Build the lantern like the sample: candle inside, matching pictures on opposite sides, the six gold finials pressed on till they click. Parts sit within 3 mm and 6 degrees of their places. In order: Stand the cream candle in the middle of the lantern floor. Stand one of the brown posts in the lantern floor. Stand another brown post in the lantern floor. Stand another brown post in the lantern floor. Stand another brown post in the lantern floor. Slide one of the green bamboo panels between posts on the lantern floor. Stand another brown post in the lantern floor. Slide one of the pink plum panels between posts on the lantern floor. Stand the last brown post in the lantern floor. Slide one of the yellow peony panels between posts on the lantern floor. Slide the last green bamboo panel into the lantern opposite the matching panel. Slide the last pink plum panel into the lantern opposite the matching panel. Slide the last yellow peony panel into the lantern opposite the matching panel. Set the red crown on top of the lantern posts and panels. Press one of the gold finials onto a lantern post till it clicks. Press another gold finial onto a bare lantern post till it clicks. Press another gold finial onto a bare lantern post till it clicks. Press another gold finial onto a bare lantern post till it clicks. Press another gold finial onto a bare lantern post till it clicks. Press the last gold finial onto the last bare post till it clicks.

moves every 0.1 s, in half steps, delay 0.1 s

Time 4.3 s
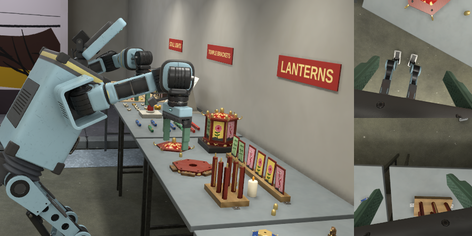C512 R506594577500600500449500586110e494548652 L464593754499600500550500413110e416549813

hold
R500494500 L500494500e506516501
R500480500e504500498 L500478500e514528498
R500468500e503498496 L500466500e516524496
R500470500e502492496 L500470500e511518493
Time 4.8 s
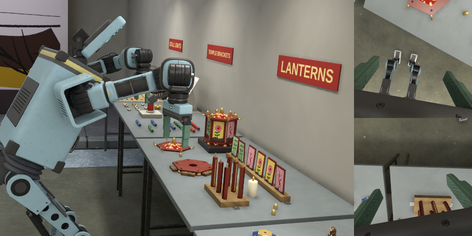C512 R506591577500600500449500586110e495547652 L464589754499600500550500413110e418552813

R500484500e502500498 L500486500e509524493
Re504506498 L500498500e509524495
Le504512498
hold
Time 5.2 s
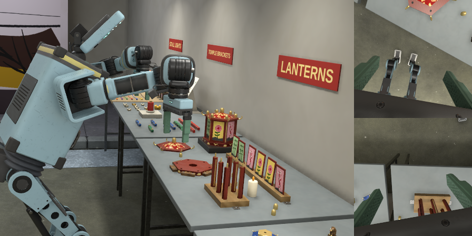C512 R506588577500600500449500586110e495547651 L464586754499600500550500413110e420556812

hold
hold
B501499500
B502496498
B505492496
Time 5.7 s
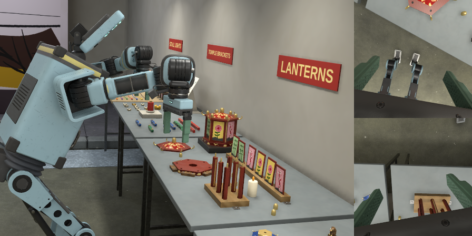C512 R506588577500600500449500586110e495547651 L464586754499600500550500413110e420557812

B508488494
B510484492
B512480491
B515477489
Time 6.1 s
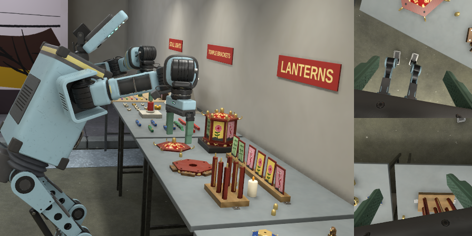C512 R509588572500600500451500587110e499547647 L470586750499600500548500412110e427556808

B517473487
B518470486
B520468485
B521466483
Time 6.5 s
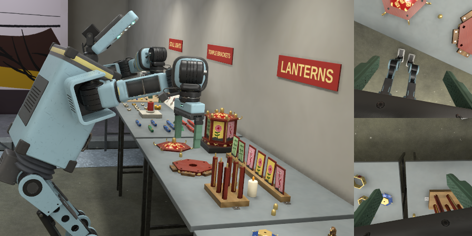C512 R516588560500600500454500589110e509547635 L483586740499600500545500411110e443556799

B522464482
B523463482
B524462482
B524462482
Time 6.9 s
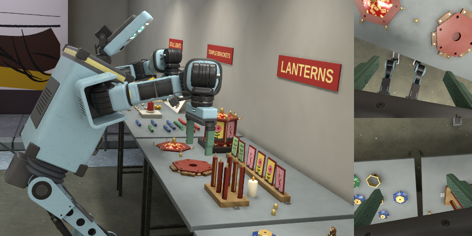C512 R524588544500600500459500591110e521547619 L501586725499600500540500408110e464556786

B523462482
B523463482
B523464483
B522465484
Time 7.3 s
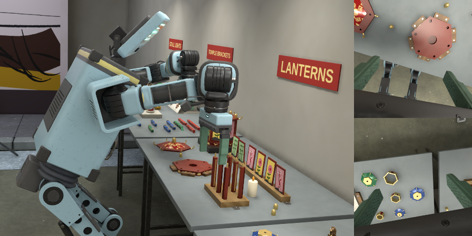C512 R533588526500600500464500593110e534547601 L519586708499600500535501406110e486556772

B520467484
B519469485
B517472486
B515475488
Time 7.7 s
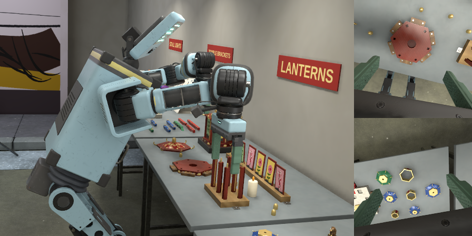C512 R539588510500600500469500595110e544547585 L535586692499600500530501405110e504556758

B513479490
B512483492
B509486493
B506490495
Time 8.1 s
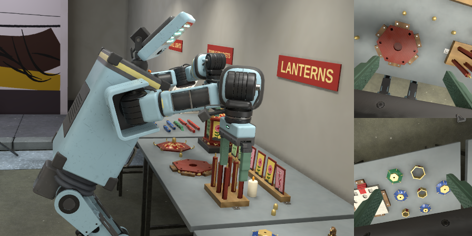C512 R543588499500600500472500596110e550547574 L544586681499600500527501404110e516556748

B504494497
hold
hold
hold
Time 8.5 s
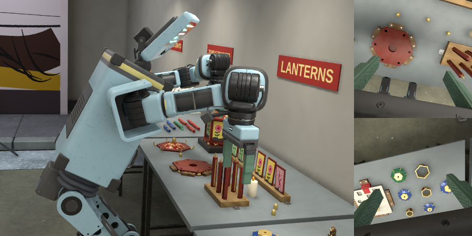C512 R544588495500600500473500596110e552547571 L547586678499600500526501403110e519556745

hold
hold
hold
hold
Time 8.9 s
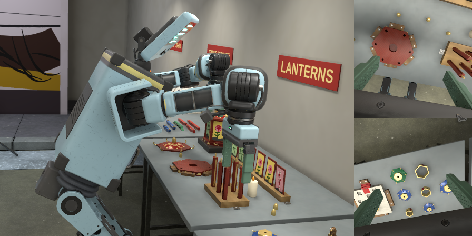C512 R544588496500600500473500596110e552547571 L547586678499600500526500404110e519556745

R482484516492506515460e506492530 L495504525500500500460e485486528
R460468533484514534460e515502555 L490510554500500500460e467468560
R444452549478520547460e522530568 L484514587500500500460e450458585
R435444558475524555461 L481520605500500500460e437476598
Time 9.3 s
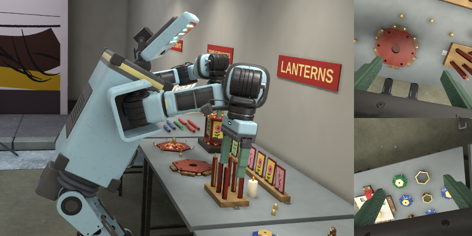C512 R540585499488599495477502597093e553547577 L546587683500600501526501404093e516553751

R434440567473526558500 L478520614500500500460e437506596
R434438572471528558500 L476522616500500500462e435522593
R435432580471530558500 L478520616
R436428586471532558500 L478522618
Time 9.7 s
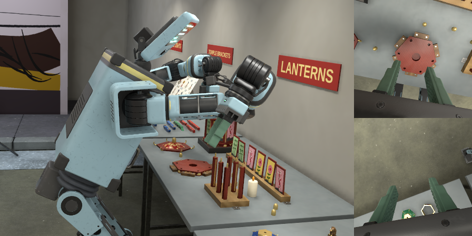C512 R525572513447583482492516598054e558561591 L541592707500600500526500404035e502552772

R443428592473534556500 L478522618
R447426597475536555500e493576527 L478522618
R454426602474540554500e490570517 L476522616
R465426607476544551500e488566503 L476522616
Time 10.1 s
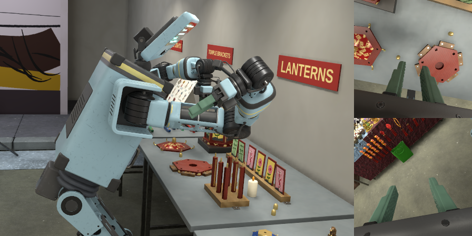C512 R513556532415550485505536593054e558578599 L537597733500600500526500403026e485559787

R477428612478550547500e491556489 L478522616
R492430614479554543500e491546479 L479520609
R510438618480558537500e489544461 L483516589
R527448620477562527500e492528453 L488512564
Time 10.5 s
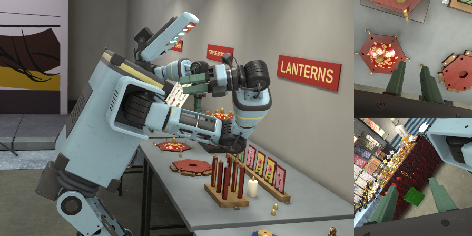C512 R507540556402517512519556581054e556590598 L532602758500600499526499403026e467563796

R546462615474564519500e496512454 L494508533
R562476611471564512500e496502454
R577494603466564506500e492504434
R588512592462562503500e482512403
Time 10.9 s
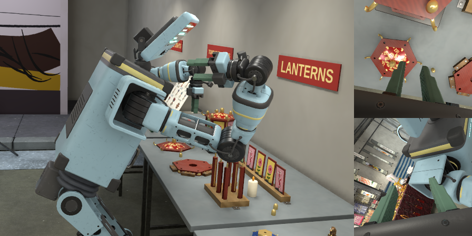C512 R516531581415509552541573555054e555593589 L530603767500600499526500403026e462564798

R596532577460558501500e466516369 L500500500
R601546566456554501500e455504362
R605564554452552504500e453490377
R606578545450550504500e452476389
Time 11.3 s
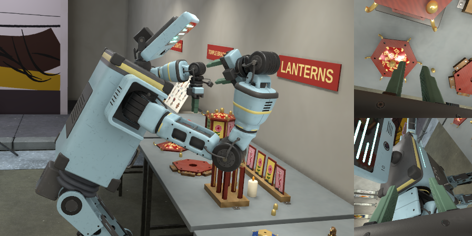C512 R536536599442527577554584510054e548595565 L530603767500600500526500403026e462564798

R601590538448546506500e451462399
R596598531447542509500e455450415
R588604528445540509500e468444439
R580610527445540509500e491462477
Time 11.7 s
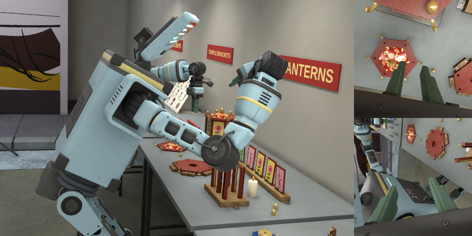C512 R558555608466555576544581461054e539588545 L530603767500600500526500404026e462564798

R570614530442538507500e513482510
R563614535440534505500
R555610536437532498500
R547604537437532492500
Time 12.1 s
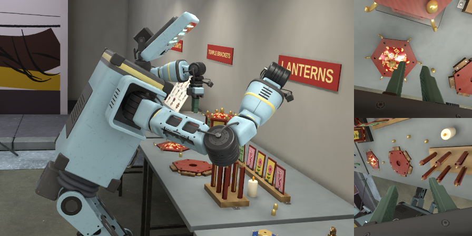C512 R573579616479582553524557422054e541583546 L530603767500600500526500404026e462564798

R541598535438530485500e532482548
R536590530439528481500e530466545
R527586521453520482500e520464528
R516584512472512487500e510476513
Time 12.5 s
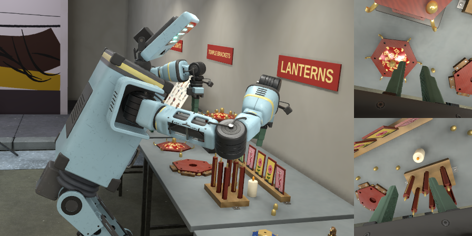C512 R582601624494599513507514401054e548579557 L530603767500600500526500404026e462564798

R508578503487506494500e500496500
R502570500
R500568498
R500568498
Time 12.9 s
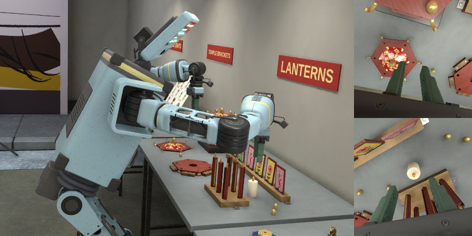C512 R584618625500600500502500400054e549578558 L530603767500600500526500404026e462564798

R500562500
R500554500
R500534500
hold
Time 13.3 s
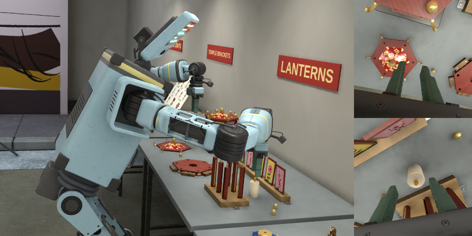C512 R584631625500600500502500400054e548584557 L530603767500600500526500404026e462564798

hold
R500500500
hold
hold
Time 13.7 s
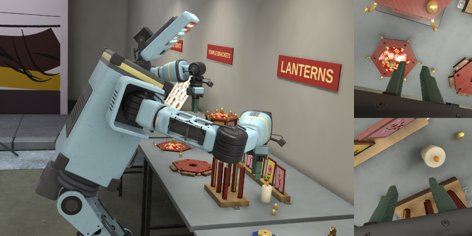C512 R584633625500600500502500400054e547584557 L530603767500600500526500404026e462564798

R502498498
R507486491
R516478480
R535488457500500502500
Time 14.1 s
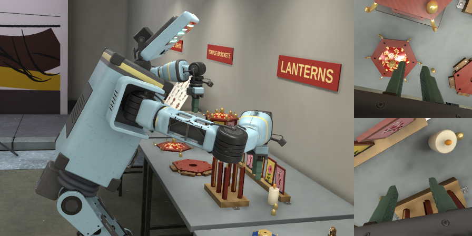C512 R585632624500600500502500400054e547584557 L530603767500600500526500404026e462564798

R549504440500498504500
R545510442
R533508456
R517504478
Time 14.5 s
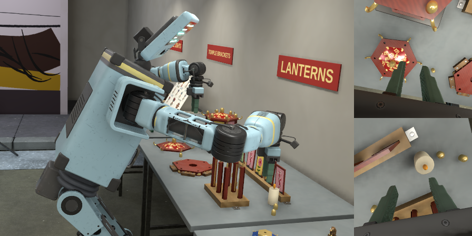C512 R594631614499600501503501400054e546583553 L530603767500600500526500404026e462564798

R505502493
R502500500500500500500
hold
hold
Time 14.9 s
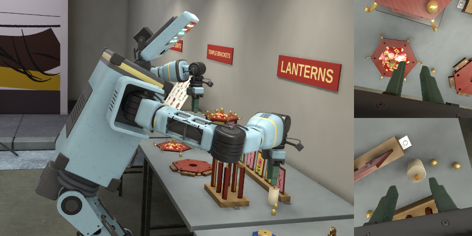C512 R596632611499600501502501400054e545583553 L530603767500600500526500404026e462564798

R509522493
R516542486
R514554486
R507552493
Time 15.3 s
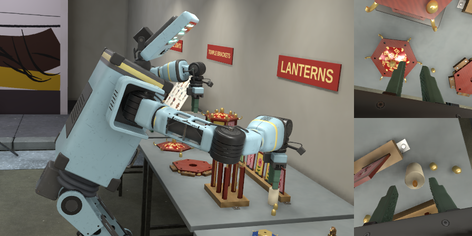C512 R598637609499600501502501400054e545584553 L530603767500600500526500404026e462564798

R504532498
R500510500
hold
hold
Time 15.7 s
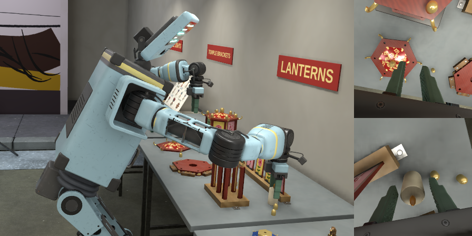C512 R599644608499600501502501400054e545587553 L530603767500600500526500404026e462564798

R500500498500498500460
R500500500500498500460
R500500500500500500460
R500500500500500500490
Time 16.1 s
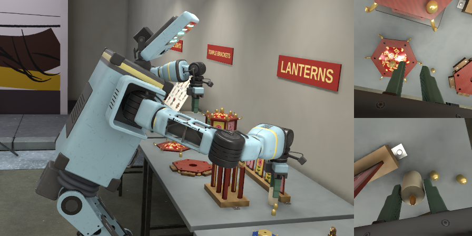C512 R599644608499600501503501400035e545587553 L530603767500600500526500404026e462564798

R500494500500500500490
R498472504500500500490
R492450513
R463456545e506482503
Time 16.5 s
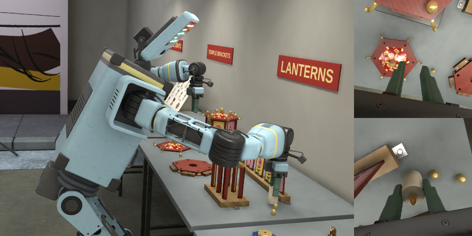C512 R599641609499600501503501400034e545586553 L530603767500600500526500404026e462564798

R437476578500502500500
R423486596
R419488599
R419490599
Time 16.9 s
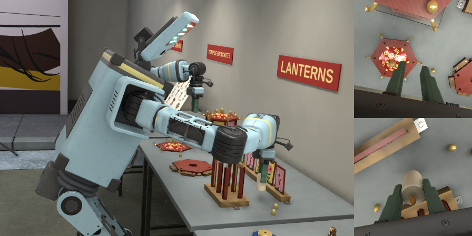C512 R587634623499600501503501400034e547584557 L530603767500600500526500404026e462564798

R419490599
R419490599
R419490599502500500500e523504574
R421488598
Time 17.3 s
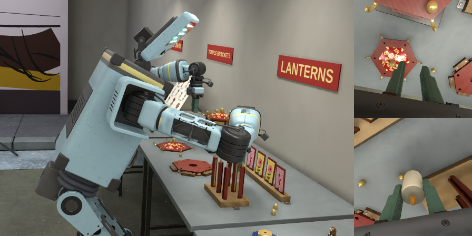C512 R569632644499600501502501400034e552587570 L530603767500600500526500404026e462564798

R419488599
R419490599e516484597
R421490598e510474600
R421488598e501484605
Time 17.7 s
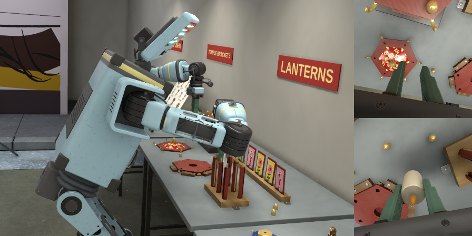C512 R551630666499600501503501400034e556586589 L530603767500600500526500404026e462564798

R421490596
R425494592
R433502581502500498500
R460526549
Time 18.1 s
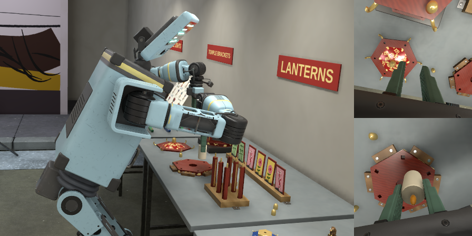C512 R534628687498600501502501400034e555584612 L530603767500600500526500404026e462564798

R486542518
R500532500
R502512498
hold
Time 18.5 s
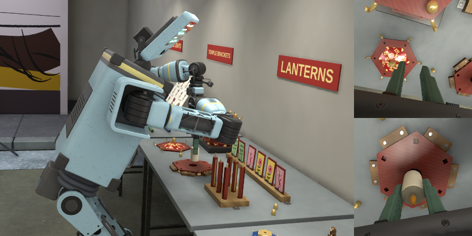C512 R529634693499600502502502400034e553587619 L530603767500600500526500404026e462564798

hold
R496508498
R492518499
R492526499
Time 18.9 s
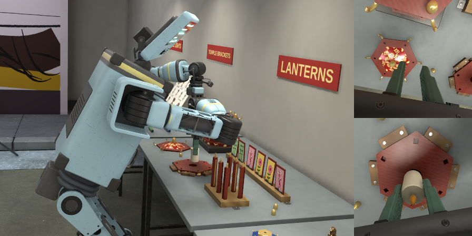C512 R529635693499600502502502400034e553588619 L530603767500600500526500404026e462564798

R496526500
R500520500500500502500
R502514500498502502500
hold
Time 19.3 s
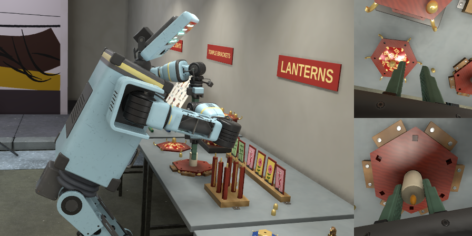C512 R528640693498600502502502400034e552591619 L530603767500600500526500404026e462564798

R500504500500500500500
hold
hold
R500518500
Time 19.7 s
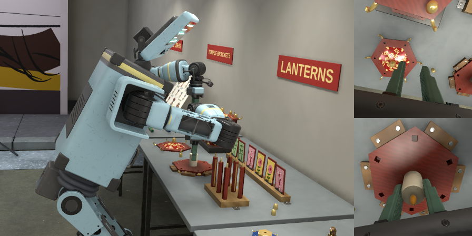C512 R528641693498600501502501400034e552591619 L530603767500600500526500404026e462564798

R500532500
R500524500
hold
R500512500
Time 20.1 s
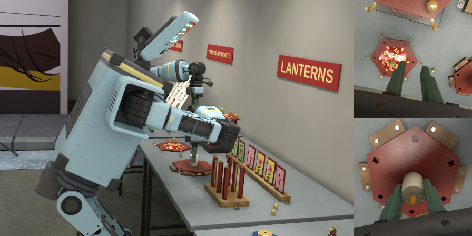C512 R528642693498600501502501400034e551592619 L530603766500600500526500404026e462564798

R500504500
hold
hold
R500502500500500500516
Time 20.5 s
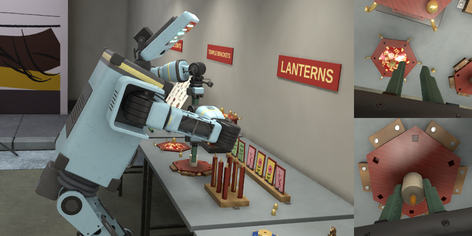C512 R528642693498600501502501400034e551592619 L530603767500600500526500404026e462564798

hold
hold
R500500500
R500496500
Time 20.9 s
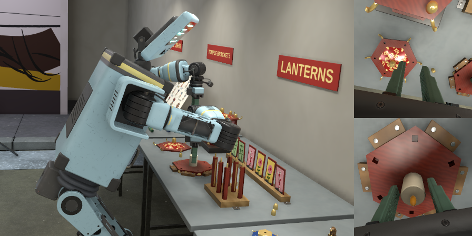C512 R528643693498600501502501400050e551592619 L530603767500600500526500404026e462564798

R500472500
R502444498
R507416489
R515400474500498500500e522422481
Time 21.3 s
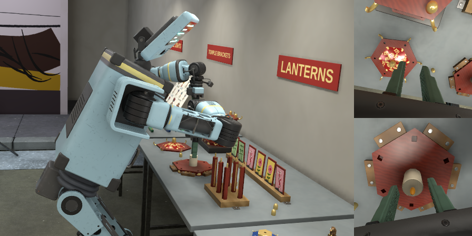C512 R528634693498600501502501400050e552589619 L530603767500600500526500404026e462564798

R529414444500492500500e527422444
R546440412500488500500
R554458397500488502500e519466389
R557464392498488502500e510456384
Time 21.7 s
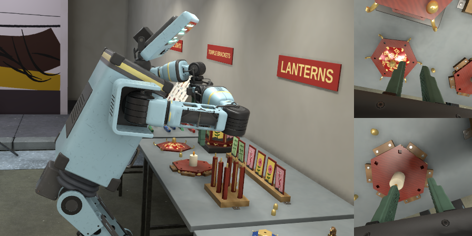C512 R536618678498600502508502400050e557576607 L530603767500600500526500404026e462564798

R556464394498486500500e500462383
R556464394500486500500e490476384
R556464394500488500500
R556466394498488500500
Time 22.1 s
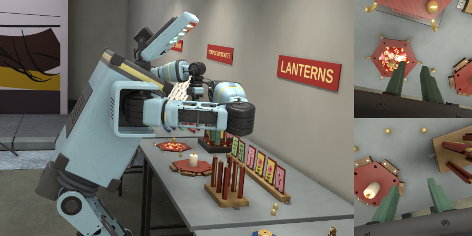C512 R548610655498600502518502402050e557569581 L530603767500600500526500404026e462564798

R552470401498488500500
R546484412500488502500
R528512446
R510538481498498500500
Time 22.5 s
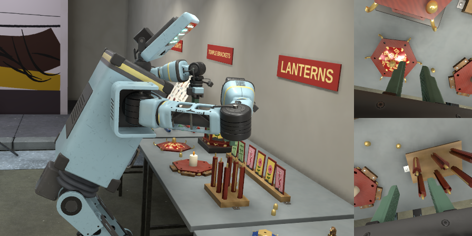C512 R559605635498600502527503404050e551567560 L530603767500600500526500404026e462564798

R502532500
R500514502
hold
hold
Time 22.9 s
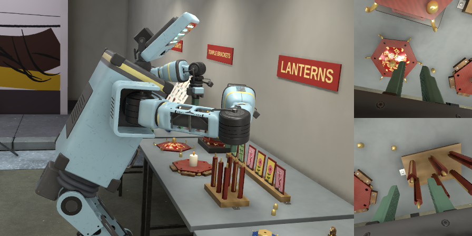C512 R559610634498600501527502404050e550570558 L530603767500600500526500404026e462564798

R500500500500500500485
hold
hold
hold
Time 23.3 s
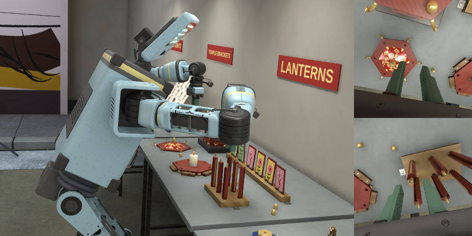C512 R559610634498600501527502404035e550570558 L530603767500600500526500404026e462564798

R500504500
R502528502500500498500
R504554502
R504566500
R502562500e495522495
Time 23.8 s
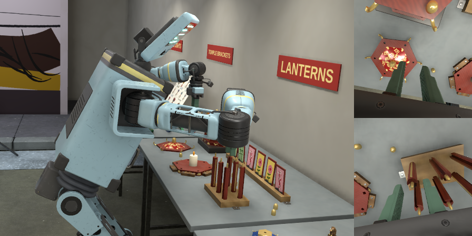C512 R559616634499600501527501404035e550573558 L530603767500600500526500404026e462564798

R500538500
hold
hold
R500500500
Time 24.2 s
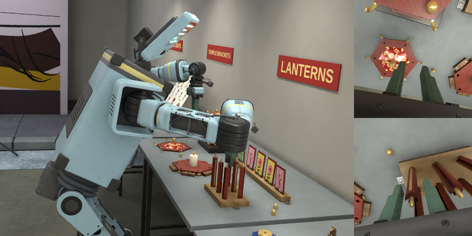C512 R560625634499600501527501404035e549576557 L530603767500600500526500404026e462564798

R500500500500500500465
hold
hold
hold
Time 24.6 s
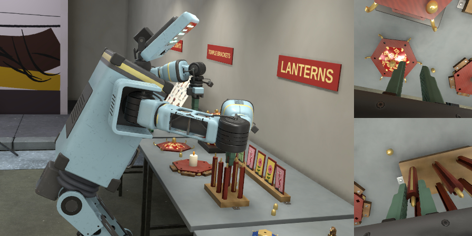C512 R560625634499600501527502404019e549576557 L530603767500600500526500404026e462564798

R500496500
R500474500
R499450506500498498500
R490446537500492498500
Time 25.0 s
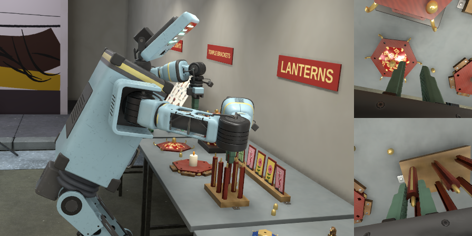C512 R560621634499600501527501404019e549575557 L530603767500600500526500404026e462564798

R481456573500486500500
R476476602500480502500
R474492614500476500500
R470500618500476500500e524492614
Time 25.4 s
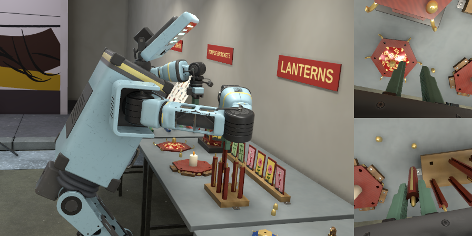C512 R555614651499600501539501408019e555572571 L530603767500600500526500404026e462564798

R468500619502476500500
R468500619502476500500
R470498618500476500500
R470498618500474500500
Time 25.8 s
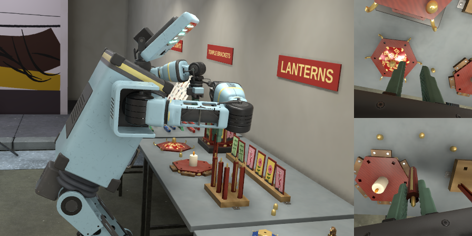C512 R549613677498600501555502416019e558571597 L530603767500600500526500404026e462564798

R470500617502474500500
R471506608502478500500
R475514594502482498500
R487530556502488498500
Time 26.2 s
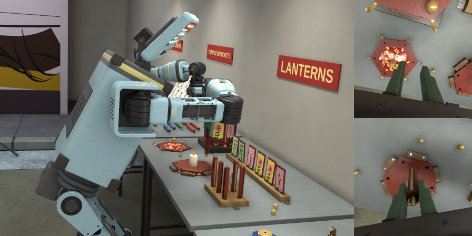C512 R542614702498600500569502428019e554569623 L530603767500600500526500404026e462564798

R496542519
R502532498
hold
R502502500
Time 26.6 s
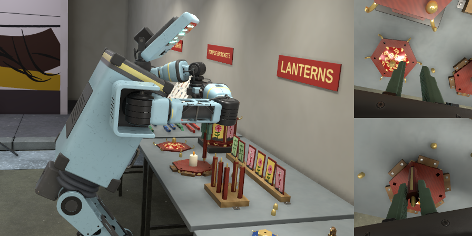C512 R541620706498600501572502430019e551572629 L530603767500600500526500404026e462564798

hold
hold
R500504498
R498508500
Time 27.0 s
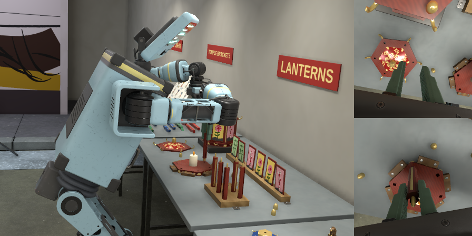C512 R541621706498600501571502430019e551573629 L530603767500600500526500404026e462564798

R500512500
R500514500
R500516500
R500516502498500500500
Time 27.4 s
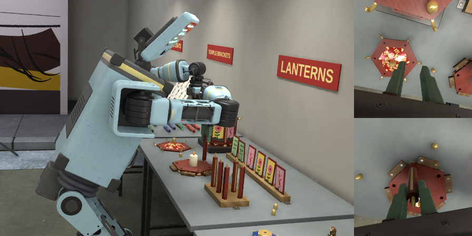C512 R541624706498600501571502430019e551574629 L530603767500600500526500404026e462564798

R500514502
R500510500
hold
hold
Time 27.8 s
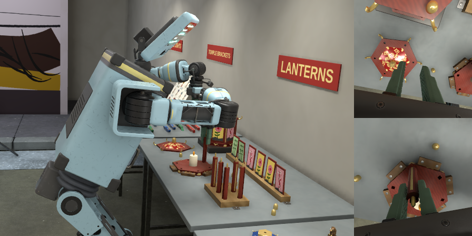C512 R541626707498600500571501430019e551575630 L530603767500600500526500404026e462564798

R500504500500500500516
hold
hold
hold
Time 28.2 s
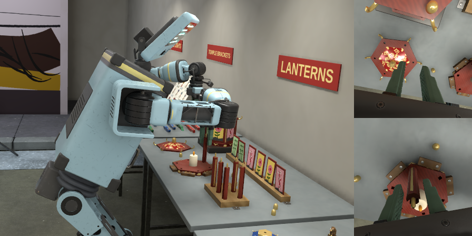C512 R541626707498600500571502430035e551575630 L530603767500600500526500404026e462564798

R500486500
R500460500
R500428498
R499402494500502500500
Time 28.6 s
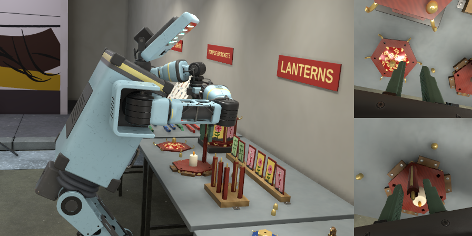C512 R541620707498600501571502430035e551573630 L530603767500600500526500404026e462564798

R502408466500508500500e511442472
R504440421500516500500e525444426
R509468388500522500500e532466395
R509480376500524502500e528488384
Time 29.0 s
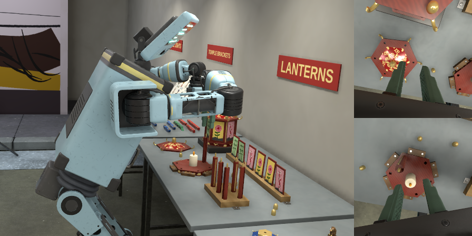C512 R541604695499600501566501424035e554562622 L530603767500600500526500404026e462564798

R507488376500524502500e520498381
R507494376500524500500
R507502376498524500500
R507514376498524502500
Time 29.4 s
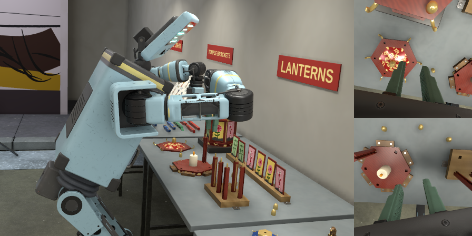C512 R543601668499600502551502414035e558560596 L530603767500600500526500404026e462564798

R507524378500524502500
R505530378500524502500
R504536387498522500500
R504540403498520500500
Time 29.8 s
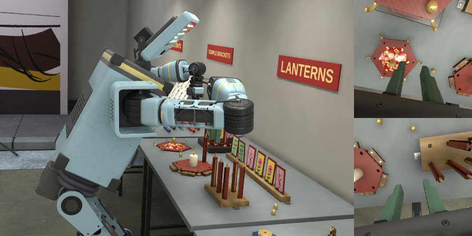C512 R545607642499600502535502406035e554564568 L530603767500600500526500404026e462564798

R504546433498514500500
R502556469
R501562494e495522491
R500558502
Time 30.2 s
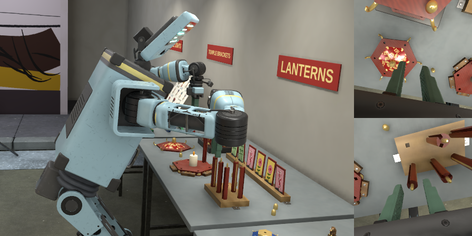C512 R545618630499600501527501404035e547570553 L530603767500600500526500404026e462564798

R500542500
R500520500
hold
hold
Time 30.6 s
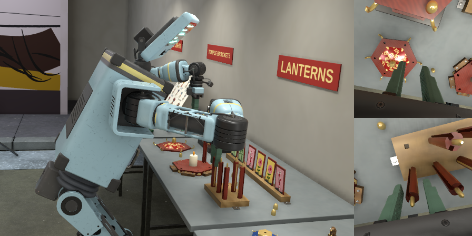C512 R545625630499600501527501404035e546574552 L530603767500600500526500404026e462564798

R500498500500500500465
hold
R500500500
hold
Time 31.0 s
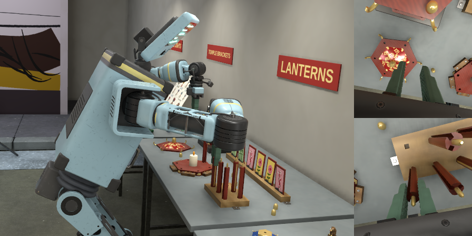C512 R545625630499600501527501404018e546574552 L530603767500600500526500404026e462564798

R500496500
R500472500
R500446504500498500500
R499434526500488500500
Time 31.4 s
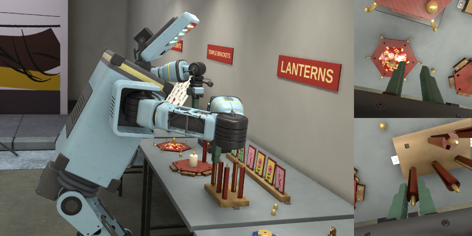C512 R545621630499600501527501404018e547573553 L530603767500600500526500404026e462564798

R501438554500472500500
R503464590500454500500
R502492617500442500500e543492618
R501508627500436500500e534494629
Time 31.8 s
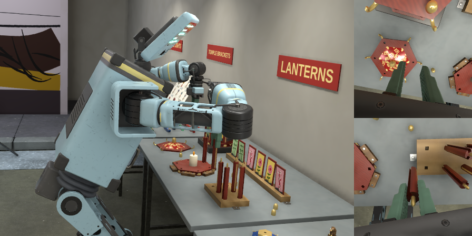C512 R545611645499600501551501414018e553568565 L530603767500600500526500404026e462564798

R501508627502434500500
R501510627502434500500
R503510625502436500500
R502512613502442500500
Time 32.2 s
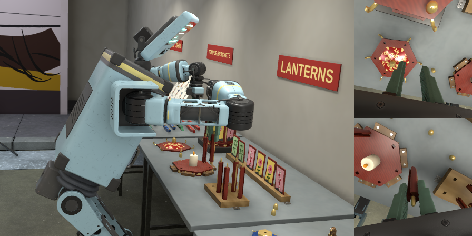C512 R546612673498600501586502449018e558567593 L530603767500600500526500404026e462564798

R501520593502452500500
R502536552502472498500
R504546516
R502532498
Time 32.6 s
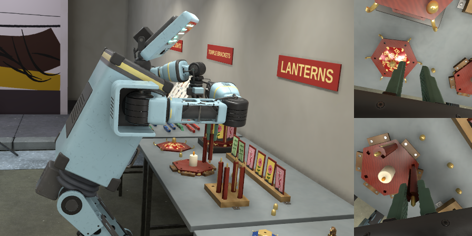C512 R546618689498600501597502475018e557569612 L530603767500600500526500404026e462564798

R502512496500500500500
R500502500
hold
hold
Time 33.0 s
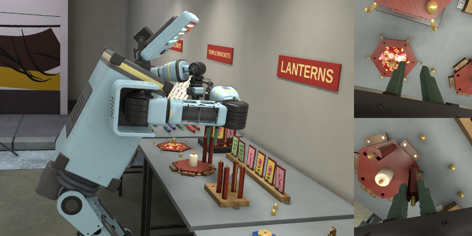C512 R546621689499600501597502475018e557572611 L530603767500600500526500404026e462564798

hold
R500502500
R500506500
R500512500
R502514500
R500514500
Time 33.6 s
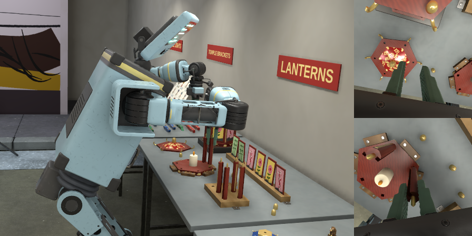C512 R546622688498600501597502475018e557572611 L530603767500600500526500404026e462564798

R500516500
R500514500
R500510500
R500506500
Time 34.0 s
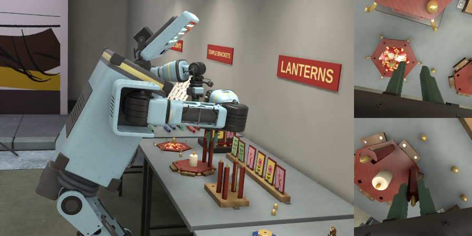C512 R546625689498600501597502475018e557574611 L530603767500600500526500404026e462564798

hold
hold
R500504500500500500517
hold
hold
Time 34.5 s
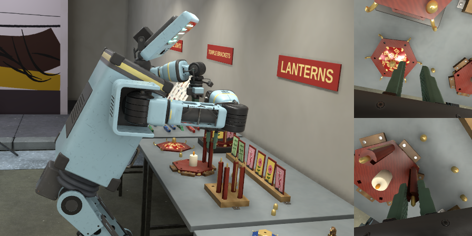C512 R546626689499600501597502475020e557574611 L530603767500600500526500404026e462564798

hold
R500486498
R500460496
R502452469500494500500
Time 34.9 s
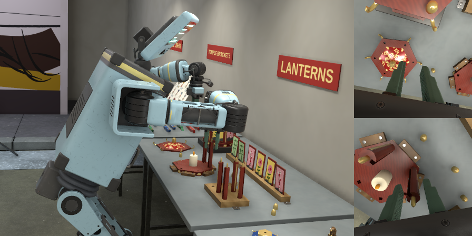C512 R546625688499600501597502475035e557574611 L530603767500600500526500404026e462564798

R503466425500484500500
R505484389500478500500
R507490376500476500500
R505492376500474502500
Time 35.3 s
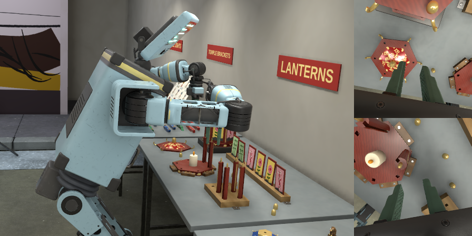C512 R546618674499600501599501485035e558571597 L530603767500600500526500404026e462564798

R505492376500474502500
R505492374498474500500e471494375
R505492374498474500500e461492376
R505492376498474502500e449496377
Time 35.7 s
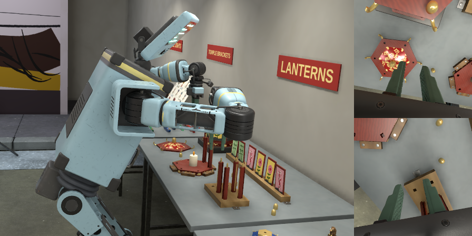C512 R548616647500600502600500504035e554570570 L530603767500600500526500404026e462564798

R505492376500474502500e433496377
R505502393500478500500
R503526423498484500500
R501546460
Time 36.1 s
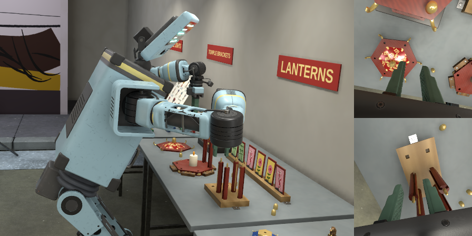C512 R549615621500600502597500523035e541570544 L530603767500600500526500404026e462564798

R502552486498496500500
R500542496
R500520500500500500500
R500504500
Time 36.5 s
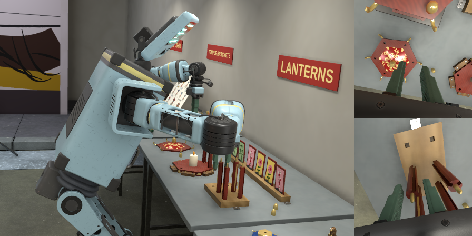C512 R549624616499600501596501527035e536574539 L530603767500600500526500404026e462564798

hold
hold
R500500500500500500466
hold
hold
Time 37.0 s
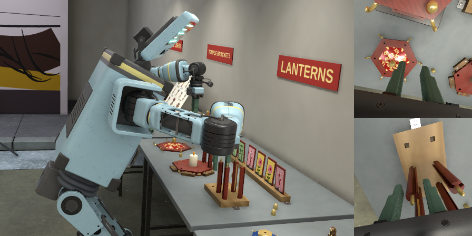C512 R549625616499600501596500527031e536574539 L530603767500600500526500404026e462564798

hold
hold
hold
R500484500
R500458500
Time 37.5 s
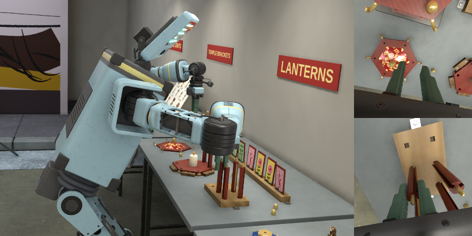C512 R549625616499600501596500527018e536574539 L530603767500600500526500404026e462564798

R492438517500504500500
R479432545500508500500
R465448575500514500500e553470570
R454478600500518500500e565478601
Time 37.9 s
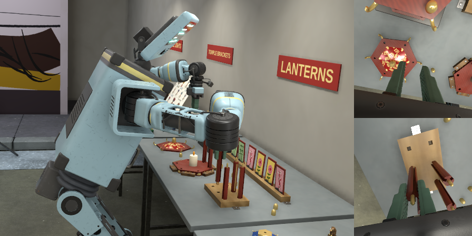C512 R547613620499600501597500524018e540570543 L530603767500600500526500404026e462564798

R447500613500520500500e565488621
R446506615500520502500
R446504615502522500500
R444506616502522500500
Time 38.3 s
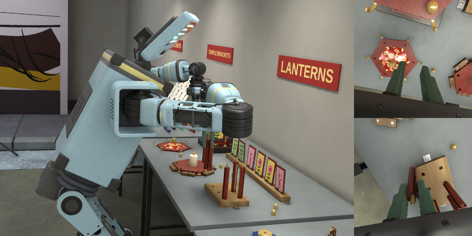C512 R536611643499600501600501510018e554566568 L530603767500600500526500404026e462564798

R444506616502522500500
R444506618502522500500e503488641
R446504615502520500500
R446504615502520500500
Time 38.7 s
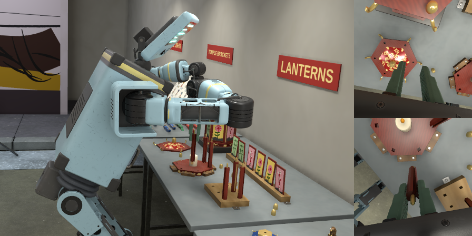C512 R524612669499600501600501493018e558565599 L530603767500600500526500404026e462564798

R447506611502520500500
R450510605502520500500
R463524579502516500500
R482544536
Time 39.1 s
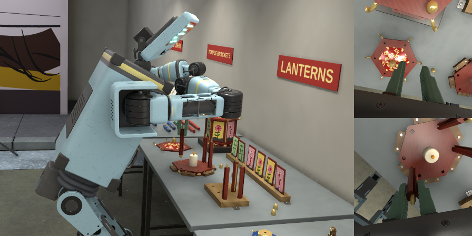C512 R512614693499600501598502478018e552564626 L530603767500600500526500404026e462564798

R497542508
R502522498
hold
hold
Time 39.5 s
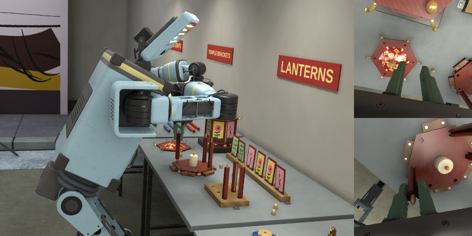C512 R509621698499600502597502475018e551568631 L530603767500600500526500404026e462564798

hold
R500502498
R500506496
R500510496
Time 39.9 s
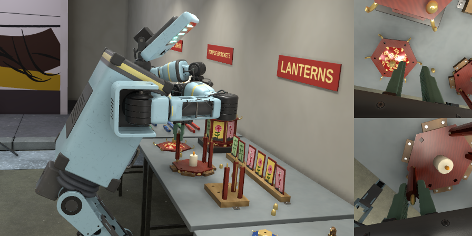C512 R509621697499600502597502475018e551568631 L530603767500600500526500404026e462564798

R500512498
R500514500498500500500
R500516502
R500514502
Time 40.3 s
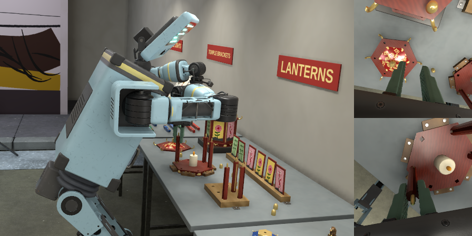C512 R509624697498600501597502475018e551570630 L530603767500600500526500404026e462564798

R500510500
R500506500
hold
hold
R500504500500500500517
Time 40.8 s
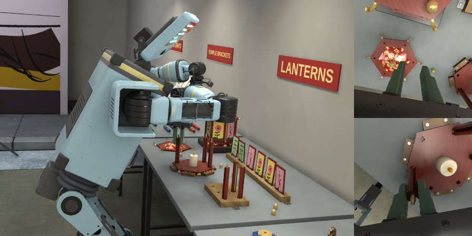C512 R509625697498600501597502475018e550571631 L530603767500600500526500404026e462564798

hold
hold
hold
R500484498
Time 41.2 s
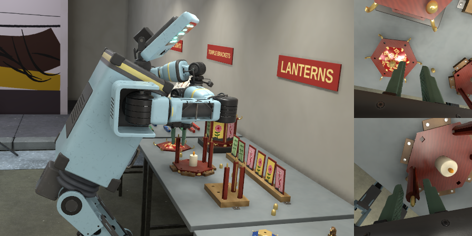C512 R509626697498600501597502475035e550571631 L530603767500600500526500404026e462564798

R500458500
R503430494500498500500
R509408479500496500500
R524420449500492500500
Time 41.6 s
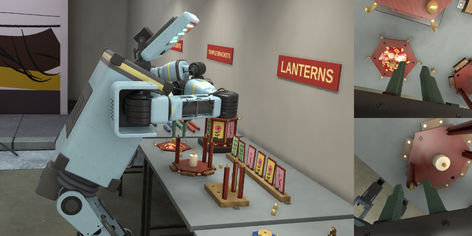C512 R510615696498600501597502476035e551567630 L530603767500600500526500404026e462564798

R540460415498488500500
R549494391498484500500
R552508385500482500500
R552510385500482500500
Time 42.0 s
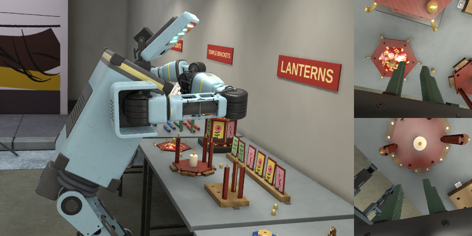C512 R519607677499600501599501486035e556562613 L530603767500600500526500404026e462564798

R550510385498482500500
R550510385498482502500e491510364
R552510385498482502500
R553510387498482500500
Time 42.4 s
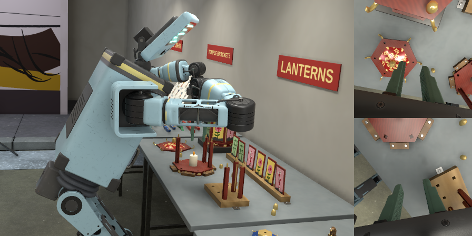C512 R530609652499600501600501499035e558566584 L530603767500600500526500404026e462564798

R551510387498482500500
R551508387500482500500
R551510387500482500500
R552510385500482500500
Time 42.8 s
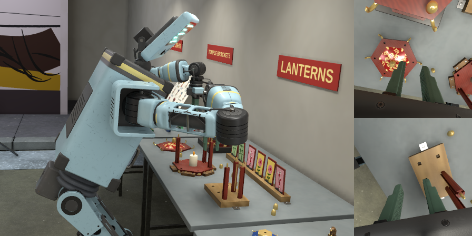C512 R541611627499600501599501513035e547569554 L530603767500600500526500404026e462564798

R550510385498482500500
R544518402498484498500e426496424
R532534432500488498500
R518548464500494500500
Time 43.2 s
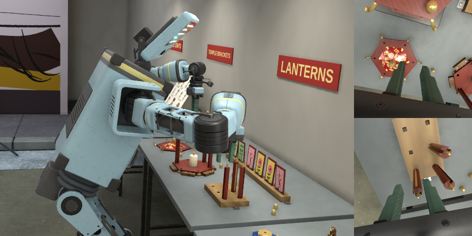C512 R552615605500600501597500525035e530570532 L530603767500600500526500404026e462564798

R506554485
R502544498
hold
hold
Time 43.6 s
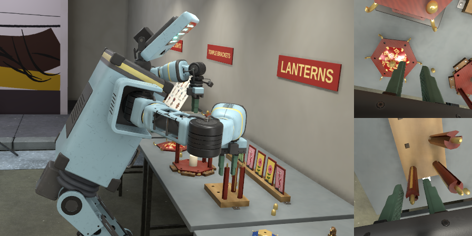C512 R553625602499600501596501526035e525573529 L530603767500600500526500404026e462564798

hold
R500500500
R500500500500498500466
hold
hold
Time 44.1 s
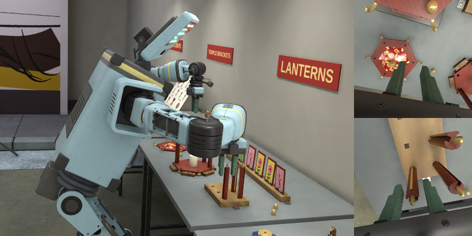C512 R553625602499600501596500527028e526573529 L530603767500600500526500404026e462564798

hold
R500496500
R500474500
R499448506
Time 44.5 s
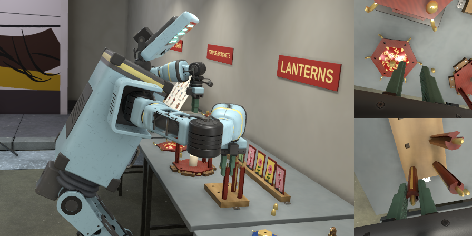C512 R553624602499600501596500527019e526573529 L530603767500600500526500404026e462564798

R490434533
R482432567
R477442591e576478575
R473452606e580472591
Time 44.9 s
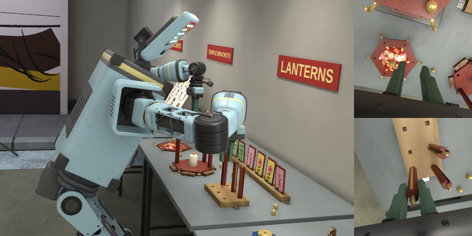C512 R551612609499600501596500527019e532570535 L530603767500600500526500404026e462564798

R469456611500502500500
R469458613
R469464613
R468468615e541446618
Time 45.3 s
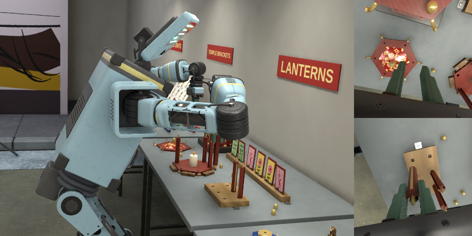C512 R545602632499600501596501527019e549564557 L530603767500600500526500404026e462564798

R468476617e529444619
R468486617e521466620
R468498619e513484623
R468504619e503486623
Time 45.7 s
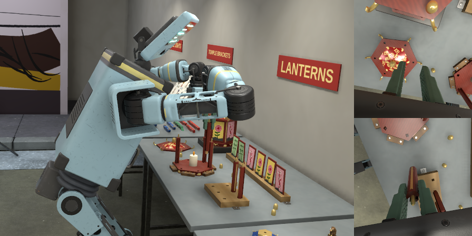C512 R537596658499600500596501527019e557555584 L530603767500600500526500404026e462564798

R468512617
R468520617
R470526617
R470530615
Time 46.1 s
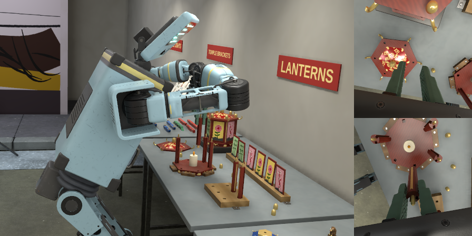C512 R530599684498600500596502526019e556554611 L530603767500600500526500404026e462564798

R471536608
R475542596
R486554564
R495564529
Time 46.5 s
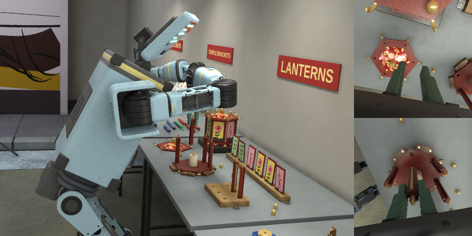C512 R523606707498600500596502526019e548557633 L530603767500600500526500404026e462564798

R501564508502498500500
R502554500
R502532500
hold
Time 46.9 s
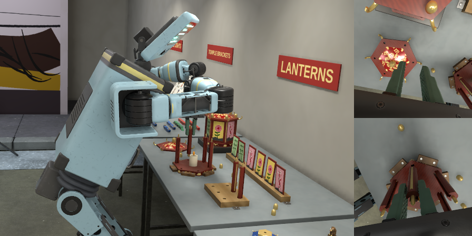C512 R523619711498600501596502527019e547564637 L530603767500600500526500404026e462564798

R500500500
hold
hold
R500504500
R498508500
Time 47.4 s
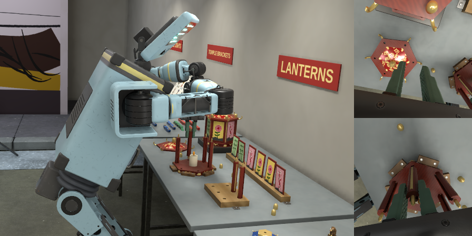C512 R523620711498600501596502527019e547565637 L530603767500600500526500404026e462564798

R498510500
R500512500
R500516500
R500518500
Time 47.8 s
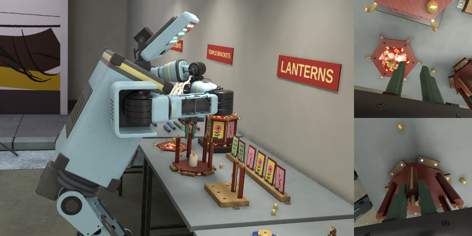C512 R522623711498600501596502527019e547566637 L530603767500600500526500404026e462564798

R500514500
R500510500
hold
hold
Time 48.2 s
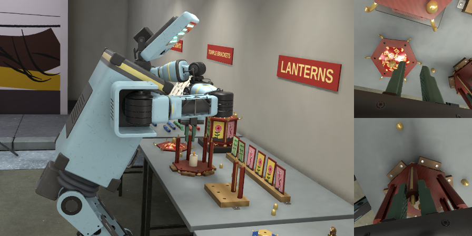C512 R522625711498600501596502527019e547567637 L530603767500600500526500404026e462564798

R500504500500500500516
hold
hold
hold
R500494498
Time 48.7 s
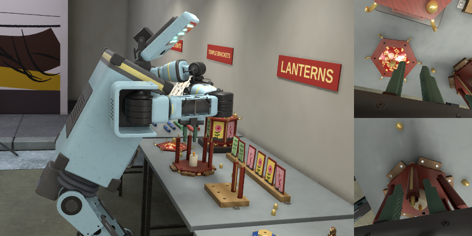C512 R522626711498600501596502527035e547568637 L530603767500600500526500404026e462564798

R502472498
R505452489 L503500496500498500500
R522460451 L522502479500484500500
R540478413 L543506456500466500500
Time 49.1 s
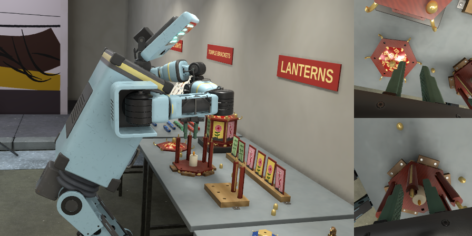C512 R523620710498600501596501527035e548565636 L530603766500600500527500404026e462564798

R551490391500502500500e543488392 L568510431500446500500e579492470
R553494387e534490385 L584512415500432500500e598490460
R550494385 L592510410500426498500e608490444
R551494387 L594512408500424498500
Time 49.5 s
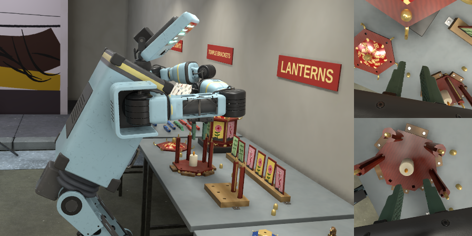C512 R533617689499600502596501526035e556562614 L544605753500600500560500420026e478563791

R551494387 L594512408500422500500
R551494387 L594512408500424500500
R551494387 L594512408500424498500
R549494387 L592514410500424498500
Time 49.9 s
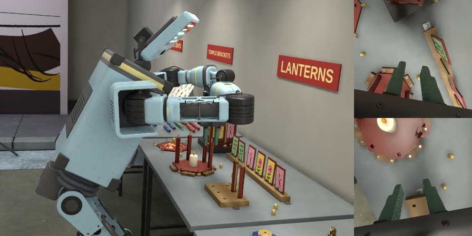C512 R544616664499600502596500527035e558562587 L564607733499600501594501466026e501562775

R549494389 L586516415500428498500
R551494389e460496390 L577522422500436498500
R551494387498500500500 L549536452500460498500
R547498393 L518548486500484498500
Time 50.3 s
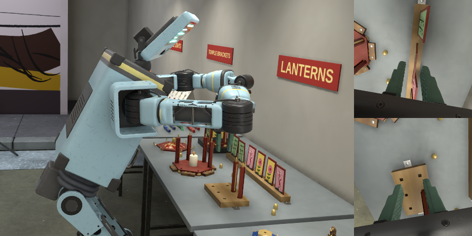C512 R555615639499600502596500527035e551563561 L583611714499600501598501518026e517563752

R535516421 L504534503500496498500
R524536449
R513548474
R503550492 L500500500
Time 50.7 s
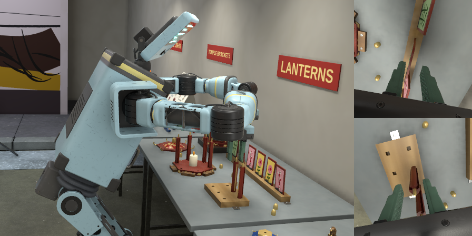C512 R563618621499600501596500527035e542566546 L585618712500600501597500526026e518566749

R498532500
hold
R500500502
hold
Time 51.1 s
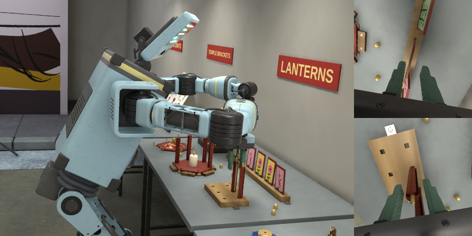C512 R564625620500600501596500527035e542569545 L585618712500600501597500526026e518566749

hold
hold
L500520498
L500540496500500502500
L500550496
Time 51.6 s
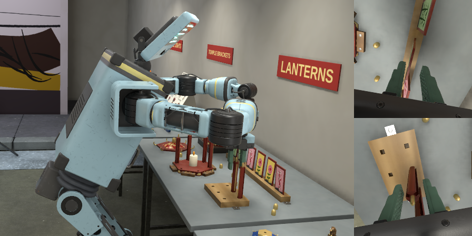C512 R564625620500600501596500526035e542569545 L585621712500600501597500526026e518567749

L500546498
L500528500
hold
hold
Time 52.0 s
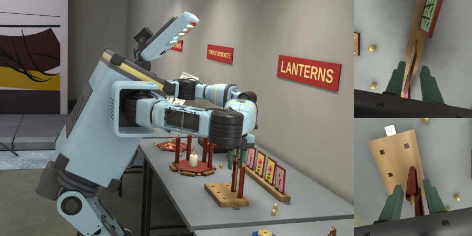C512 R564625620500600501596500526035e542569545 L585628711499600501597501525026e519572749

L500500500498500500474
hold
hold
hold
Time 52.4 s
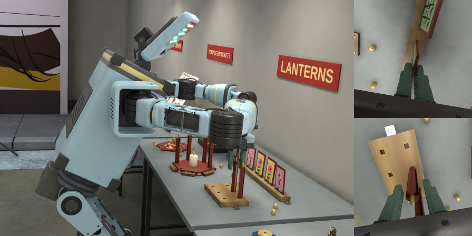C512 R564625620500600501596500526035e542569545 L585628711499600500597501526003e518572749

L500494500
L500472500
L496448498
L477428491
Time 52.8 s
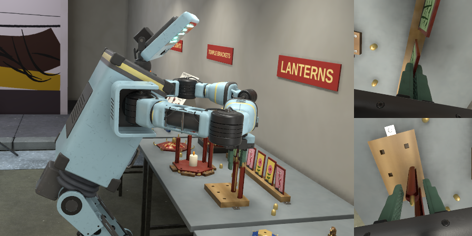C512 R564625620500600501596500526035e542569545 L585624711499600500597501525003e518570749

L454416483e484452530
L432414474
L418420470
L411424467
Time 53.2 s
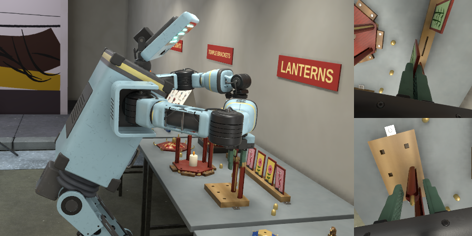C512 R564625620500600501596500526035e542569545 L574607707500600500597500525003e516561755

L411424467
L411422467500498502500
Re500500498 L415424466e477434511
L424440471e477436507
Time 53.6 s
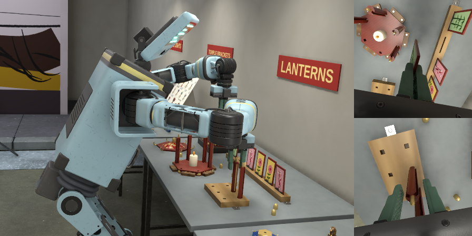C512 R564625620500600501596500526035e542569545 L555590700500600501597500526003e511553760

L437462476e484462504
L464502486
L489532495
L500530500
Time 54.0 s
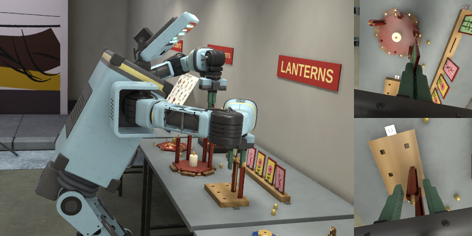C512 R563625620500600501596500526035e542569545 L544585696499600501596501526003e507544762

L502512500
hold
hold
L502508502500502500500
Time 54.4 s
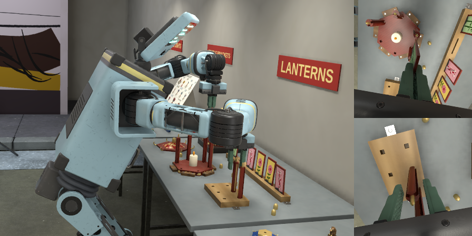C512 R564625620500600501596500526035e542569545 L544588696499600500596501526003e508546762

L502518504
L502530502500502500500
L500538500
L500538500
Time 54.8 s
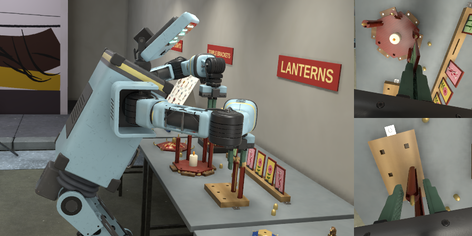C512 R564625620500600501596500526035e542569545 L544593697499600500597501525003e508548763

L500530500
L500516500
L500504500
hold
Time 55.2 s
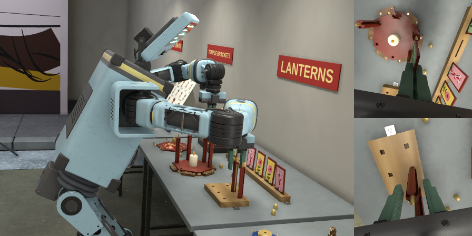C512 R564625620500600501596500526035e542569545 L544598697499600500597501525003e509552764

hold
L500520500
L500544500
L500566500500500498500
L502578500e502532504
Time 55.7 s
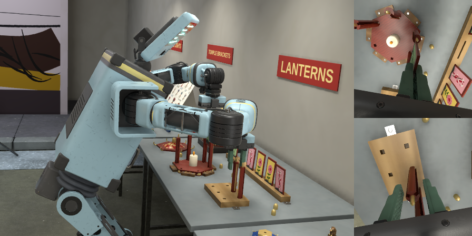C512 R564625620500600501596500526035e542569545 L544605697499600501597501525003e509554764

L500582500
L500576500
L500562500
L500544500
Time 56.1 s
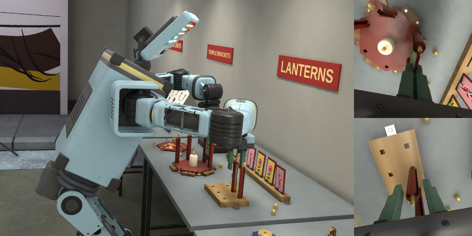C512 R564625620500600501596500526035e542569545 L544622697499600500597500525003e509562765

L500522500
hold
hold
R500500500500500500465 L500502500500500500523
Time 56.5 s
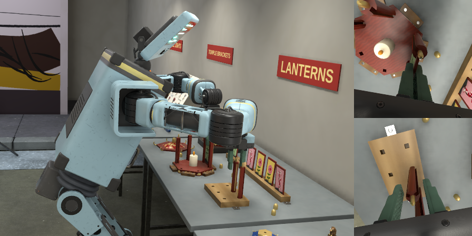C512 R564625620500600501596500526035e542569545 L544625697500600500597500525003e510566765

hold
L500502500
hold
R502484500 L500486500
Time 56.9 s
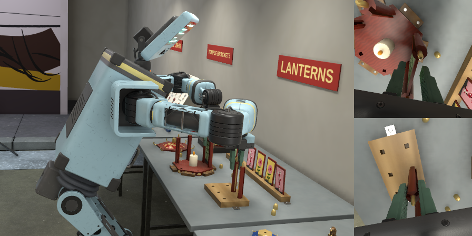C512 R564625620500600501596500526019e542569545 L544626697500600500597500525026e510566765

R502458500 L500462500
R490438513500506500500 L508438499
R468432538500518500500e518464528 L522420497
R447450565500532500500e530466551 L550424494
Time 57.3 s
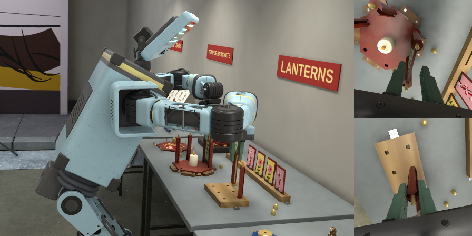C512 R562615622500600501597500523019e542566546 L545616696500600500597500525026e510562765

R430480587500542500500e541480572 L583446490
R421500596500548500500e545488587 L605472485500498502500
R419506599500550502500e542486600 L613490484
R419506597500550502500e535482609 L611508484
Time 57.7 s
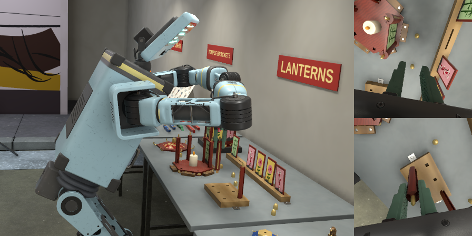C512 R546611641500600500600500491019e551560561 L564606694498600500597501526026e515557755

R421504594500548500500 L605524487
R425504594502548500500 L593538489
R423508596502550500500 L577550491
R421508596502550500500 L556554493
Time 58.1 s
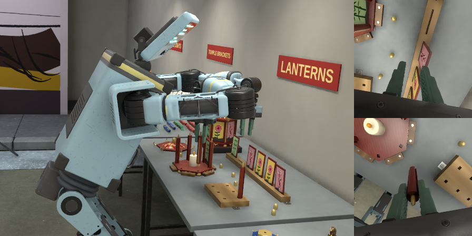C512 R529612662499600500590501456019e557557586 L586611691498600500597502526026e522560736

R423510592502548500500e490490620 L528558497
R439520574502538502500e485494594 L508560499
R469538540500520502500 L502558500
R493544511 L502546500
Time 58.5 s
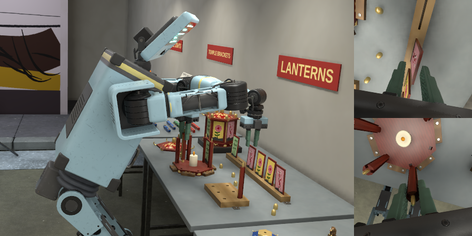C512 R514615679498600500572501431019e556555612 L591624690499600500597501526026e524566727

R502528498502502500500 L502526498
hold
hold
hold
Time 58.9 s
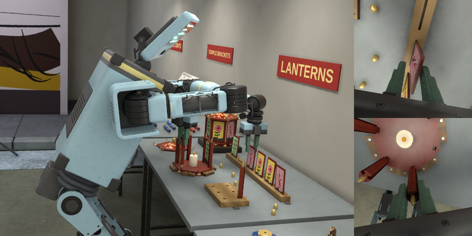C512 R514620680498600501571502430019e556558614 L591628690499600500597501526026e524569727

R500504498
R500508496 L500500500
R500510498
R500512500
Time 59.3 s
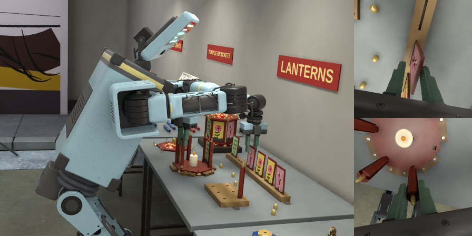C512 R514622679498600501571502430019e556559613 L591628690499600500597501526026e524569727

R500516502498500500500
R500518502496500502500
R500514500
R500510500
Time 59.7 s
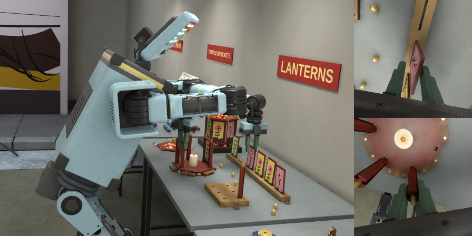C512 R514625680498600500571501430019e556561614 L591628690499600500597501526026e524569727

R498506498
hold
hold
hold
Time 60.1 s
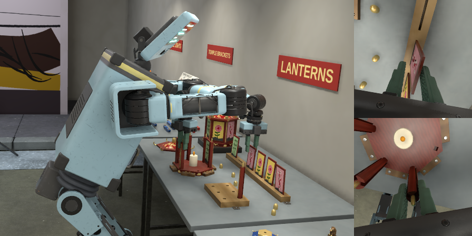C512 R514625680498600500571501430019e556561614 L591628690499600500597501526026e524569727

R500504500500500500516 L500500500500500500474
hold
hold
hold
hold
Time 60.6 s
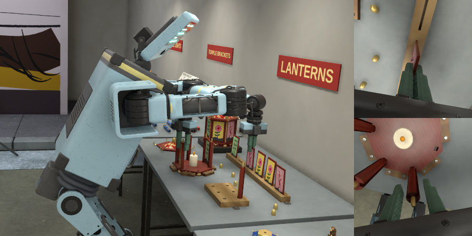C512 R514626680498600500571501430035e556561614 L591628690499600500597501526003e524569727

hold
R500484500
R500460500
R502430498
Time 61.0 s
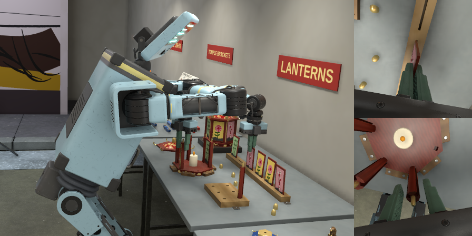C512 R514625680498600500571501430035e556561614 L591628690499600500597501526003e524569727

R503404496
R521416471500506500500 L500486500
R546458434500514500500 L500460500
R567492405500518502500 L496428498500502500500
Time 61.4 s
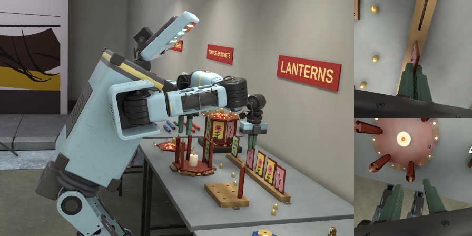C512 R516607677498600500570501429035e555552610 L591627690499600500597501526003e524569727

R572504398498520502500 L488402499500506500500
R567506403498520500500e493506376 L466400506500512500500
R562506412500518498500 L439420513500524502500
R560504416500518498500 L420436518500532502500
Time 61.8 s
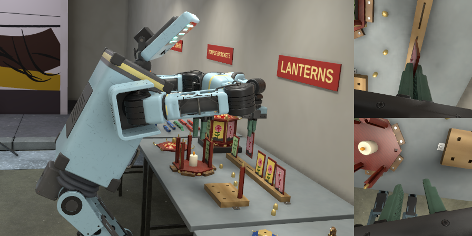C512 R531607656498600500559502419035e556553583 L588608690500600500598500521003e523559732

R565504409498518500500 L407440517498538502500
R569506403498518500500 L397442519498542502500
R572506400500520498500 L390446520500544502500e461472575
R570504401500520498500 L386450520500546502500e456474570
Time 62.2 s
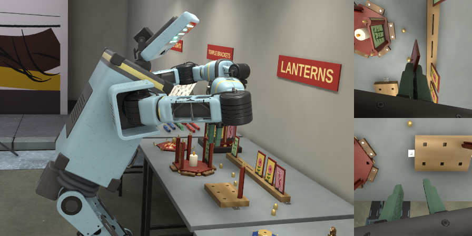C512 R545608636498600501547501412035e549557559 L568595694500600500600500494003e516552750

R570504401498520500500e448512422 L382460521500548504500e455480564
R569508403498520500500 L382470521500548504500e457490560
R562512416500518498500 L380474521500548502500e447472559
R548524432500514498500 L380486521498548502500e444474555
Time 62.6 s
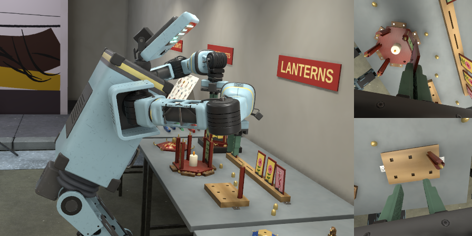C512 R561609615499600501533501406035e538561541 L543585699500600500591500460003e507547764

R526540465 L386492520498546502500e451490548
R507558489498502500500 L403508518500540504500e464506539
R502560502 L445528511500524504500
R500552502 L482542502
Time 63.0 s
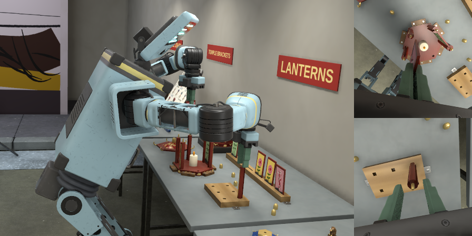C512 R567618606499600501527501404035e533564536 L519584703499600500573501432003e496545775

R500530500 L498532500
hold
hold
hold
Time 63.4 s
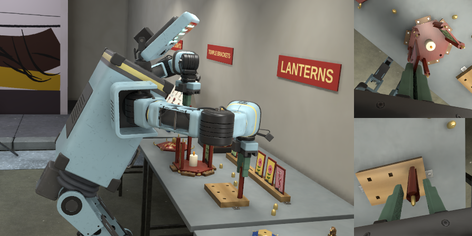C512 R568625606499600501527501404035e534567536 L517590704498600500571502429003e496548776

L502504500
L504512502
L502522502
L500530500
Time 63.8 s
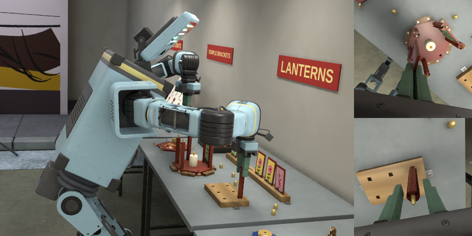C512 R567625606499600501527501404035e534567536 L517591704498600500571502429003e496549777

L500532500
L500528500
L500516500
hold
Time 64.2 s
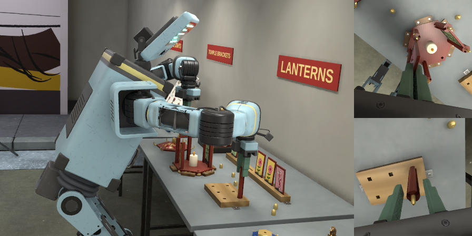C512 R567625606499600501527501404035e534567536 L517597704498600500571502429003e497552777

hold
L500520500500502498500
L500544500e500516502
L498566500500500498500
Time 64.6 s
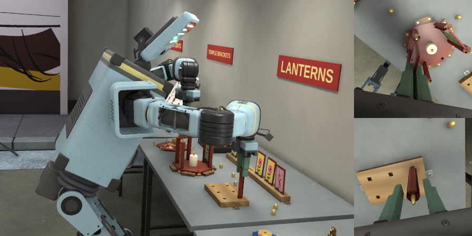C512 R567624606499600501527501404035e534567536 L517599704498600500570501429003e497554777

L500578500
L500582500
L500576502
L500562500
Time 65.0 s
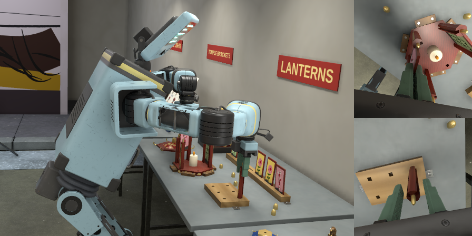C512 R567625606499600501527501404035e534567536 L517615704499600500570501429003e497562778

L500544500
L500522500
hold
L500502500
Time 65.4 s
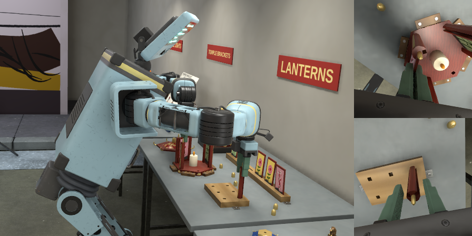C512 R567625606499600501527501404035e534567536 L517625704499600500570500429003e498568779

hold
R500500500500500500465 L500502500500500500523
hold
hold
R500500500
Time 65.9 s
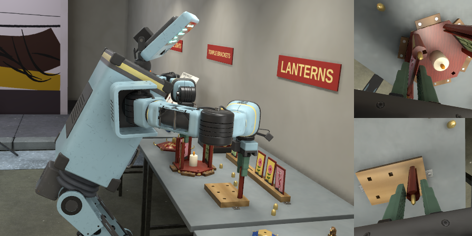C512 R567625606499600501527501404019e534567536 L517626704499600500570500429022e498568778

R500496500 L500494500
R500472500 L500472500e498476502
R499444506500498500500 L504448502
R486432530500482500500 L519434510500490500500
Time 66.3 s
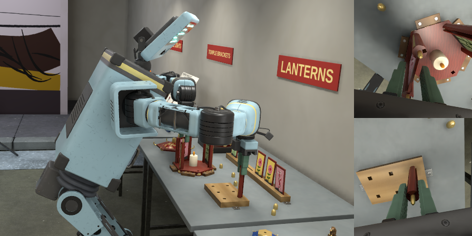C512 R567622606499600501527501404019e534566536 L517623704499600500570500429026e498566779

R471438558500462500500 L543436521500478500500
R458464588500442500500 L575460537500464500500
R449492607500430502500e555482574 L599490548500452500500
R444506616500426502500e560488591 L611506555500448500500
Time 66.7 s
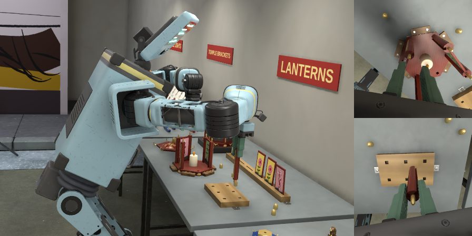C512 R562610617500600501551500414019e540561543 L526611708500600500581500441026e496560779

R442506616500426500500e557492600 L611506555500448500500e514498486
R441506614502426502500e550496609 L609506553502446500500
R444504616502424502500e542494616 L611504553502446500500
R444506616502424502500 L613508553500446500500
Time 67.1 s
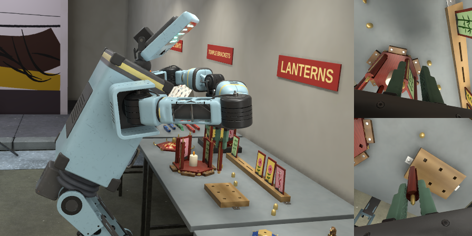C512 R549611642499600500589501455019e552559565 L550612720499600500597501477026e499560777

R443504614502426500500 L611508553500446498500
R445510608502430500500 L598514546502452498500
R451516595500438500500 L579524539502462498500
R471532558500462500500 L547542522502478498500
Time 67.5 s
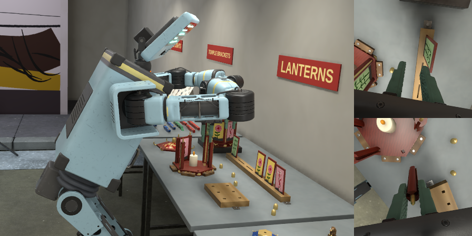C512 R536613667499600500599501510019e558560592 L574614731498600499599502516026e507562768

R490546519 L517558506
R500534500e502512496 L502562498
L500552498
R500500500500500500500 L500532500
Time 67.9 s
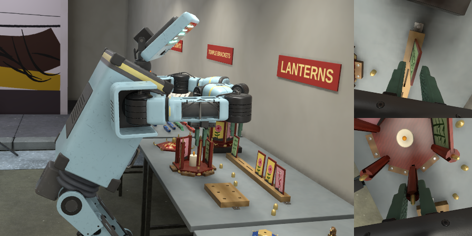C512 R532620674498600500596502527019e558564601 L580624733499600500597501526026e510567765

hold
hold
hold
hold
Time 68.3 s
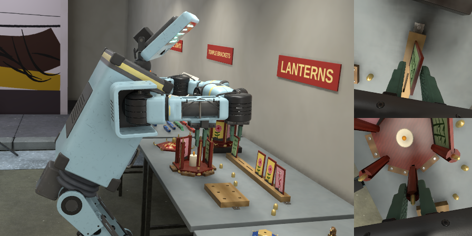C512 R532620675498600500596501527019e558563601 L580628734499600500597501526026e510569765

R502504502
R502508502
R500514500
R500516500
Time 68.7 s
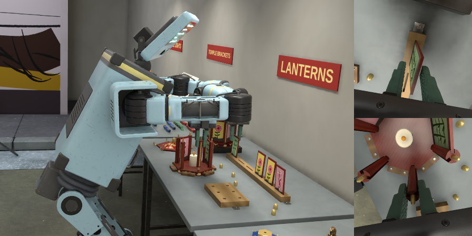C512 R533621675498600500596502527019e558564601 L580628733499600500597501526026e510569765

R500516500502500500500
R500516498
R500514498
R500512500
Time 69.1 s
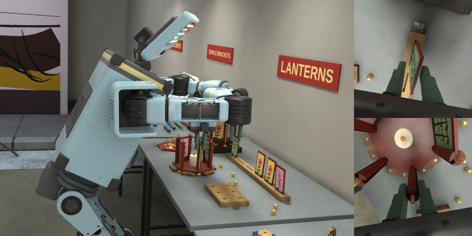C512 R533624675498600501596501527019e558566601 L580628733499600500597501526026e510569765

hold
hold
hold
R502506500500500500514
hold
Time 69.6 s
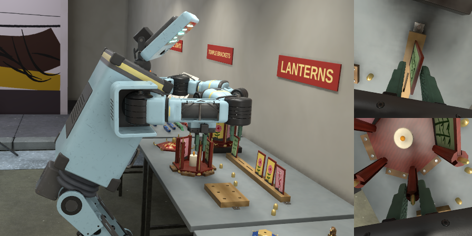C512 R533625675498600501596501527019e558566601 L579628733499600500597501526026e510569765

hold
R500500500
R500484500
R500460500
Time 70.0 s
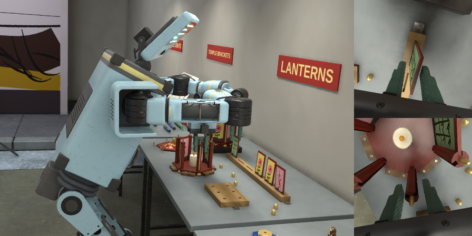C512 R533626675498600501596501527033e558567601 L580628733499600500597501526026e510569765

R502430500
R504406498
R529416488
R571456471
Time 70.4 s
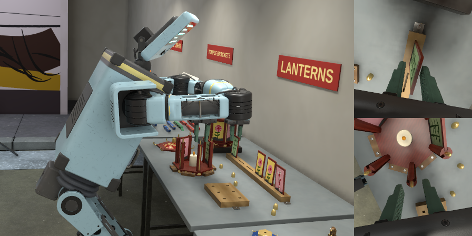C512 R533612674499600501596501527033e558559600 L580628733499600500597501526026e510569765

R602490459
R611504454
R611506454
R612504456
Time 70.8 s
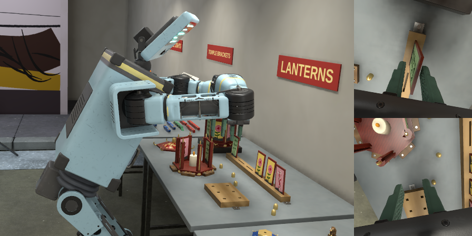C512 R552607667498600501596501527033e558559589 L580628733499600500597501526026e510569765

R612504456e496500468
R612506456
R612504456498500500500
R612504456
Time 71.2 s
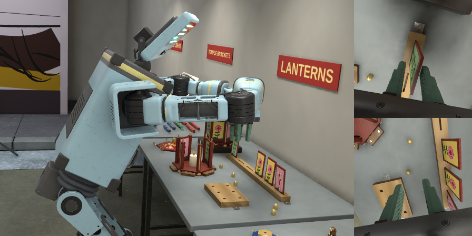C512 R577608657498600501596501527033e557560582 L580628733499600500597501526026e510569765

R602508459
R584516466
R558526477
R525540491
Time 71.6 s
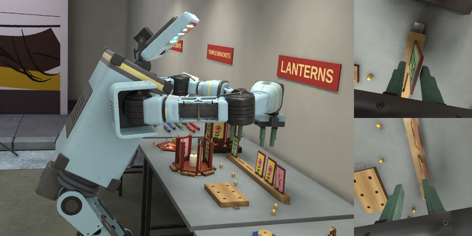C512 R599610648498600501596502527033e557562584 L580628733499600500597501526026e510569765

R506538499
R500520502
hold
hold
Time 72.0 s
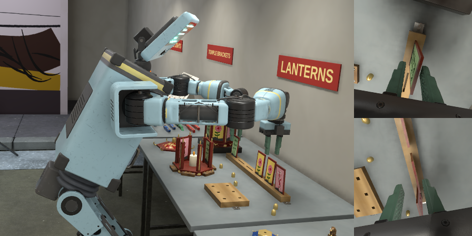C512 R602617647498600501596501527033e558565584 L580628733499600500597501526026e510569765

hold
hold
R502522502500500500493
R503544506
R502554504
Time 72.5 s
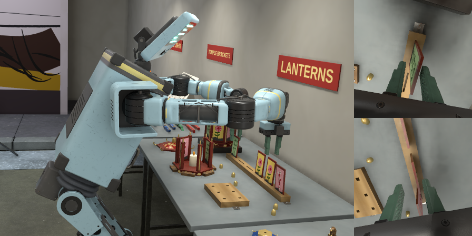C512 R603618647499600501596501527032e558566584 L580628733499600500597501526026e510569765

R502548502500500498500
R500530500
R500510500
hold
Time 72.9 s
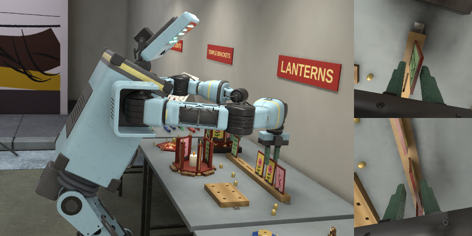C512 R603628648499600501596501527026e558570585 L580628733499600500597501526026e510569765

hold
R500500500500500500474
hold
hold
hold
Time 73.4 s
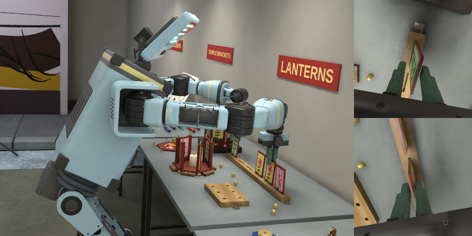C512 R603628648499600501596501527004e558570585 L580628733499600500597501526026e510569765

R500496500
R500474500
R500446500
R498414502
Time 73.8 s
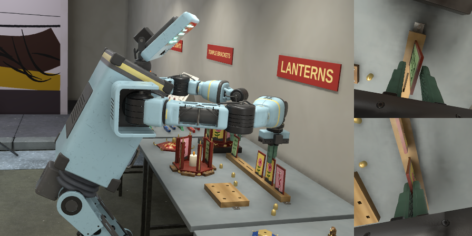C512 R603624648499600501596501527003e558570585 L580628733499600500597501526026e510569765

R489400505500496500500
R452414518500482500500
R413444533500466502500e494470485
R396460539500460502500e495472489
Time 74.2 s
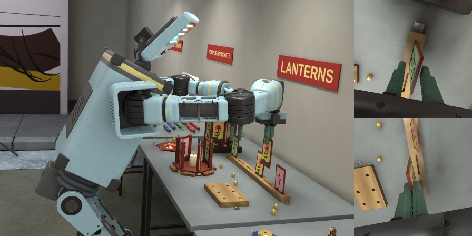C512 R596606651500600501593500536003e557561584 L580628733499600500597501526026e510569765

R392464541500460502500
R390466542500458502500
R390466542500458502500
R390464542500458500500
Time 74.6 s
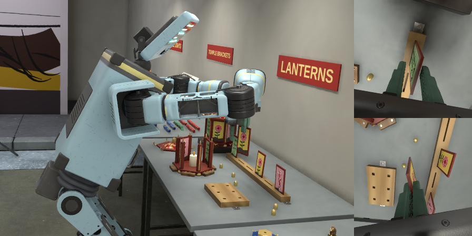C512 R572597659499600501578500563003e557556584 L580628733499600500597501526026e510569765

R390464542500458500500
R390464544500460502500
R390466544500460502500
R392466541500458502500e493470555
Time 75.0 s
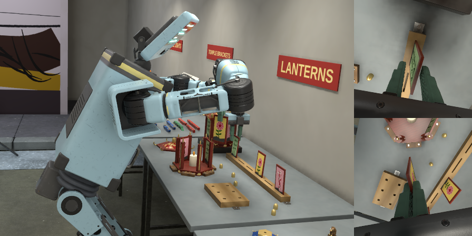C512 R548589668499600501555500583003e556551591 L580628733499600500597501526026e510569765

R394466539500460500500
R408474535500466500500
R427488529500472502500
R458518515500484502500
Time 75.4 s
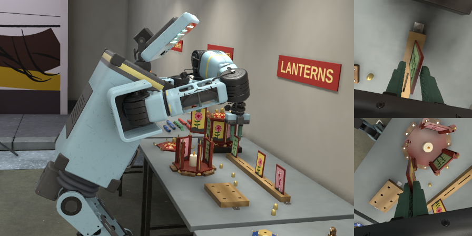C512 R527583676500600500530500596003e555545604 L579628733499600500597501526026e510569765

R486540504
R502530500
R502510500
hold
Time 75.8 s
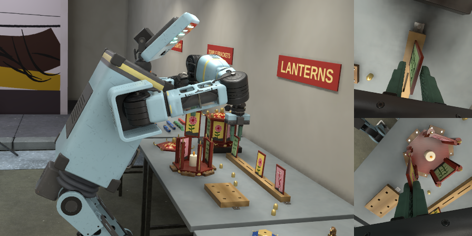C512 R524588677499600501525500597003e555547607 L580628733499600500597501526026e510570765

hold
R502506500
R502514498
R500526498
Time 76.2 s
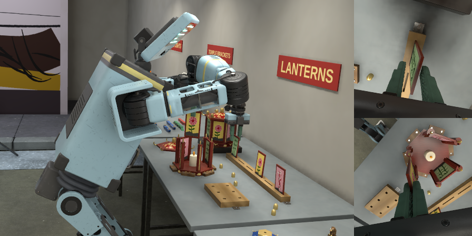C512 R524589677499600501525500597003e555548607 L580628733499600500597501526026e510570765

R500534500
R500534502
R500528500
R500516500
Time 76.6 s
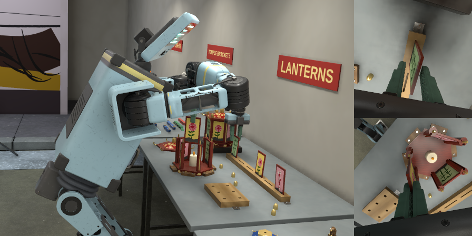C512 R524596677499600501526500597003e556551607 L580628733499600500597501526026e510570765

hold
hold
R498520500500498500500
R498544500e504516498
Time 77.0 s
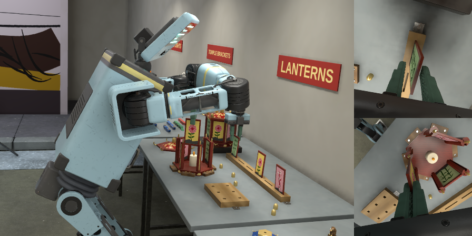C512 R524598677499600501525499597003e556553607 L580628733499600500597501526026e510570765

R500564498
R500576498
R500582500
R498578500
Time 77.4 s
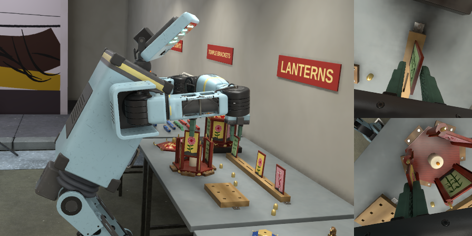C512 R523613677499600501525500597003e557559607 L580628733499600500597501526026e510569765

R498562500
R500542500
R500522500
hold
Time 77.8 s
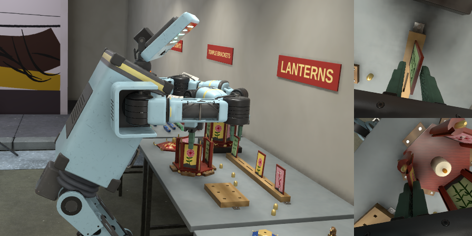C512 R523624677499600501525500597003e558567607 L580628733499600500597501526026e510569765

hold
R500502500500500500523 L500502500500500500474
hold
hold
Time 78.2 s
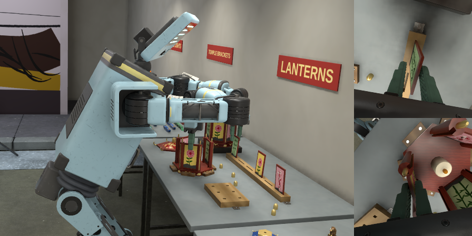C512 R523625677499600501525500597017e558567607 L579629733499600500597501526016e510570765

hold
R500494498
R500472500
R508452499500502500500 L500494500
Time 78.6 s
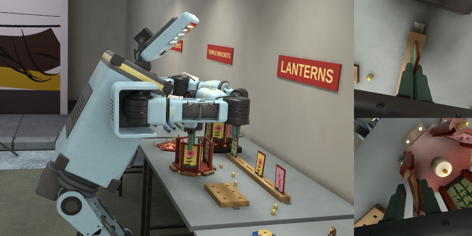C512 R523624677499600501525500597026e558567607 L579629733499600500597501526003e510570765

R547452486500514500500 L500470500
R587464471500526500500 L496442498
R608470463500532500500 L476420483
R612474460500536500500e500484436 L451410466e480446519
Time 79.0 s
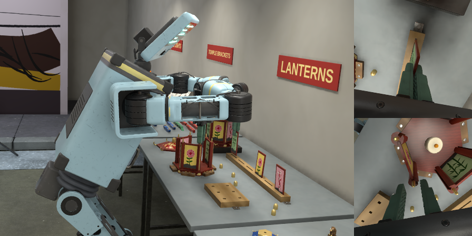C512 R536614673499600501537499593026e558563600 L579620733500600500597500526003e510566765

R612476458500536500500 L432408454e476444521
R612478456500536500500 L421412447e474454521
R609484450500536500500 L419416443
R606490445500536500500 L416420442
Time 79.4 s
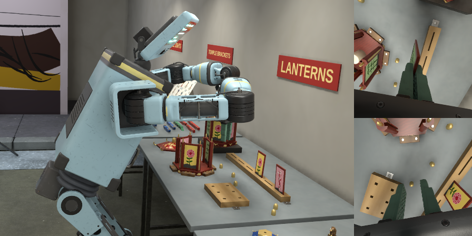C512 R561609664499600501561500579026e558560587 L563600723500600500597500526003e505556770

R603494437500536498500 L412426438
R600500431500536498500 L405436433
R596506426500536500500 L399452430e491464495
R591512420498536500500 L397468428e493464493
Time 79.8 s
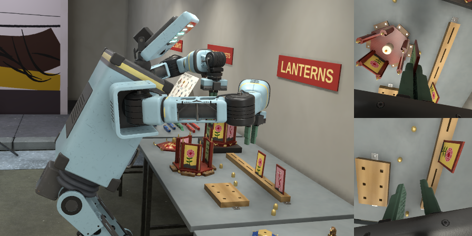C512 R583609650499600502581500559026e556561578 L544585710500600501597500526003e501547771

R591514416498536498500 L392484427e500468484
R587514419500536498500 L392496425e507472477
R574520429500532500500 L403504431e511476474
R561528442500524500500 L418512441e513478472
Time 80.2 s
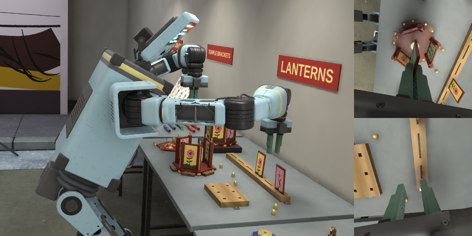C512 R602612632499600501594501535026e555563572 L521582694500600501597500526003e501540768

R536546467500514498500 L451532466
R511556491 L482546488
R500560500 L498534500
R500552502
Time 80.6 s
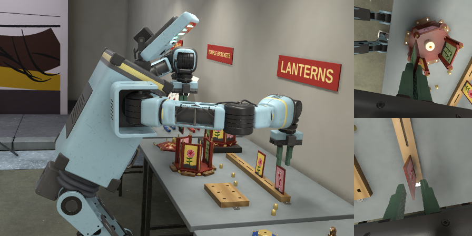C512 R609622626499600501596501527026e555567570 L512589689499600501597501526003e504539764

R500530500
R498510500 L500500498
hold
hold
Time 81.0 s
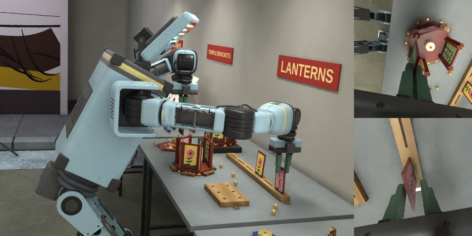C512 R609628626500600501596500527026e555570570 L512589688499600501597501526003e504540764

L500506502500502500500
L502514502
L502524502
L500532500
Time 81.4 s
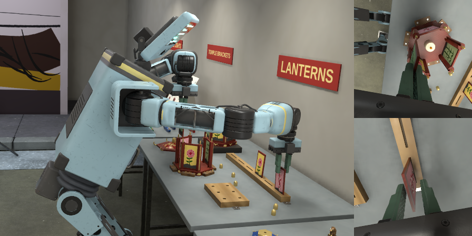C512 R609628626500600501596500527026e555570570 L513592689499600501597501525003e504541765

L500534500
L500528500
L500516500
hold
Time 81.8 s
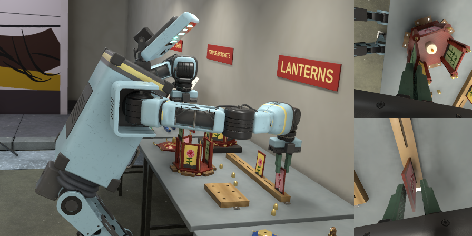C512 R609628626499600501596500527026e555570570 L513598689499600501597501525003e505545765

hold
hold
L500520500
L500544500
L500566500e510530499
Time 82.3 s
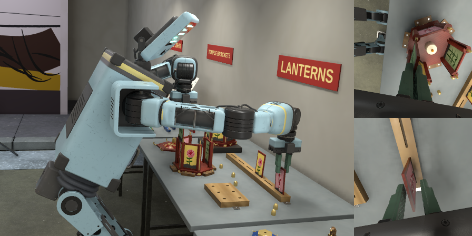C512 R609628626500600501596500527026e555570570 L513600689499600501597501525003e506546765

L502576500
L500580500
L500578500
L500562500
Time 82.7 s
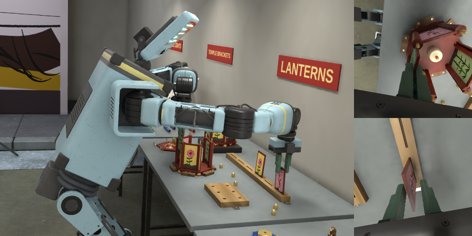C512 R609628626500600501596500527026e555570570 L513616689499600501597501525003e508555765

L500542500
L500522500
hold
hold
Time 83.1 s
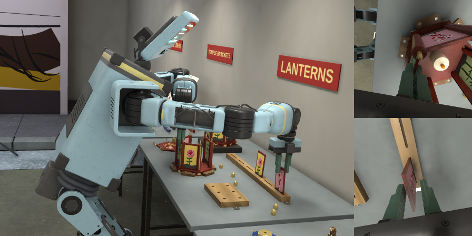C512 R609628626500600501596500527026e555570570 L513625689499600501597501525003e509561765

hold
R500500500500500500474 L500502500500500500539
hold
hold
hold
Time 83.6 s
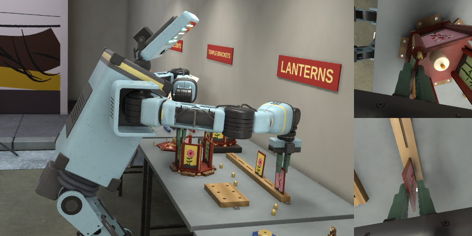C512 R609628626500600501596500527009e555570570 L513626689499600501597501525017e509561765

hold
hold
R500486500 L500486502
R500460502 L500462504
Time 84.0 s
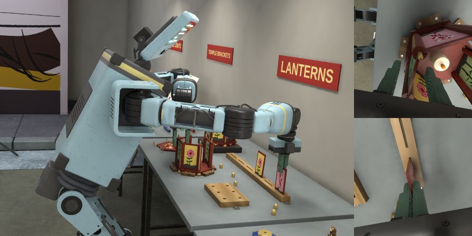C512 R609628626500600501596500527003e555570570 L512626689499600501597501525042e509561765

R498428504 L499446524
R495400505500502500500 L494448563500498500500e445468561
R472404522500512500500 L492462596500496500500e418478585
R436430552498528500500e499462506 L490480614500494500500
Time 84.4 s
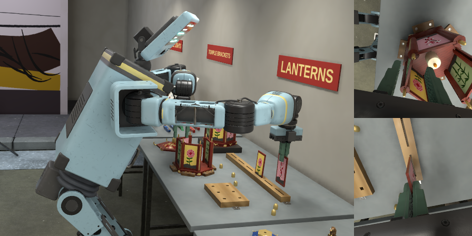C512 R608613626500600502596500526003e554564570 L512616695499600501597501525042e503555771

R414456571498538500500e499466510 L490494620
R406464574500540502500 L489502622500496500500
R404466574500540502500 L488508620502494502500
R406464574500540500500 L490514620502494502500
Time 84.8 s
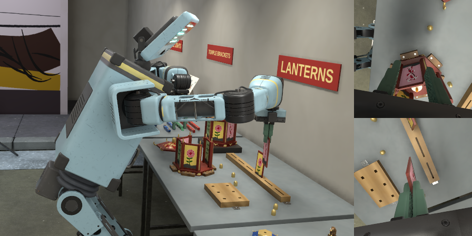C512 R592601640500600501600500502003e554557572 L510614721499600499596501529042e479557791

R407464576500542500500 L490522618502494500500
R407464576500542502500 L490528618502494500500
R406464574500542502500 L490534616502494500500
R406466574502542500500e497460557 L490538616
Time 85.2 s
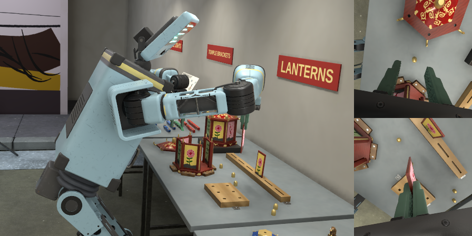C512 R571593656499600500596501471003e555551581 L508618746499600500594501533042e453564799

R407464576502540500500 L491542612502496500500
R406464574500540500500 L491546604500494502500
R414468569500538500500 L493550577
R425480560500534502500 L497556541
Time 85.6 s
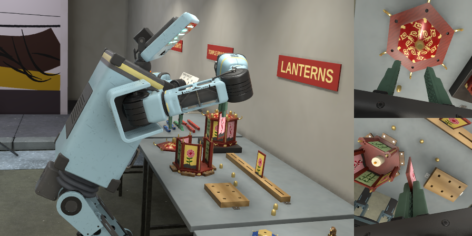C512 R550585672499600500583501444003e554542595 L506627770498600500593502537042e436569800

R447502541500524502500 L499544512
R478532519502512500500 L502520500
R497538504
R502520498
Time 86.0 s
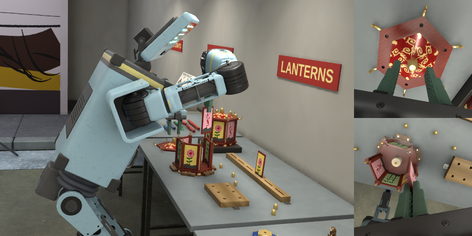C512 R538586681499600500571501430003e553539605 L506636776498600500593502537042e435570800

hold
R500500500
hold
R502504500 L502510498e504494502
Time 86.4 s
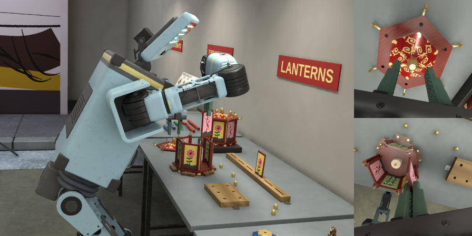C512 R538588681499600501571501430003e553541605 L506636775498600500593502537042e435570800

R504510500 L503528494
R502520502 L503540494
R502530502 L500546496502500500500
R500534500 L500532498
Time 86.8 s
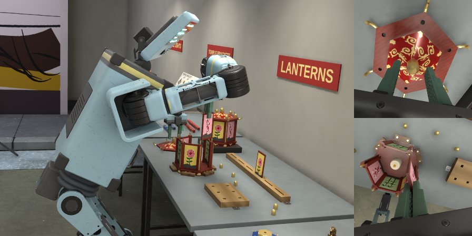C512 R539592681499600501571501430003e553542605 L506642774498600500593502537042e437570800

R500532498 L500514498
R500522498
L500500500
hold
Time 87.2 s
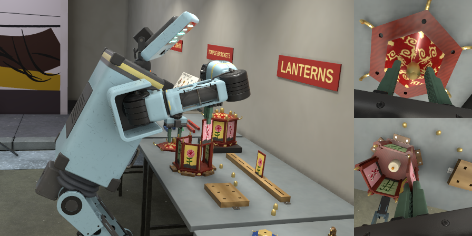C512 R539597681499600501571501430003e555545605 L506645774498600501593501537042e438571800

hold
R500520502
R500544502
R502566500
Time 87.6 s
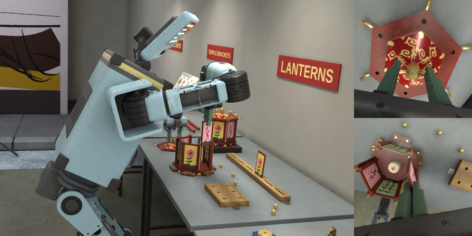C512 R539600681499600501571502430003e555546605 L506645774498600501593501537042e437571800

R502578500
R502582500e506534503
R500576500500498500500
R500560498 L500500500
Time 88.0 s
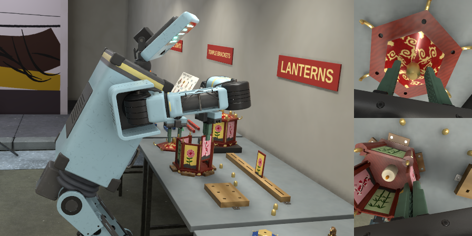C512 R539617681499600501571502430003e556554605 L506645774498600501593501537042e437571800

R500544500
R500524500
hold
hold
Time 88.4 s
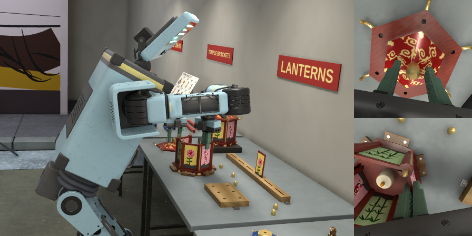C512 R539625681499600501572502430003e557559606 L506645774498600501593501537042e437571800

R500502498498500500523
hold
hold
hold
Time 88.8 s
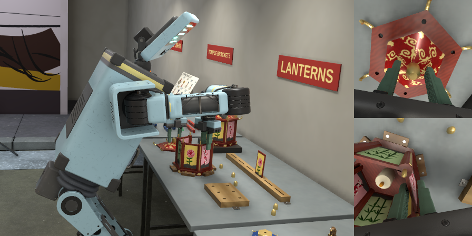C512 R539625681498600500572501430024e557559606 L506646774498600501593501537042e437571800

R500490502
R500468502
R510446499500496500500
R541434491500480500500
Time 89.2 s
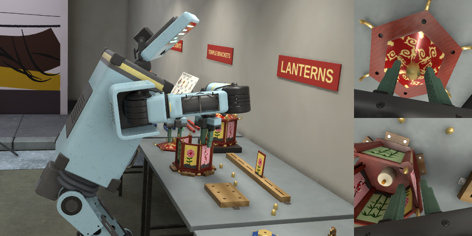C512 R539620681498600500572501431026e557557606 L506645774498600501593501537042e437571800

R573438485500462500500
R598452480500450500500
R610468478500442502500
R614484478500440502500
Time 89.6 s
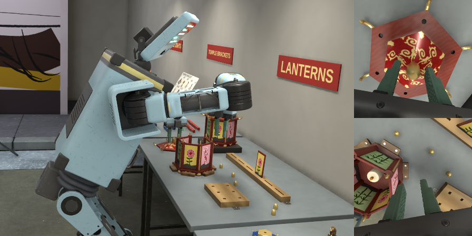C512 R557608678499600500589501455026e557553601 L506645774498600501593501537042e437571800

R618496476500438500500
R616510476500438498500
R614524478500440498500
R604538481500444500500
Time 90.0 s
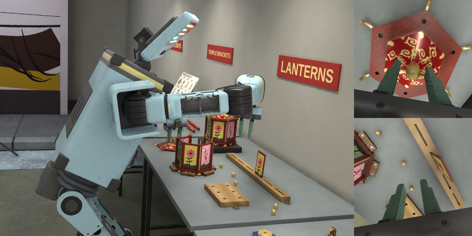C512 R582609673498600501600502499026e558557599 L506645774498600501593501537042e437571800

R587548483500454500500
R551558492500472498500
R518564498500488498500
R502562502
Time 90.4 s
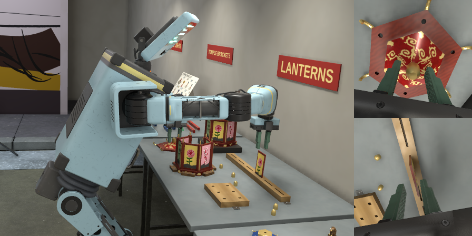C512 R597620670498600501596502526026e558563604 L506645774498600501593501537042e437571800

R500550500
R500528500
hold
hold
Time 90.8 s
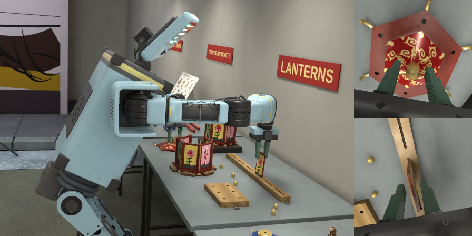C512 R597628670498600501596501527026e558568604 L506645774498600501593501537042e437571800

R498498498
R496498498502500498500
R498500498
R500500498500500500500
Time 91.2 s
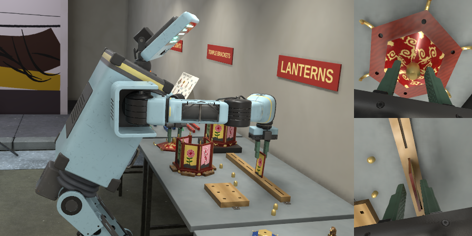C512 R597628670499600501596500527026e558568603 L506645774498600501593501537042e437571800

hold
hold
R500500500500500500474
hold
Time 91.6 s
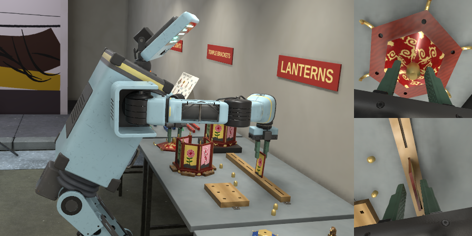C512 R597628670499600501596501527026e558568602 L506645774498600501593501537042e437571800

hold
hold
R500496500
R500472500
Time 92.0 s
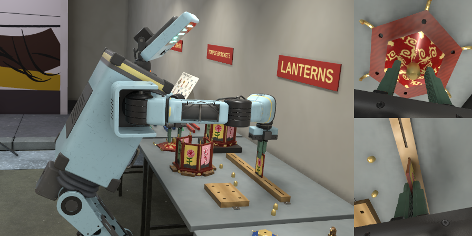C512 R597628670499600501596501527003e558568602 L506645774498600501593501537042e437571800

R498442502
R497410504500498500500e497446504
R485394510500494500500e495442507
R455402528500480500500e493448511
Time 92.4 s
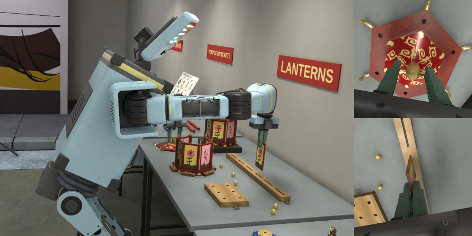C512 R596613670499600501596500528003e558562603 L506645774498600501593501537042e437571800

R423424546500464500500
R408434556500458500500
R404438558500456502500
R403444560500454502500
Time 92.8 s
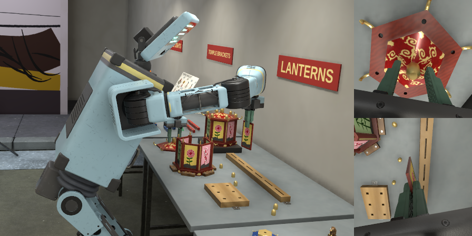C512 R580596680499600501585500552003e556552606 L506645774498600501593501537042e437571800

R401450560500454500500
R397460563500452500500
R395466563500452500500
R395476565500450500500
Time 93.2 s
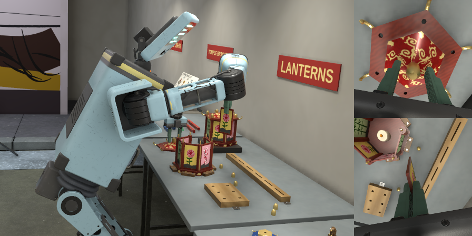C512 R557586693499600501561500579003e553546615 L506645774498600501593501537042e438571800

R395482563500452500500
R404492558500456502500
R423502548500464502500
R455526528500478500500
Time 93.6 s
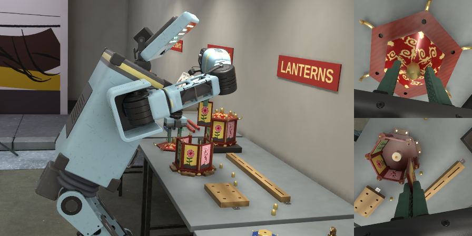C512 R536583706499600501530500595003e547543629 L506645774498600501593501537042e438571800

R487542508
R500532500
R502512500
hold
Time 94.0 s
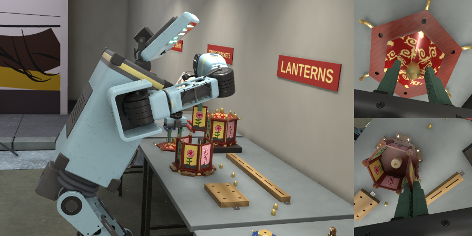C512 R532589708499600501524499597003e546546633 L506645774498600501593501537042e437571800

R500500500
hold
R500504500
R498510502
R498522502
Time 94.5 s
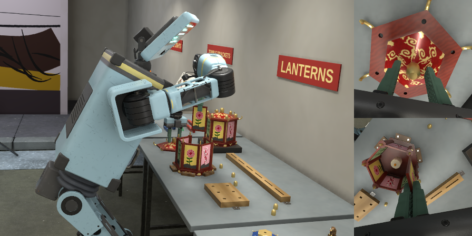C512 R532589708499600501525499597003e546547633 L506645774498600501593501537042e437571800

R500532500
R502534498
R502526500
R500514500e500500500
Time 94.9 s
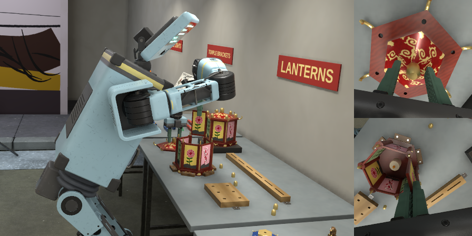C512 R532595709499600501525499597003e547550633 L506645774498600501593501537042e437571800

hold
R500500500
hold
R500504500
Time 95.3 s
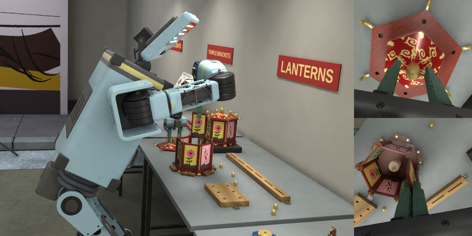C512 R532597709499600501525499597003e547550633 L506645774498600501593501537042e437571800

R500522500
R500542500
R500564500
R502578500500500502500
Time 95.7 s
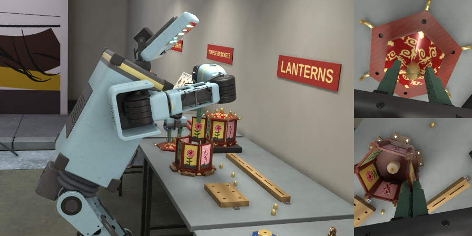C512 R532603709499600501525499597003e548552633 L506645774498600501593501537042e437571800

R502582500
R500578500
R500562500
R500544500
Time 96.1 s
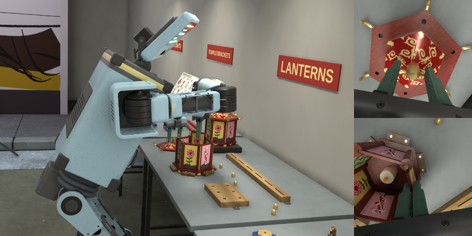C512 R532619709498600501525500597003e549562633 L506645774498600501593501537042e437571800

R500522500
hold
hold
R500502500500498500530 L500500500500500500460
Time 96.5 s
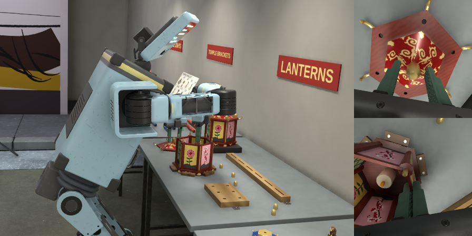C512 R532625709498600501525499597003e550565633 L506645774498600501593501537042e437571800

L500500500500500500460
R500502500500500500500 L500500500500500500461
hold
hold
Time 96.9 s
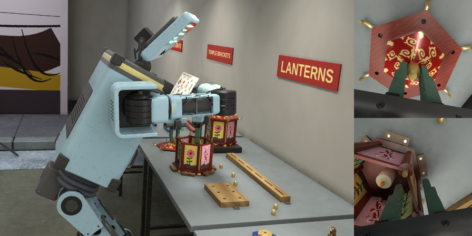C512 R532625709498600501524499597033e550565633 L506645774498600501593501537021e437571800

hold
R500494500 L500496500
R500474500 L500474500
R502450496500502500500 L502446498
R508434483500512500500 L504420483
R520436465500526500500 L510402467500502500500
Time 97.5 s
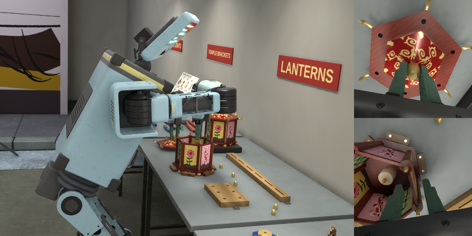C512 R532619709498600501525499597033e550562632 L506640774499600501593501537021e436570800

R539464439500546500500 L517404440e537474504
R554498417500562500500 L522416419498504500500
R559516406500568502500 L527422410
R557522406498570502500e522502403 L527424408500504500500
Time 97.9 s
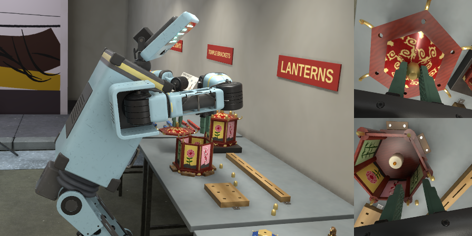C512 R540611696499600501554499584033e554557619 L509620762499600500594501535021e443566800

R557528406498570500500e515502408 L525426406500504500500
R557536408500568500500 L525432404498504500500
R557546408500568500500 L528442400498504500500
R555556409498568500500 L531452393500504500500e602454457
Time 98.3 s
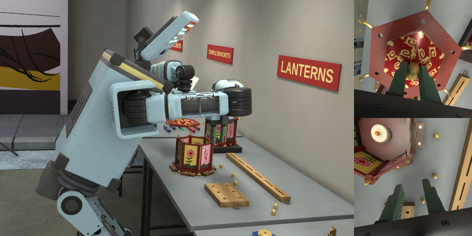C512 R552617676499600501589501545033e558559598 L515604742499600501595501533021e463557797

R554558411498566500500 L531466387500506500500e606454443
R552560415500562500500 L530478385498506500500e603462433
R546558428500554500500 L530490383498506500500e598468426
R533558444498542500500 L532498385
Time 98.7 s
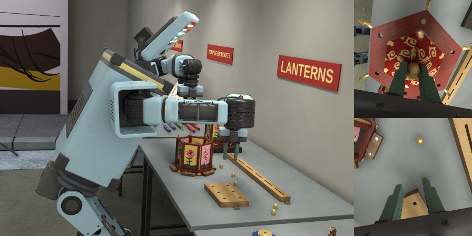C512 R565630657498600501600502497033e557565580 L521596718498600501596501529021e485548785

R520552469498522498500 L530506396500504500500
R507550489500508498500 L525516410498504500500
R500530500 L514532448
L504542483
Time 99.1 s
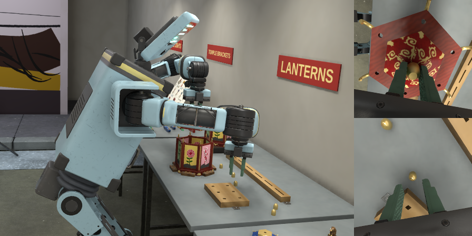C512 R569642649499600501597502476033e556571574 L527598695498600501597502526021e504545767

L500530500
hold
hold
hold
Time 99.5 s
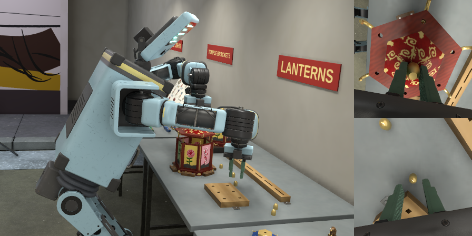C512 R569643649499600501597501476033e556572574 L528604693498600500597502526021e506548766

R502516502500498500500 L500506502502502500500
R502530504 L500514502504502500500
R502538504 L502520500504500500500e505500493
R502532502e501510508 L500522498
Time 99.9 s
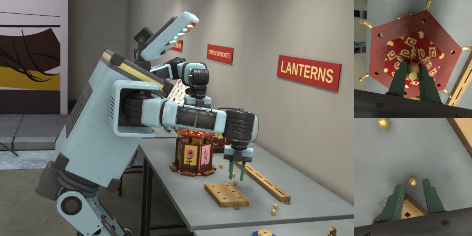C512 R570646649499600501597501477033e556574575 L528605693498600502597501525021e506549765

R500520500 L500522500
R500506500 L500522500
L500518500
L500512500
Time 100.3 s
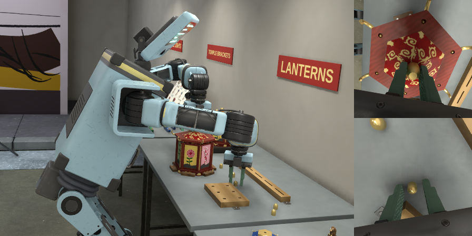C512 R570651650499600501597501477033e556575576 L528610693498600502597501525021e507550765

hold
hold
R500500500500500500467 L500502500500500500515
hold
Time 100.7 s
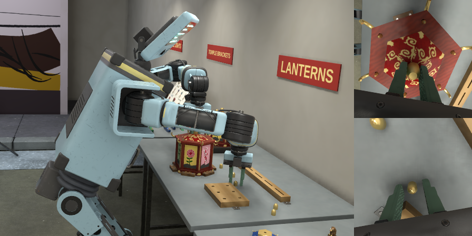C512 R570651649499600501597501477033e556575576 L528612693498600502597501525021e507551765

hold
hold
L500496500
L500474500
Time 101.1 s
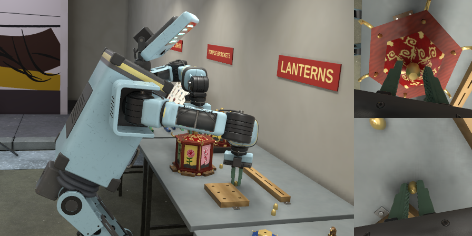C512 R570651649499600501597501477015e556575576 L528612693498600502597501525036e507551765

L500448500
L500420502
L505408509
L531440539
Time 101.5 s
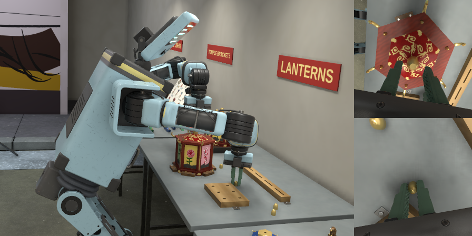C512 R570651649499600501597501477015e556575576 L528601693499600502597501525036e506546765

L559486569e474506535
L577516585498498500500e478522535
R500494502 L584522580e489526524
R498472502 L592524563500500498500e505528505
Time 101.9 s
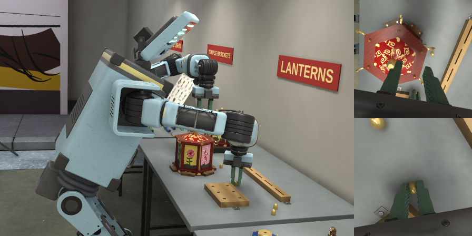C512 R570651649499600501597501477015e556575576 L539595705498600501597501526036e501546771

R495446505 L602524546e522522483
R472424516500502502500 L608524527500498498500e538520465
R449406528500506500500 L607522515e543514452
R434404536500508500500 L588520507
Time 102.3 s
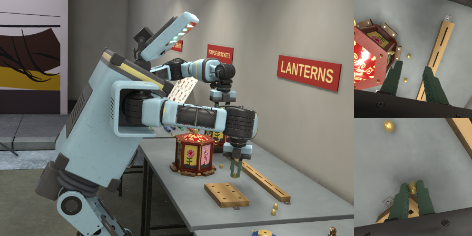C512 R567640651499600501597502476015e556570575 L561600716499600500596501527036e505551768

R430404539500508500500 L563514502
R428402541500510500500e502446536 L534506500
R424408541498510502500e500442548
R417420546498510502500e499444555 L500500500500500498500
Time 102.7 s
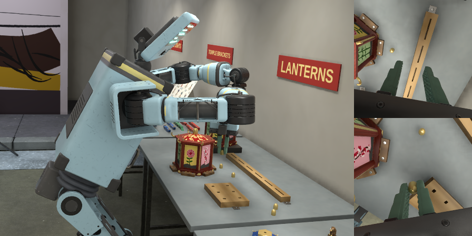C512 R552619659499600501595501470015e557559581 L575603717499600500596501527036e512553759

R410434553500510500500
R402456556500510500500
R396470557502512500500
R400486555502512502500
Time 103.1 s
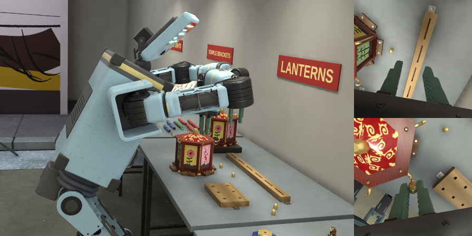C512 R533604670499600500593501463015e556548596 L575603717500600500596500527036e511553760

R411500549500510502500
R445524531
R481542510500502500500
R500532500
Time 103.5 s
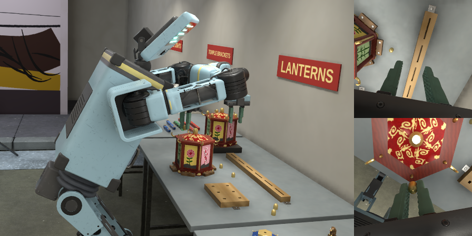C512 R514605680499600500590501457015e553546612 L575603717500600500596500527036e511553760

hold
R500502500
hold
hold
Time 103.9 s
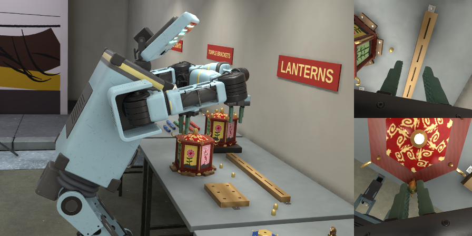C512 R514609680499600500590501456015e554548613 L575603717500600500596500527036e511553760

R502508498502502500500e501498494
R502516498504502500500e503498490
R500520498e503508496
R500522498502500500500
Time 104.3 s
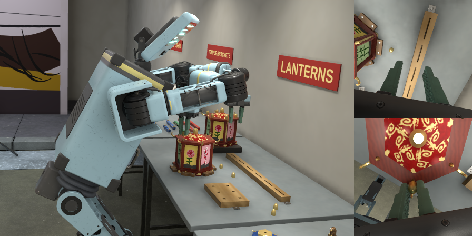C512 R514611680499600502590502456015e554548612 L575603717500600500596500527036e511553760

R500524500
R500522500
R500520500
R500524498
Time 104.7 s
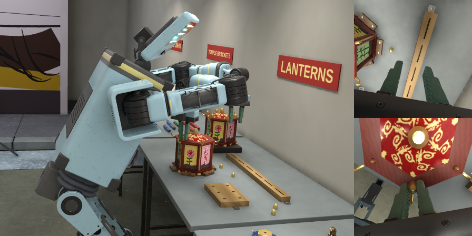C512 R514615680499600503590502456015e555550612 L575603717500600500596500527036e511553760

R500526498
R500522498
R500506498
R500494498
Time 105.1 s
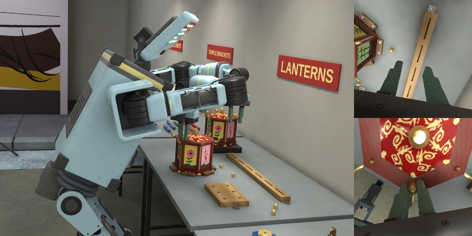C512 R514616680499600503590502456015e555551612 L575603717500600500596500527036e511553760

R500492500
hold
hold
hold
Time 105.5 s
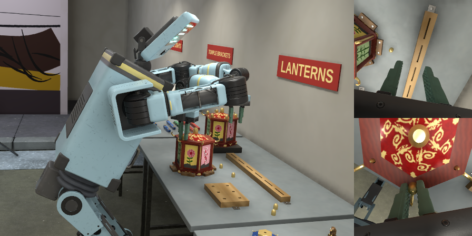C512 R514615680499600503590502456015e555551612 L575603717500600500596500527036e511553760

R500498498500500500518 L502500500500500500497
hold
hold
hold
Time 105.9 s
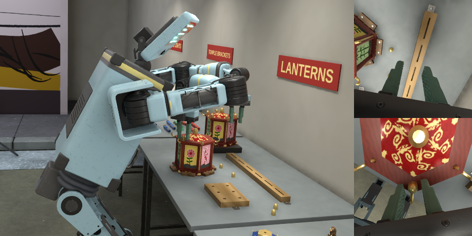C512 R514615679499600503590502456033e555551612 L575603717500600500596500527033e512553759

R500496502
R500472502
R505452493
R533464460 L498500500
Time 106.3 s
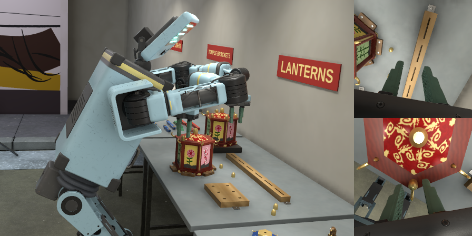C512 R514610679499600503590502456033e554549612 L575603717500600500596500527033e512553759

R563490424498502500500
R577506404e509512378
R578508400e499516375 L501504494
R579508402e489518374 L497514476
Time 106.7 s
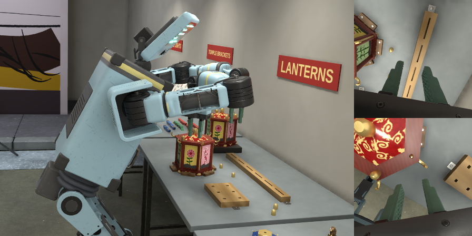C512 R528608663499600503589502455033e556549593 L575603717500600500596500527033e511553760

R579510404498502500500 L496532454
R581514401 L493552426
R581516401 L490564404
R579520404498502500500 L491570394
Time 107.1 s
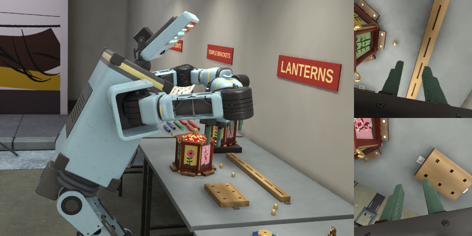C512 R545611642499600502589502454033e552554566 L574612705500600500596500527033e514556755

R577524406 L491570394500500502500
R577528406e457518427 L489572397
R577530406498500500500 L490570402
R577534406 L493568428
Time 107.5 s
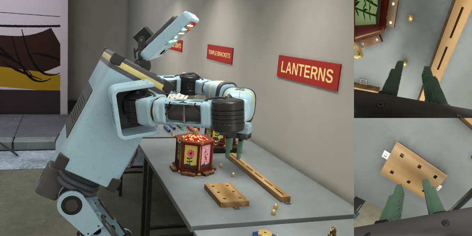C512 R563616621499600502588502453033e543560547 L572627682499600501596501527033e521564741

R575538406498502500500 L495568460
R575538408 L498560484
R576540410 L500552498
R576542410500500500500 L500532502
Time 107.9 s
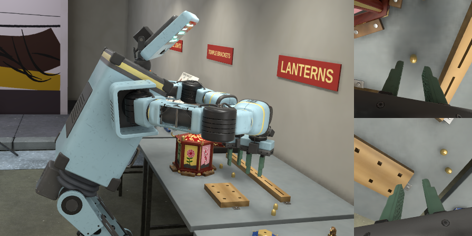C512 R579624601499600501588502452033e535565538 L571641674499600501596501527033e523572732

R570542415 L502510500
R551546435e500508498
R530552464498500498500
R513554488
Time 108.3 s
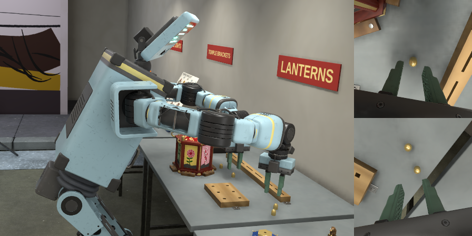C512 R592635584498600501588502452033e534568536 L571644674499600501596501527033e523574732

R504550500
R500534500
hold
hold
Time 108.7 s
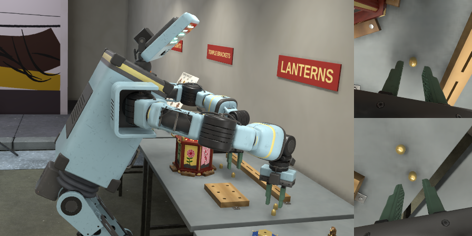C512 R594643584499600500588501452033e535571537 L571644674499600500596501527033e523574732

hold
hold
R505514505 L500516498
R507528509 L502532498e499512492
R507536507 L502540498e499514490
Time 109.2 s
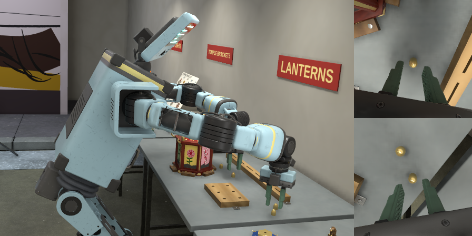C512 R594645584499600501588501452033e535571537 L571646674499600500596501527033e523575732

R504532503 L500534500
R500522500 L498522500
hold
hold
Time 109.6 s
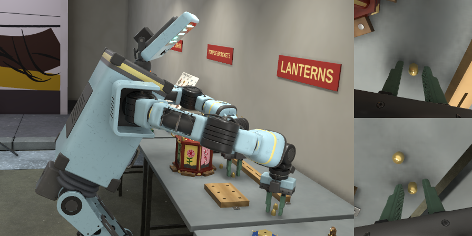C512 R595651585499600501588501452033e537573539 L571652674499600500596501527033e523578730

R500500500
L502500500500500500467
hold
L500500500
hold
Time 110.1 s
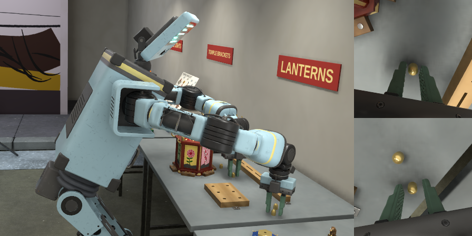C512 R595651585499600501588501452033e537573539 L571652674499600500596501527016e523578730

L500496500
L500474500
L500446500
L496416502
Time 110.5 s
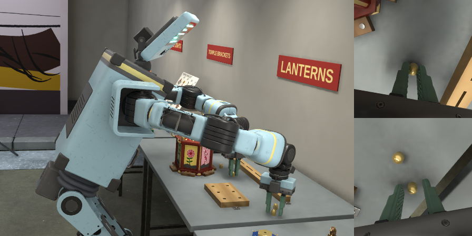C512 R595651585499600501588501452033e537573539 L571650674499600500596501527015e523577731

L493396505500498500500
L482388514500494502500
L471388524500490502500
L458394533500484500500
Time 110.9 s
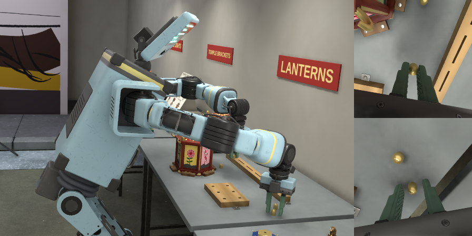C512 R595651585499600501588501452033e537573539 L569629675499600501596501529015e523565735

L447404541500480500500
L435414548500476502500
Re500498500 L428422553500474502500e458450570
L421438562500470502500e449454577
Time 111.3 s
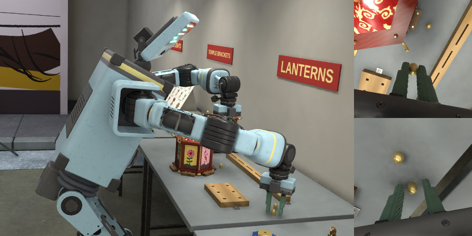C512 R595651585499600501588501452033e537573539 L558607684499600500591501542015e517553748

L413460567500466502500
L408486572500466502500
L408508572500466502500
L412528569500466502500
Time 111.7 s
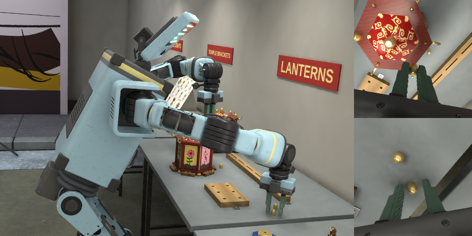C512 R595651585499600501588501452033e537573539 L540598698499600500578500562015e505546766

L421540560500470502500
L450550536500482502500
L480550515500492502500
L496534502e498510504
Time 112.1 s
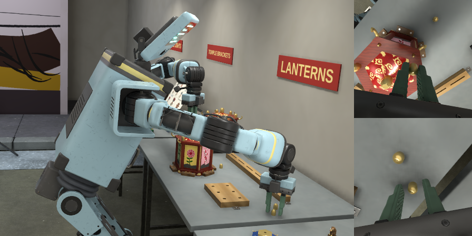C512 R595651585499600501588501452033e537573539 L524605711499600500564500577015e493551780

L500512500
hold
hold
L502508500498500496500
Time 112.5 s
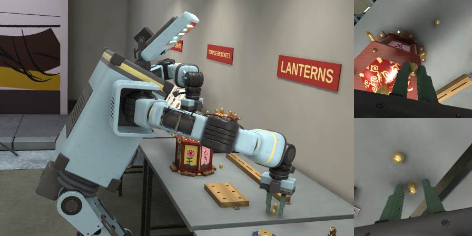C512 R595651585499600501588501452033e537573539 L523609711498600500563501578015e492552781

L504516500497500494500
L502522500
L500522500
L500522500
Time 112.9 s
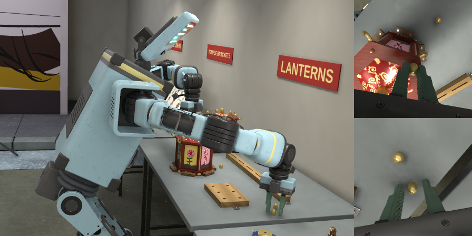C512 R595651585499600501588501452033e537573539 L523612711501600499563500578015e492554782

L500522500
L500522500
L500522500
L500522500
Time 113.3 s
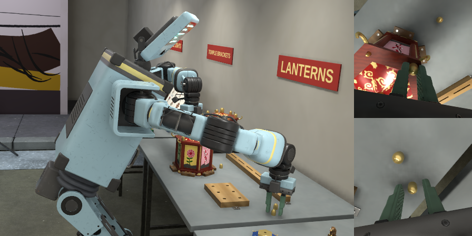C512 R595651585499600501588501452033e537573539 L523616711501600499563500578015e492556782

L498520502
L498508502
L498496502
L500494502
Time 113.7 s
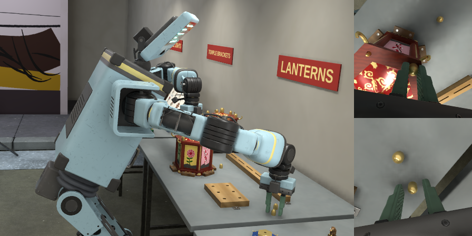C512 R595651585499600501588501452033e537573540 L523616711501600499563500578015e492556782

L500494500
hold
hold
R500500500500500500467 L500498500500500500518
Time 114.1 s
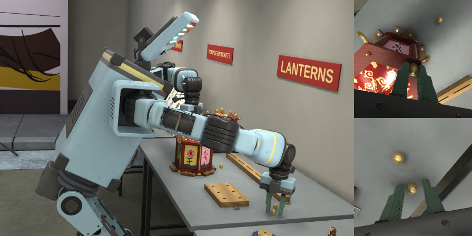C512 R595651585499600501588501452033e537573539 L523615711501600499563500578015e492556782

hold
hold
hold
R500498500 L500496500
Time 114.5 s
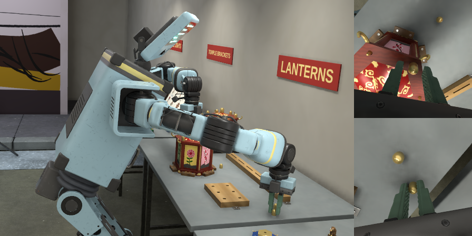C512 R595651585499600501588501452015e537573539 L523615711501600499563500578033e492555782

R498476502 L500476500
R493452509 L497456506500498500500
R475444539500498500500e495490495 L488452534500484502500e464474520
R452448572500496500500e505484505 L477468561500468502500e438484536
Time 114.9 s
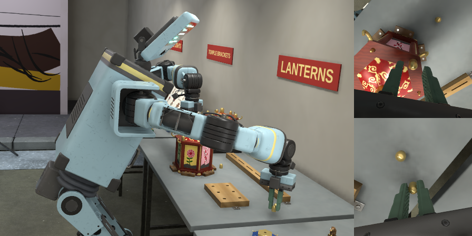C512 R594646586499600501588501452015e536571538 L523610711501600499562500578033e491553782

R440452590500496500500e512480513 L471510578500462502500
R437454594500496502500e516482518 L470554582500460502500
R437456594500496502500e524484529 L474582572500466502500
R437458594500496502500e529482537 L480590555502474502500
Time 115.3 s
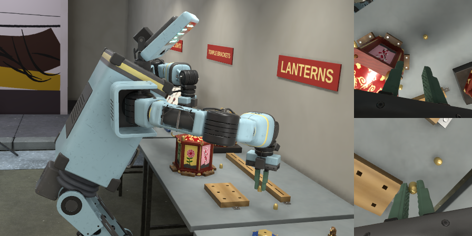C512 R582635603499600501589501455015e538568541 L518611726500600499540501592033e476555791

R437456592500496500500e532478544 L488586536502482502500
R437458592500496500500 L492580519500490500500
R437456594502496500500 L497570508
R435458595502496502500 L500564504502498500500
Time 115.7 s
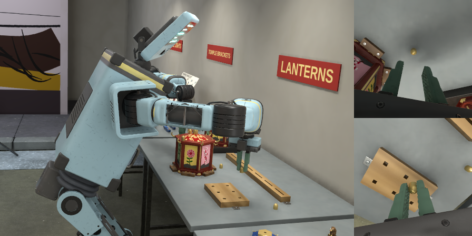C512 R568625624499600500591501458015e545563550 L515630735499600499526501597033e469564795

R437456594500496500500e536472576 L502558502
R437456594500496500500e533466585 L500550500e508520497
R437456594500496500500e527466589 L498528500
R437454594502494500500e521468592
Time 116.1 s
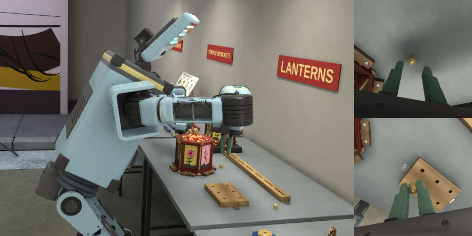C512 R554616644499600500592501460015e553558567 L514643735498600500525500597033e471570795

R437460592e516470597
R439458592500496500500e506464602
R440464588500496500500 L500500500
R447480575502496502500 L500502500
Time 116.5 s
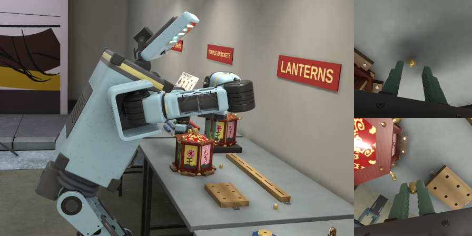C512 R540606665499600500593501464015e556550589 L515644735499600500525500597033e471570795

R469510544
R492536513
R500532500500500500500
hold
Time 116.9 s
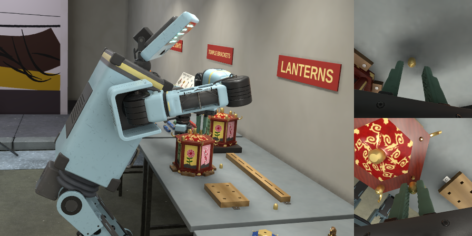C512 R533607675498600501594502465015e556550600 L514644735499600500525500597033e471570795

hold
hold
R502508500502500500500 L500514498
R500516500504500498500 L502530496
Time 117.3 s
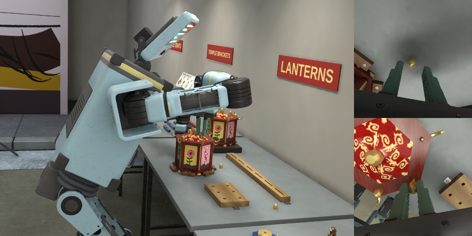C512 R532609675498600501594502465015e556551601 L514644735499600500525500597033e471570795

R500522500 L502536498
R500522500502500500500 L500532500
R500522500 L500520500
R500520498
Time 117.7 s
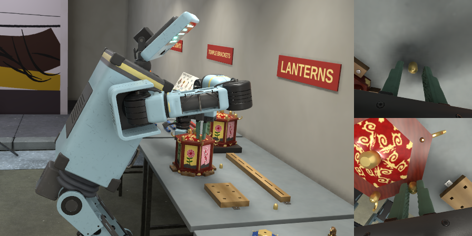C512 R533613675499600503594501465015e557553600 L515651735498600500525500597033e472573794

R500520500
R500524500
R500524498 L500502500498502500500
R500522498
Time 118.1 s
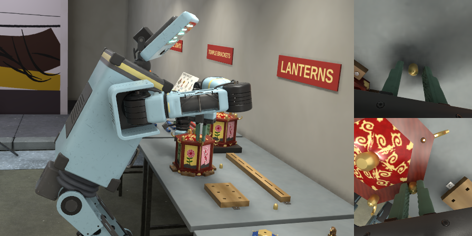C512 R532615675500600504594501465015e557555600 L515651735499600500525500597033e472574794

R500508498 L502500500500500500500
R500496498
R500494498
hold
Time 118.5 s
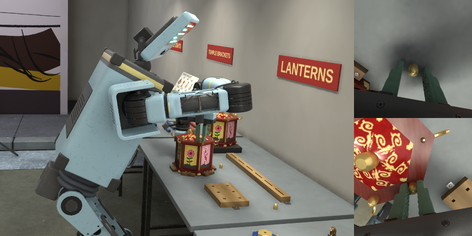C512 R532615675499600503594502465015e557555600 L515652735499600500526501597033e472574794

hold
hold
R500498500498500500518 L500500500500500500467
hold
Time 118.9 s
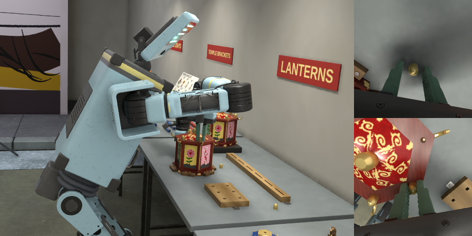C512 R532614675499600503594502465015e557554600 L515652735499600500526501597033e472574794

hold
hold
R502496500 L500496500
R502472500 L500476500
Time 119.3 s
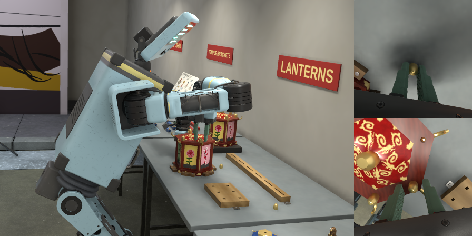C512 R532614675499600503594502465033e557554600 L515651735499600500526501597015e472574794

R505452493500502500500e497470488 L500448498
R531468460500510500500e498480450 L497420490
R563496422500518500500e501504407 L497400478
R579514404500522502500e497516390 L497398456e523450491
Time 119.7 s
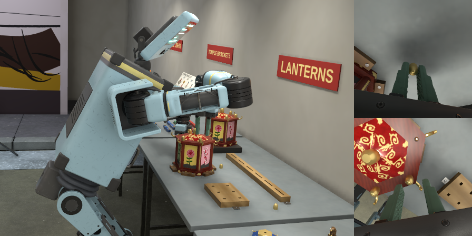C512 R536607672500600502593501462033e556550595 L514641734499600500526501597015e471569795

R581516401498524502500 L492402436e546448478
R581516403498524500500 L491404427e557444469
R579520404498524500500e487506447 L488410421e560444460
R579522406500524500500e471518415 L489420411498500500500e568438445
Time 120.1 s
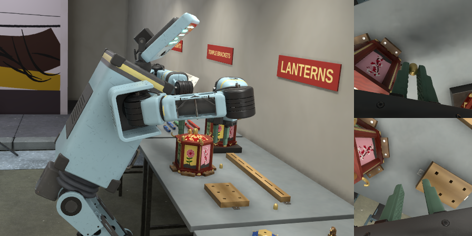C512 R553611651499600502585502447033e554555572 L513619722499600500526500597015e479558791

R577534402500524500500e472536419 L486440405
R579536404500524500500e472530433 L491456410
R575542408498522500500e473524445 L491482427
R576544410498522500500e477524457 L495514458
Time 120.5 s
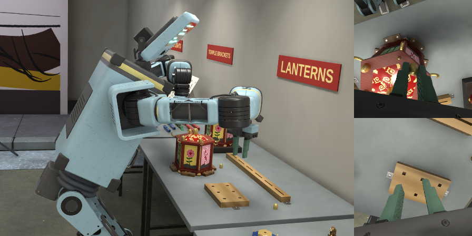C512 R570617630499600502573502432033e548560555 L510605703499600500526500597015e494546778

R574548412498522500500e480524464 L499536488
R574554412498522500500e482522472 L500532502
R572552415500520498500e485520478
R565550422500518498500e493518489 L500500500
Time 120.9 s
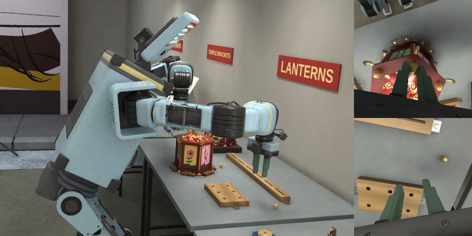C512 R587628610498600501561502421033e543565547 L510610697499600500526501597015e499547773

R551552435498516500500
R530550464
R509550489
R500532502500500498500
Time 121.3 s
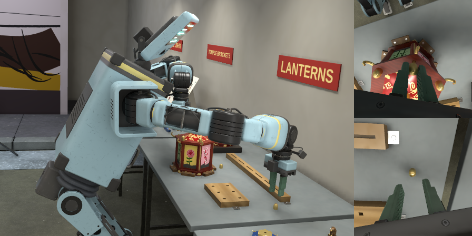C512 R598639597498600501552502414033e542569546 L510610697499600500526501597015e499547773

hold
hold
hold
R504514503 L500508500500502498500
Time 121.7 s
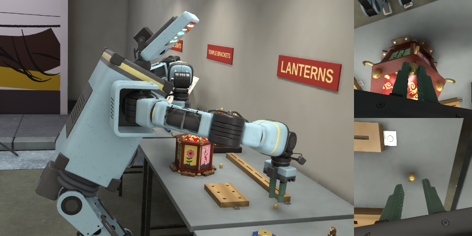C512 R598643597499600501552501414033e542571546 L510609697499600500526501597015e499547773

R509530505 L502516502500502496500
R507538505 L502520502500500496500
R504534503 L500522500
R500520500 L500522500
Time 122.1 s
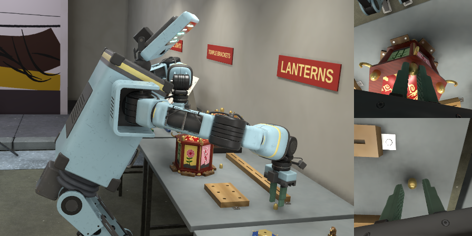C512 R599649598499600501552501414033e544573548 L510612698501600499526500597015e499549774

L500520500
R500500500 L500520500
L500524500
L500524500
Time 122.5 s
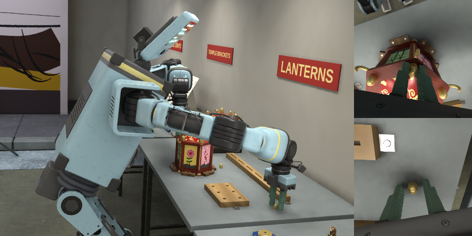C512 R599651598499600501552501414033e544574549 L510616698502600499526500597015e500551774

L498520502
L498504502
L498492500
L500490500
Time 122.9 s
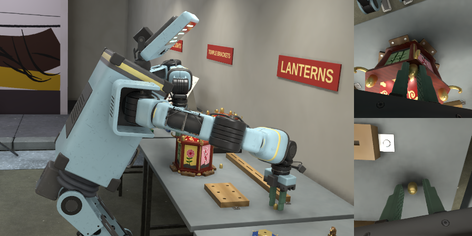C512 R599651598499600501552501414033e544574549 L510616698502600499526500597015e500551774

hold
hold
hold
R500500500500500500467 L500498500500500500525
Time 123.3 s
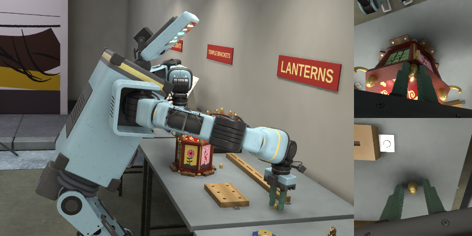C512 R599651598499600501552501414033e544574549 L510615698502600499526500597015e500551774

hold
hold
hold
hold
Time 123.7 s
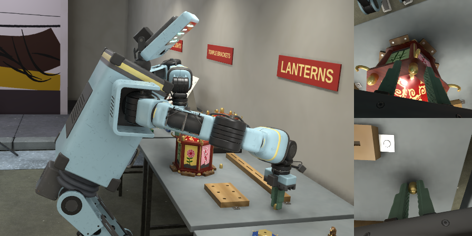C512 R599651598499600501552501414015e544574549 L510615698502600499526500597040e500551774

hold
R498486502 L500486500
R497460504 L498462500
R485442528500502500500 L496448519
R462442567500504500500 L492450553
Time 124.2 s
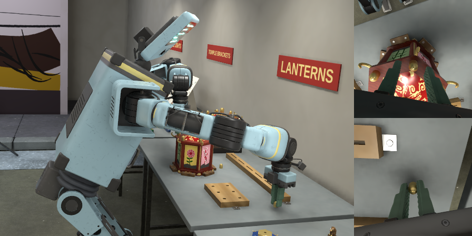C512 R599647598499600501552501414015e544573548 L510611698502600499526500597040e499549774

R445446597500506500500e517472524 L488464586
R438450606 L485484611500500502500e392516576
R438452604500506502500 L484496619e380528573
R440452604500506500500 L484498619502500502500e377532561
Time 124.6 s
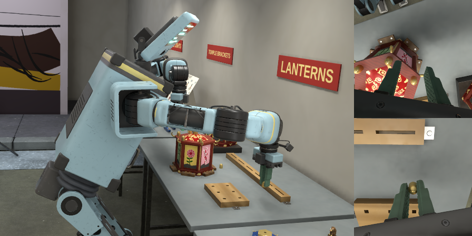C512 R589635616499600501549501413015e547567552 L508603714501600499526501597040e482549787

R440452604500506500500 L484500617
R438452604500506500500 L486500617
R440450606500506500500 L489498604
R440452606500504502500 L490500580
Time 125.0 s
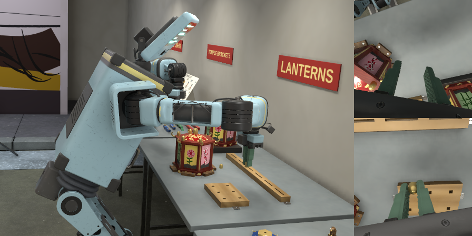C512 R575624639499600501545501411015e552562565 L505603740501600499526501596040e455557798

R440452604502504500500e517466587 L494500551
R440454602502506500500e511462593 L499500522502500502500
R440452604502506500500
R440456604500506502500
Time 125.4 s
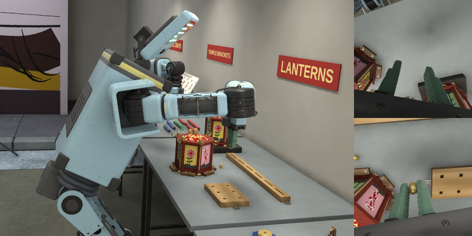C512 R562613662499600501541501409015e557555584 L503603752500600499526501596040e444560800

R442450604500506500500
R443460598500506500500
R457486574
R480526535
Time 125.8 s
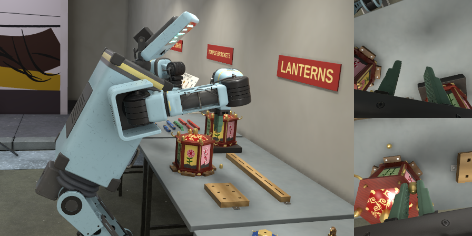C512 R549604684499600500537501407015e555549607 L503603752500600500526500596040e445560800

R497540506 L500500498
hold
R502504498
R500500500
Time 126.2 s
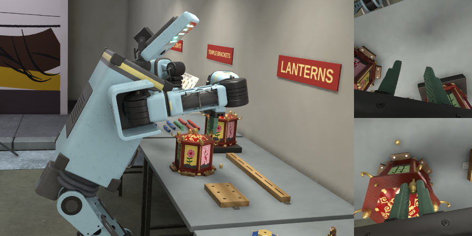C512 R546609688498600501537501407015e555552611 L503603751500600500526500596040e445560800

hold
R500504500500500498500
R498512498502502498500
R498518498
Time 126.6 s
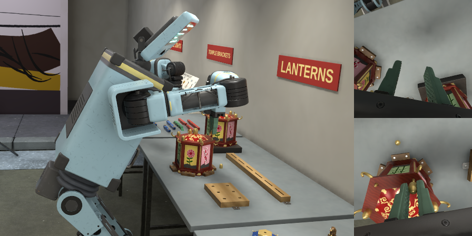C512 R546609689499600501537501407015e555552611 L503603751500600500526500596040e445560800

R500522500
R500524500
R500522500
R500520500
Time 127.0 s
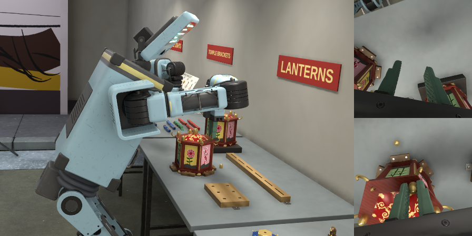C512 R546614688499600501536501407015e556554611 L503603751500600500526500596040e445560800

R500522500
R500524500
R500524498
R500518498
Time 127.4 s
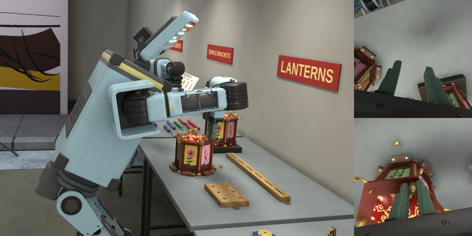C512 R546615689500600502536502407015e556555611 L503603751500600500526500596040e445560800

R500504498
R500496498
R500496500
hold
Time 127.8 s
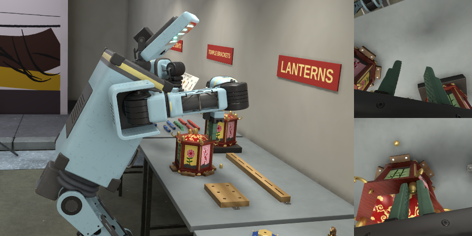C512 R546615688499600502536502407015e556555611 L503603752500600500526500596040e445561800

hold
hold
R500498500500500500519
hold
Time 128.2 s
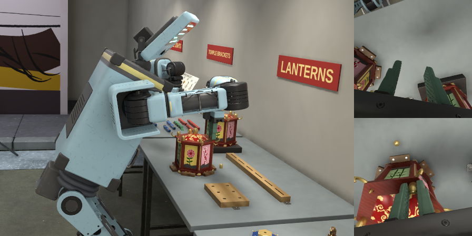C512 R546615689499600502536502407016e556555611 L503603751500600500526500596040e445560800

hold
hold
R500484500
R500458500e494470503
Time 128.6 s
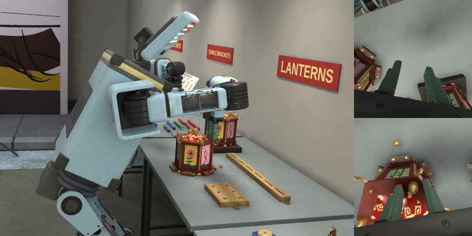C512 R546614688499600502536502407034e556555611 L503603751500600500526500596040e445560800

R523454519500504500500
R559480555498510500500
R573514570498514502500
R559544555498512502500
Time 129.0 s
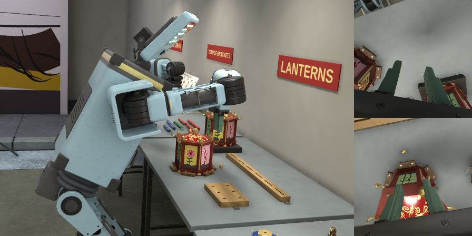C512 R554608696499600501531501405034e554551616 L503603751500600500526500596040e445560800

R534560530500506500500
R513566510
R502570502
R500570500
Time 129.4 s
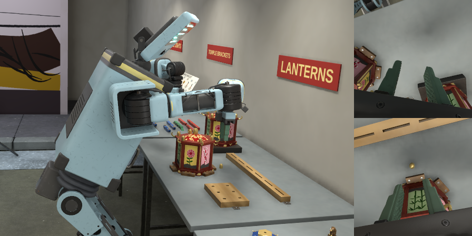C512 R560620702498600501527501404034e552559625 L503603751500600500526500596040e445560800

R500570500
R500568500
R500566498
R500562500
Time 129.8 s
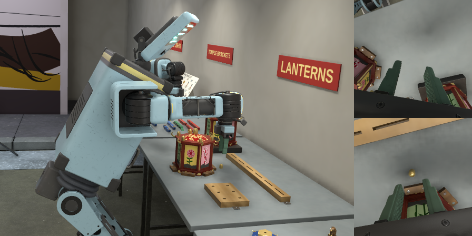C512 R560636702498600501527501404034e553567625 L503603751500600500526500596040e445560800

R502546500
R500522500
hold
hold
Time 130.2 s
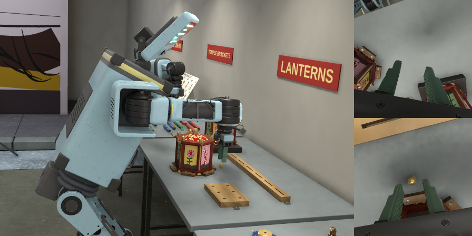C512 R560643702498600501527501404034e553572626 L503603751500600500526500596040e445560800

R498516500
R498532502
R498540502
R500534502
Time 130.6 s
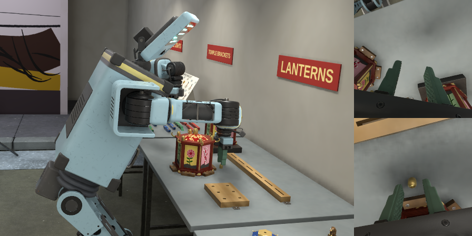C512 R560648702498600501527501404034e552574627 L503603751500600500526500596040e445560800

R500522502
hold
hold
hold
R500500498500500500467
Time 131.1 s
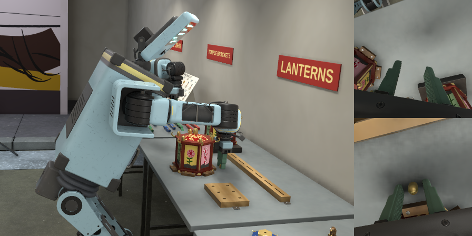C512 R560652703498600501527502404034e552577628 L503603751500600500526500596040e445560800

hold
R500500500
hold
hold
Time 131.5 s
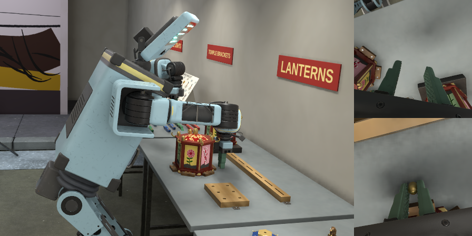C512 R560652702498600501527502404015e552577627 L503603751500600500526500596040e445560800

hold
R500486500
R500460500
R500428500
R498400502
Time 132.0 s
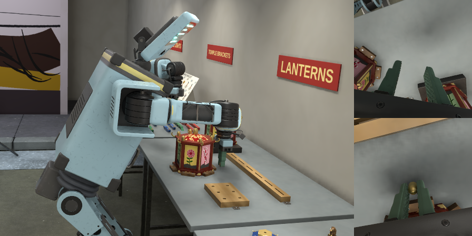C512 R560648702498600501527501404015e552575627 L503603751500600500526500596040e445560800

R498384502
R496380500
R476388505500494500500e494430499
R445400513500484500500e489440509
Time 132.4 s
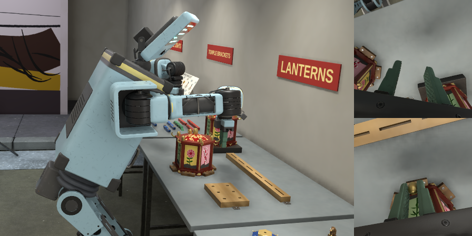C512 R560624703499600501527502404015e553562625 L503603751500600500526500596040e445560800

R424418517500476500500e486452516
R417438516498474502500
R435470512498480502500
R469516508500490500500
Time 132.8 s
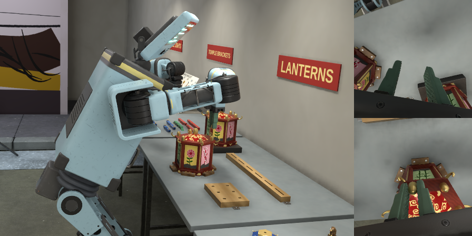C512 R545605705499600501542501409015e550551628 L503603751500600500526500596040e445560800

R494536503
hold
hold
R500500500
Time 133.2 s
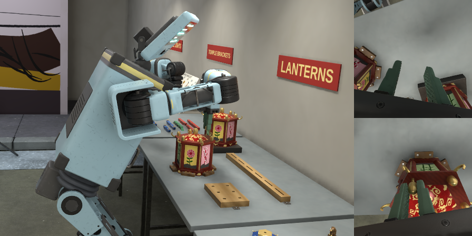C512 R541609706498600501546501411015e550553629 L503603751500600500526500596040e445560800

hold
R500506500500500502500
R500512500
R500518500
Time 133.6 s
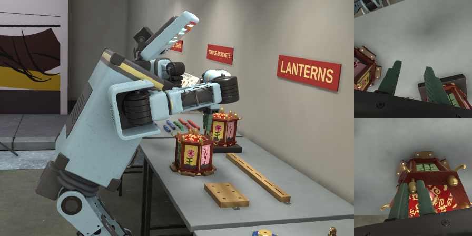C512 R541609706498600501546502411015e550553629 L503603751500600500526500596040e445560800

R500522500
R500524500
R500522500
R500520500
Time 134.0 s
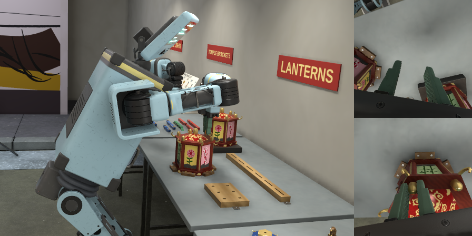C512 R541614706498600501546502411015e550555629 L503603751500600500526500596040e445560800

R500520500
R500522498
hold
R500514500
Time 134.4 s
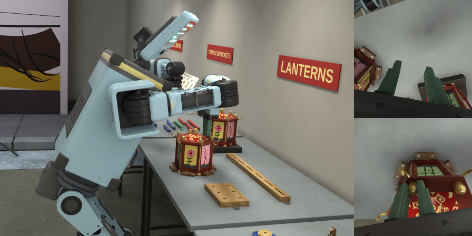C512 R541616706498600501546502411015e550556629 L503603751500600500526500596040e445560800

R500500500
R500494500
hold
R500494500
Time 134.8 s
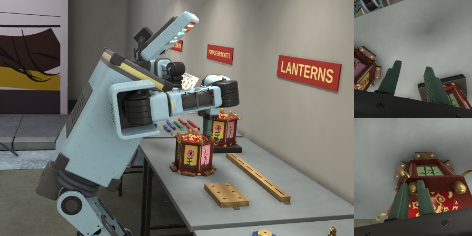C512 R541615706498600501546502411015e550556629 L503603752500600500526500596040e445560800

hold
hold
R500498500500500500525
hold
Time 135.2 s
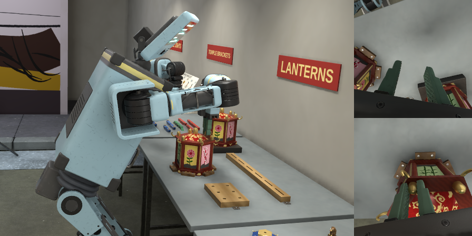C512 R541615706498600501546502411015e550556629 L503603751500600500526500596040e445560800

hold
hold
hold
R502478498
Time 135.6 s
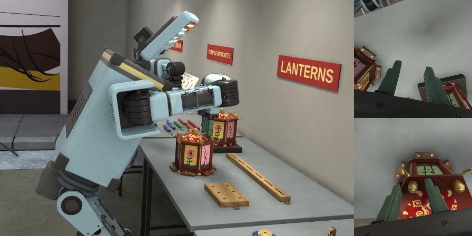C512 R541615706498600501546502411040e550556629 L503603751500600500526500596040e445560800

R501452492
R503454455
R503476407
R507488378
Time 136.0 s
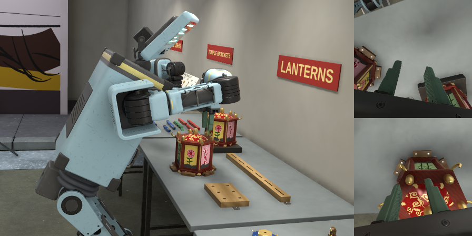C512 R541608705498600501546502411040e551552625 L503603752500600500526500596040e445560800

R506490370
R504492371498500500500
R505492373498500498500e501492379
R507492374e491492378
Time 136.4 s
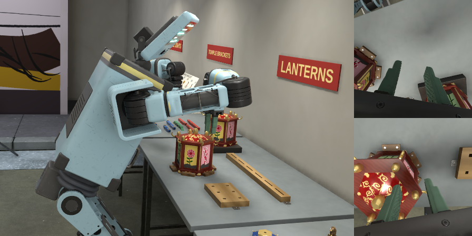C512 R542605675499600501546502411040e556550598 L503603751500600500526500596040e445560800

R505492374
R505494393498500500500
R504496419
R502498453
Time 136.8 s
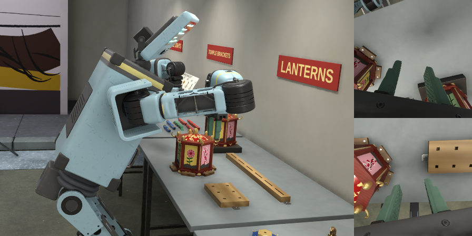C512 R544603649500600501546501411040e553550572 L503603751500600500526500596040e445560800

hold
hold
hold
R500500500
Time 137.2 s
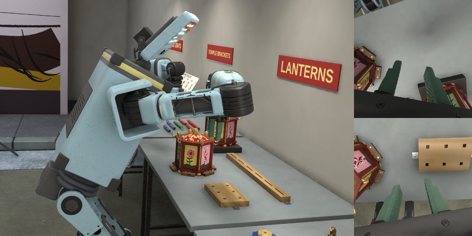C512 R544603643500600500546500411040e551551566 L503603752500600500526500596040e445560800

hold
hold
hold
hold
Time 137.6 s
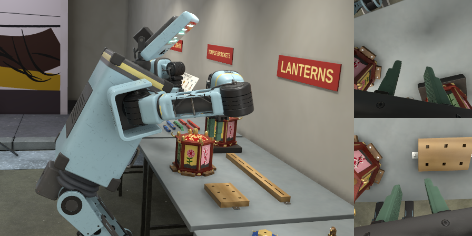C512 R544603643500600500546500411040e551551566 L503603751500600500526500596040e445560800

hold
hold
hold
hold
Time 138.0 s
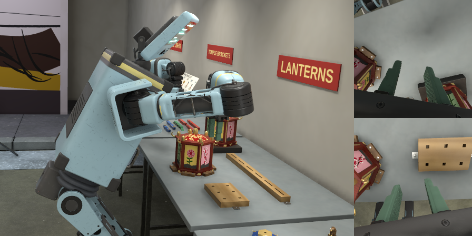C512 R544603643500600500546500411040e551551566 L503603751500600500526500596040e445560800

done
